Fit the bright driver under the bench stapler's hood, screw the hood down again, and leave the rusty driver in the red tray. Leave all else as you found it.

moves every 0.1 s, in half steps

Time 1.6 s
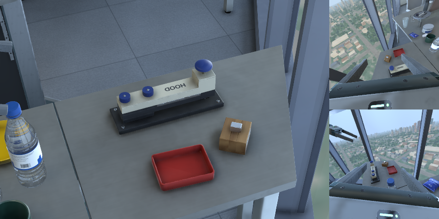C544 R423665448596524514506531405128e293701452 L514640521527558423404515478128e514631650

R498498500 L498498502500500500460
L490504495510504499460
L477512483522508497460
L462528470534512496460
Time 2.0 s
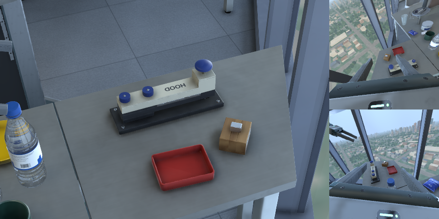C544 R423665448596525514506531405128e293701452 L512641520525563426403517481073e517631646

L452548461538514494460
L443564455538516496481e592576292
R496498502e498500500 L435582450540518496500e575574281
Re500502500 L426594442542520497500
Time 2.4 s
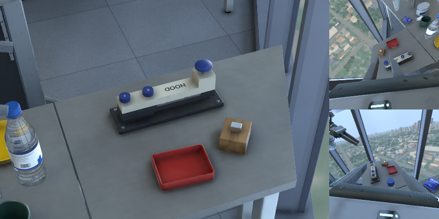C544 R423665448596525514506531405128e293701452 L503652513520576439402521494039e532641617

L422602439544522497500e535556282
L420608437544524497500e516536307
L422610437544524499500e504512337
L422612441544524501500e495496358
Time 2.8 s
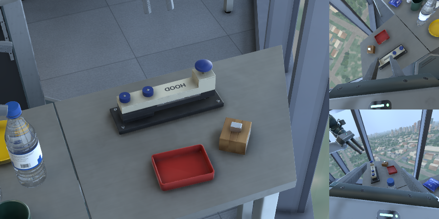C544 R423665448596525514506531405128e293701452 L491669502514589457403521512039e536648586

L424612442544526501500e490492368
L427614444542526503500e484506375
L429616446540526506500e477518377
L431616450541528508500e475520387
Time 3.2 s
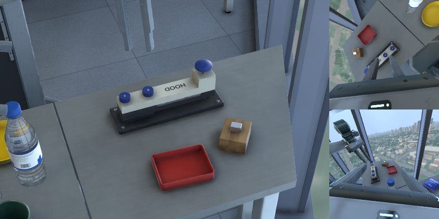C544 R423665448596525514506531405128e293701452 L480688493508597478406514530039e534648565

L437610458541528510500e472528396
L448600467537526510500e473532413
L465582480529520508500
L479562491518514507500
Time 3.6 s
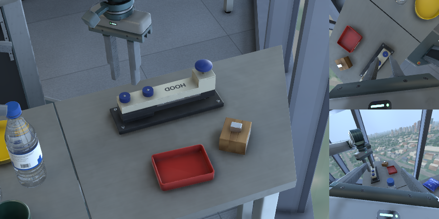C544 R422665448596524514506531405128e293701452 L472703488501600497410503544039e529653550

L492538498510508503500
hold
hold
hold
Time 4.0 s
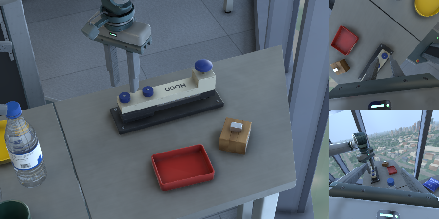C544 R422665448596524514506531405128e293701452 L472707487500600500411500546039e528655548

hold
hold
hold
L498498502
L498496504
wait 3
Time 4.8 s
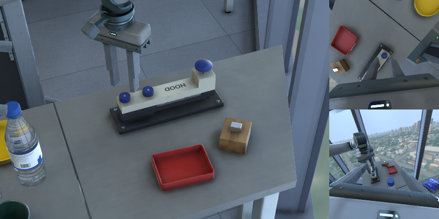C544 R422665448596524514506531405128e293701452 L472707488500600500411500546039e528655549

L498500500500500500496
L496512498
L492526498
L494536498
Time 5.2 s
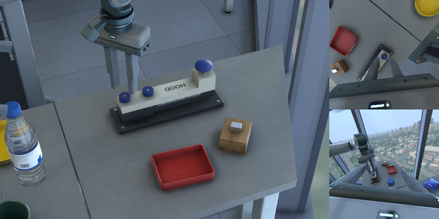C544 R422665448596524514506531405128e293701452 L471709487500600500411500546035e528656548

L494540500
L498536500
L498530502500508500500
L498518502500546500500
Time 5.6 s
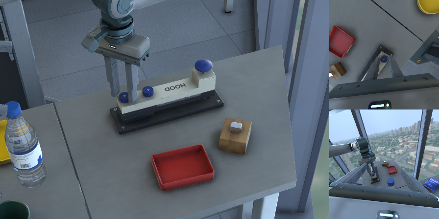C544 R423665448596524514506531405128e293701452 L471715487500600500412500548035e528659549

L498508502500590500500
L498502500500626500500
L500498502500636500500
L500498502500604500500
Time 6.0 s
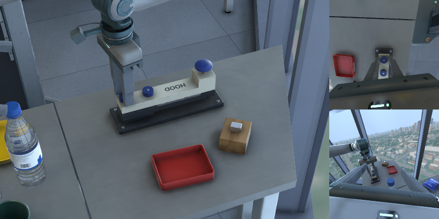C544 R422665448596524514506531405128e293701452 L471716487500600500458500591035e528660549

hold
L498498502500526500500
hold
hold
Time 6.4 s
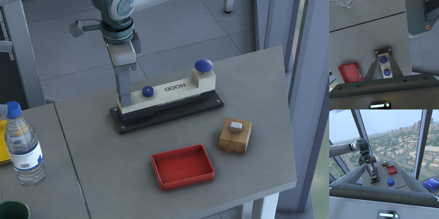C544 R422665448596524514506531405128e293701452 L471716487500600500475500597035e528659549

hold
L500498500500500500482
hold
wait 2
L498498502500492500492
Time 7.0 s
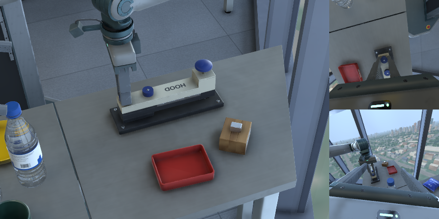C544 R422665448596524514506531405128e293701452 L471716487500600500475500597025e528659549

L498498502500458500500e500496498
L498498502500416500500
L498498502500384500500
L498498502500370500500
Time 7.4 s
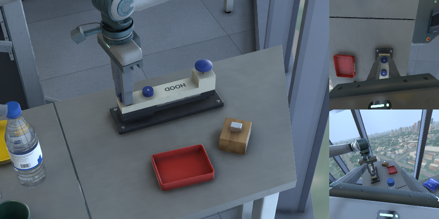C544 R423665448596524514506531405128e293701452 L471716487500600500443500582025e528659549

L498498502500366500500
L498498502500364500500
L498498502500362500500e500504500
L498498502500360500500
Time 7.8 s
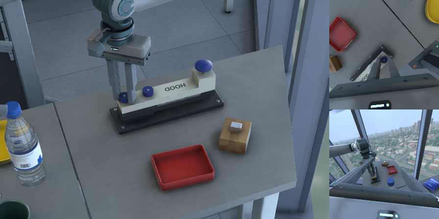C544 R423665448596524514506531405128e293701452 L471716487500600500403500523025e528661549

L498498504500360500500
L498498504500362500500
L498498504500362500500
L498498502500362500500
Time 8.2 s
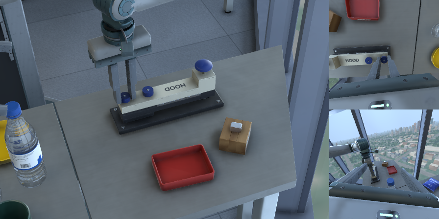C544 R423665448596524514506531405128e293701452 L471716487500600500414500450025e528661549

L498498502500362500500e500506500
L498498502500362500500
L496498502500360500500
L496498502500360500500
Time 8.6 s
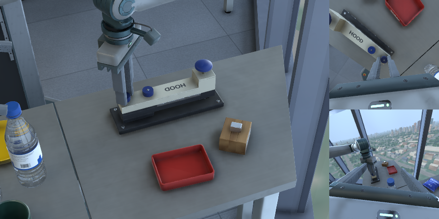C544 R423665448596524514506531405128e293701452 L471716487500600500472500404025e528662549

L496498502500362500500
L496498502500368500500
L496498502500404500500
L496498502500444500500
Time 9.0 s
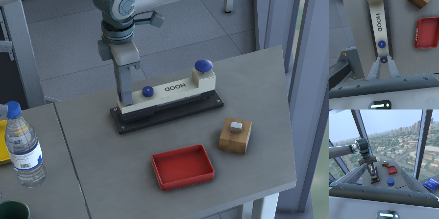C544 R423665448596524514506531405128e293701452 L471716487500600500540500409025e527664549

hold
hold
hold
hold
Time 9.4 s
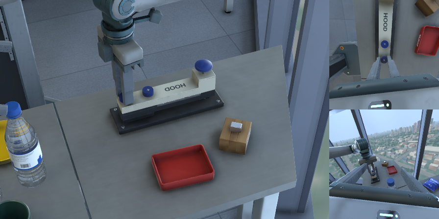C544 R423665448596524514506531405128e293701452 L471716487500600500550500413025e527664549

L498498502500500500500
hold
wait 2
L498498502500548500511
L498498502500592500500
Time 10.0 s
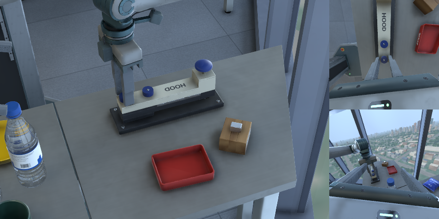C544 R422665448596524514506531405128e293701452 L471716487500600500541500409036e527664549

L498498500500630500500
L500498500500644500500
L500500500500648500500
L500498500500650500500e502488498
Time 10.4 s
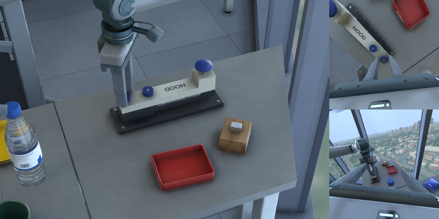C544 R422665448596524514506531405128e293701452 L471716487500600500466500406036e527664549

L498498502500650500500
L498498502498650500500
L498498502500650500500
L500498502500652500500
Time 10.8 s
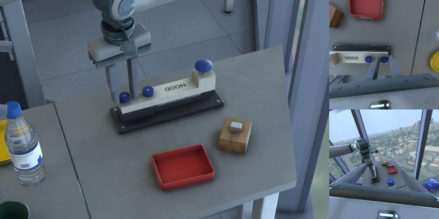C544 R422665448596524514506531405128e293701452 L471716487500600500412500452036e528662549

L500498500500652500500
L498498500500652500500e504490502
L498498502500650500500
L498498502500650500500
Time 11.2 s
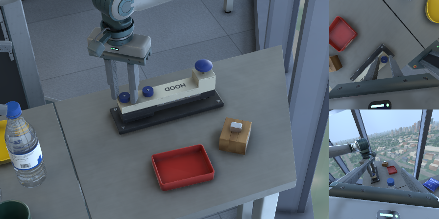C544 R423665448596524514506531405128e293701452 L471716487500600500409500541036e528661549

L498498502500650500500
L500498502500650500500
L500498502500650500500
L500498502500652500500
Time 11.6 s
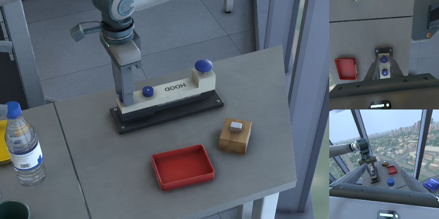C544 R423665448596524514506531405128e293701452 L471716487500600500468500595036e528660549

L498498500500652500500e502490500
L498498500500652500500
L498498500500650500500
L498498502500650500500
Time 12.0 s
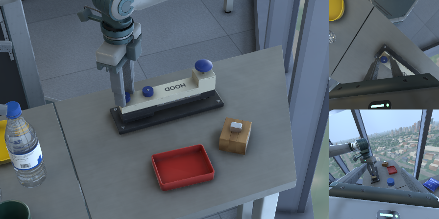C544 R422665448596524514506531405128e293701452 L471716487500600500548500588036e528658549

L500498502500650500500
L500498502500650500500
L500498502500650500500
L498498502500652500500e500488496
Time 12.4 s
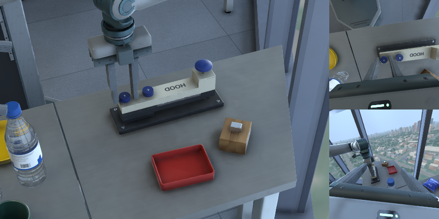C544 R422665448596524514506531405128e293701452 L471716487500600500597500525036e528658549

L498498502500652500500
L498498500500644498500
L498498500500604498500
L498498500500560500500
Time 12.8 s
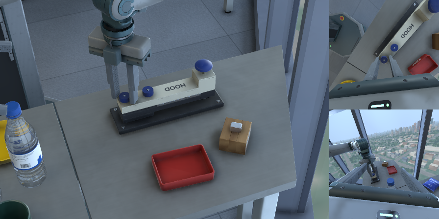C544 R422665448596524514506531405128e293701452 L471716487500600500590500456036e528656549

L498498502500526500500
L500498502
hold
hold
hold
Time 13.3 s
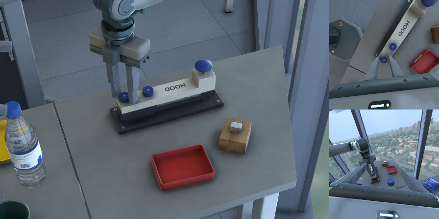C544 R422665448596524514506531405128e293701452 L471716487500600500586500450036e529656549

L498498502500454500484
L498498502500408500500
L498498502500372500500
L500498500500358500500
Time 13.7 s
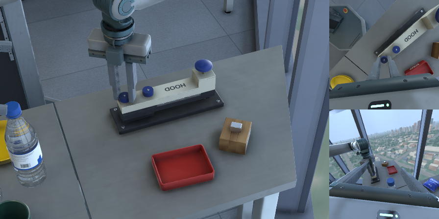C544 R422665448596524514506531405128e293701452 L471716487500600500597500475025e528657549

L500498500500352500500
L500498500500350500500e498500496
L500498500500348500500
L500498500500348500500
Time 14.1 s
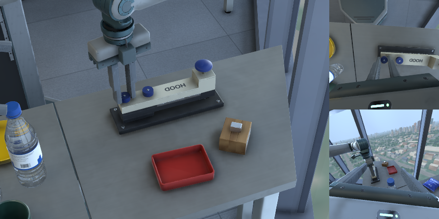C544 R422665448596524514506531405128e293701452 L471716487500600500579500561025e528658549

L500498500500348500500
L500498502500350500500
L500498502500350500500
L500498502500350500500
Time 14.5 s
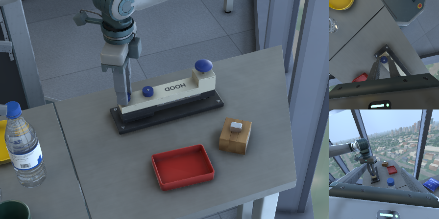C544 R422665448596524514506531405128e293701452 L471716487500600500510500600025e528659549

L500498502500348500500e498504498
L500498502500348500500
L500498502500348500500
L500498502500348500500
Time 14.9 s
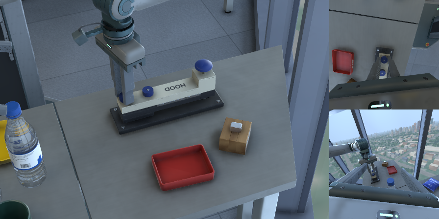C544 R422665448596524514506531405128e293701452 L471716487500600500441500581025e528660549

L500498502500350500500
L500498502500350500500
L500498504500350500500e500504500
L500498504500348500500
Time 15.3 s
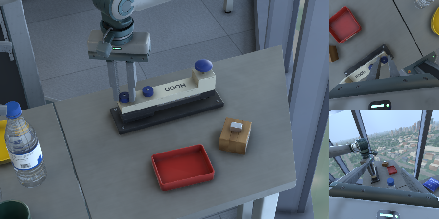C544 R422665448596524514506531405128e293701452 L471715487500600500400500502025e528661549

L500498504500348500500
L500498504500348500500
L498498502500350500500
L498498502500350500500
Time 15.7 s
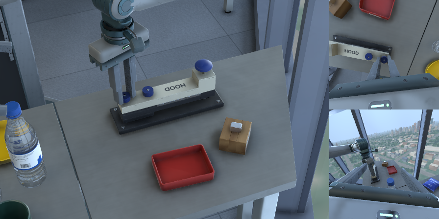C544 R422665448596524514506531405128e293701452 L471715487500600500424500435025e527662549

L498498502500350500500e498506496
L498498502500348500500
L498498502500348500500
L498498502500356500500
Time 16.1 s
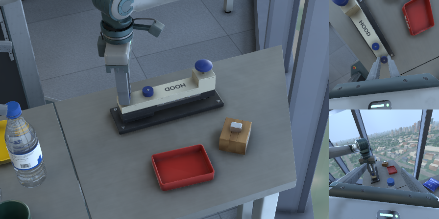C544 R423665448596524514506531405128e293701452 L471715487500600500506500400025e527664549

L498498502500394500500
hold
hold
hold
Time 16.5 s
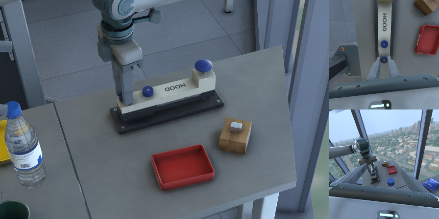C544 R423665448596524514506531405128e293701452 L471715487500600500549500413025e527665548

hold
hold
L498500502500544500511
L498500502500590500500e502490500
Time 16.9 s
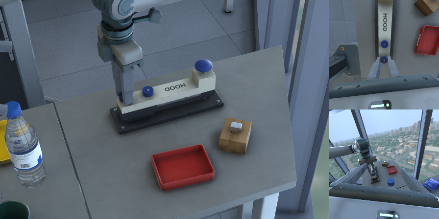C544 R423665448596524514506531405128e293701452 L471715487500600500546500411033e527665548

L498498502500628500500
L500498500500644500500
L500498500500648500500
L500498500500650502500
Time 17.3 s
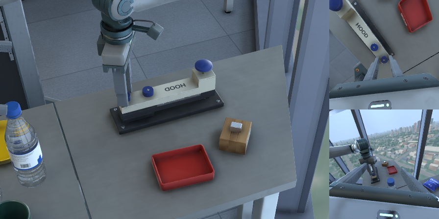C544 R422665448596524514506531405128e293701452 L471716487500600500475500403036e527663549

L498498502500650502500
L498498502500650500500
L498498502500650500500e502492500
L500498502500652500500
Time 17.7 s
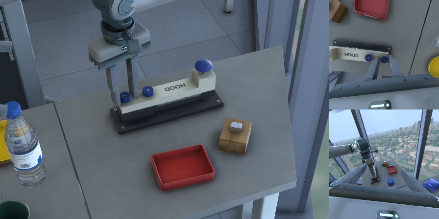C544 R423665448596524514506531405128e293701452 L471716487500600500412500452036e527662549

L500498502500652500500
L500498502500650500500
L498498502500650500500
L498498500500650500500e504490502
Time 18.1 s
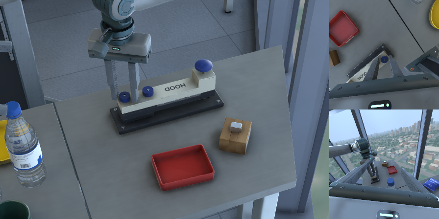C544 R423665448596524514506531405128e293701452 L471716487500600500405500531036e528661549

L498498500500652500500
L498498502500652500500
L498498502500650500500
L500498502500650500500
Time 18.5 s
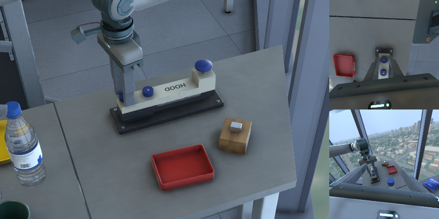C544 R422665448596524514506531405128e293701452 L471716487500600500450500586036e528660549

L500498502500650500500
L500498502500650500500
L498498500500652500500e502490500
L498498500500652500500
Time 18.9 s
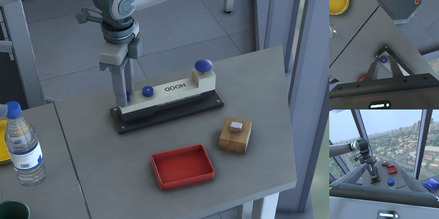C544 R423665448596524514506531405128e293701452 L471716487500600500538500592036e528659549

L498498500500652500500
L500498502502650500500
L500498502500650500500
L500498502500650500500
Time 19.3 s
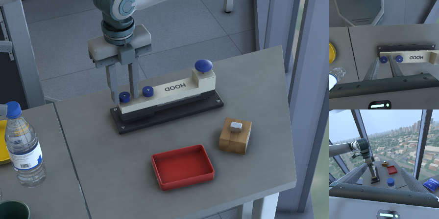C544 R422665448596524514506531405128e293701452 L471716487500600500594500535036e528658549

L498498502500650500500
L498498502500644498500e502490498
L498498502500606498500
hold
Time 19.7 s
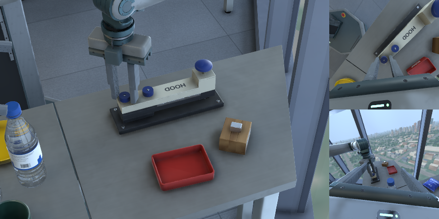C544 R423665448596524514506531405128e293701452 L471716487500600500592500460036e528657549

L498498500500526500500
hold
hold
hold
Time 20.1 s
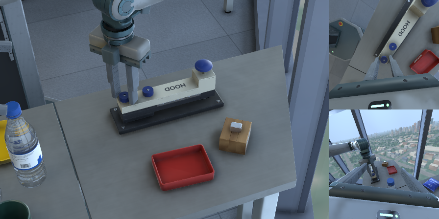C544 R422665448596524514506531405128e293701452 L471716487500600500587500450036e528656549

L498498502500454500484
L500496502500408500500
L500496502500372500500
L500496502500358500500
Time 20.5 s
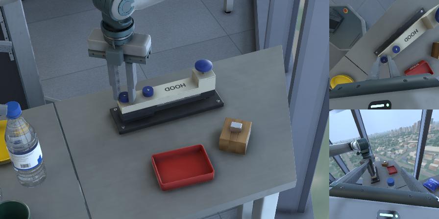C544 R422665448596524514506531405128e293701452 L471716487500600500599500485025e528657549

L500496502500352500500
L500496502500350500495
L500496502500348500500e500500500
L500496502500348500500
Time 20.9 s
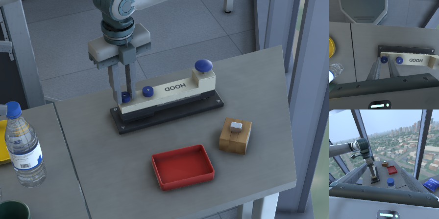C544 R422665448596524514506531405128e293701452 L471715487500600500579500561025e528658549

L500496502500348500500
L500496502500350500500
L500496502500350500500
L500496502500350500500
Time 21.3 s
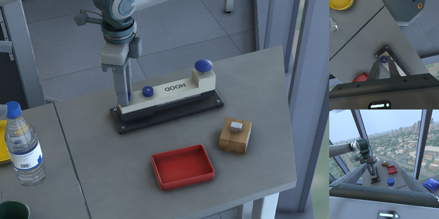C544 R422665448596524514506531405128e293701452 L471715487500600500509500600025e528659549

L500496502500348500500
L500496502500348500500e498502496
L500496502500348500500
L500496502500350500500
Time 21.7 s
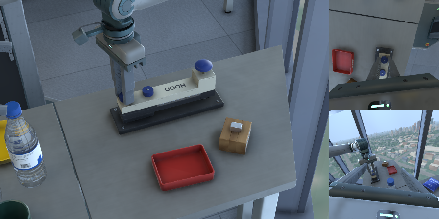C544 R422665448596524514506531405128e293701452 L471715487500600500433500574025e528660549

L500496502500350500500
L500496502502350500500
L500496502502348500500
L500496502500348500500e498502496
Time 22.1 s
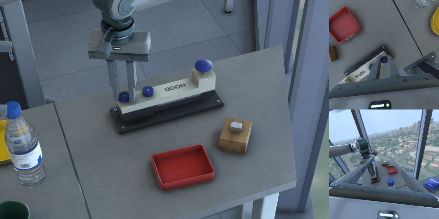C544 R422665448596524514506531405128e293701452 L471715487500600500400500502025e528661549

L500498502500348500500
L500498502500350500500
L500498502500350500500
L500498502500350500500
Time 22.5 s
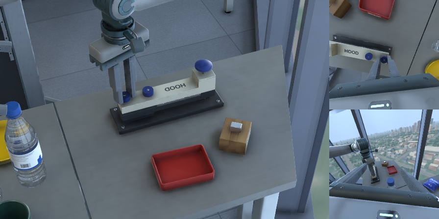C544 R422665448596524514506531405128e293701452 L471715487500600500424500436025e528662549

L500498502500348500500
L500498502500348500500
L500498502500348500500e498504498
L500498502500356500500
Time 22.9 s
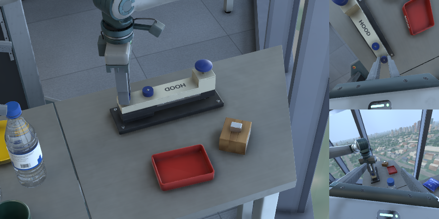C544 R422665448596524514506531405128e293701452 L471715487500600500506500400025e527664549

L500498502500394500500
hold
hold
hold
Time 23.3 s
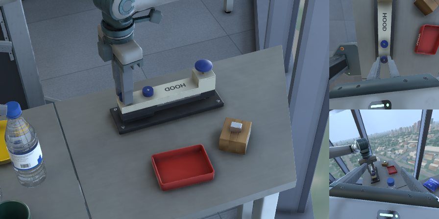C544 R422665448596524514506531405128e293701452 L471715487500600500549500413025e527664549

hold
hold
L500498502500546500511
L500498502500592500500
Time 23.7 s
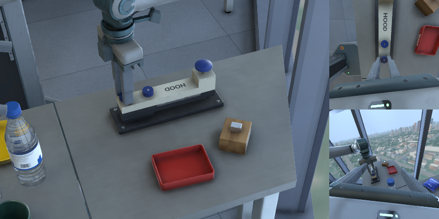C544 R422665448596524514506531405128e293701452 L471715487500600500546500411036e527664549

L498498502500628500500
L498498502500644498500
L498498502500648498500
L498498502500650500500e502486498
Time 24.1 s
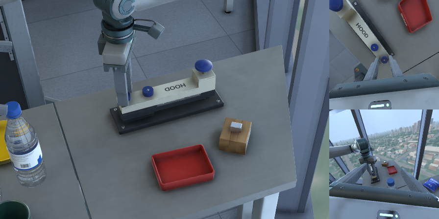C544 R423665448596524514506531405128e293701452 L471715487500600500476500403036e527663549

L498498500500650500500
L500498500500650500500
L498498502500650500500
L498498502500652500500
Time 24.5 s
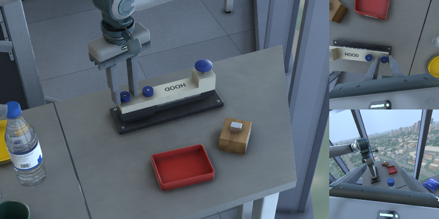C544 R422665448596524514506531405128e293701452 L471715487500600500413500452036e528661549

L498498502500652500500
L500498502500652500500
L500498502500650500500
L500498502500650500500e502488500
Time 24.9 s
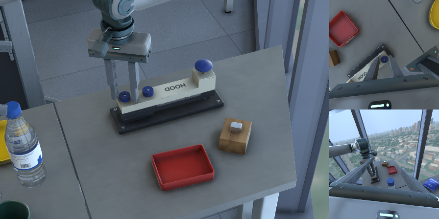C544 R422665448596524514506531405128e293701452 L471715487500600500405500532036e528661549

L498498500500650500500
L498498500500650500500
L498498500500650500500
L500498502500650500500
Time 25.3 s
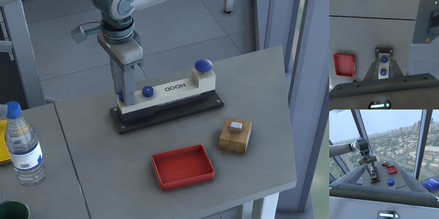C544 R422665448596524514506531405128e293701452 L471715487500600500458500591036e528659549

L500498502500652500500
L498498502500652500500
L498498502500652500500
L498498502500650500500e500490498
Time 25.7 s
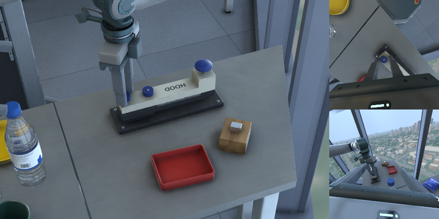C544 R422665448596524514506531405128e293701452 L471715487500600500539500592036e528659549

L500498502500650500500
L500498502500650500500
L498498500500650500500
L498498500500652500500
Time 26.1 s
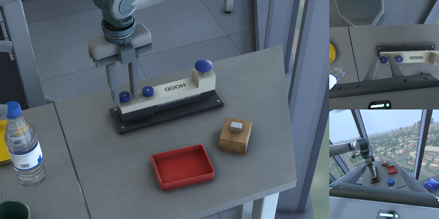C544 R422665448596524514506531405128e293701452 L471715487500600500590500544036e528657550

L498498500500652498500
L498498502500644498500
L498498502500606498500e500492496
hold
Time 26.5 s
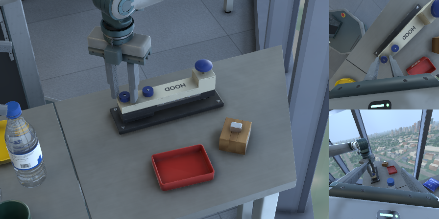C544 R422665448596524514506531405128e293701452 L471715487500600500592500460036e528657549

L500498502500526500500
hold
hold
hold
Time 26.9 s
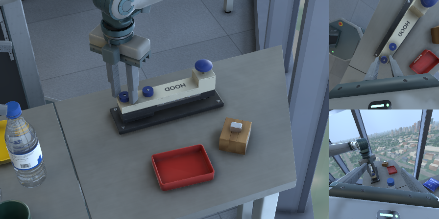C544 R423665448596524514506531405128e293701452 L471715487500600500586500450036e529656549

hold
L498498500500454500484
L498498500500408500500
L498498502500372500500
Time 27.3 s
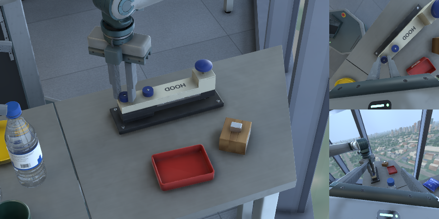C544 R422665448596524514506531405128e293701452 L471715487500600500597500475024e528656549

L500496500500356500500
L500496500500352500500
L500496500500350500500e498502496
L500496500500350500500
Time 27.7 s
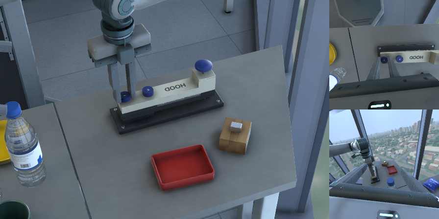C544 R422665448596524514506531405128e293701452 L471715487500600501585500552024e528658549

L500496500500348498500
L500496500500348498500
L502494502500348498500
L502494502498348498500e500502500
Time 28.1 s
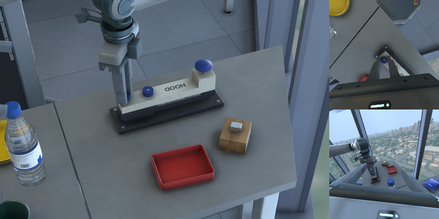C544 R422665448596524514506531405128e293701452 L471715487500600500519500598024e528659549

L502494502498350498500
L502494502500350498500
L502494502500350500500
L502494502500348500500
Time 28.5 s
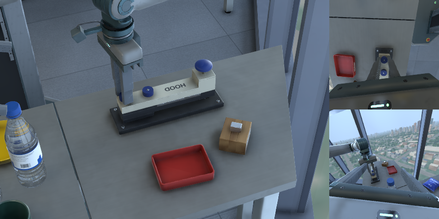C544 R422665448596524514506531405128e293701452 L471715487500600500442500581024e528659549

L500492502500348500500e498500496
L500492502500348500500
L500492504500348500500
L500492504500348500500
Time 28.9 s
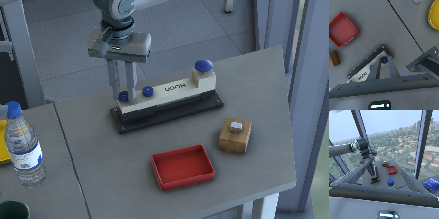C544 R423665448596524514506531405128e293701452 L471715487500600500401500512024e528660549

L500492504500350500500
L500492504500350500500
L500492504500350500500e498502496
L500492504500348500500e498500496
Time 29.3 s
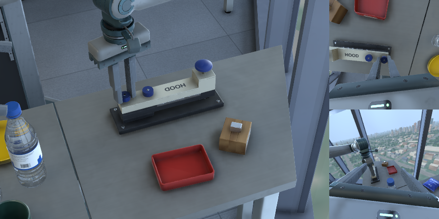C544 R423665448596524514506531405128e293701452 L471715487500600500424500435024e528662549

L498492504500348500500e500500498
L498494502500348500500
L498494502500350500500
L498494502500350500500
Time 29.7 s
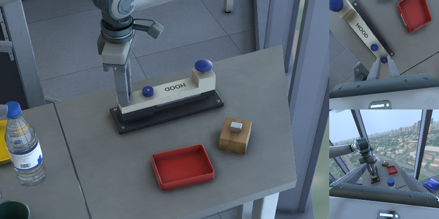C544 R423665448596524514506531405128e293701452 L471715487500600500496500400024e527662549

L498494502500356500500
L498494502500394500500
hold
L498494502500474500500
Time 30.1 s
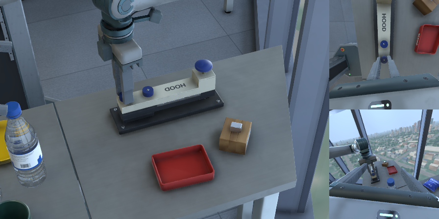C544 R423665448596524514506531405128e293701452 L471715487500600500548500412024e527664549

hold
hold
hold
L498494502500546500511
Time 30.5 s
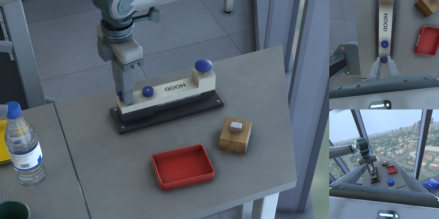C544 R423665448596524514506531405128e293701452 L471715487500600500549500413027e527664549

L498494502500592500500e502490500
L498496502500628500500
L500500502500642500500
L500502500500648500500
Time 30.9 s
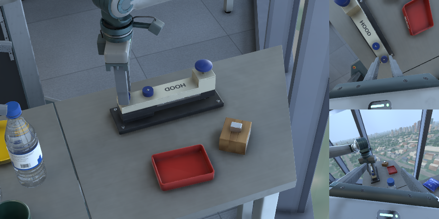C544 R422665448596524514506531405128e293701452 L471714487500600500486500401035e527662549

L500500500500650500500
L498500502500650500500
L498500502500650500500e502490500
L498500502500650500500
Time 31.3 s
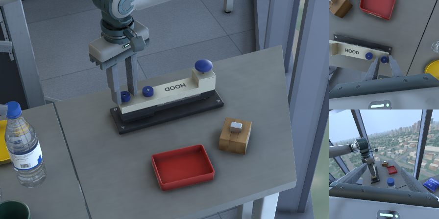C544 R422665448596524514506531405128e293701452 L471715487500600500418500443035e528662549

L500498502500652500500
L500498502500652500500
L498498502500650500500
L498500502500650500500
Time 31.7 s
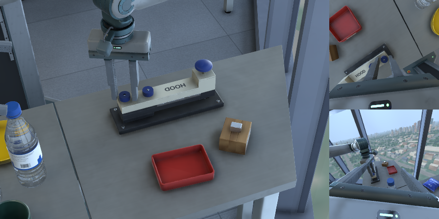C544 R422665448596524514506531405128e293701452 L471715487500600500402500521035e528660549

L498500500500650500500e502492500
L498498500500652500500
L500498502500650500500
L500498502500650500500
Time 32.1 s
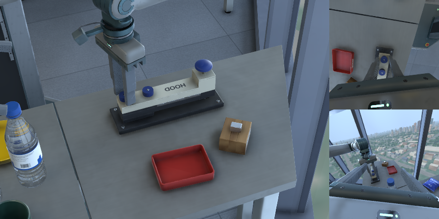C544 R422665448596524514506531405128e293701452 L471715487500600500449500586035e528659549

L500498502500650500500
L498498500500652500500
L498498500500652500500
L498498502500652500500e502490500
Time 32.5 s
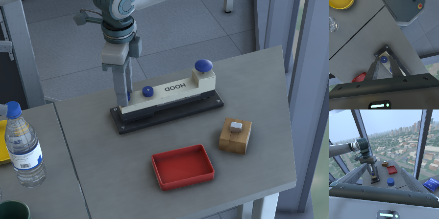C544 R423665448596524514506531405128e293701452 L471715487500600500529500596035e528659549

L498498502500650500500
L500498502500650500500
L498498502500650500500
L500498502500650500500
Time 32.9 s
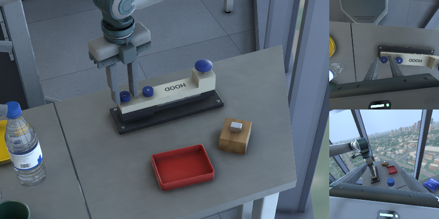C544 R422665448596524514506531405128e293701452 L471715487500600500590500544035e528657549

L498498502500652500500
L498498500500652500500e500492496
L498498500500644500500
L500498500500604500500
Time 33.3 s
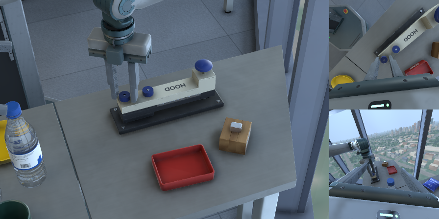C544 R423665448596524514506531405128e293701452 L471715487500600500597500475035e528656549

L498498502500560500500
hold
hold
hold
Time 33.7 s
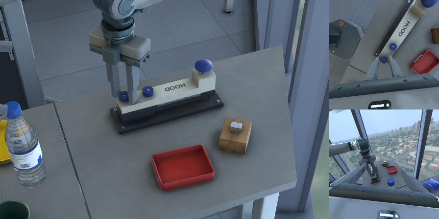C544 R422665448596524514506531405128e293701452 L471715487500600500587500450035e528656549

hold
L500498502498456500484
L500498502500412500500
L500496502500376500500
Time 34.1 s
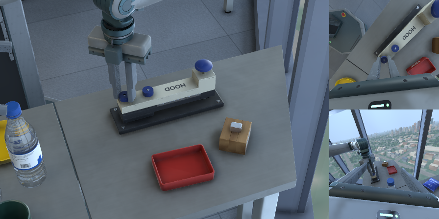C544 R422665448596524514506531405128e293701452 L471715487500600500597500475024e529656549

L500496502500362500500
L500496500500356498500e498502494
L500496500500354500500
L500496502500354500500
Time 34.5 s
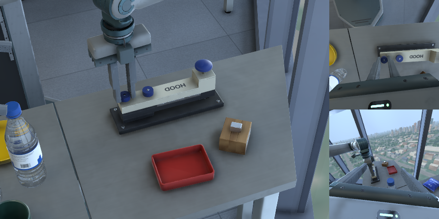C544 R422665448596524514506531405128e293701452 L471715487500600500587500550024e528657549

L500496502500354500500
L500494502500354500500
L500494502500354500500e498500496
L500494502500354500500
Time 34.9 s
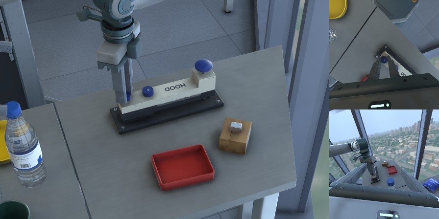C544 R422665448596524514506531405128e293701452 L471715487500600500525500597024e528658549

L500494502500354500500
L500494502500354500500
L500494502500354500500
L500492502500354500500
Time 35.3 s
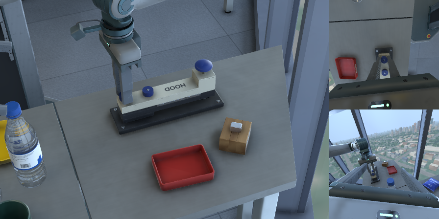C544 R422665448596524514506531405128e293701452 L471715487500600500448500586024e528659549

L500492502500354500500e500500498
L500492502500354500500
L500492502500354500500
L500492502500354500500
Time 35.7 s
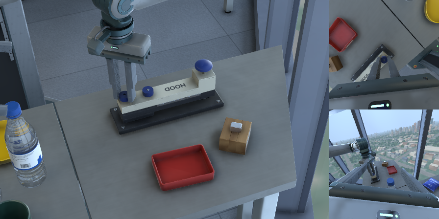C544 R423665448596524514506531405128e293701452 L471715487500600500406500533024e528660549

L500492502500352500500
L500492502500352500500
L500492502500354500500e500500498
L500492502500354500500
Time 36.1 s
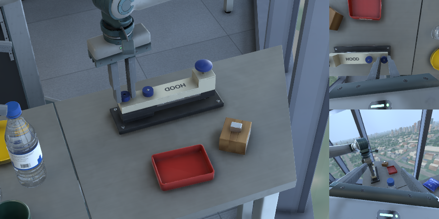C544 R423665448596524514506531405128e293701452 L471715487500600500416500446024e528661549

L500492502500354500500
L500492502500354500500
L500492502500354500500
L500492502500354500500
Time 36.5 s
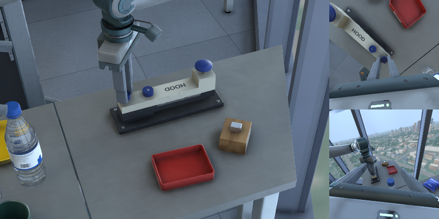C544 R422665448596524514506531405128e293701452 L471714487500600500479500402024e528661549

L498496502500360500500
L498500502500398500500e500502500
L498500502500440500500
hold
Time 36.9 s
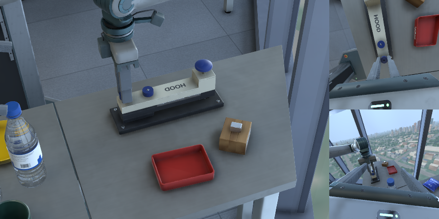C544 R423665448596524514506531405128e293701452 L471714487500600500530500405024e528662549

hold
hold
hold
L500480500500502500500
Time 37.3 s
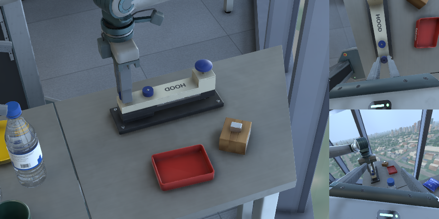C544 R423665448596524514506531405128e293701452 L471714487500600500534500406024e528662549

L500464498500506500500
L501462482500516500500
L502476462500528500500e490474467
L504504438500538500500e485476457
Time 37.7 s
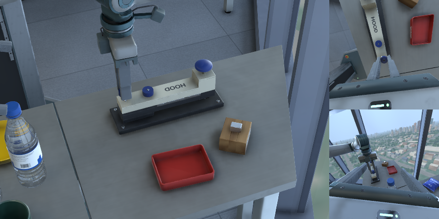C544 R422665448596524514506531405128e293701452 L472710484500600500525501403024e527659547

L507528417500542498500e479490447
L508556407498544498500e473514446
L509578409498544498500e469530446
L506590428498546500500e474542462
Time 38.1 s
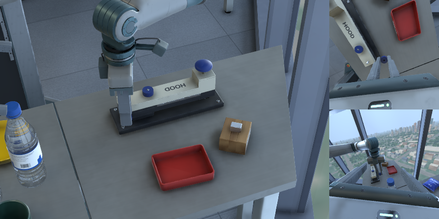C544 R422665448596524514506531405128e293701452 L473717471500600501504501400024e523659538

L505590450498544500500
L502578474498534500500
L501562488496524498500
L500540496
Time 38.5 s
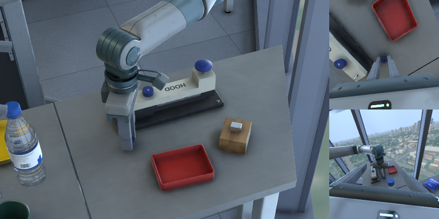C544 R422665448596524514506531405128e293701452 L473731465500600500483500401024e521665535

L500520500498506500500
hold
hold
hold
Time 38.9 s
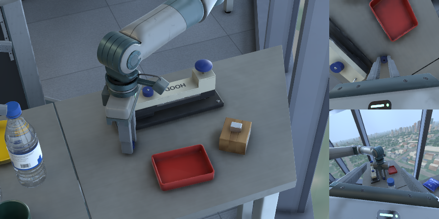C544 R422665448596524514506531405128e293701452 L473732464500600500481500402024e520666536

L498498502500500500515
hold
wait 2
L500494502
L500474502500506500500
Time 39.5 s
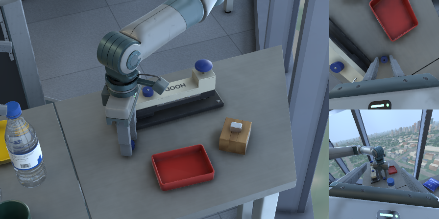C544 R422665448596524514506531405128e293701452 L473732465500600500481500402039e520666536

L500448506500514500500
L507420522500526500500
L515400543500536500500
L528398572500544500500
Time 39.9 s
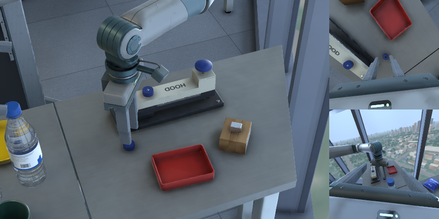C544 R422665448596524514506531405128e293701452 L474724466500600500473500404039e522661537

L538408596500548500500
L543432612500550500500
L545456614502552500500
L538488598502550500500
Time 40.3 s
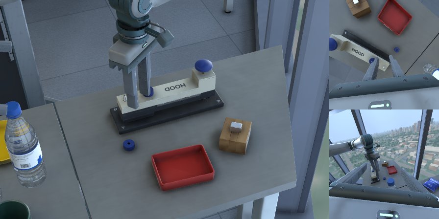C544 R422665448596524514506531405128e293701452 L481710483500600499446499416039e530655552

L529512574502548500500
L517532545502534500500
L507538524502528500500e505510524
L501530510500554500500e500506508
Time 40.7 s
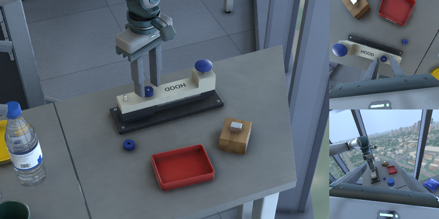C544 R423665448596524514506531405128e293701452 L485714492500600500429500430039e532656561

L498516504500594498500e500498500
L498504502500626498500
L498500502500642498500
L500498500500650500500
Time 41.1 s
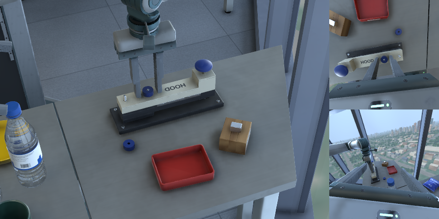C544 R423665448596524514506531405128e293701452 L485716492500600500402500480039e532655562

L500498500500652500500
L500498500500652500500
L498498502500652500500e500496498
L498498502500652500500
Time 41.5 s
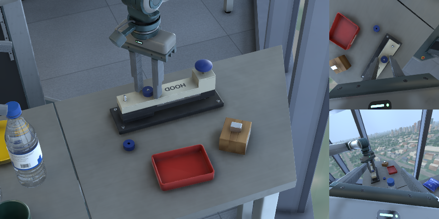C544 R423665448596524514506531405128e293701452 L485716492500600500419500559039e533655562

L498498502500654500500
L498498502500654500500
L498498500500654500500e500494496
L498498500500652500500
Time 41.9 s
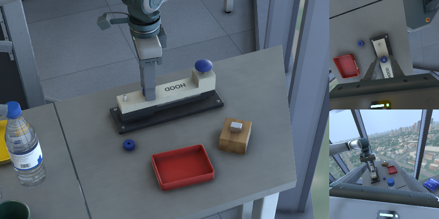C544 R423665448596524514506531405128e293701452 L485716492500600500479500598039e533655562

L498498500500652498500
L498498502500652498500
L498498502500654500500
L498498502500654500500e500496498
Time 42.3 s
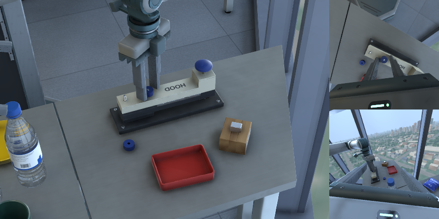C544 R423665448596524514506531405128e293701452 L485716492500600500558500581039e533654562

L498498502500652500500
L498498502500652498500
L498498500500646498500
L500498500500608500500
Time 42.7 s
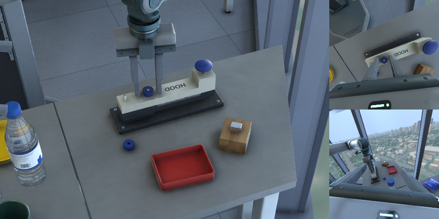C544 R423665448596524514506531405128e293701452 L485716492500600500600500502039e533653562

L500498500500562500500
hold
L498498502
hold
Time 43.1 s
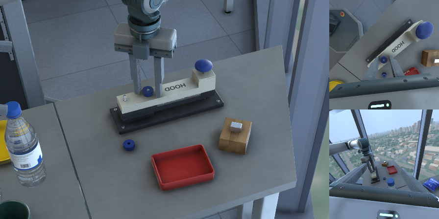C544 R423665448596524514506531405128e293701452 L485716492500600500597500475039e533654562

hold
L498498502500500500478
hold
hold
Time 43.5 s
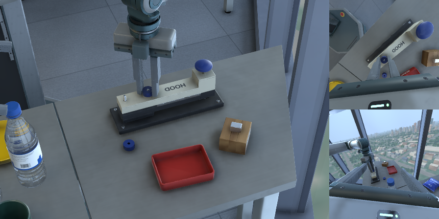C544 R422665448596524514506531405128e293701452 L485716492500600500597500475025e533654562

hold
L500498500500492500500
L500498500500456500492e500494496
L500498500500412500500
L500496500500378500500
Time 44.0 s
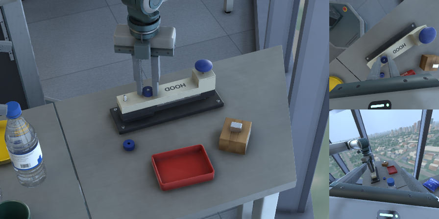C544 R422665448596524514506531405128e293701452 L485716492500600500600500493025e533653562

L500496500500360500500
L500496502500354500500
L500496502500352500500
L500496502500352500500e500498498
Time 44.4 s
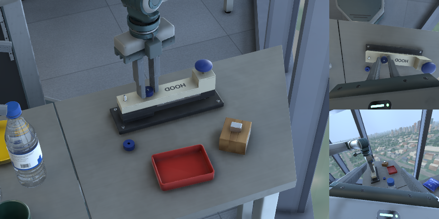C544 R422665448596524514506531405128e293701452 L484716492500600500577500564025e533654562

L500496502500352500500
L500496502500352500500
L500496502500352500500
L500496502500352500500
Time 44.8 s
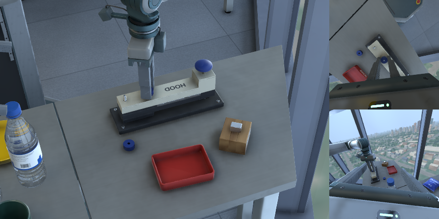C544 R422665448596524514506531405128e293701452 L484716492500600500517500598025e533654562

L502496502500350500500
L502496502500350500500e500502500
L500496502500350500500
L500496502500352500500
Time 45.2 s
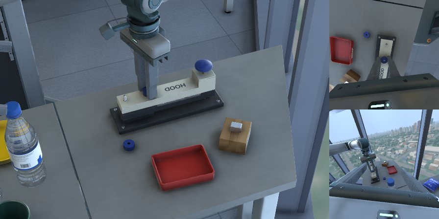C544 R422665448596524514506531405128e293701452 L484716492500600500433500574025e533655562

L500496504500352500500
L500496504500352500500
L500496504500352500500e500504500
L500498504500352500500
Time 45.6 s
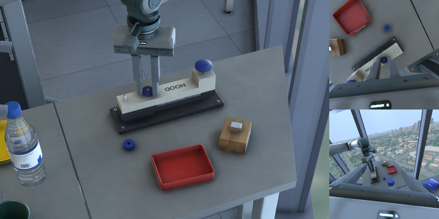C544 R423665448596524514506531405128e293701452 L484716492500600500400500504025e532656562

L500498504500352500500
L500498504500350500500e500500498
L500498504500350500500
L498498504500350500500
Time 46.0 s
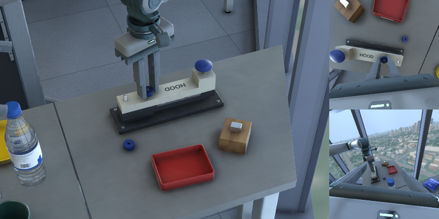C544 R422665448596524514506531405128e293701452 L485716492500600500422500438025e532656562

L498498504500352500500
L498498504498352500500
L498498502498352500500
L498498502498352500500e500500500
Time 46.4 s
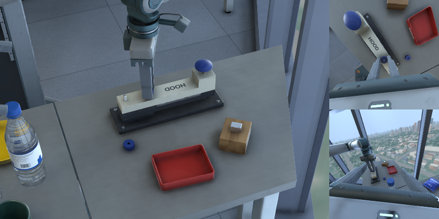C544 R423665448596524514506531405128e293701452 L485716492500600500500500400025e532657562

L498498502498360500500
L498498502500396500500
hold
hold
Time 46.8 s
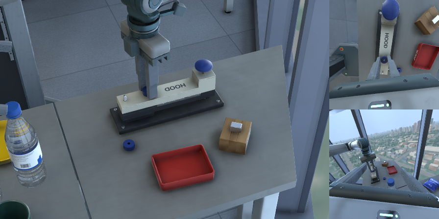C544 R423665448596524514506531405128e293701452 L485716492500600500559500419025e532657562

hold
hold
hold
L498498502500544500511
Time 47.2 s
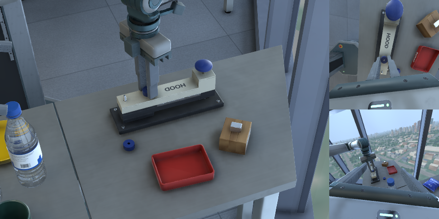C544 R423665448596524514506531405128e293701452 L485716492500600500561500421025e532657562

L498498502500590500500
L500498502500628500500
L500498500500642500500
L500498500500648500500e500496498
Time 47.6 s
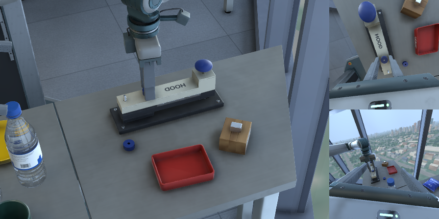C544 R423665448596524514506531405128e293701452 L485716492500600500510500400036e532657562

L498498500500650500500
L498498502500650500500
L498498502498650500500
L498498502498652500500e500494500
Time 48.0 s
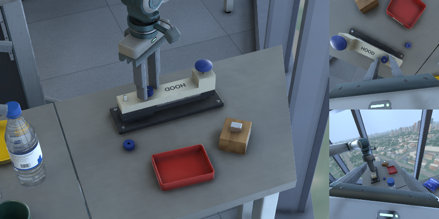C544 R423665448596524514506531405128e293701452 L485716492500600500442500418036e532656562

L498498500500652500500
L498498500500652500500
L498498500500650500500
L498498502500650500500
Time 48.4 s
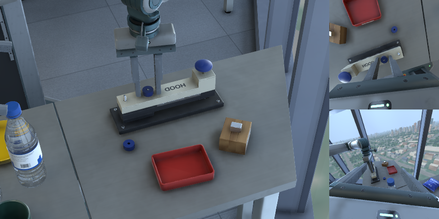C544 R423665448596524514506531405128e293701452 L485716492500600500400500498036e532656562

L500496502500650500500e500494498
L500498502500650500500
L498498502500650500500
L498498502500652500500
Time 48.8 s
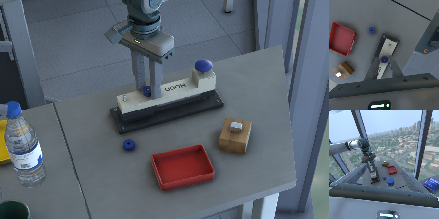C544 R423665448596524514506531405128e293701452 L485716492500600500423500564036e533655562

L498498500500652500500e500494496
L498498500500652500500
L498498500500650500500
L498498502500650500500
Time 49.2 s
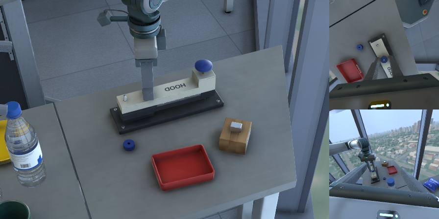C544 R423665448596524514506531405128e292701452 L485716492500600500505500600036e533654562

L498498502500650500500
L498498502500650500500e500492496
L498498502500652500500
L498498502500652500500
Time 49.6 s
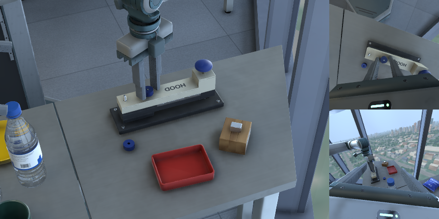C544 R423665448596524514506531405128e293701452 L485716492500600500576500565036e533653562

L498496500500652500500
L500496500498650500500
L500498500498642500500
L500498502500604498500
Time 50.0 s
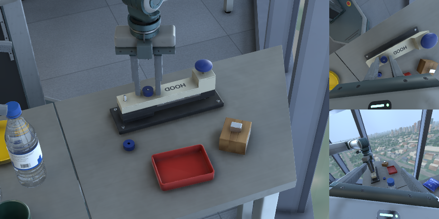C544 R423665448596524514506531405128e293701452 L485716492499600500599500489036e533653562

L498498502500562498500
hold
hold
hold
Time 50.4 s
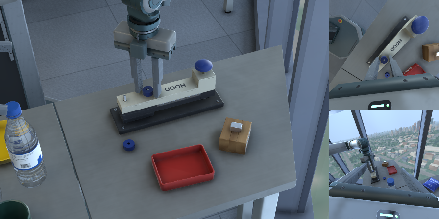C544 R423665448596524514506531405128e293701452 L485716492500600500593500463036e533653562

hold
L498498500500454500484e500494496
L498498500500408500500
L498496502500372500500
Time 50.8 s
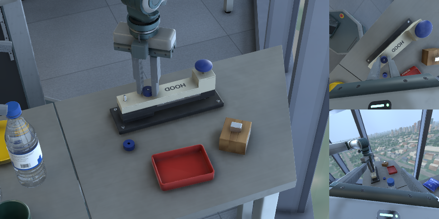C544 R423665448596524514506531405128e293701452 L485716492500600500596500473025e533653562

L500496502500356500500
L500496502500352500500
L500496502500350500500e500500498
L500496500498348500500
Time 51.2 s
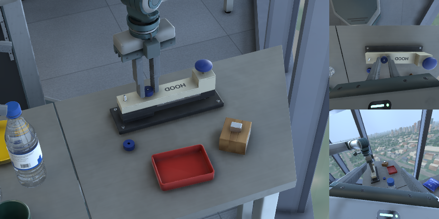C544 R422665448596524514506531405128e293701452 L484716492500600500583500555025e533654562

L500496500498348500500
L500496502498348500500
L500496502498350500500
L500496502500350500500e500502500
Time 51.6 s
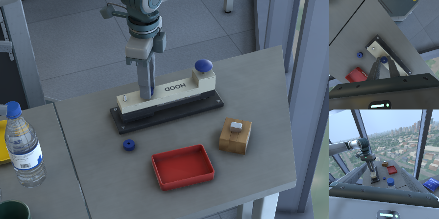C544 R422665448596524514506531405128e293701452 L484716492500600500516500599025e533654562

L502496502500350500500
L502496502500348500500
L502498502500348500500
L500498502500348500500
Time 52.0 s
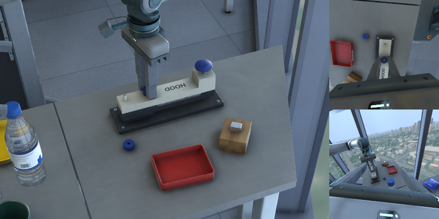C544 R422665448596524514506531405128e292701452 L484715492500600500438500579025e532655562

L500498502500348500500e500502498
L500498502500348500500
L500498504500350500500
L500498504500350500500
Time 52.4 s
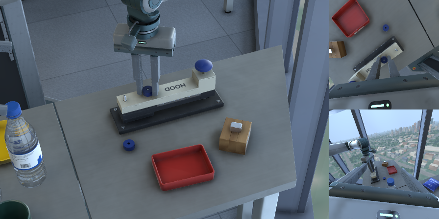C544 R422665448596524514506531405128e293701452 L484715492500600500400500508025e532655562

L500498504500350500500
L500498504500348500500e500504500
L500498504500348500500
L500498502500348500500
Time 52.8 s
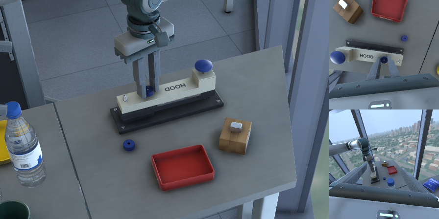C544 R422665448596524514506531405128e293701452 L485715492500600500426500433025e532656562

L500498502500350500500e500502498
L500498502500350500500
L498498502500350500500
L498498502500348500500
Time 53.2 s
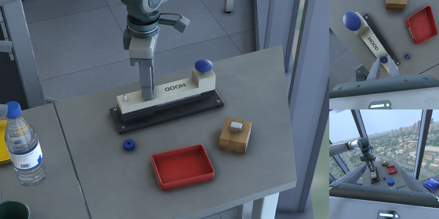C544 R422665448596524514506531405128e293701452 L485715492500600500499500400025e532656562

L498498502498356500500
L500498502498394500500
hold
L500498502500474500500
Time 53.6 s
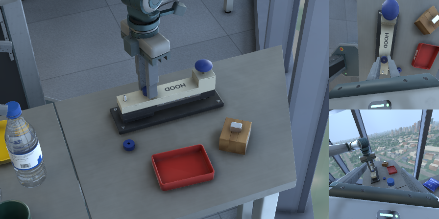C544 R423665448596524514506531405128e293701452 L485715492500600500558500419025e532658562

hold
hold
hold
L500498502500544500511e500490496
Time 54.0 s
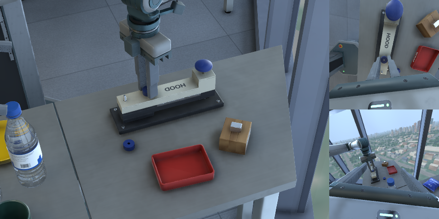C544 R422665448596524514506531405128e293701452 L485715492500600500561500421025e532658562

L500498502500590500500
L500498502500628500500
L498498500500644500500
L498498500500648500500
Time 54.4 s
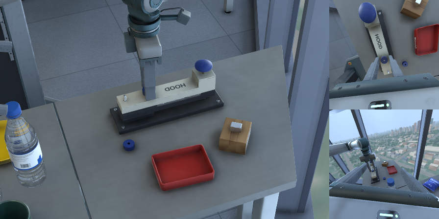C544 R423665448596524514506531405128e293701452 L485715492500600500510500400036e532656562

L496498500500650500500
L498498502500650500500e500494498
L498498502500652500500
L498498502498652500500
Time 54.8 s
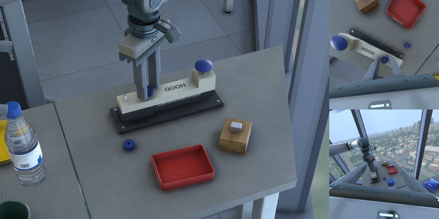C544 R423665448596524514506531405128e293701452 L485715492500600500434500425036e532656562

L498498502498650500500
L498498500500650500500
L498498500500650500500e500496496
L498498500500652500500
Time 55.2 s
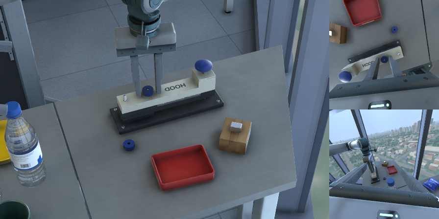C544 R423665448596524514506531405128e293701452 L485715492500600500400500497036e532656562

L498498502500652500500
L500498502500650500500
L500498502500650500500e500490496
L500498502500650500500
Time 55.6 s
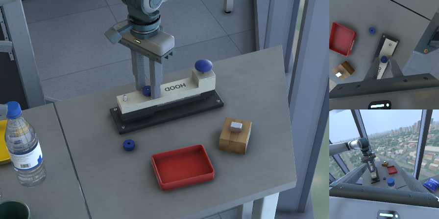C544 R423665448596524514506531405128e293701452 L485715492500600500423500564036e532655562

L498498502500650500500
L498498502500652500500
L498498500500652500500
L498498500500652500500
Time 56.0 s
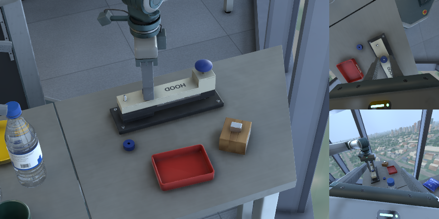C544 R423665448596524514506531405128e293701452 L485715492500600500505500600036e533654562

L498498500500650500500e500492496
L498498502500650500500
L498498502500650500500
L498496502500650500500
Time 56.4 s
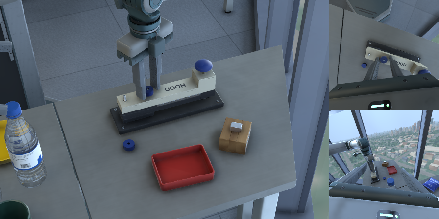C544 R423665448596524514506531405128e293701452 L485715492500600500576500564036e533653562

L498498500500650500500
L498498500500652500500
L498498500498644500500e500498500
L498498502498606500500
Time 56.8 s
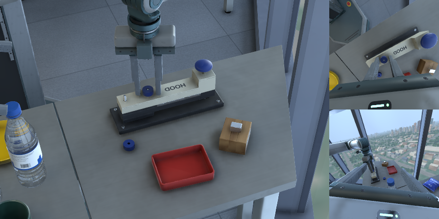C544 R423665448596524514506531405128e293701452 L485715492500600500599500488036e533653562

hold
L500498502500526498500
hold
hold
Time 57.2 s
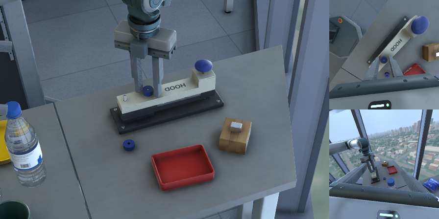C544 R423665448596524514506531405128e292701452 L485715492500600500593500463036e533653562

hold
L498498502500454500484
L498498502500408500500
L498496502500372500500e500498496
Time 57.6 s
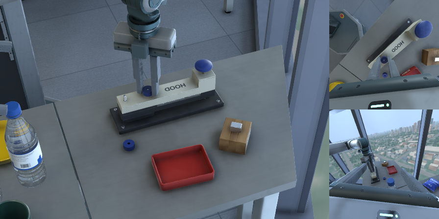C544 R422665448596524514506531405128e292701452 L485715492500600500598500480025e533653562

L500496500500356500500
L500496500500352500500
L500496500500350500495
L500496500500348500500
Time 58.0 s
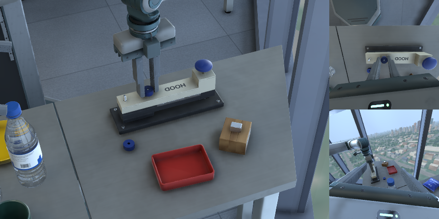C544 R422665448596524514506531405128e293701452 L484715492500600500583500555025e533653562

L502496500498348500500
L502496500498348500500e498504498
L502496502500348498500
L502496502500348498500
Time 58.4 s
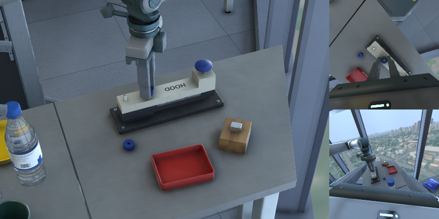C544 R422665448596524514506531405128e293701452 L484715492500600500516500599025e533654562

L502496502500348500500e500502500
L502496502500348500500
L502496502500348500500
L502498502500348500500
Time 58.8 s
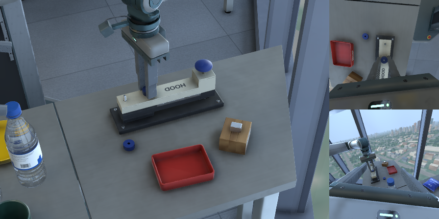C544 R422665448596524514506531405128e293701452 L484715492499600500439500579025e533655562

L502498504500348498500e500500498
L502498504500348500500
L500498504500348500500
L500498504502348500500
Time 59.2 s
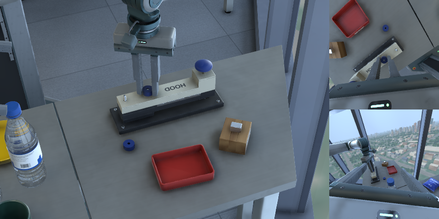C544 R422665448596524514506531405128e293701452 L484715492500600499400500509025e533655562

L500498504502348500500
L500498504502348500500e500500496
L500498504500348500500
L500498504500348500500
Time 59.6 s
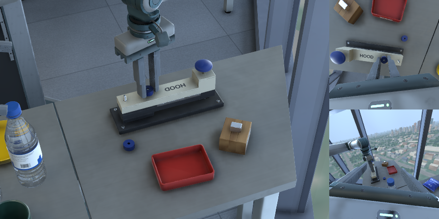C544 R423665448596524514506531405128e293701452 L485715492500600499426500433025e532655562

L498498504500348500500
L498498504500348500500
L498498502500348500500
L498498502500350502500e500502500
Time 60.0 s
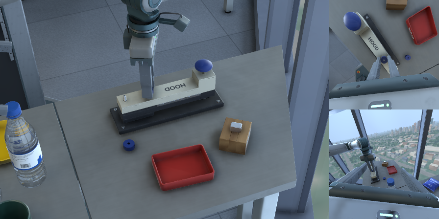C544 R423665448596524514506531405128e293701452 L485715492500600500499500400025e532657562

L498498502500358502500
L498498502500394500500
L498498502500438500500
hold
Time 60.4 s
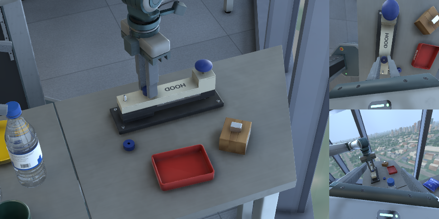C544 R423665448596524514506531405128e293701452 L485715492500600500556500417025e532657562

hold
hold
hold
L498498502500546500511
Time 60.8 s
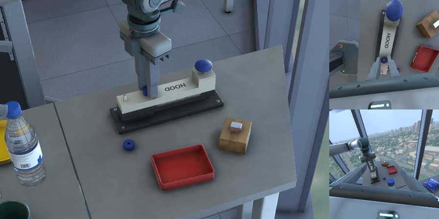C544 R423665448596524514506531405128e293701452 L485715492500600500562500421025e532657562

L498498500500592500500
L498498500500628500500
L500498500500642500500e500492496
L500498502500648500500
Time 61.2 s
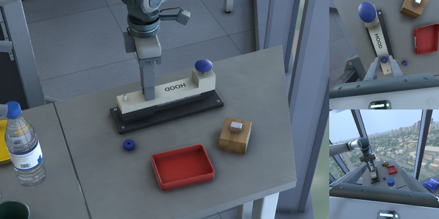C544 R423665448596524514506531405128e293701452 L485715492500600500510500400036e532657562

L500498502498650500500
L498498502498650500500
L498498500498650500500
L498498500500650498500
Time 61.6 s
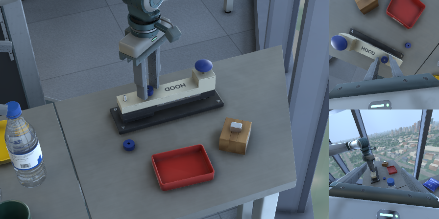C544 R423665448596524514506531405128e293701452 L485715492500600500434500425036e532656562

L498498500500652498500e500496496
L498498502500652500500
L498498502500652500500
L498498502500650500500
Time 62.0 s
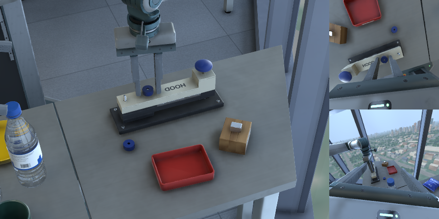C544 R423665448596524514506531405128e293701452 L485715492500600500401500487036e532655562

L498498502500650500500e500492496
L498498500500650500500
L500496500500650500500
L498496502500650500500
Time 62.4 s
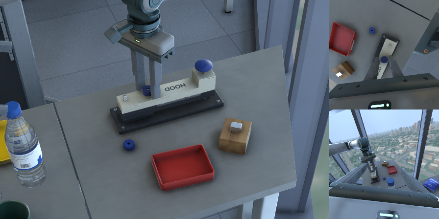C544 R423665448596524514506531405128e293701452 L485715492500600500430500571036e533654562

L498498502500652500500
L498498502500652500500
L498498502500652500500e500496498
L498498500500650500500
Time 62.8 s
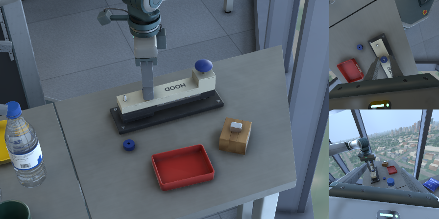C544 R423665448596524514506531405128e293701452 L485715492500600500495500600036e533654562

L498498502500650498500
L498498502500650498500
L498498502500650500500e500492496
L500498500500652500500
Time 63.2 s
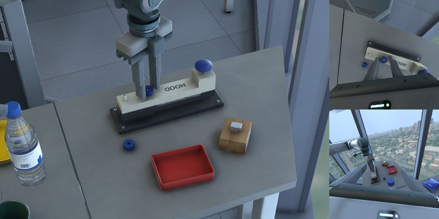C544 R423665448596524514506531405128e293701452 L485715492500600500569500572036e533654562

L500498500500652500500
L500498500500650500500
L498498502500642500500
L498498502500604500500
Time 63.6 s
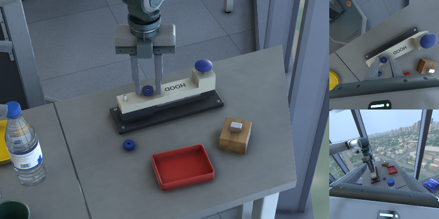C544 R423665448596524514506531405128e293701452 L485715492500600500599500489036e533653562

L498498502500562498500
hold
hold
hold
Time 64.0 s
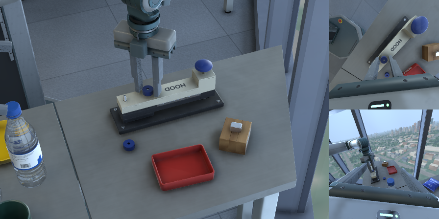C544 R423665448596524514506531405128e293701452 L485715492500600500593500463036e533653562

hold
L498498500500454500484e502494500
L498498500500408500500
L498496500498372500500
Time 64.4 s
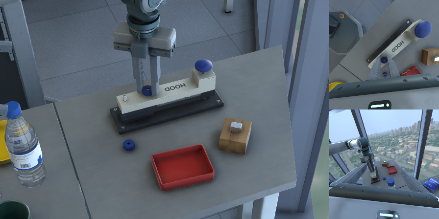C544 R423665448596524514506531405128e293701452 L485715492500600500598500480024e533652562

L500496500498356500500
L500496500498352500500
L500496500500350500500
L500496500500350500500e500500498
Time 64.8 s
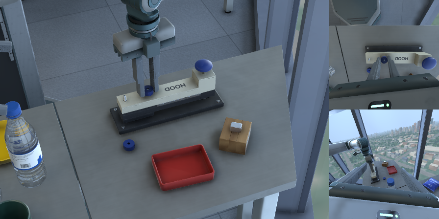C544 R422665448596524514506531405128e293701452 L484715492500600500583500556024e533653562

L500496500498348500500
L502494500498348500500
L502494502498348500500
L502494502498350500500
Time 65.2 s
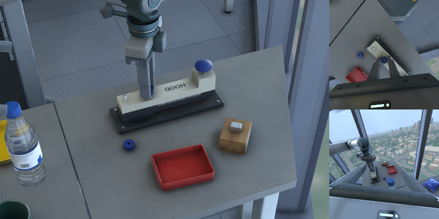C544 R422665448596524514506531405128e293701452 L484715492500600500526500597024e533654561

L502494502498350500500e500502502
L502494502498348500500
L502494502500348500500
L502492502500348500500
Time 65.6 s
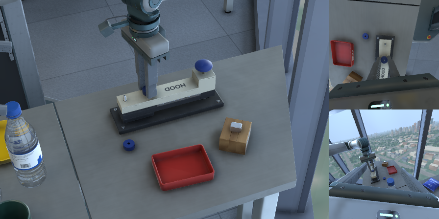C544 R422665448596524514506531405128e293701452 L484715492500600500438500579024e533654562

L502492502500350500500e500496498
L500492504500350500500
L500492504500348500500
L500492504500348500500
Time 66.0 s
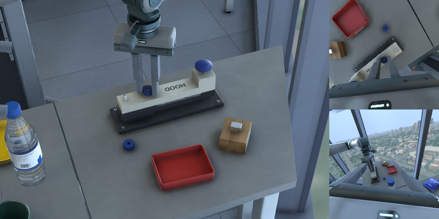C544 R423665448596524514506531405128e293701452 L484715492500600500402500519024e533654562

L500492504500348500500
L500492504500350500500
L500492504500350500500e500498498
L500492504500350500500
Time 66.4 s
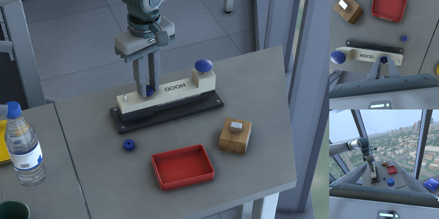C544 R423665448596524514506531405128e293701452 L485715492500600499426500433024e533655562

L498492504500348500500
L498492502500348500500
L498492502500348500500
L498492502500350502500
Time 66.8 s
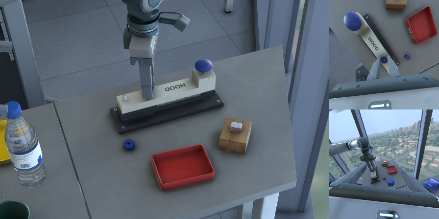C544 R423665448596525514506531405128e293701452 L485715492500600500499500400024e532656562

L498492502500356502500e500502500
L498494502500394500500e500500498
hold
L498494502500474500500
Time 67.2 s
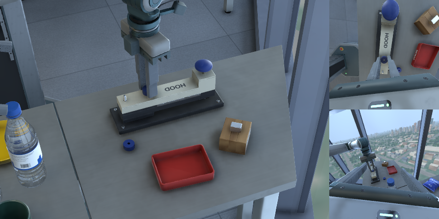C544 R423665448596524514506531405128e293701452 L485715492500600500558500419024e532656562

hold
hold
hold
L498498502
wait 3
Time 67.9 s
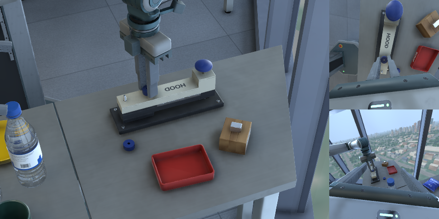C544 R423665448596524514506531405128e293701452 L485715492500600500562500421024e532656562

L498496500500546500511
L498494500500592500500
L498494500500628500500
L500496502500642500500
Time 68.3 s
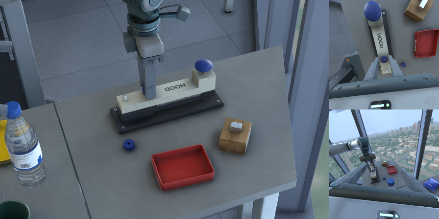C544 R423665448596524514506531405128e293701452 L485714492500600500519500402035e532656562

L500498502500648500500e500494498
L500500502500650500500
L498500502500650500500
L498500502498650500500
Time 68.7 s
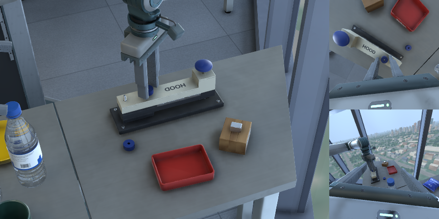C544 R423665448596524514506531405128e293701452 L485715492500600500442500419035e532656562

L498498500498650500500
L498498500498652500500e500494498
L498498500500652498500
L498500502500652498500
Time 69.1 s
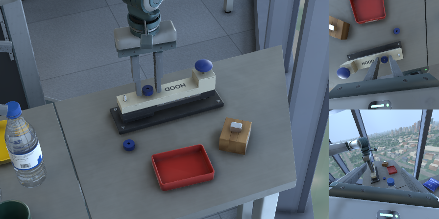C544 R423665448596524514506531405128e293701452 L485715492500600500401500487035e532655562

L498498502500650500500
L498498502500650500500
L498498502500650500500e500494498
L498498502500650500500
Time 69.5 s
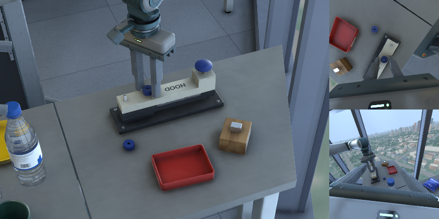C544 R423665448596524514506531405128e293701452 L485715492500600500423500564035e533655562

L498498500500652500500
L498498500500652500500
L498498500500652500500
L498498502500650500500e500492496
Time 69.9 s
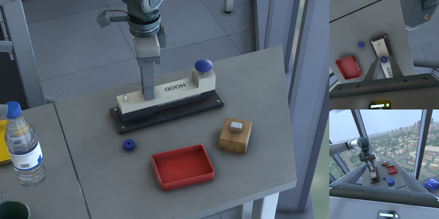C544 R423665448596524514506531405128e293701452 L485715492500600500495500600035e533654562

L500498502500650500500
L500498502500650498500
L498498502500650500500
L498498500500650500500
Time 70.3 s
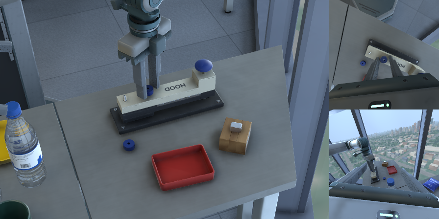C544 R423665448596524514506531405128e293701452 L485715492500600500569500572035e533653562

L498498500500652500500
L498498500500652500500e500492496
L498498502500652498500
L498498502500642498500
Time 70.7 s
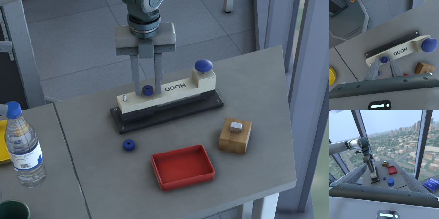C544 R423665448596524514506531405128e293701452 L485715492500600500600500498035e533652562

L498498502500604500500
L500498502500560500500
hold
hold
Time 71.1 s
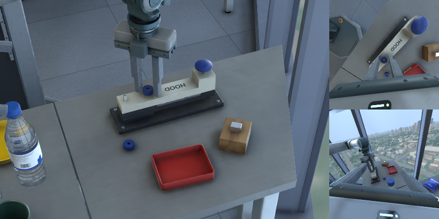C544 R423665448596524514506531405128e293701452 L485715492500600500593500463035e533652562

hold
hold
L498498500500460500484
L498498500500418500500
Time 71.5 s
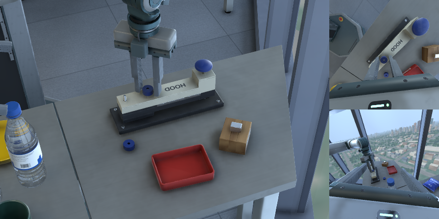C544 R423665448596524514506531405128e293701452 L485715492500600500596500472025e533652562

L498496500500384500500
L500496500500370500500
L500496500500366500500e500500498
L500496500500364500500
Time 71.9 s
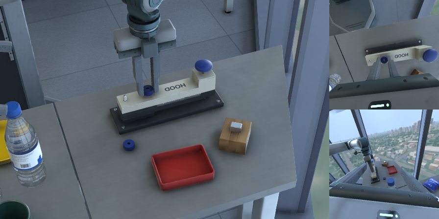C544 R422665448596524514506531405128e293701452 L484715492500600500592500539024e533653562

L500496500500362500500
L500496500500362498500
L500494500500362498500
L500494500500362498500e500498496
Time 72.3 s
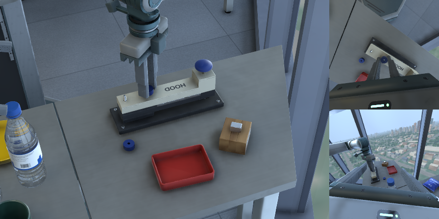C544 R423665448596524514506531405128e293701452 L484715492500600500541500591024e533654562

L500494502498362500500
L500494502498362500500
L500494502500364500500
L500494502500364500500
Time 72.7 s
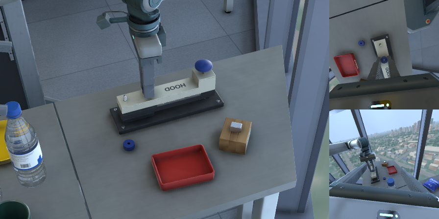C544 R423665448596524514506531405128e293701452 L484715492500600500468500595024e533654562

L500494502500364500500
L500494502500362500500e498498494
L500494502500362500500
L500494502500370500500
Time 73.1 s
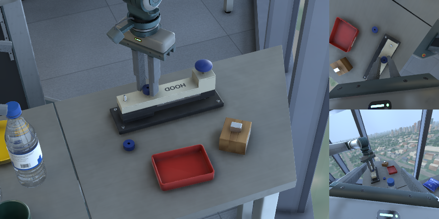C544 R423665448596524514506531405128e293701452 L484714492500600500417500555024e533654562

L500498502500404500500
L500498502
hold
hold
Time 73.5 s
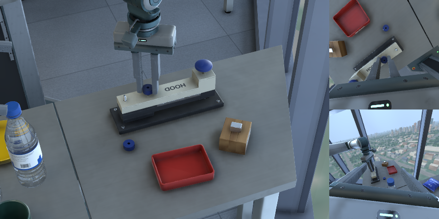C544 R422665448596524514506531405128e293701452 L485714492500600499401500517024e533654562

hold
hold
L500480502
L500464500500502498500
L505460484500510498500
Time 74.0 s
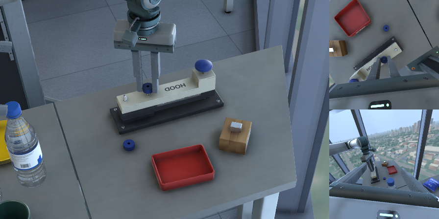C544 R423665448596524514506531405128e293701452 L485712492500600500401500517024e533654562

L512474465500518500500
L520502441500526500500
L528530424500528500500
L529558416500530500500
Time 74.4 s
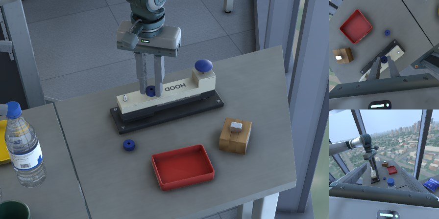C544 R423665448596524514506531405128e293701452 L487711484500600500404499528024e531654557

L529578418500528498500e479532445
L522588437498530498500e482536459
L515590455498528498500e484534469
L509578475498522498500e489534485
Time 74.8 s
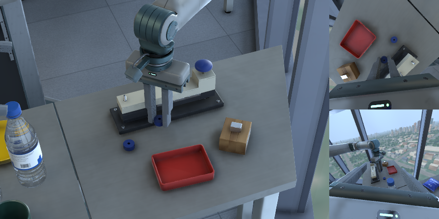C544 R423665448596525514506531405128e293701452 L491724473500600501410500543024e528659549

L503560488498516500500
L502538496
hold
hold
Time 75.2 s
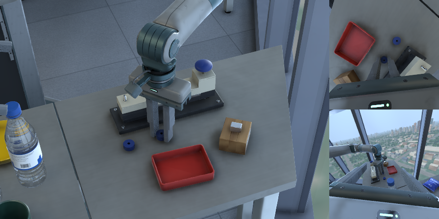C544 R423665448596524514506531405128e292701452 L492732471500600500413500549024e527662549

hold
hold
L498498502500500500533
hold
hold
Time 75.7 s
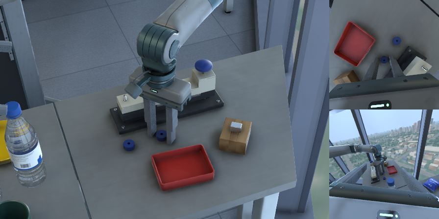C544 R422665448596524514506531405128e292701452 L492732471500600500413500549054e527662549

hold
L500488502498502500500
L498468500498506502500
L498446502496514508500
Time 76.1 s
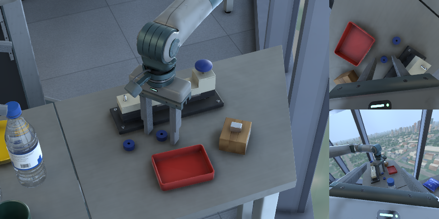C544 R423665448596524514506531405128e292701452 L492731471499600500413500550057e528662549

L494428506493526514500
L495418514491534519500
L496412526487540521500
L496418540487542523500
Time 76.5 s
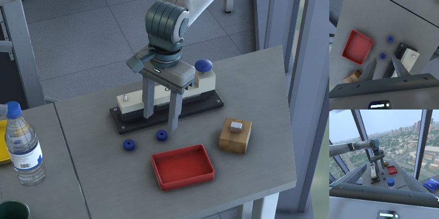C544 R423665448596524514506531405128e292701452 L492721472492600497421496561057e530657554

L497430554485542523500
L500448566483542521500
L501468578481540521500
L501490582481540521500
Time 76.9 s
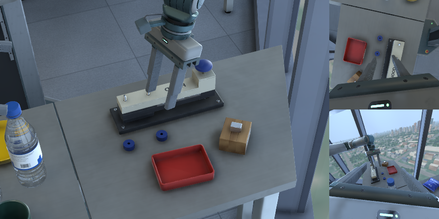C544 R423665448596524514506531405128e292701452 L492710482477597491440493580057e534655569

L501508578481540521500
L500524564481538519500
L499534546479536517500
L498540528483528513500
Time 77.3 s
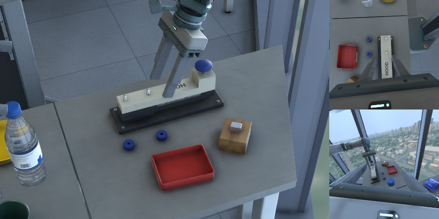C544 R423665448596524514506531405128e292701452 L492713493465593487459497591057e535656584

L497542514
L498536506
hold
hold
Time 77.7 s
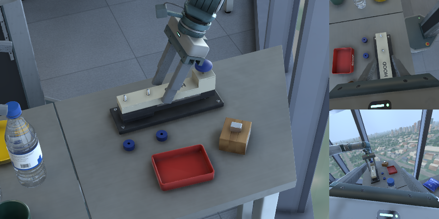C544 R423665448596525514506531405128e293701452 L492719495460591485466500594057e535658588

hold
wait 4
L496498500
hold
hold
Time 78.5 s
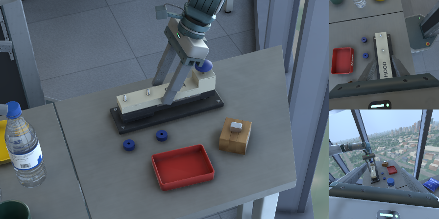C544 R423665448596525514506531405128e293701452 L492720495460591485466500594057e535658588

hold
L498498500500502500472
hold
hold
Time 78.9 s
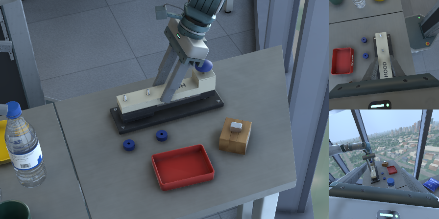C544 R423665448596525514506531405128e293701452 L492720495460591486466500594042e535658588

hold
L498496500
L498482502
L498464502
L498450502
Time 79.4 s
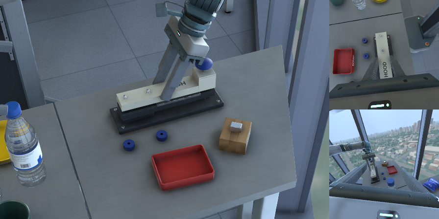C544 R423665448596525514506531405128e293701452 L492717495460591486466500594042e535658588

L496444502
L496442504e504478500
L493448512
L488464531
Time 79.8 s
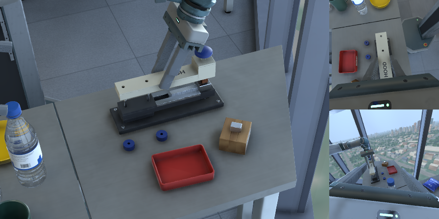C544 R423665448596525514506531405128e293701452 L491709495460591486466500594042e535655588

L481484549500498500500
L472514572
L467540584
L465566586
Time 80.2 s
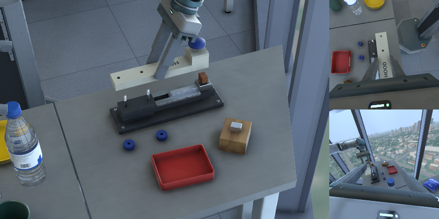C544 R423665448596524514506531405128e293701452 L488712506460591485465500594042e535653597

L467582578
L476588560
L482584541
L489570523
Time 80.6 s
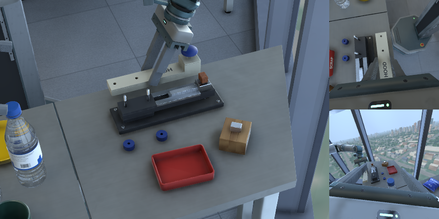C544 R423665448596525514506531405128e293701452 L484725515460590485466500594042e534654606

L495554510
L498532504
L498514502
L498504502
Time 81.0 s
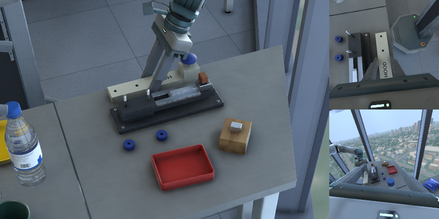C544 R423665448596525514506531405128e293701452 L484731516460591485466500594042e534655606

hold
hold
L498500500500500500515
hold
hold
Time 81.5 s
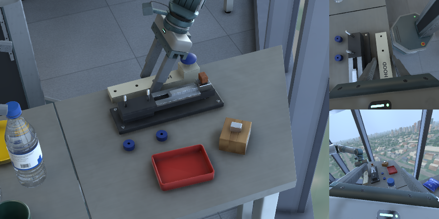C544 R423665448596525514506531405128e293701452 L484731516460591485466500594057e534656606

hold
L498494502
L498476502
L502454500
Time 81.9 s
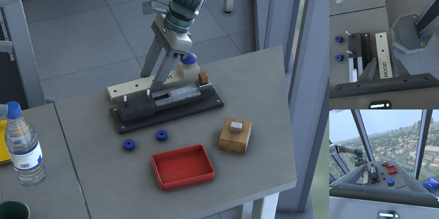C544 R423665448596525514506531405128e293701452 L484730516460591485466500594057e534655606

L518434493
L537420488e502476498
L565416478
L586418469
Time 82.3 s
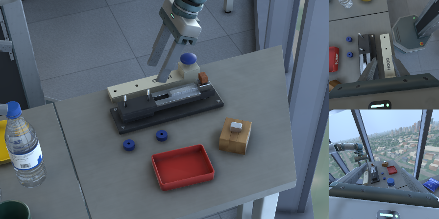C544 R423665448596524514506531405128e293701452 L491718514460591485466500594057e534652607

L602428464
L612436459498502502500
L610454461
L604472464
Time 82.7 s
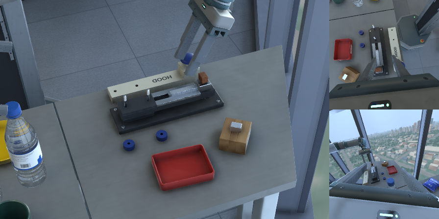C544 R423665448596525514506531405128e293701452 L508709507459590485466500594057e534651603

L581498473
L557518481
L531532490
L514538495
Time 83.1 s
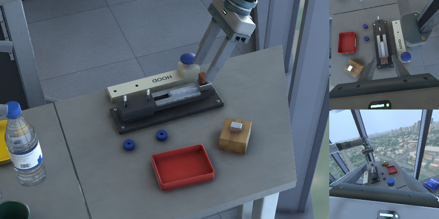C544 R423665448596525514506531405128e292701452 L517711504459590485467500594057e535653599

L504528500
L500516500
hold
hold
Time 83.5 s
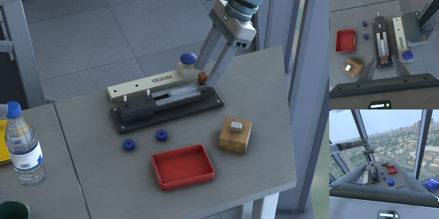C544 R423665448596525514506531405128e292701452 L518715504459590485466500594057e535654598

hold
hold
L498498502500500500460
L498498502500500500460
L498498502500500500469
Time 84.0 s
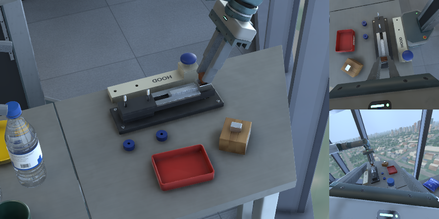C544 R423665448596525514506531405128e292701452 L518715504459590485466500594023e535654598

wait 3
L496486500500500500490
L496464500
L498444500500498500500
L498434498500494498500
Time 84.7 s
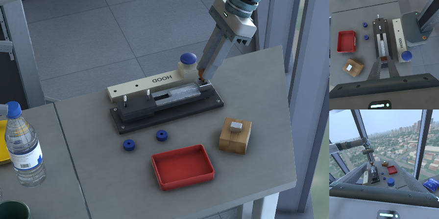C544 R423665448596525514506531405128e293701452 L518711504459590485466500594023e535653599

L498438492502484496500
L495454482502470494500
L492468468502460492500
L487478457500452492500
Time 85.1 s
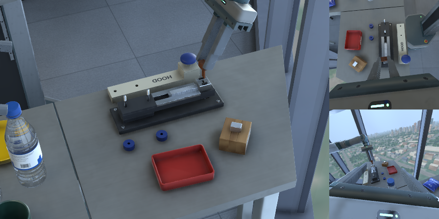C544 R423665448596525514506531405128e292701452 L518703501464591481454500589023e535651599

L483484443498450492500e503494480
L480488431496450494500
L477492423496450494500
L475496417494448496500
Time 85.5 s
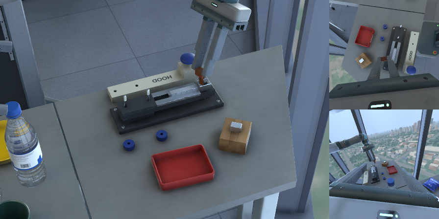C544 R423665448596525514506531405128e293701452 L515702491474592472432503573023e535650595

L473498415494448496500
L473500413492448498500
L473502413490450499500
L473504413488450501500
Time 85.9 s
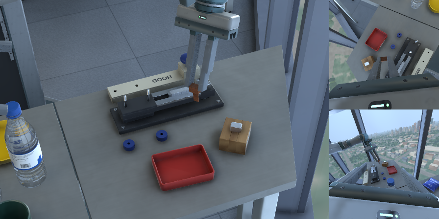C544 R423665448596525514506531405128e293701452 L511702478485592463414507551023e536652586

L473506413486450501500
L473510415486450503500
L473512415484450505500
L473514415482450505500
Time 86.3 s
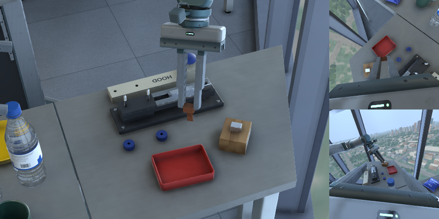C544 R423665448596525514506531405128e293701452 L507704464495589454404508526023e535656576

L475516421480452505500e488526437
L478520427480452507500
L482522439478452507500
L487524451479454509500
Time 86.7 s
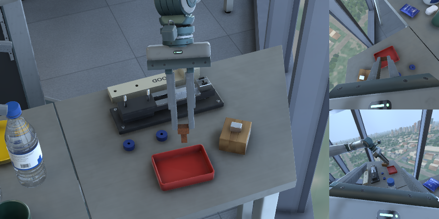C544 R423665448596525514506531405128e293701452 L504707453504584446400506502023e533660567

L490528465479460509500
L495530478482470507500
L495528490488480505500
hold
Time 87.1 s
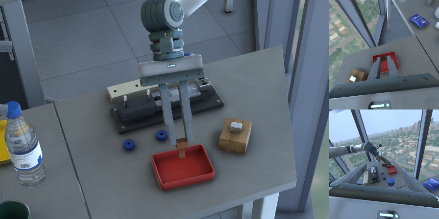C544 R423665448596525514506531405128e293701452 L503712447513578439402500480023e531666565

hold
hold
L498500502
hold
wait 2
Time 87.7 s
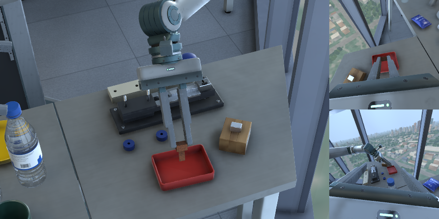C544 R423665448596524514506531405128e293701452 L503714447514578439403500478023e531667565

L502510492500500500509
L505522482
L507534476
L507540476
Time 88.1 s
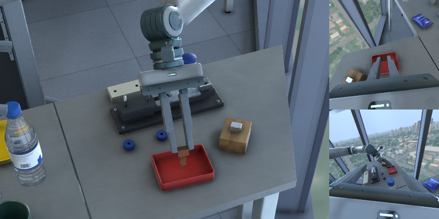C544 R423665448596524514506531405128e293701452 L504717445514578439403500478023e531668563

L505538480
L501532488
L500522502
L497514514
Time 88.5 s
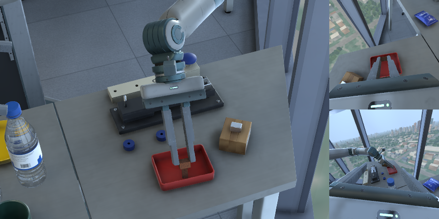C544 R423665448596524514506531405128e293701452 L504723442514578439403500478023e529671562

L493512522e503498512
L492514527e503498514
L494520526502500500500e503502514
L493524524
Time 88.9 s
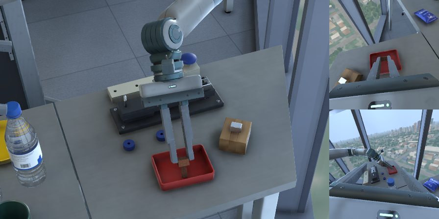C544 R422665448596524514506531405128e293701452 L503724446514577438403500478024e530671565

L493526520502500500509
L495526516
hold
L498506508
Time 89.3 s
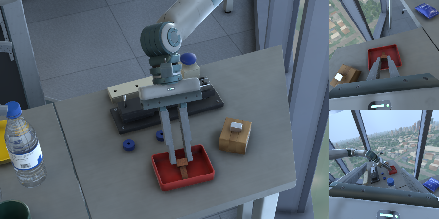C544 R423665448596525514506531405128e293701452 L503728448514578439403500478024e530673566

hold
hold
hold
hold
hold
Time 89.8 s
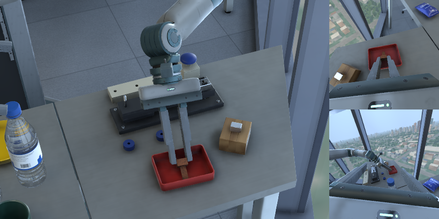C544 R423665448596524514506531405128e293701452 L503729449514578439403500478024e530673567

L498498500500500500514
hold
hold
hold
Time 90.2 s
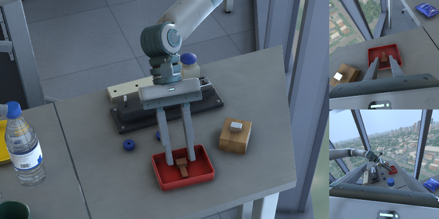C544 R423665448596524514506531405128e293701452 L503729449514578439403500478038e530673567

L498486502
L498468502
L504450506504506500500
L515442511508516500500
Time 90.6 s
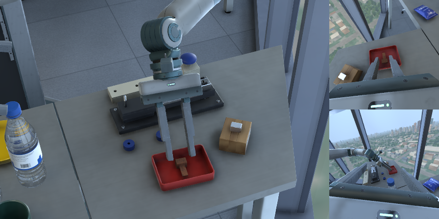C544 R423665448596524514506531405128e293701452 L503724449513578439402500479038e531671567

L533438522512526499500
L556438537514532499500
L577436549514534499500
L594436558514536499500
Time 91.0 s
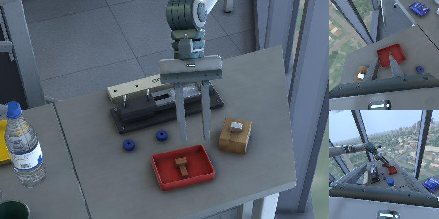C544 R423665448596524514506531405128e293701452 L512715455504583444400502496038e533663573

L602442562514538499500
L604452562512538499500
L594468556510538501500
L577486549510538501500
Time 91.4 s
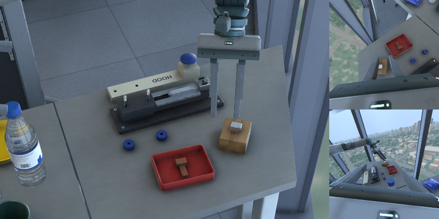C544 R423665448596524514506531405128e293701452 L529709464493586450401501516038e535657582

L552506535508534502500e500492508
L529524522506524502500
L511528511502514500500
hold
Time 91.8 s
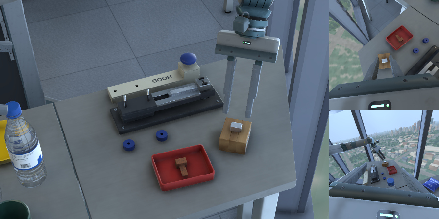C544 R423665448596525514506531405128e292701452 L534712467486588454404500529038e535656583

L498508502
hold
hold
hold
L500510500500500500506
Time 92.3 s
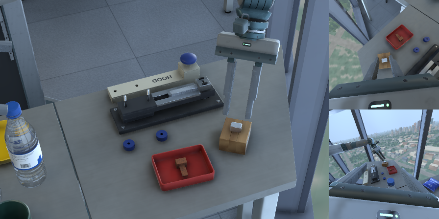C544 R423665448596525514506531405128e292701452 L534713467486588454404500529038e535656584

L500524502
L500536502
L498542502
L498536502
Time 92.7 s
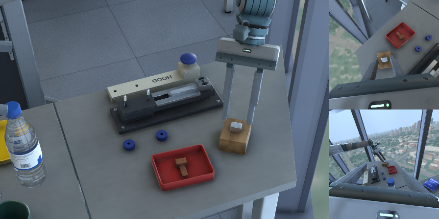C544 R423665448596525514506531405128e292701452 L534718467486588454404500529044e535658583

L498526500
hold
hold
hold
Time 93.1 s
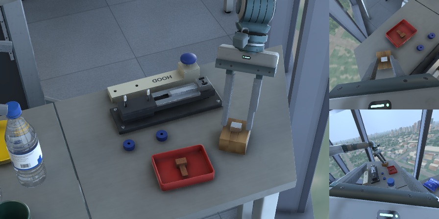C544 R423665448596525514506531405128e292701452 L534721467486588454404500529044e535659583

L498498502
hold
hold
L498496502500500500471
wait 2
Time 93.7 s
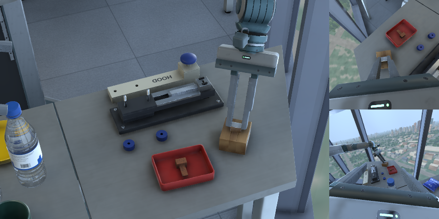C544 R423665448596525514506531405128e292701452 L534721468486588454404500529023e535659584

L498496500
L498484500
L498464500
L496444500
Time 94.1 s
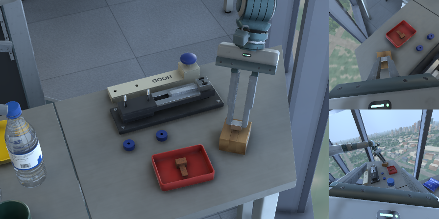C544 R423665448596525514506531405128e292701452 L535719467486588454404500529023e535659583

L496434502502504498500
L493434510504514498500
L487442521506528498500
L480452537506540498500
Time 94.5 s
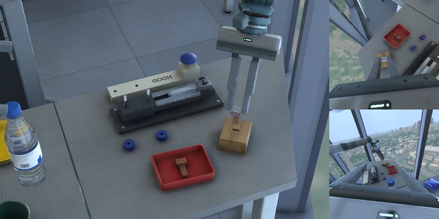C544 R423665448596524514506531405128e292701452 L534710469484588456406500535023e535656583

L471460554506548498500
L464462570504550498500
L459464585504552498500
L455468593504552500500
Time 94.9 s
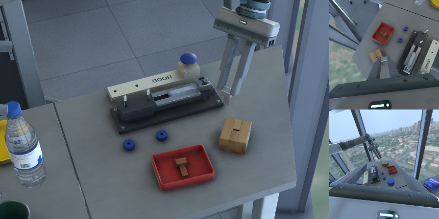C544 R423665448596524514506531405128e292701452 L529704480474590465421501561023e536653587

L454472599502552502500
L454480599502552502500
L454486595500552504500
L459496585498552504500
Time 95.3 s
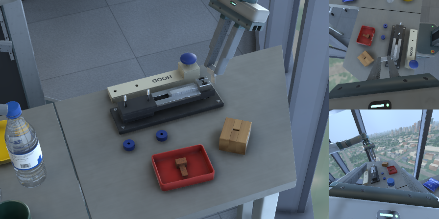C544 R423665448596524514506531405128e292701452 L522701495464590474441500581023e535651596

L464506570496552506500
L473514552496546506500
L482524533498538506500e500502500
L489524519498526504500
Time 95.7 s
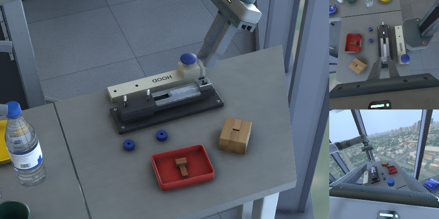C544 R423665448596525514506531405128e292701452 L518704503456588482462500593023e535651599

L492518508
hold
hold
hold
hold
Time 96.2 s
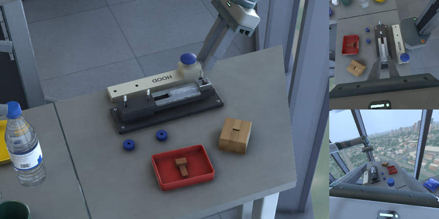C544 R423665448596525514506531405128e293701452 L517706504455588484466500594023e535651599

hold
L500498502
L500500502
L500506502
L498510502
L498512500
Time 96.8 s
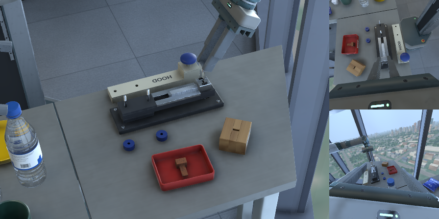C544 R423665448596525514506531405128e293701452 L518707504455588484466500594023e535652599

L498512500
L498512500
L498514502
L496514502
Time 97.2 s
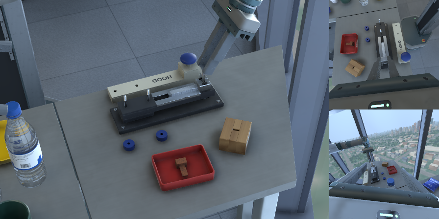C544 R423665448596525514506531405128e293701452 L518709504455588484466500594023e535652599

L498514502
L498512500
L498512500
L498514500
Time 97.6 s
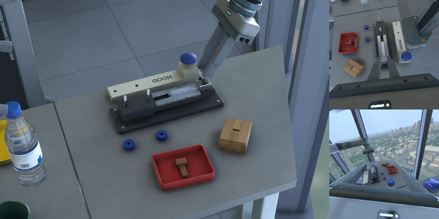C544 R423665448596525514506531405128e293701452 L518712504455588484466500594023e535653599

L498514502
L498514502
L498512502
hold
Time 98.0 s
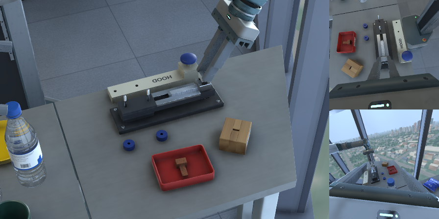C544 R423665448596525514506531405128e293701452 L518714504455588484466500594023e535653599

L498502500
hold
hold
L498498500500500500535
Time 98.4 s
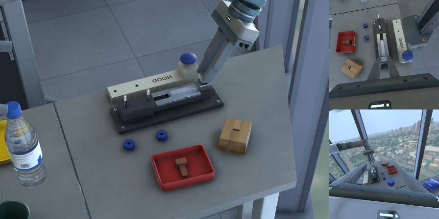C544 R423665448596525514506531405128e293701452 L518715504455588484466500594023e535654599

hold
hold
hold
L496494502
L494478502
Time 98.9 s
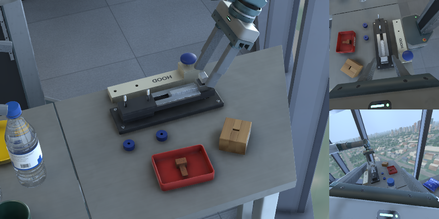C544 R423665448596525514506531405128e293701452 L518715504454588484466500594058e535654599

L488458505500500498500
L467450512
L439456522502500496500
L408474534502500496500
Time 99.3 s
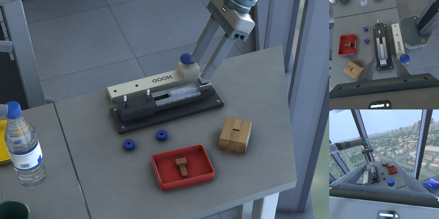C544 R423665448596524514506531405128e293701452 L514709505456588484466500594058e535652601

L384494541502500494500
L371516546502500496500
L369536546502500496500
L386552541502500496500
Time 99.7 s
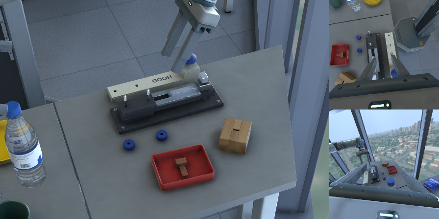C544 R423665448596524514506531405128e293701452 L495710512459590485466500594058e534650606

L410562533
L441562524502500498500
L469554512
L486536505
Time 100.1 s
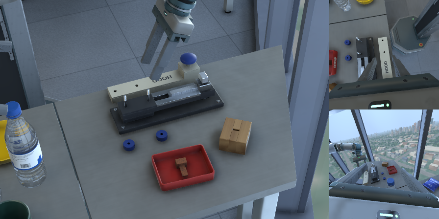C544 R423665448596525514506531405128e293701452 L484720516460591485466500594058e534652608

L494520502
hold
hold
hold
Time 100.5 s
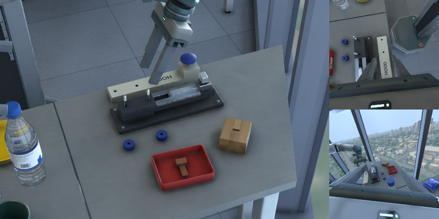C544 R423665448596525514506531405128e293701452 L484723516460591486466500594058e534653607

L496510500
L496524500
L496536500
L498540502
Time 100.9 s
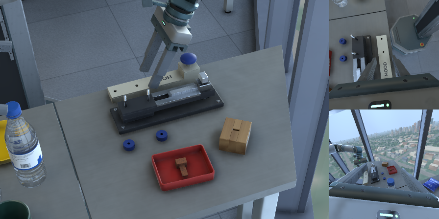C544 R423665448596525514506531405128e293701452 L484726516460591486466500594058e534654607

L498534502
L498526502
hold
hold
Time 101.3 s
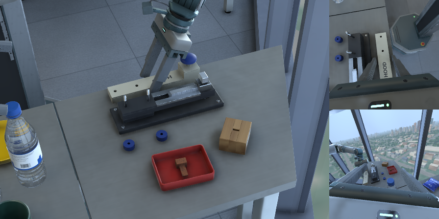C544 R423665448596525514506531405128e293701452 L484731516460591486466500594058e533655606

hold
L498500500
hold
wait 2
L498498500500500500472
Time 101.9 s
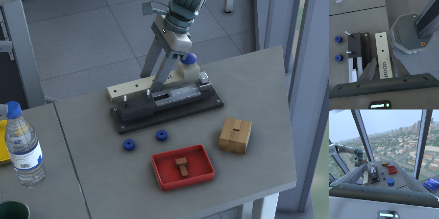C544 R423665448596525514506531405128e293701452 L484731516460591486466500594058e533656606

hold
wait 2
L498494500
L498476500
L500452496
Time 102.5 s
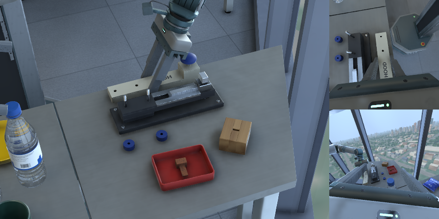C544 R423665448596525514506531405128e293701452 L484731516460591486466500594042e534655606

L505422486
L512402469e506484472
L521396447e509490447
L528400428e510494425
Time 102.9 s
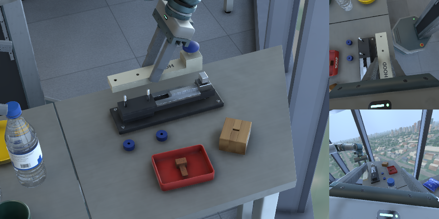C544 R423665448596524514506531405128e293701452 L486717512460591485466500594042e534653604

L529420416e509502411
L531442414e507506411
L526476428e504512426
L519502447e501514444
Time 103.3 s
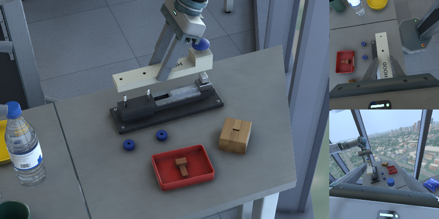C544 R423665448596525514506531405128e292701452 L491708499460590486466499594042e535654591

L510522469e500512470
L503532486
L502526496
hold
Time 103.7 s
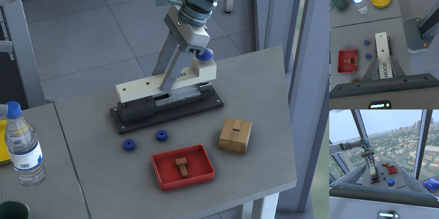C544 R423665448596525514506531405128e293701452 L492711495460590486466500594042e535655588

hold
hold
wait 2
L496498502
L496500502
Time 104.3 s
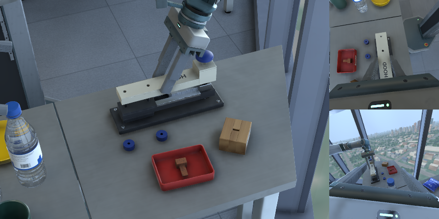C544 R423665448596525514506531405128e293701452 L492713495460591486466500594042e535656588

L496504500
L498508500
L498510500
L498510502
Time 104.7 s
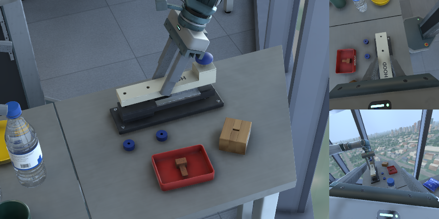C544 R423665448596525514506531405128e293701452 L492714495460591486466500594042e535656588

L498510502
L498510502
L498510500
L498510500
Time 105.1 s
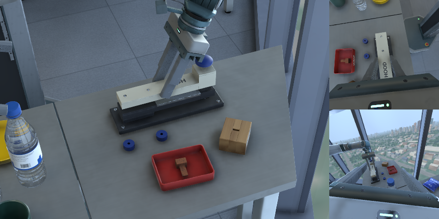C544 R423665448596525514506531405128e293701452 L492716495460590486466500594042e535657588

L498510500
L498512502
L498512502
L498510502
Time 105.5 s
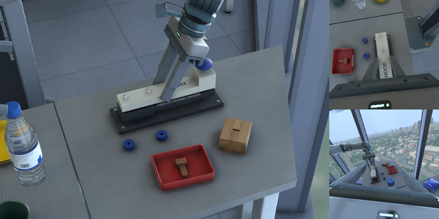C544 R423665448596525514506531405128e293701452 L492719495460591486466500594042e535658588

L498506500
hold
hold
hold
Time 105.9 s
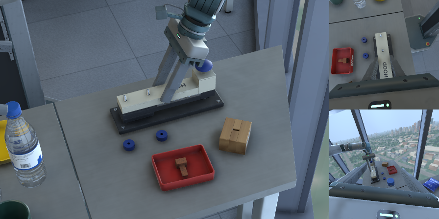C544 R423665448596525514506531405128e293701452 L492720495460591486466500594042e535658588

L498498502500500500512
hold
hold
hold
L498494500
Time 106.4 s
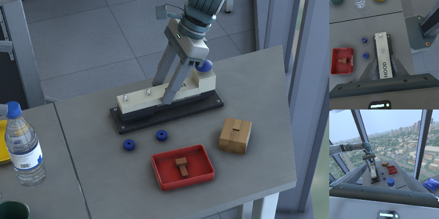C544 R423665448596525514506531405128e293701452 L492720495460591486466500594054e535658588

L498478500502500498500
L498462498504498494500
L499450484507494486500
L498450464513488477500
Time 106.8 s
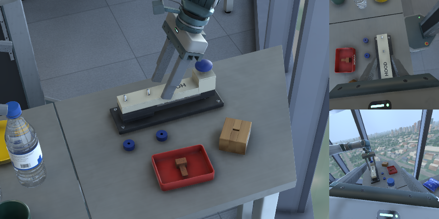C544 R423665448596525514506531405128e293701452 L492714493464592487464499593054e535657586

L498460432516484471500
L494476408518482469500
L494500398516480467500
L494524402516480465500
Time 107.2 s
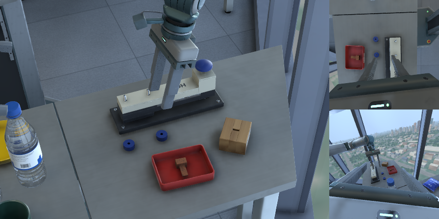C544 R423665448596525514506531405128e293701452 L492712480481598494455497589054e533656566

L498548426514480465500e466504376
L501562450512480465500e468512402
L503562476508484473500e476518437
L501552490505490484500e484520463
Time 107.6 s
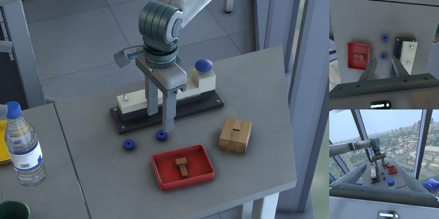C544 R423665448596524514506531405128e293701452 L492720472497600499447499585054e529658550

L502534498
hold
hold
hold
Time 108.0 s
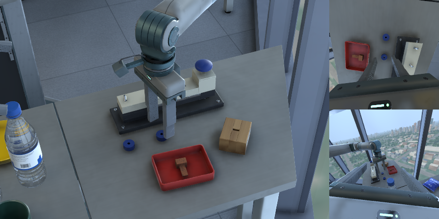C544 R423665448596524514506531405128e293701452 L492724471500600500445500583054e528659548

hold
L498510500500500500485
L498524502
L498534502
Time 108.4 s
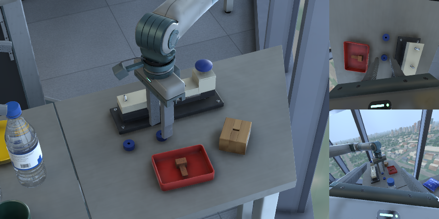C544 R422665448596524514506531405128e293701452 L492727471500600500445500583039e528660548

L500538502
L498532500
L498524500
L498512500
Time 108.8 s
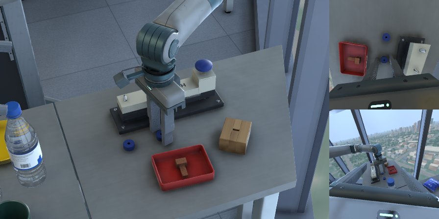C544 R423665448596524514506531405128e293701452 L492732471500600501445499583039e527663548

hold
hold
hold
L498500502500500500480
hold
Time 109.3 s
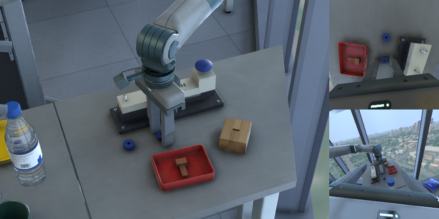C544 R423665448596524514506531405128e293701452 L492732471500600500445500583026e527663548

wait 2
L500494502
L498478502500494498500
L498456504500484498500
L495430510498474500500
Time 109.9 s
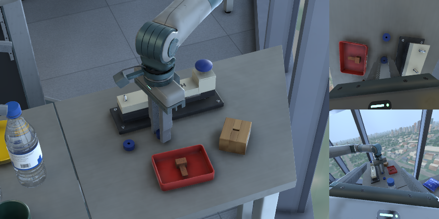C544 R423665448596524514506531405128e293701452 L492731471500600500444500583025e527662548

L493410520500468500500
L486400539500464500500
L479398555500460500500
L472410574500460500500
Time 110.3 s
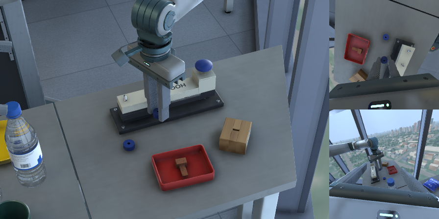C544 R423665448596524514506531405128e293701452 L490716476500600500428501570025e529656551

L471428584502460500500
L471456582502460500500e514474541
L474482572502460502500
L481506551502466502500
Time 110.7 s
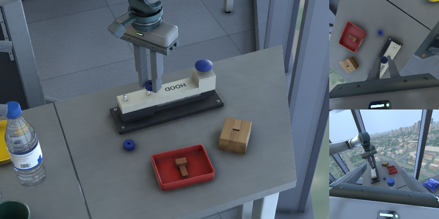C544 R422665448596524514506531405128e293701452 L486707488501600500415501552025e532652558

L488520531500466502500
L493520514500438500500
L496512506500402500500
L498504504500372500500
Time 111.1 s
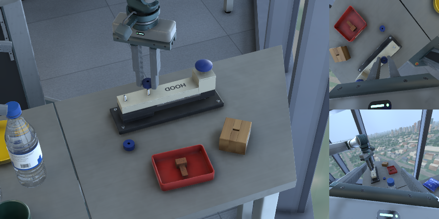C544 R423665448596524514506531405128e293701452 L485710492500600500405500531025e533653561

L498500502500356500500
L498498502500350500500
L498498502500348500500e498502496
L498498502500348498500
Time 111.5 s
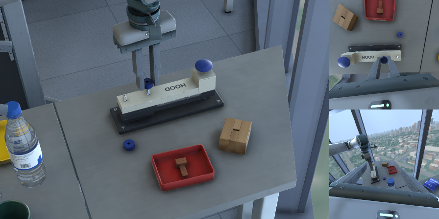C544 R423665448596524514506531405128e293701452 L485710492500600500415500447025e532654561

L498498502500348498500
L498498500500348500500e500500498
L500498500500346500500
L500498500500346500500
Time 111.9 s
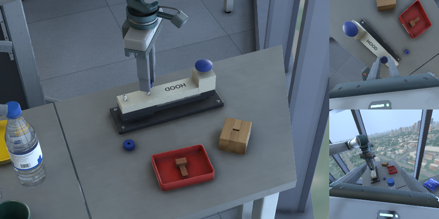C544 R423665448596524514506531405128e292701452 L485710492500600500472500404025e532654561

L498498502500354500500
L498498502500394500500
L498498502500438500500
hold
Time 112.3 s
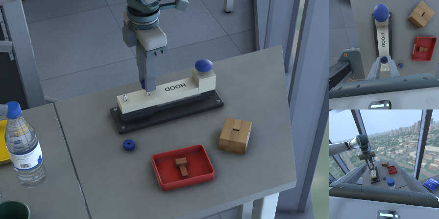C544 R423665448596524514506531405128e292701452 L485710492500600500544500410025e532655561

hold
hold
hold
L500502502
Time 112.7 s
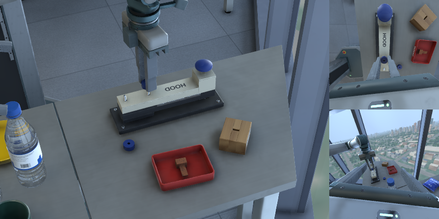C544 R423665448596524514506531405128e292701452 L485710492500600500548500412025e532655561

L500508502
L500510502
L500512502
hold
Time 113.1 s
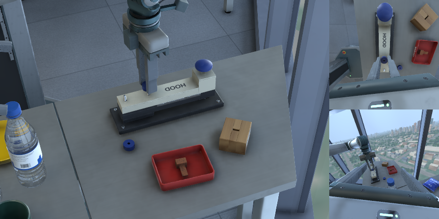C544 R423665448596524514506531405128e292701452 L485712492500600500548500412025e532655562

hold
hold
hold
L498506500
L498512500
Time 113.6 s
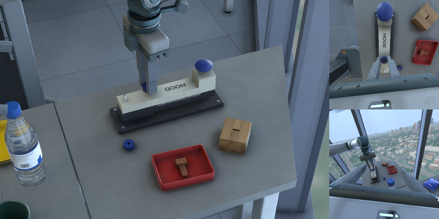C544 R423665448596524514506531405128e292701452 L485713492500600500548500412025e532656562

L498514502
L498512502500508498500
L498506502500544498500e500498496
L498502500500588500500
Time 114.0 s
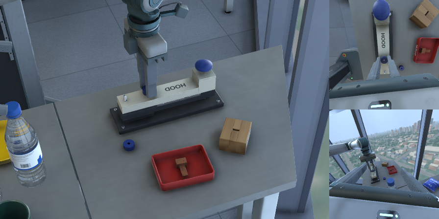C544 R423665448596524514506531405128e292701452 L485715492500600500538500407025e532657562

L498500500500622500500
L498500500500640500500
L498500500500646500500e500492496
L498500502500648500500
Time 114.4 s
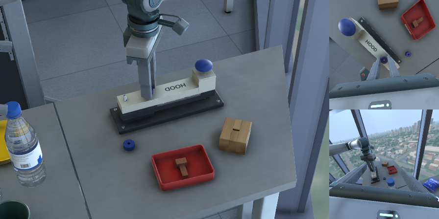C544 R423665448596524514506531405128e293701452 L485715492500600500475500403025e532656562

L498500502500650500500
L498500502500650500500
L498500502502650500500
L498500502502650500500
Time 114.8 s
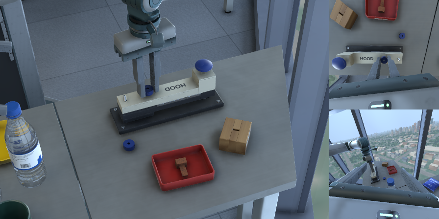C544 R422665448596524514506531405128e293701452 L485715492500600500408500461025e532655562

L498500502500650500500e500496498
L498500504500650500500
L498500504500650498500
L498500504500650498500
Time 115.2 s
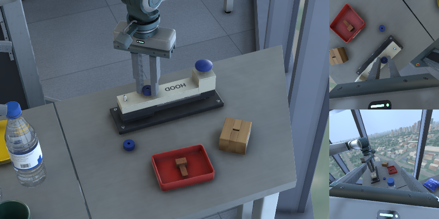C544 R422665448596524514506531405128e293701452 L484715491500600500405500531025e532655562

L498500504500650498500
L500500504502648498500e500496496
L500500504502648498500
L500500504502650498500
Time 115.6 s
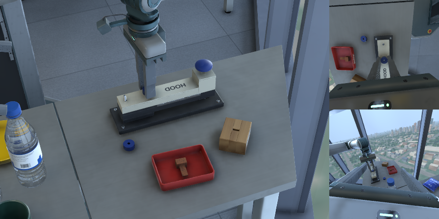C544 R422665448596524514506531405128e293701452 L484715492500600500467500594025e532654562

L500500504502650500500
L500500504500650500500e500496500
L502500504500650500500
L502500504500650500500
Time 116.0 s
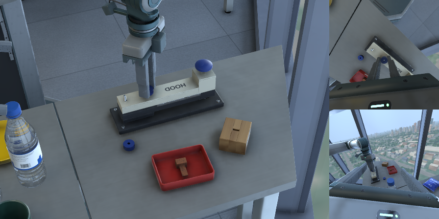C544 R422665448596524514506531405128e292701452 L484715492500600500546500589025e533654562

L502500502500650498500
L502500502500648498500e500492496
L502500502500648498500
L502500502500650498500
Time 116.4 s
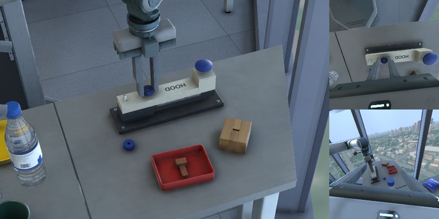C544 R422665448596524514506531405128e293701452 L484715492500600500596500527025e533653562

L502500502500650498500
L502500502500642498500
L500500500500604498500
L500500500500560498500
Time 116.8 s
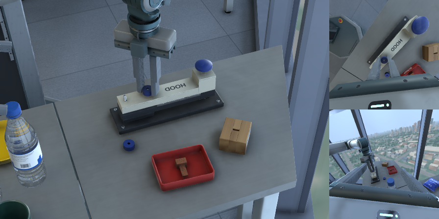C544 R422665448596524514506531405128e293701452 L485715492500600500591500459025e533653562

hold
hold
hold
hold
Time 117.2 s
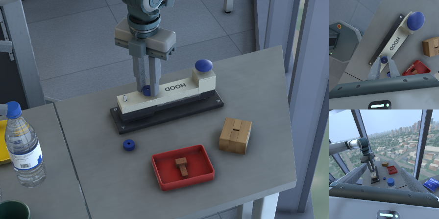C544 R423665448596524514506531405128e293701452 L485715492500600500588500453025e533653562

L500498500500456500511
L498498500500410500500e500500498
L498498500500374500500
L498496500500360500500
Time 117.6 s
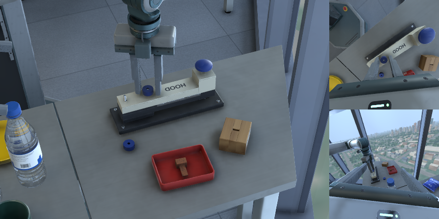C544 R423665448596524514506531405128e293701452 L485715492500600500600500497036e533653562

L498498502500356500500
L498496500500354500500e500498496
L498496500500352500500
L498496500500352500500
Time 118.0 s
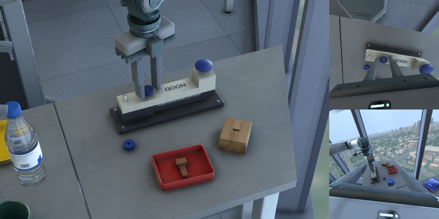C544 R423665448596525514506531405128e293701452 L485715492500600500572500569036e533653562

L498498500500352500500
L498498502500352500500
L498498502500352500500
L498498502500352500500e500504500
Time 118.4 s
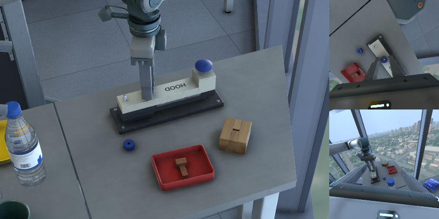C544 R423665448596524514506531405128e293701452 L485715492500600500500500600036e533654562

L498498502500352498500
L498498502500352498500
L498498502500354500500
L498498500498354500500e500504500
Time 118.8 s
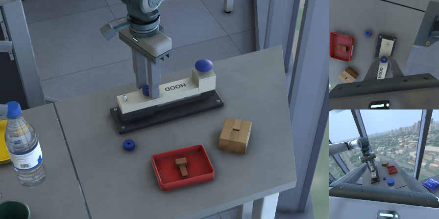C544 R423665448596524514506531405128e293701452 L485715492500600500428500569036e532654562

L500498500498352500500
L498498500500352500500
L498498502500352500500e498500494
L498498502500352500500
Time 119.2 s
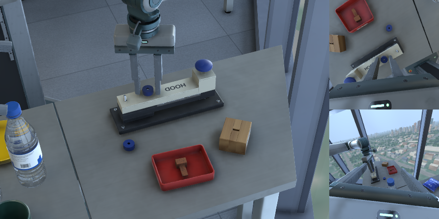C544 R423665448596524514506531405128e293701452 L485715492500600500400500496036e532655562

L498498502500352500500
L500498502500352500500
L500498502500352500500
L500498500500352498500e500502496
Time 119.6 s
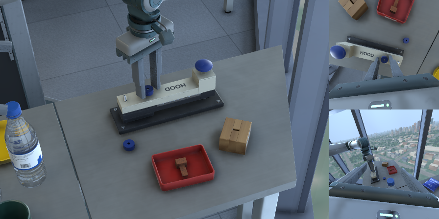C544 R423665448596524514506531405128e293701452 L485715492500600500434500425036e532655562

L498498500500352498500
L498498500500360498500
L498498502500398500500
L498498502
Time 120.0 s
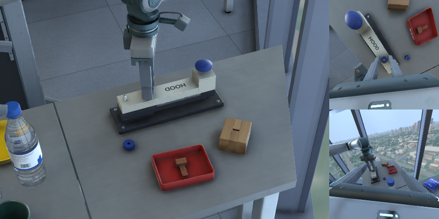C544 R423665448596524514506531405128e293701452 L485715492500600500496500400036e532656562

L498498502500474500500
hold
hold
hold
hold
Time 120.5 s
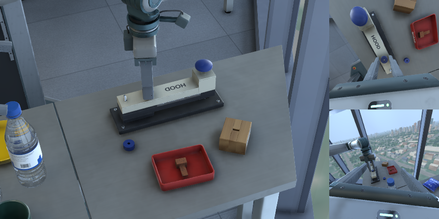C544 R423665448596524514506531405128e293701452 L485715492500600500504500400036e532656562

L498498502500546500484
L498500502500590500500
L498500502500626500500e500494498
L498500502500640500500
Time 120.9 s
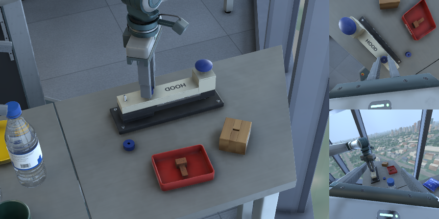C544 R423665448596524514506531405128e293701452 L485715492500600500468500405024e532656562

L498500502500646500500
L498500502500648500500
L498500502500648500500
L498500502500648500500e500494498
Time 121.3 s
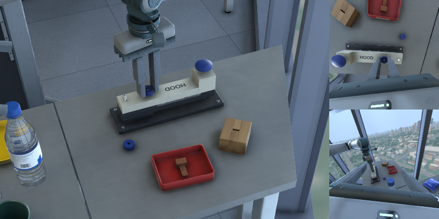C544 R423665448596524514506531405128e293701452 L485715492500600500410500457024e532655562

L500500502500648500500
L500500504500648500500
L500500504502648500500
L500500504502648500500
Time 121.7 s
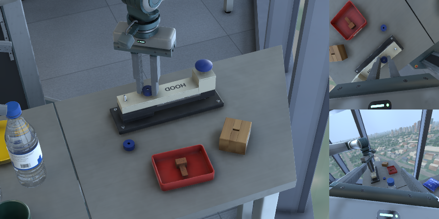C544 R422665448596524514506531405128e293701452 L484715492500600500406500535024e533654562

L500500504502648498500
L500500502500648498500e500492496
L500500502500646500500
L500500502500646500500
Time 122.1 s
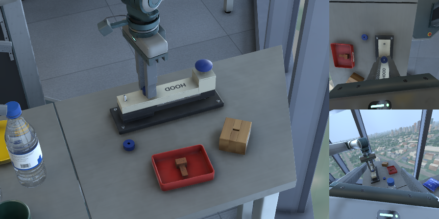C544 R422665448596524514506531405128e293701452 L484715492500600500461500592024e533654562

L500500502500648500500
L500500502500648500500
L500500502500648498500
L500500502500648498500e500498498
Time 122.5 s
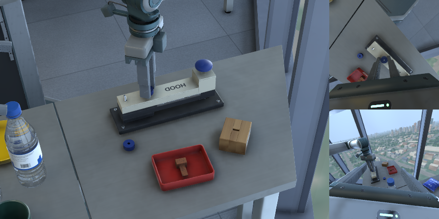C544 R422665448596524514506531405128e293701452 L484715492500600500539500592024e533654562

L500500502500648498500
L500500502500648498500
L500498502500648498500
L500498502500648498500e500492496
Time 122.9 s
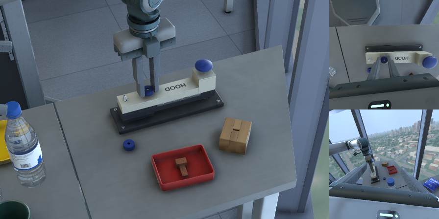C544 R422665448596524514506531405128e293701452 L484715492500600500593500536024e533653562

L500498502502648498500
L500498502500640498500
L500498502500602498500
L500498502500560500500
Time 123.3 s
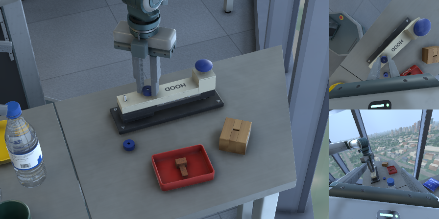C544 R423665448596524514506531405128e293701452 L485715492500600500593500463024e533652562

hold
hold
hold
hold
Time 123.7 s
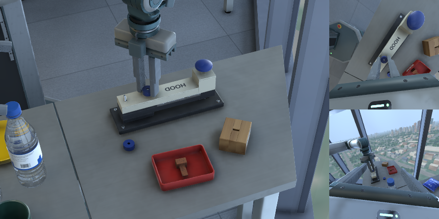C544 R422665448596524514506531405128e293701452 L485715492500600500588500452024e533652562

L500498502500456498511
L500498502500410498500
L498498500500374500500
L498498500500360500500e498498492
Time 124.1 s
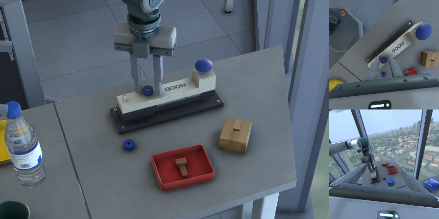C544 R423665448596524514506531405128e293701452 L485715492500600500597500478035e533653562

L498500500500356500500
L498498500500354500500
L498498502500352500500
L498498502500352500500
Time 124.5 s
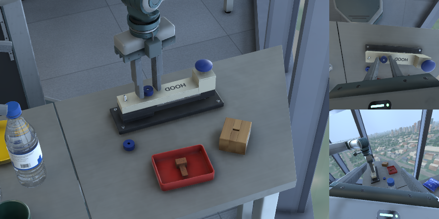C544 R423665448596524514506531405128e293701452 L485715492500600500579500561035e533653562

L498498502500352500500
L498498500498352500500e500502500
L498498500498352500500
L498498502498352500500
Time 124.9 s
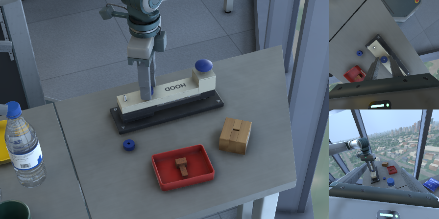C544 R423665448596524514506531405128e293701452 L485715492500600500510500599035e533653562

L498498502500352500500
L498498502500354500500
L498498502500354500500e500502498
L498498502500352500500
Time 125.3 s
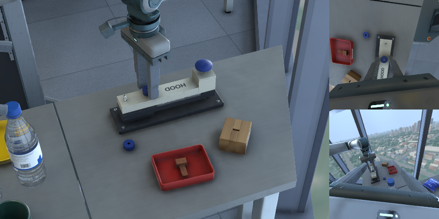C544 R423665448596524514506531405128e293701452 L485715492500600500436500577035e532654562

L498498502500352500500
L498498500500352500500
L498498500500352500500
L500498500500352500500e500500498
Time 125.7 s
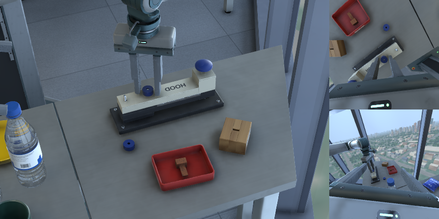C544 R423665448596524514506531405128e293701452 L485715492500600500400500506035e532655562

L500498502500352498500
L500498502500352498500
L498498502500352498500
L498498502498354500500
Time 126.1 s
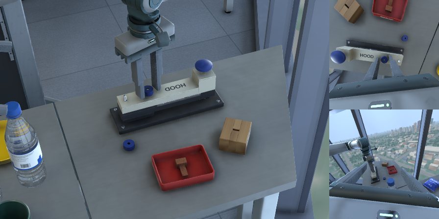C544 R423665448596524514506531405128e293701452 L485715492500600500426500432035e532655562

L498498500498354500500
L498498500500360500500e500502498
L498498500500396500500
hold
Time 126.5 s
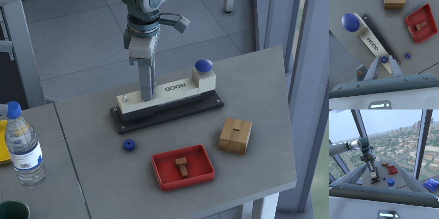C544 R423665448596524514506531405128e293701452 L485715492500600500492500400035e532656562

hold
hold
hold
hold
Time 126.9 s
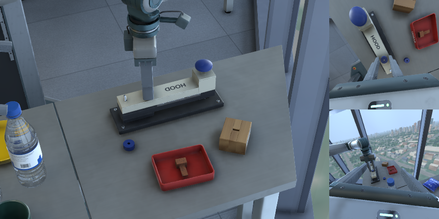C544 R423665448596524514506531405128e293701452 L485715492500600500503500400035e532656562

L498498502500544500484
L498498502500588500500
L498500502500624500500
L498500502500640500500
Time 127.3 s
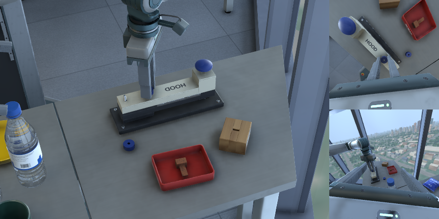C544 R423665448596524514506531405128e293701452 L485715492500600500468500405024e532656562

L498500502500646500500e500496498
L498500502500648500500
L500500502500648500500
L500500502500648500500
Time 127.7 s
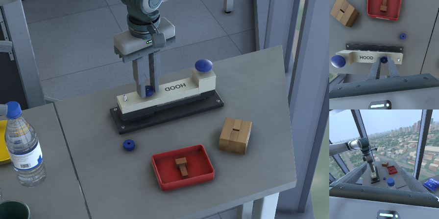C544 R422665448596524514506531405128e293701452 L485715492500600500410500457024e532655562

L500500504500648500500e500492498
L500500504500648500500
L500498504500648500500
L500498504500646500500
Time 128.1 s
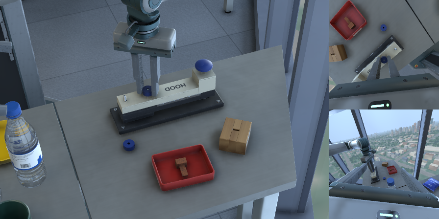C544 R422665448596524514506531405128e293701452 L484715492500600500407500536024e533654562

L500498504500646500500
L500498502500648500500
L500498502500648500500e500496498
L500498502500648498500
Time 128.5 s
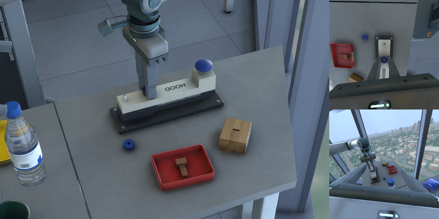C544 R422665448596524514506531405128e293701452 L484715492500600500461500592024e533654562

L500498502500648498500
L500498502500648500500
L500498502500648500500e500496498
L500498502500648500500
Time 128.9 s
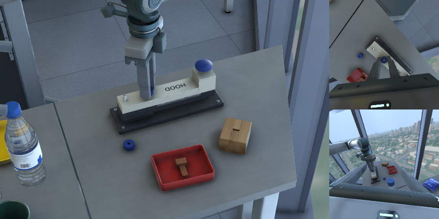C544 R422665448596524514506531405128e293701452 L484715492500600500539500592024e533654562

L500498502500648500500
L500498502500646500500
L500498502500646500500e500496498
L500498502500648500500
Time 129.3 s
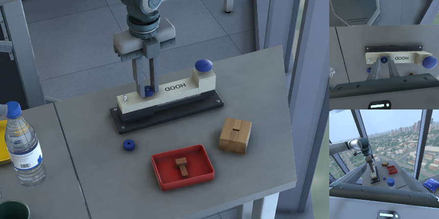C544 R422665448596524514506531405128e292701452 L484715492500600500593500536024e533653562

L500498502500648500500
L500498502500640500500
L500498502500602500500
L500498502500560500500
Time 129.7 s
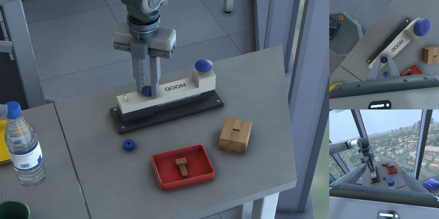C544 R422665448596524514506531405128e292701452 L485715492500600500593500463024e533653562

hold
hold
hold
hold
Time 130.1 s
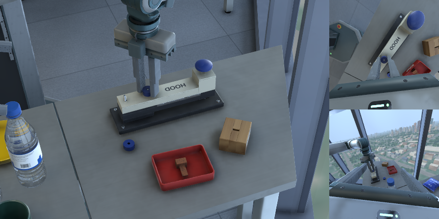C544 R422665448596524514506531405128e292701452 L485715492500600500588500452024e533653562

L500498502500454500511e500492496
L500498502500410500500
L498498502500374500500
L498498500500360500500
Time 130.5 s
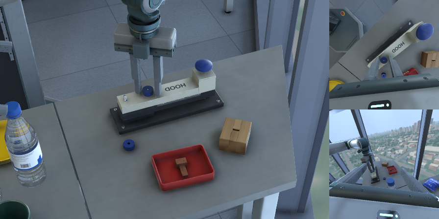C544 R423665448596525514506531405128e293701452 L485716492500600500599500487035e533652562

L498498500500354500500
L498498500500354500500
L498498502500352500500
L498498502498352500500e498502498
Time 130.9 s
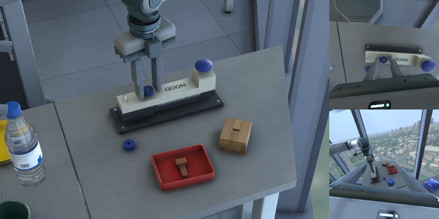C544 R423665448596524514506531405128e293701452 L485715492500600500579500561035e533653562

L498498502498352500500
L498498500498352500500
L498498500500352500500
L498498500500352500500e500502496
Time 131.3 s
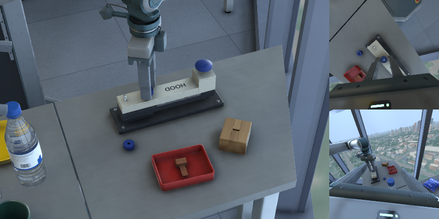C544 R423665448596524514506531405128e292701452 L485715492500600500520500598035e533654562

L498498502500354500500
L498498502500354500500
L498498502500352500500
L498498502500352500500
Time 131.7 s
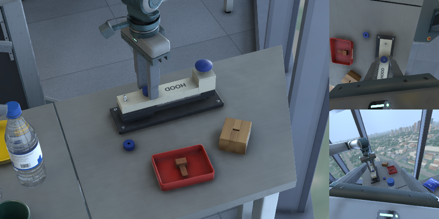C544 R423665448596524514506531405128e293701452 L485715492500600500436500576035e533654562

L500498502500352500500e500504500
L500498502500352500500
L500498500500352500500
L498498500500352498500
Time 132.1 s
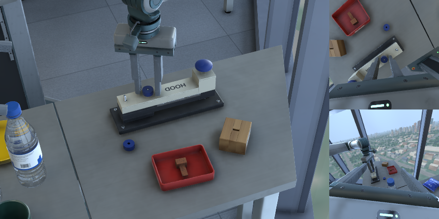C544 R423665448596524514506531405128e293701452 L485715492500600500400500506035e533655562

L498498500500352498500e500500496
L498498502500354498500
L498498502498354500500
L498498502498352500500
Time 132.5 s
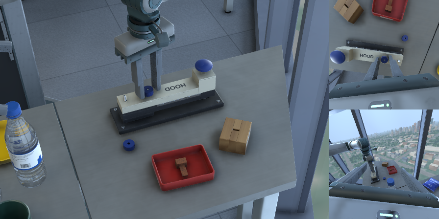C544 R423665448596524514506531405128e293701452 L485715492500600500420500440035e532655562

L498498502498352500500
L498498500500360500500e500500496
L498498500500398500500
L498498500500440500500
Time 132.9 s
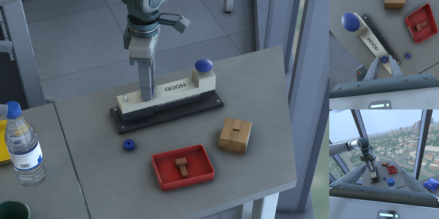C544 R423665448596525514506531405128e293701452 L485716492500600500492500400035e532656562

hold
hold
hold
hold
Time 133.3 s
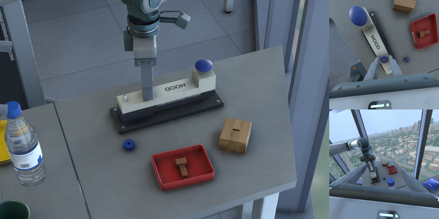C544 R423665448596524514506531405128e293701452 L485715492500600500503500400035e532655562

L500498502500544500484
L500498502500590500500
L500498502500626500500
L500500502500640498500
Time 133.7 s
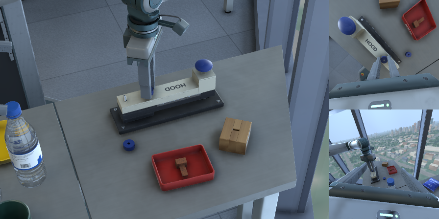C544 R422665448596524514506531405128e293701452 L485715492500600500468500405024e532656562

L500500502500646498500
L500500502500648500500e500494498
L500500502500648500500
L500498502500648500500
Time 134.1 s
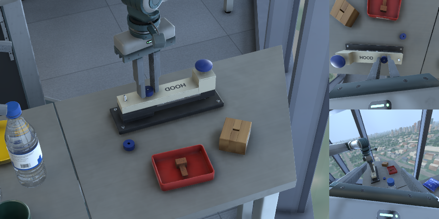C544 R422665448596524514506531405128e293701452 L485716492500600500410500457024e532655562

L500498502500646500500
L500498502500646500500
L500498504500648498500
L500498504500648498500e500496498
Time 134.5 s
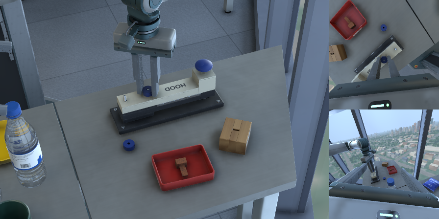C544 R422665448596524514506531405128e293701452 L484716492500600500403500525024e532655562

L500498504500648498500
L500498502500648498500
L500498502500648498500e500494496
L500498502500648498500
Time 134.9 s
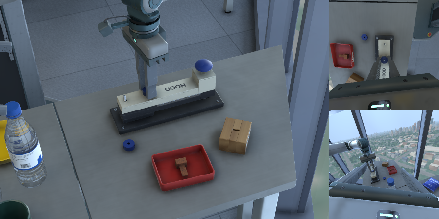C544 R422665448596524514506531405128e292701452 L484716492500600500461500592024e533654562

L500498502500648498500
L500498502500648500500
L500498502500648500500e500496498
L500498502500648500500
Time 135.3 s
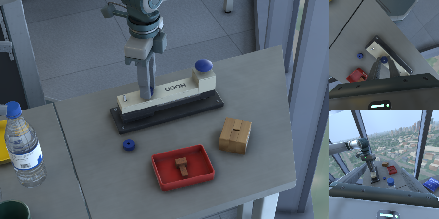C544 R422665448596524514506531405128e293701452 L484716492500600500539500592024e533654562

L500498502500648500500
L500498502500648500500
L500498502500648500500e500496498
L500498502500648500500
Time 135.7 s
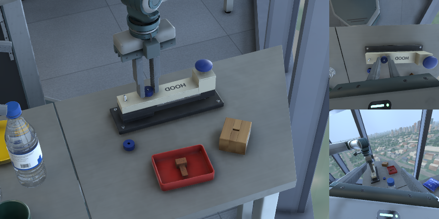C544 R422665448596524514506531405128e292701452 L484716492500600500594500535024e533653562

L500498502500646500500
L500498502500640500500
L500498502500602500500
L500498502500560500500
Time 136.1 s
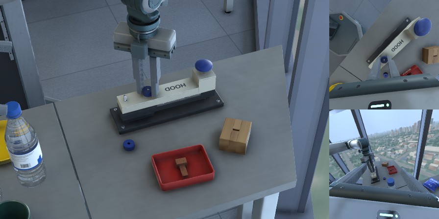C544 R422665448596524514506531405128e292701452 L485716492500600500593500463024e533653562

hold
hold
hold
hold
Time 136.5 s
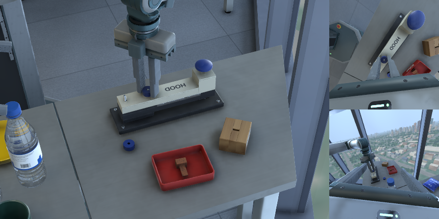C544 R422665448596524514506531405128e292701452 L485716492500600500588500452024e533653562

L500498502500454500511e500492496
L500498502500410500500
L498498502500374500500
L498498500500360500500
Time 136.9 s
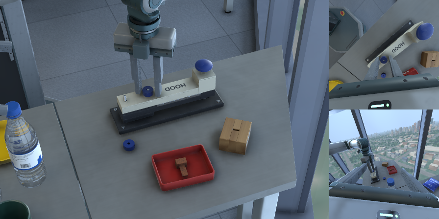C544 R423665448596525514506531405128e293701452 L485716492500600500599500487035e533652562

L498496500500356500500
L498498500500354500500
L498498502500352500500e500502498
L498498502500352500500
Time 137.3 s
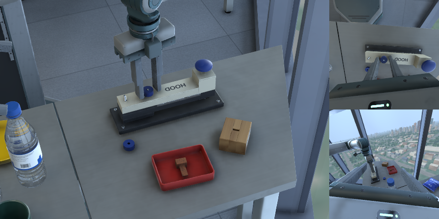C544 R423665448596524514506531405128e293701452 L485716492501600500585499553035e533653562

L498498502498352500500
L498498502498352500500
L498498502498352500500
L498498500498352500500e500504500
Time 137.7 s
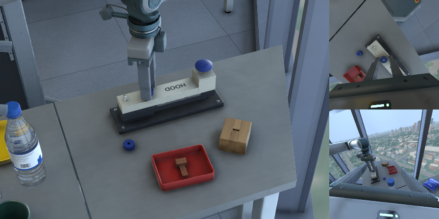C544 R423665448596524514506531405128e293701452 L485716492500600500520500598035e533654562

L498498500500352500500
L498498500500352500500
L498498502500352500500
L500498502500352500500e500502498
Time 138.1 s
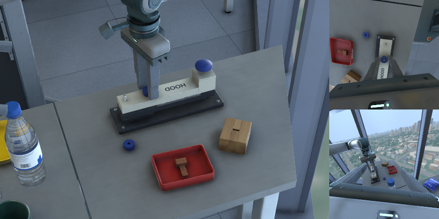C544 R423665448596524514506531405128e292701452 L485716492500600500435500576035e532654562

L500498502498354500500
L500498502498354500500
L498498502500354500500
L498498502500352500500
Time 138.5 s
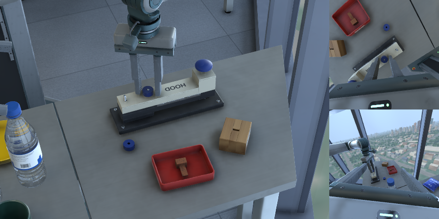C544 R423665448596524514506531405128e293701452 L485716492500600500400500507035e533655562

L498498500500352500500e498502494
L498498500500352500500
L498498500500352500500
L498498502500352500500
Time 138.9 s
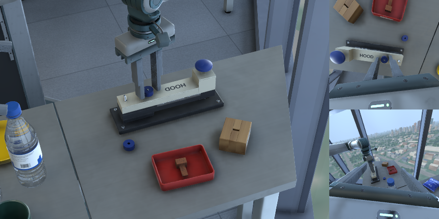C544 R423665448596524514506531405128e293701452 L485716492500600500420500440035e532655562

L498498502500352498500e500502496
L498498502500360498500
L498498500500398500500
L498498500500440500500
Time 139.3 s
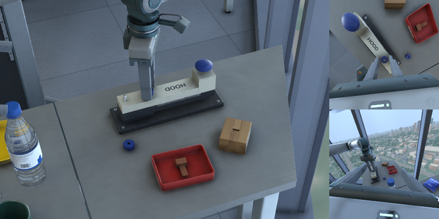C544 R423665448596524514506531405128e293701452 L485716492500600500492500400035e532656562

hold
hold
hold
hold
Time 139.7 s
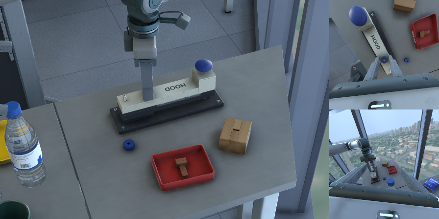C544 R423665448596524514506531405128e293701452 L485716492500600500503500400035e532656562

L500498502500546500481
L500498502500594500500
L500498502500630500500
L498500502500646500500e500496498
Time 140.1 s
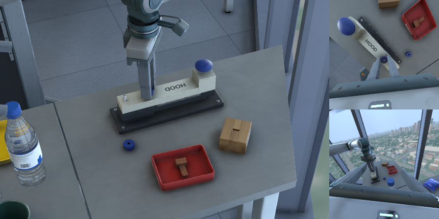C544 R422665448596524514506531405128e293701452 L485716492500600500466500406024e532656562

L498500502500650500500
L498498502500652500500
L500498502500652500500
L500498504500652500500e500492498
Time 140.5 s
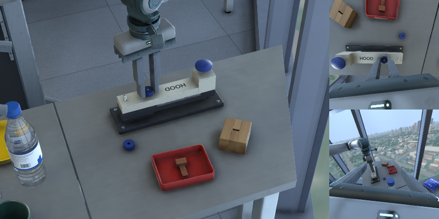C544 R422665448596524514506531405128e293701452 L485716492500600500408500461024e532655562

L500498504500652500500
L500498504500654500500
L500498504500654500500
L500498504500654500500
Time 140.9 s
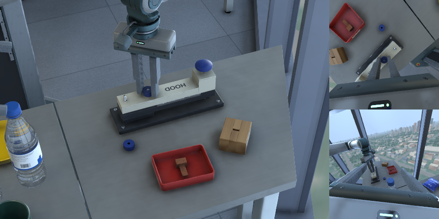C544 R422665448596524514506531405128e293701452 L484716492500600500409500542024e533655562

L500498504500652500500e500496500
L500498504500652500500
L502498504500652498500
L502498502500654498500
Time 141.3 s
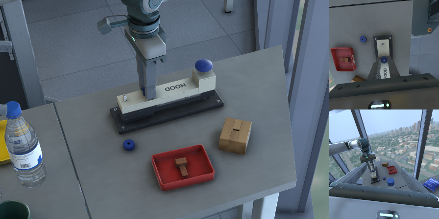C544 R422665448596524514506531405128e292701452 L484716492500600500470500595024e533654562

L502498502500654498500e500492496
L502498502500654498500
L502498502500652498500
L502498502500652498500
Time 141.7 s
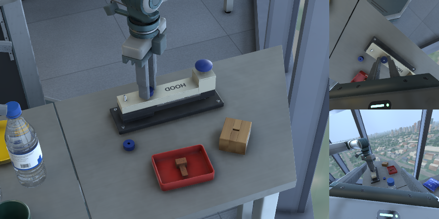C544 R422665448596524514506531405128e293701452 L484716492500600500550500586024e533653562

L502498502500652498500
L502498502500646498500
L500498502500608498500
L500498504500564500500
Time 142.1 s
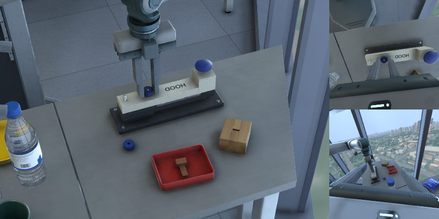C544 R422665448596524514506531405128e293701452 L485716492500600500596500527025e533653562

L500498504500528500500
hold
hold
hold
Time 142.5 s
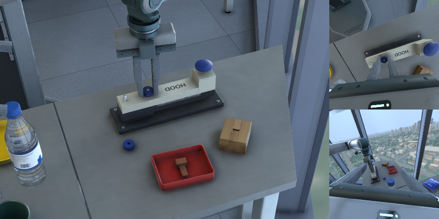C544 R422665448596524514506531405128e293701452 L484716492500600499599500516024e533653562

L500498502502502498515
hold
hold
hold
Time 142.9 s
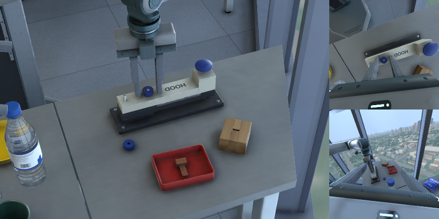C544 R423665448596524514506531405128e293701452 L485716492500600500599500516039e533653562

L498494500
L498480500500496500500e502484498
L496464496498490500500
L491458481498478500500
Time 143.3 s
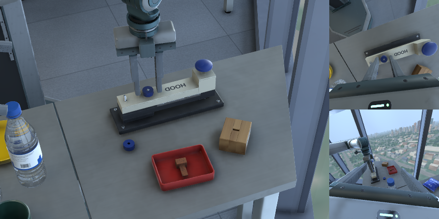C544 R423665448596525514506531405128e293701452 L485714492500600500598500517039e533652561

L482464459500468500500
L470482430500460500500
L460500406500456500500
L455522392500454500500
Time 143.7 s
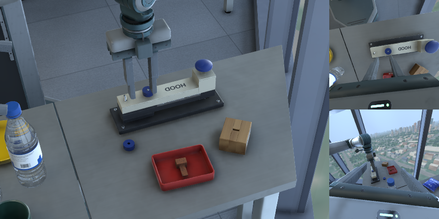C544 R423665448596525514506531405128e293701452 L481710483500600500593500536039e530650551

L453538393500454500500
L460554408500454500500
L470560430498456500500
L481560457498466500500
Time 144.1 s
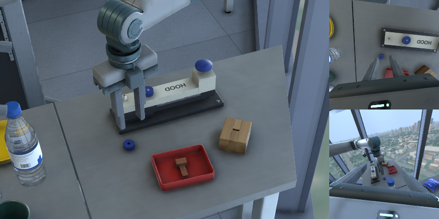C544 R422665448596524514506531405128e293701452 L475717467500600501581499558039e523655536

L491552479
L496534494498490500500
hold
hold
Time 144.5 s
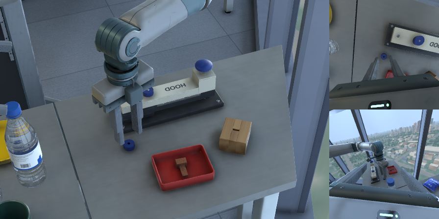C544 R422665448596524514506531405128e293701452 L474724464500600500576500565039e521658535

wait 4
L500498502
hold
hold
L500512502
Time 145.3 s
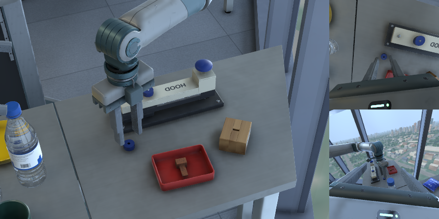C544 R422665448596524514506531405128e293701452 L474724464500600500576500565039e522659535

L500524502
L500536502
L500538502
L498532502
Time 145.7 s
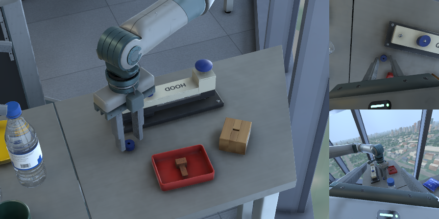C544 R422665448596524514506531405128e293701452 L474730465500600500576500566039e521661535

L498522502
L498512502
hold
L500502500
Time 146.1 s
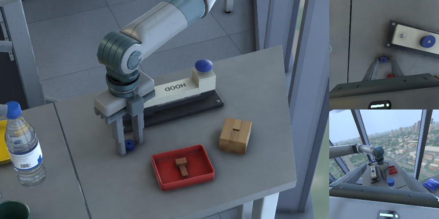C544 R422665448596524514506531405128e293701452 L474732465500600500576500565039e521663535

hold
hold
hold
L498498502500500498481
hold
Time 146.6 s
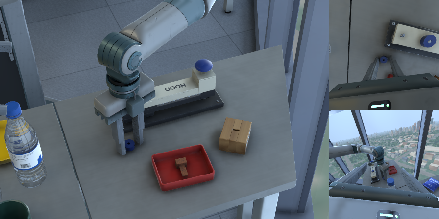C544 R422665448596524514506531405128e293701452 L474733464500600500576500566028e521663535

hold
hold
L500494502500498500500
L500472504500490500495
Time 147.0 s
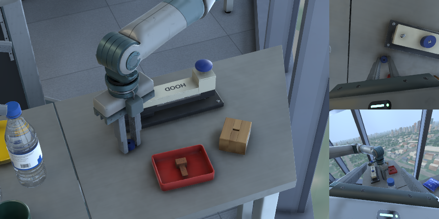C544 R422665448596524514506531405128e293701452 L474732465501600500575499566025e521663535

L498446508500480500500
L495416524498468500500
L493396545500458500500
L492390571500454500500
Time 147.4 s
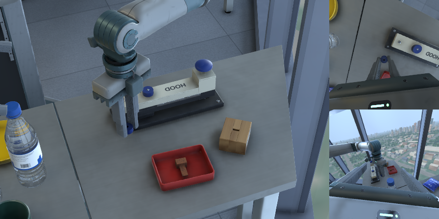C544 R422665448596524514506531405128e293701452 L473720469501600499563500578025e523658537

L491398591500452502500e529446550
L490422599500452502500
L490450595502452502500
L490486575502458502500
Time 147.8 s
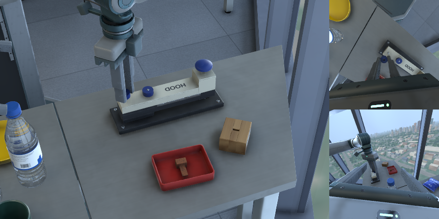C544 R422665448596524514506531405128e293701452 L472708483500600499540501592025e527651545

L493510549502458500500
L496518526502432500500
L499512512500396500500
L498504506500370500500
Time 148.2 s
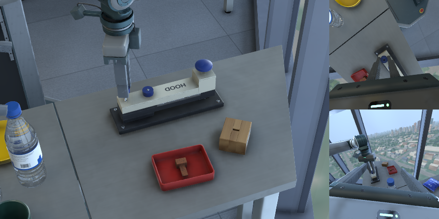C544 R423665448596524514506531405128e293701452 L471710487500600500501500600025e529652549

L498500504500356500500
L498498502500350500500e500498498
L498498500500348500500
L498498500498348500500
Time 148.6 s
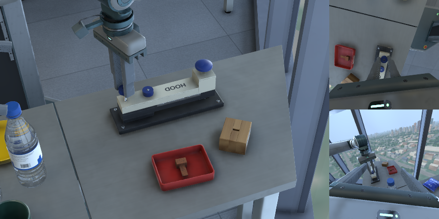C544 R423665448596524514506531405128e293701452 L471710487500600500428500569025e529652549

L498498502498348500500
L500498502498348500500
L500498502500348500500
L500498500500346500500e500500498
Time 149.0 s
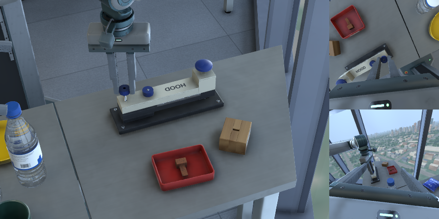C544 R423665448596524514506531405128e293701452 L471710487500600500400500494025e529653549

L498498500500346500500
L498498500500346500500
L498498502500348500500
L498498502500348500500
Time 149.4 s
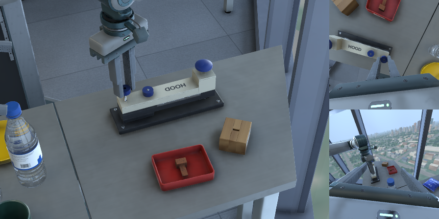C544 R422665448596524514506531405128e293701452 L471710487500600500438500422025e529653549

L498498502500348500500e498500496
L498498502500348500500
L498498502500354500500
L498498502500392500500
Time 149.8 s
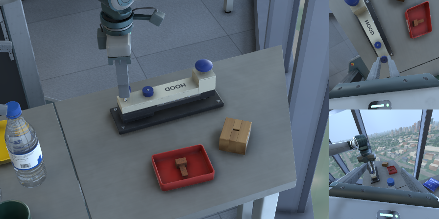C544 R422665448596524514506531405128e293701452 L471710487500600500514500401025e529653549

hold
hold
hold
hold
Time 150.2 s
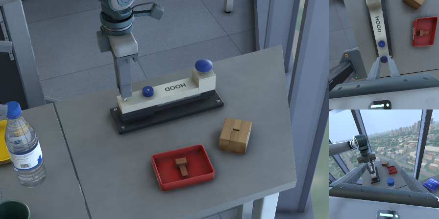C544 R422665448596524514506531405128e293701452 L471710487500600500531500405025e529654549

L500498502500498500500
hold
hold
L496504500
L494508500
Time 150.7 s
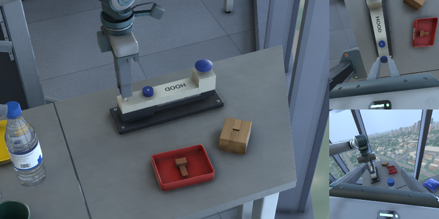C544 R422665448596524514506531405128e293701452 L471710487500600500532500405025e529654549

L494512500
L496512500
hold
hold
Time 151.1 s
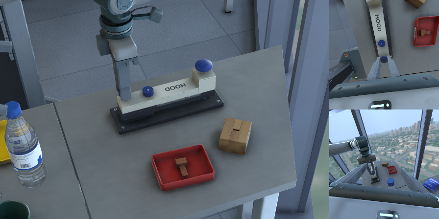C544 R422665448596524514506531405128e293701452 L471712487500600500532500405025e528655549

hold
L500500502
hold
L502498502
hold
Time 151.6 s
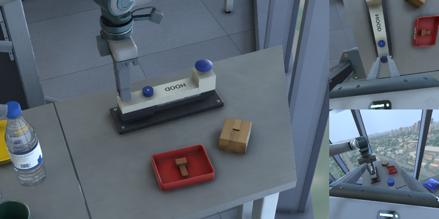C544 R422665448596524514506531405128e293701452 L471713487500600500532500405025e528655549

hold
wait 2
L500504502
L500512502
L500516502
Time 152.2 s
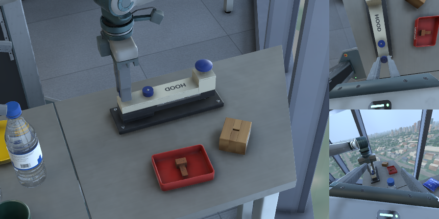C544 R422665448596524514506531405128e293701452 L471713487500600500532500405025e529655549

L500514502500508498500
L500508504500544498500
L500504504500588498500e500496498
L500502504500622500500
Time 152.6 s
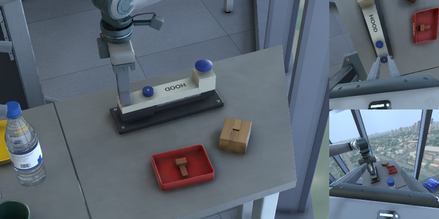C544 R422665448596524514506531405128e293701452 L471715487500600500514500401025e528656549

L500502504500640500500
L500502504500648500500
L500502504500650500500
L500502504500650500500e500496500
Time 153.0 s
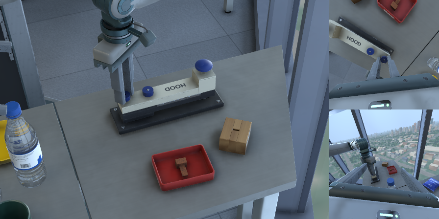C544 R422665448596524514506531405128e293701452 L471715487500600500450500414024e529655549

L500502504500650500500
L502502504500650498500
L502502504500650498500
L502502504500650498500e502492502
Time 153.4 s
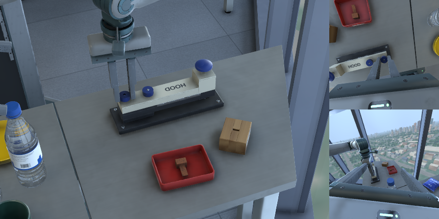C544 R422665448596524514506531405128e293701452 L471715487500600499401500487024e529655550

L502502504502650498500
L502502504502650498500
L502502504502650498500
L502502504502650500500
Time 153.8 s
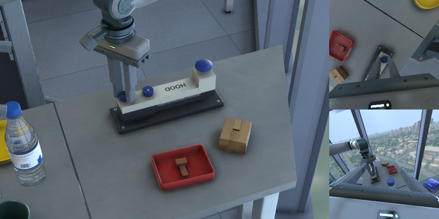C544 R422665448596524514506531405128e292701452 L471715487500600500422500563024e529654550

L502502502502650500500
L502502502500650500500e498494496
L502500502500650498500
L502500502500650498500
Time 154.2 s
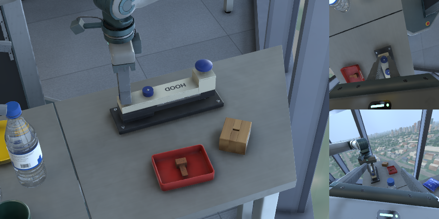C544 R422665448596524514506531405128e292701452 L471715487500600500492500600024e529653550

L502500502500650498500
L502500502500650498500
L500500502500650498500e498494494
L500500502500650498500
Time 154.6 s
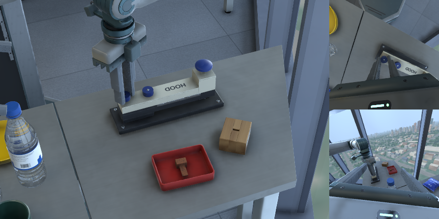C544 R422665448596524514506531405128e292701452 L471715487500600500567500575024e529652550

L500500502500650498500
L500500502500652498500
L500500502500652498500
L500500502500650498500e498494494
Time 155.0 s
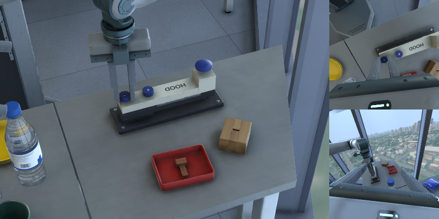C544 R422665448596524514506531405128e292701452 L471715487500600500599500513024e529652549

L500500502500642498500
L500500502500604498500
L500500502500562498500
hold
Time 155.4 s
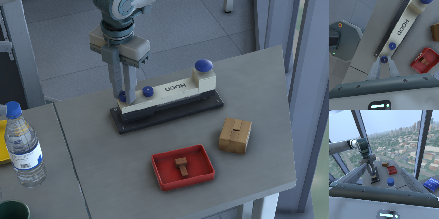C544 R422665448596524514506531405128e293701452 L471715487500600500583500444024e529651549

hold
hold
hold
L500500502500456498511
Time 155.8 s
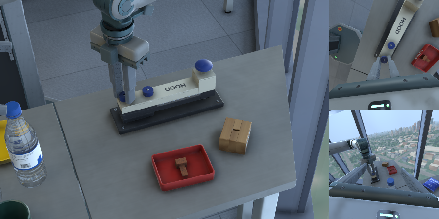C544 R422665448596524514506531405128e293701452 L471715487500600500580500440024e529651549

L500500502500412498500
L500500504500374500500e500502500
L500498502500360500500
L500496502500356500500
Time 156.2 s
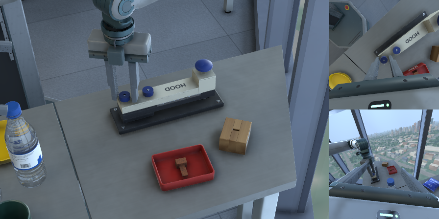C544 R423665448596524514506531405128e293701452 L471716487500600500600500491035e529651549

L498496502500354500500
L498498502500352500500
L498498502500352500500e502502502
L500498502500352500500
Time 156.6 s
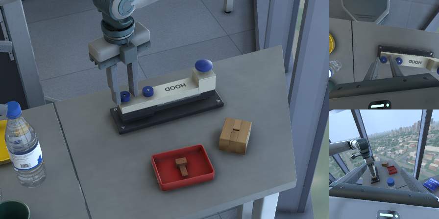C544 R423665448596524514506531405128e293701452 L471715487500600500582500558035e529652549

L500498502498352500500
L500498502500352500500
L498498502500352500500
L498498502500352500500e500500498
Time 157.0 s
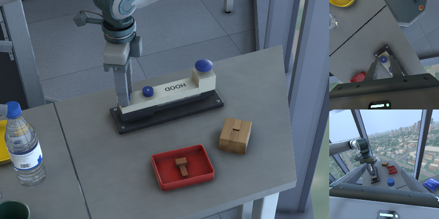C544 R422665448596524514506531405128e293701452 L472715487500600500505500600035e529653550

L498498502500354500500
L498498500498354500500
L498498502498352500500
L500498502500352500500
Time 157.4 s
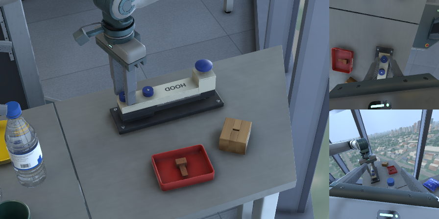C544 R422665448596524514506531405128e293701452 L471715487500600500432500573035e529653550

L500498502500352500500
L500498500500352500500e498504496
L498498500500352500500
L498498502500352500500
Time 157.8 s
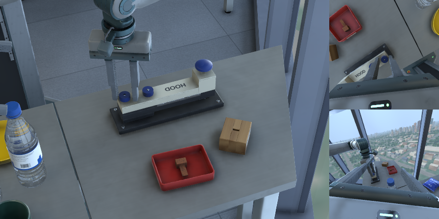C544 R423665448596524514506531405128e293701452 L472715487500600500400500501035e529654550

L498498502500352500500
L498498502500354500500e498504496
L498498502500354500500
L498498502500352500500
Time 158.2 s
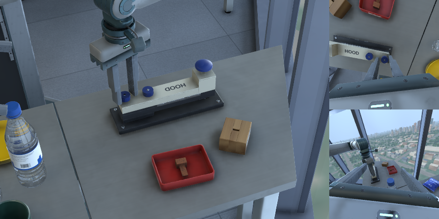C544 R423665448596524514506531405128e293701452 L471715487500600500423500436035e529655550

L498498502500360500500
L500498502500396498500
hold
hold
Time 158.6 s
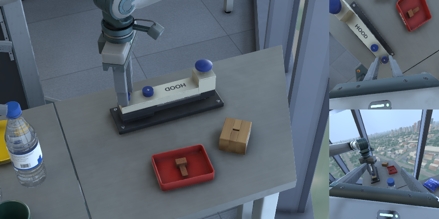C544 R423665448596524514506531405128e293701452 L472715487500600500484500401035e529656550

L498498500500492500500
hold
hold
L498500502500544500484e500492498
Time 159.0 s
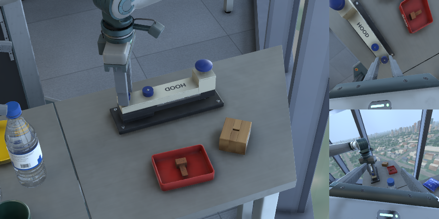C544 R422665448596524514506531405128e293701452 L471715487500600500488500401035e529656549

L498500502500590500500
L500500504500626500500
L500500504500640500500
L500500504500646500500
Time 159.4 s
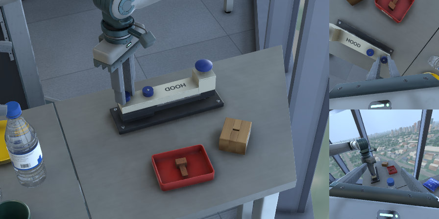C544 R422665448596524514506531405128e293701452 L471715487500600500438500422025e529655549

L500500504500648500500
L500500504500648498500e500492498
L500500504500648498500
L500500506502648498500
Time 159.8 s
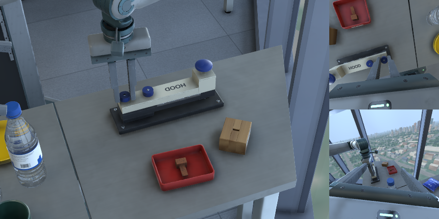C544 R422665448596524514506531405128e293701452 L471715487500600499401500490025e529654549

L500500506502648498500
L502500506502648498500
L502500506502648498500
L502500506502648498500e502494500
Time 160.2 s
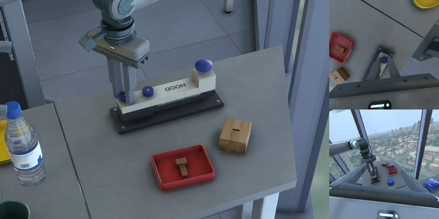C544 R422665448596524514506531405128e293701452 L471715487500600499424500564025e529654549

L502500506500650498500
L502500504500650498500
L502500504500650498500
L504500504500648498500e498494496
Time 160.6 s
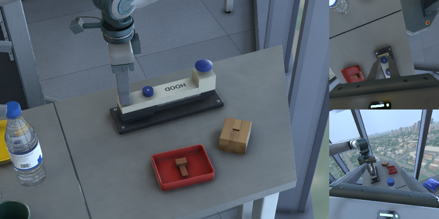C544 R422665448596524514506531405128e293701452 L471715487500600500494500600025e529653549

L504500504500648498500
L504500504500648498500
L504500504500648498500
L504500502500648498500
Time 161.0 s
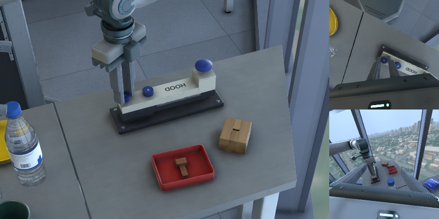C544 R422665448596524514506531405128e293701452 L471715487499600500568501574025e529652550

L502500502500648498500e498492494
L502498502500648498500
L502498502500648498500
L502498502500648498500
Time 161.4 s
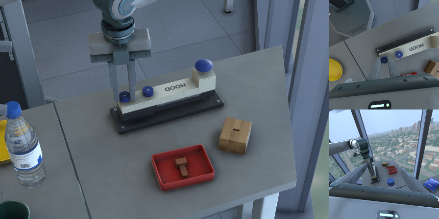C544 R422665448596524514506531405128e293701452 L471715487500600500600500502025e529651549

L502498502500640498500
L502498502500604498500
hold
hold
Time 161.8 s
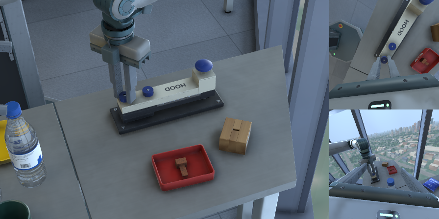C544 R422665448596524514506531405128e293701452 L471715487500600500583500444025e529651549

hold
hold
hold
L500498502498456498511e498496496
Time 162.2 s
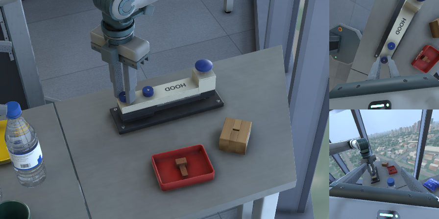C544 R422665448596524514506531405128e293701452 L471715487500600500580500441025e529651549

L500498502498410498500
L500498502498374500500
L498498502500360500500
L498498500500356500500e498504494
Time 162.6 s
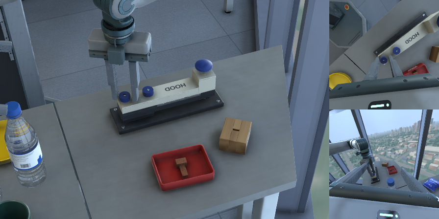C544 R423665448596524514506531405128e293701452 L472715487500600500600500492036e529652550

L498498500500354500500
L498498500500352500500
L498498502500352500500
L498500502500352500500e500500498
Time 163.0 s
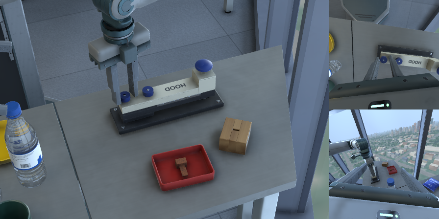C544 R422665448596524514506531405128e293701452 L471715487501600500575500566036e529652549

L498500502498352500500
L498498502498352500500
L500498502498352500500
L500498502500352500500
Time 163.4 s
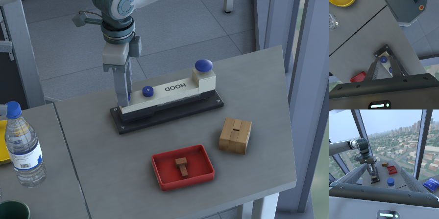C544 R422665448596524514506531405128e293701452 L471715487500600500504500600036e529652549

L500498502500354500500
L498498500500354500500e500502498
L498498500498352500500
L498498500498352500500
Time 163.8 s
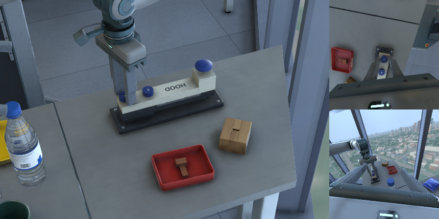C544 R423665448596524514506531405128e293701452 L471715487500600500431500573036e529653549

L498498502498352500500
L498498502500352500500
L498498502500352500500e500502498
L498498502500352500500
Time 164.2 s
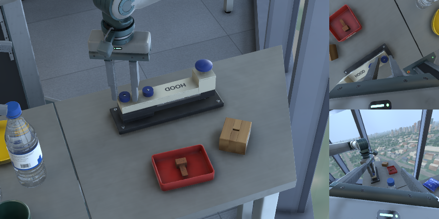C544 R423665448596524514506531405128e293701452 L471715487500600500400500500036e529654549

L500498502500352500500
L500498502500354500500
L500500502500354500500
L498498500500352500500e498504496
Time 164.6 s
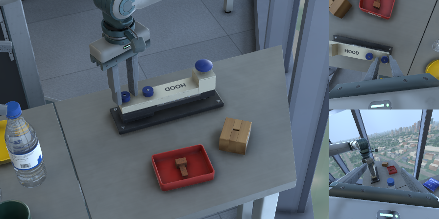C544 R422665448596524514506531405128e293701452 L472715487500600500430500428036e529655550

L498498500500360500500
L498498500500396498500
hold
hold
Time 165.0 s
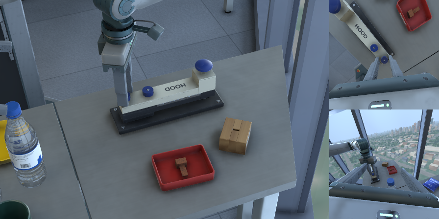C544 R422665448596524514506531405128e293701452 L471715487500600500485500401036e529655549

hold
hold
hold
L498498502500544500484
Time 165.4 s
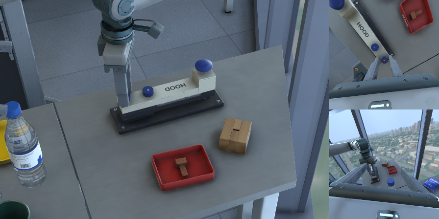C544 R423665448596524514506531405128e293701452 L471716487501600500488500401036e529655549

L498498502500590500500
L498498502500626500500
L500498504500640500500e500494500
L500500504500646500500
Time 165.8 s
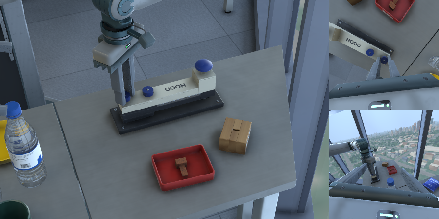C544 R422665448596524514506531405128e292701452 L471716487501600500438500421025e529655549

L500498504500648500500
L500498504500648500500
L500498506502648500500e500494498
L500498506502648500500
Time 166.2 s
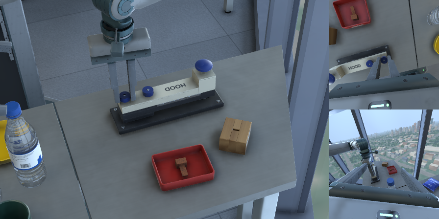C544 R422665448596524514506531405128e292701452 L471716487500600499401500490025e529655549

L500498506502648500500
L502498506502648500500
L502498506502648498500e502492500
L502498506502648498500
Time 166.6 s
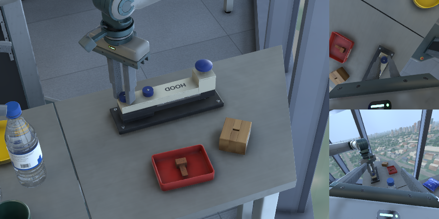C544 R422665448596524514506531405128e293701452 L471716487500600499424500564025e529654549

L502498506502648498500
L502498504500648498500
L502498504500650498500
L504498504500650498500e498492496
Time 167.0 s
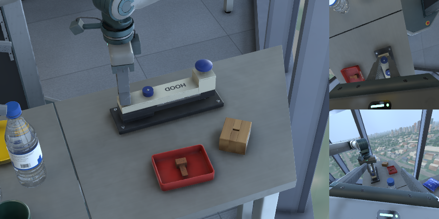C544 R422665448596524514506531405128e293701452 L471716487500600500493500600025e529653549

L504498504500648498500
L504498504500648498500
L504498504500648498500
L504498502500648498500
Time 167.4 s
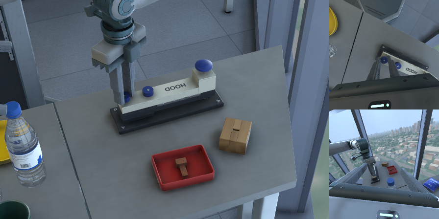C544 R422665448596524514506531405128e293701452 L471716487500600500568500574025e529652550

L504498502500648498500e500494498
L502498502500648498500
L502498502500648498500
L502498502500648498500
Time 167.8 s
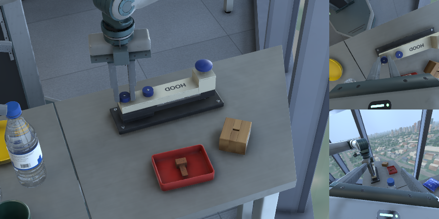C544 R422665448596524514506531405128e293701452 L471716487500600500600500502025e529652550

L502498502500642498500e500496498
L502498502500604498500
hold
hold
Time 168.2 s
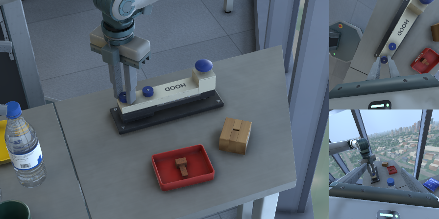C544 R422665448596524514506531405128e292701452 L471716487500600500583500444025e529651549

hold
hold
hold
L500498502500456498511
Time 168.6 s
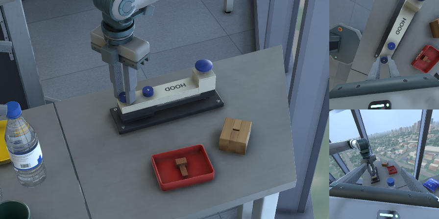C544 R422665448596524514506531405128e292701452 L471716487500600500580500441025e529651549

L500498502500410498500
L500498502498374500500e498502498
L498498502498360500500
L498498502498356500500
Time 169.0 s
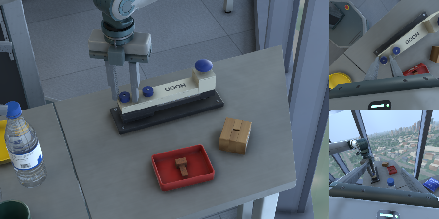C544 R423665448596524514506531405128e292701452 L472716487500600500598500482036e529651550

L498498500500354500500
L498498500500352500500e498504494
L498498500500352500500
L498498502500352500500
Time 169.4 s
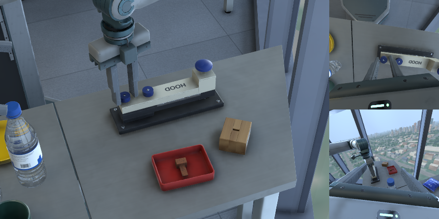C544 R423665448596524514506531405128e292701452 L471716487500600500575500566036e529652549

L500498502500352500500e502502502
L500498502500352500500
L500498502498352500500
L498498502498352500500
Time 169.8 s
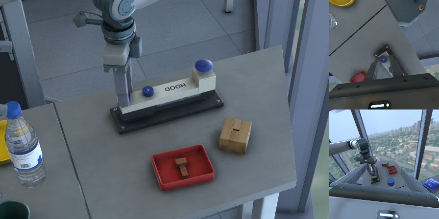C544 R422665448596524514506531405128e293701452 L472716487500600500504500600036e529653549

L498498502498354500500
L498498502500354500500e500500498
L498498500500352500500
L498498500500352500500
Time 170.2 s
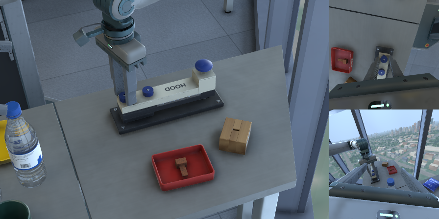C544 R423665448596524514506531405128e293701452 L471716487500600500431500573036e529653549

L498498500498352500500
L498498502498352500500
L500498502498352500500
L500498502500352500500e500506500
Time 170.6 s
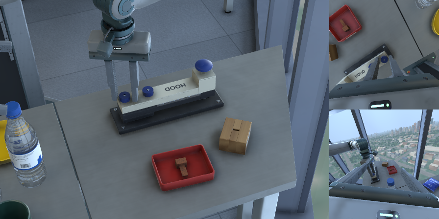C544 R422665448596524514506531405128e293701452 L471716487500600500400500500036e529654550

L500498502500352500500
L498498500500352500500
L498498502500354500500e498502496
L498498502500354500500
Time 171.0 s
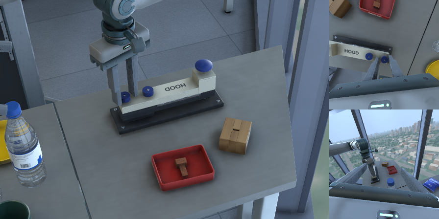C544 R423665448596524514506531405128e293701452 L471716487500600500430500428036e529655549

L500498502500360500500
L500498502500396500500
hold
hold
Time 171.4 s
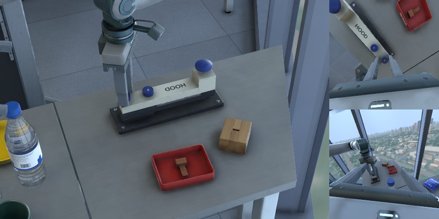C544 R423665448596524514506531405128e292701452 L472716487500600500485500401036e529656550

hold
hold
hold
L498500500500544500484
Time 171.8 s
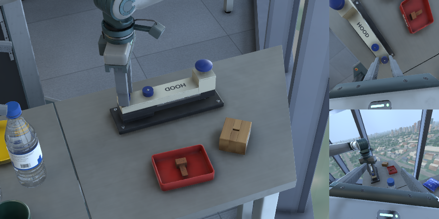C544 R422665448596524514506531405128e292701452 L472716487500600500488500401036e529656550

L498500500500590500500
L498500500500624500500e500492496
L498500504500640500500
L498500504500646498500
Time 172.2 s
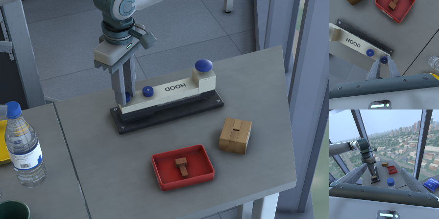C544 R422665448596524514506531405128e292701452 L471716487500600500438500421025e529655549

L498500506500648498495
L498500506500648500500
L498500506502648500500e500496498
L500500506502648500500
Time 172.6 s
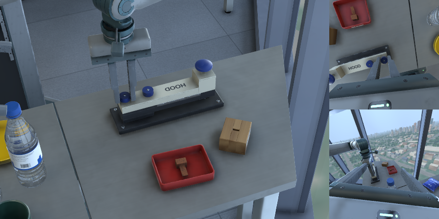C544 R422665448596524514506531405128e292701452 L471716487500600499401500490025e529655549

L500500506502648498500
L500500506502648498500
L502500506502648498500e500490496
L502500506502648498500
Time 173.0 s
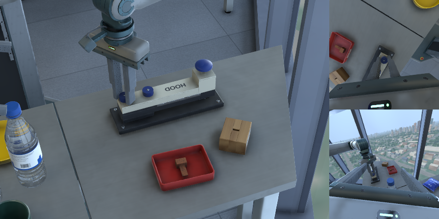C544 R422665448596524514506531405128e293701452 L471716487500600499424500564025e529654549

L502500506502648498500
L504500506500648498500
L504498506500648498500
L504498504500648498500
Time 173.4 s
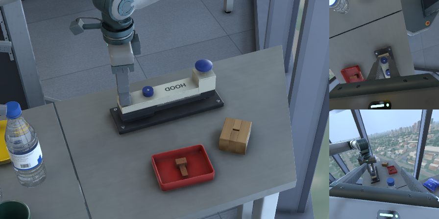C544 R422665448596524514506531405128e293701452 L471716487499600500493500600025e529653550

L504498504500648498500e500492498
L504498504500648498500
L504498502500648498500
L504498502500648498500
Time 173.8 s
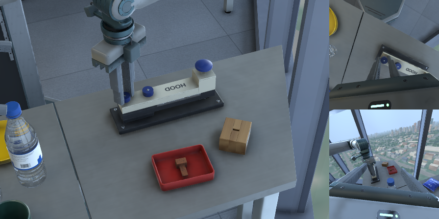C544 R422665448596524514506531405128e293701452 L471716487499600500567500574025e529652549

L504498502500648498500
L504498500498648498500e498492496
L502498500498650498500
L502498500498650498500
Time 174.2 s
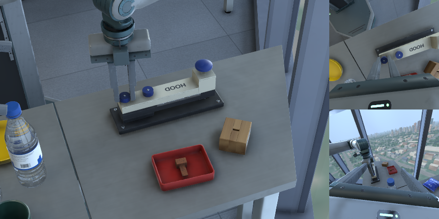C544 R422665448596524514506531405128e293701452 L471716488500600500600500503025e529651549

L502498500498642498500
L500498500500602500500
L500498500500560500500
hold
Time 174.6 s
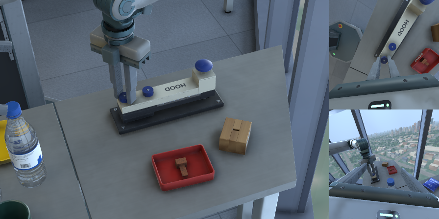C544 R423665448596524514506531405128e293701452 L471716487500600500583500444025e529651550

hold
hold
hold
L500498500500454500511
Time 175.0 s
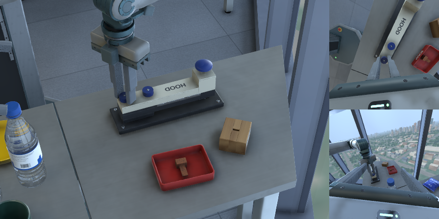C544 R423665448596524514506531405128e293701452 L471716487500600500580500440025e529651549

L500498500500410500500e500496498
L498498500500374500500
L498498502500360500500
L498498502500354500500
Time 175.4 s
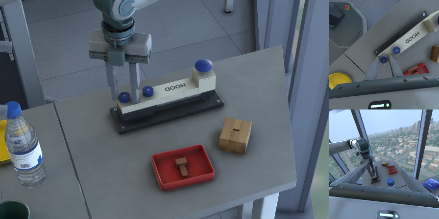C544 R422665448596524514506531405128e293701452 L471716487500600500600500492036e529651549

L498498502500352500500
L498498502500352500500
L498498502500352500500e500504500
L498498502500352500500
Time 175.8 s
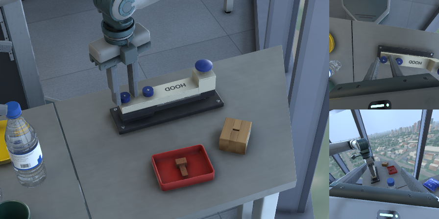C544 R422665448596524514506531405128e293701452 L471716487500600500575500566036e529652549

L498498502500352500500
L498500502500352500500
L500498502500354500500e500504500
L500498502500354500500
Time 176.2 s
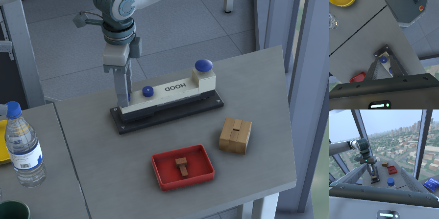C544 R423665448596524514506531405128e292701452 L471716487500600500504500600036e529653549

L500498502500352498500
L498498502500352498500
L498498500498352500500e496504494
L498498500498352500500
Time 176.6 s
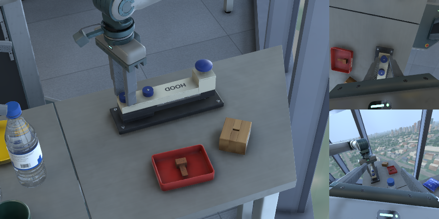C544 R422665448596524514506531405128e293701452 L471716487500600500431500572036e529654549

L498498500498352500500
L498498502500352500500
L498498502500352500500e498504496
L500498502500354500500
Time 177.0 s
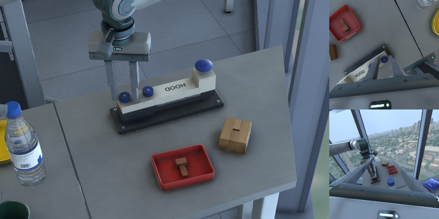C544 R422665448596524514506531405128e293701452 L471716487500600500400500500036e529655549

L500498502500354500500
L500498502500352500500
L498498502500352500500e498502496
L498498500500352500500
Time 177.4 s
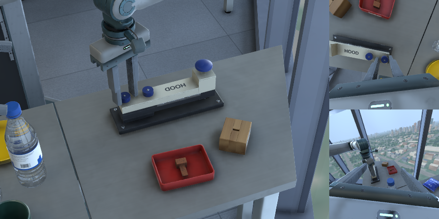C544 R423665448596524514506531405128e293701452 L471716487500600500430500428036e529655550

L498498500500360498500
L498498500500398498500
L500498502500440500500
hold
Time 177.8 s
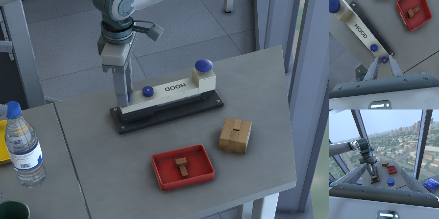C544 R422665448596524514506531405128e293701452 L471716487500600500485500401036e529656549

hold
hold
hold
L498500500500544498481
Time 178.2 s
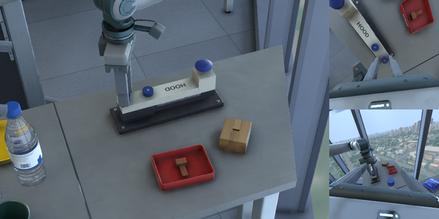C544 R422665448596524514506531405128e293701452 L471716487500600500489500401036e529656550

L498500500500586498500
L498500504500620498500e500496498
L498500504500634500500
L498500504500640500500
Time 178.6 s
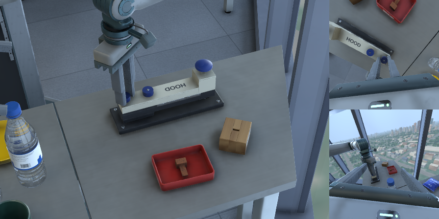C544 R422665448596524514506531405128e293701452 L471716487500600500441500420025e529655549

L498500504502642500490
L498500506502642500500e500496498
L498500506502642500500
L498500506502642500500
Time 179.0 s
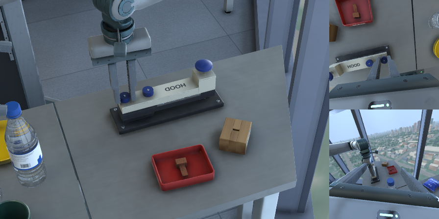C544 R422665448596524514506531405128e292701452 L471716487500600499401500483025e529655549

L500500506502642500500
L500500506502642498500e500492496
L500500506500642498500
L502500506500642498500
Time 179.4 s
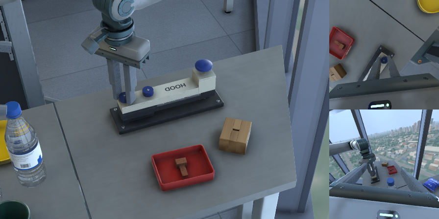C544 R422665448596524514506531405128e292701452 L471716487500600500418500557025e529654549

L502500506500642498500
L502500506500642498500
L504500506500642498500e498492496
L504500504500642498500
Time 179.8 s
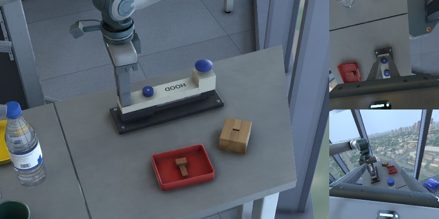C544 R422665448596524514506531405128e293701452 L471716487499600500480500598025e529653549

L504500504500642498500
L504500504500642498500
L504500502500642498500
L504500502500642498500e500496498
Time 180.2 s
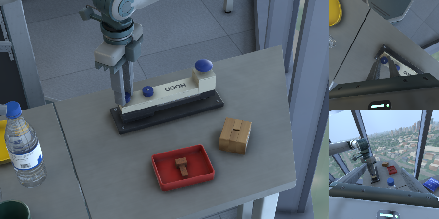C544 R422665448596524514506531405128e293701452 L471716487499600500546500589025e529653549

L504498502498642498500
L504498502498642498500
L502498500498636498500
L502498502500602498500
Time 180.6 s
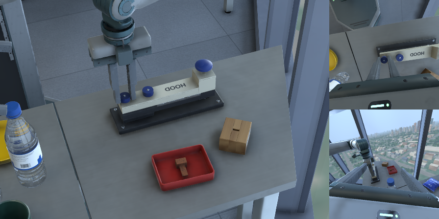C544 R422665448596524514506531405128e293701452 L471716487500600500597500524025e529652550

hold
hold
hold
hold
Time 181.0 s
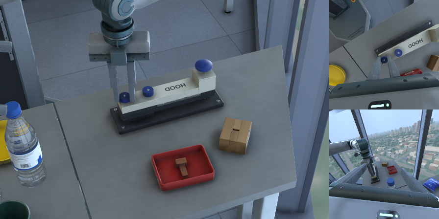C544 R422665448596524514506531405128e292701452 L471716487500600500600500500024e529652549

hold
L500498502500504500515
hold
hold
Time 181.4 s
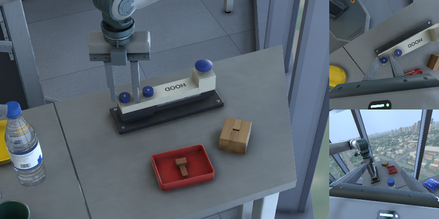C544 R423665448596524514506531405128e293701452 L471716487500600500600500498039e529652550

hold
L498496500
L500482500498498498500
L502464496494492496500e502478500
L505446486486482495500e502470502
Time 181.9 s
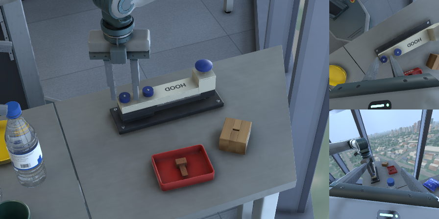C544 R423665448596524514506531405128e292701452 L471715487500600499600500498039e529651550

L512434473477474491500e504464506
L518422459471468492500
L523412449469466492500
L523410447468464494500
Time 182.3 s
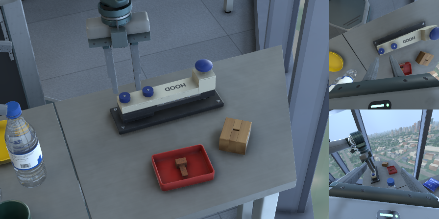C544 R422665448596524514506531405128e293701452 L474703481506599486599496515039e530645550

L521412451468464494500
L518424459466464496500
L512438471468466496500
L507458484476476497500
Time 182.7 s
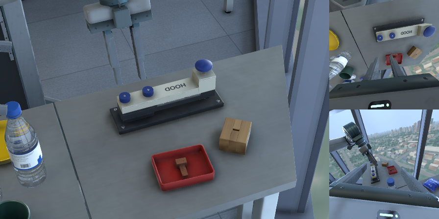C544 R422665448596524514506531405128e293701452 L477691474513595470594498535039e530640551

L504476492
hold
hold
hold
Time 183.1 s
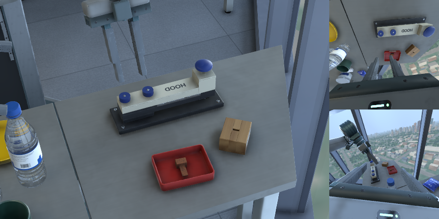C544 R423665448596524514506531405128e293701452 L478688473515593466592500540039e530640551

hold
hold
hold
hold
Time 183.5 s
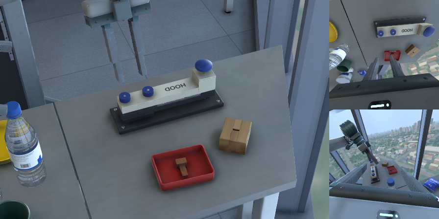C544 R423665448596524514506531405128e293701452 L478688473515593466592500540039e530640551

hold
hold
hold
hold
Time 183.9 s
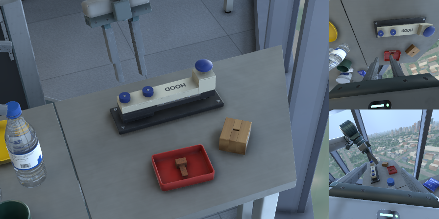C544 R423665448596524514506531405128e293701452 L478688473515593466592500540039e530640551

done
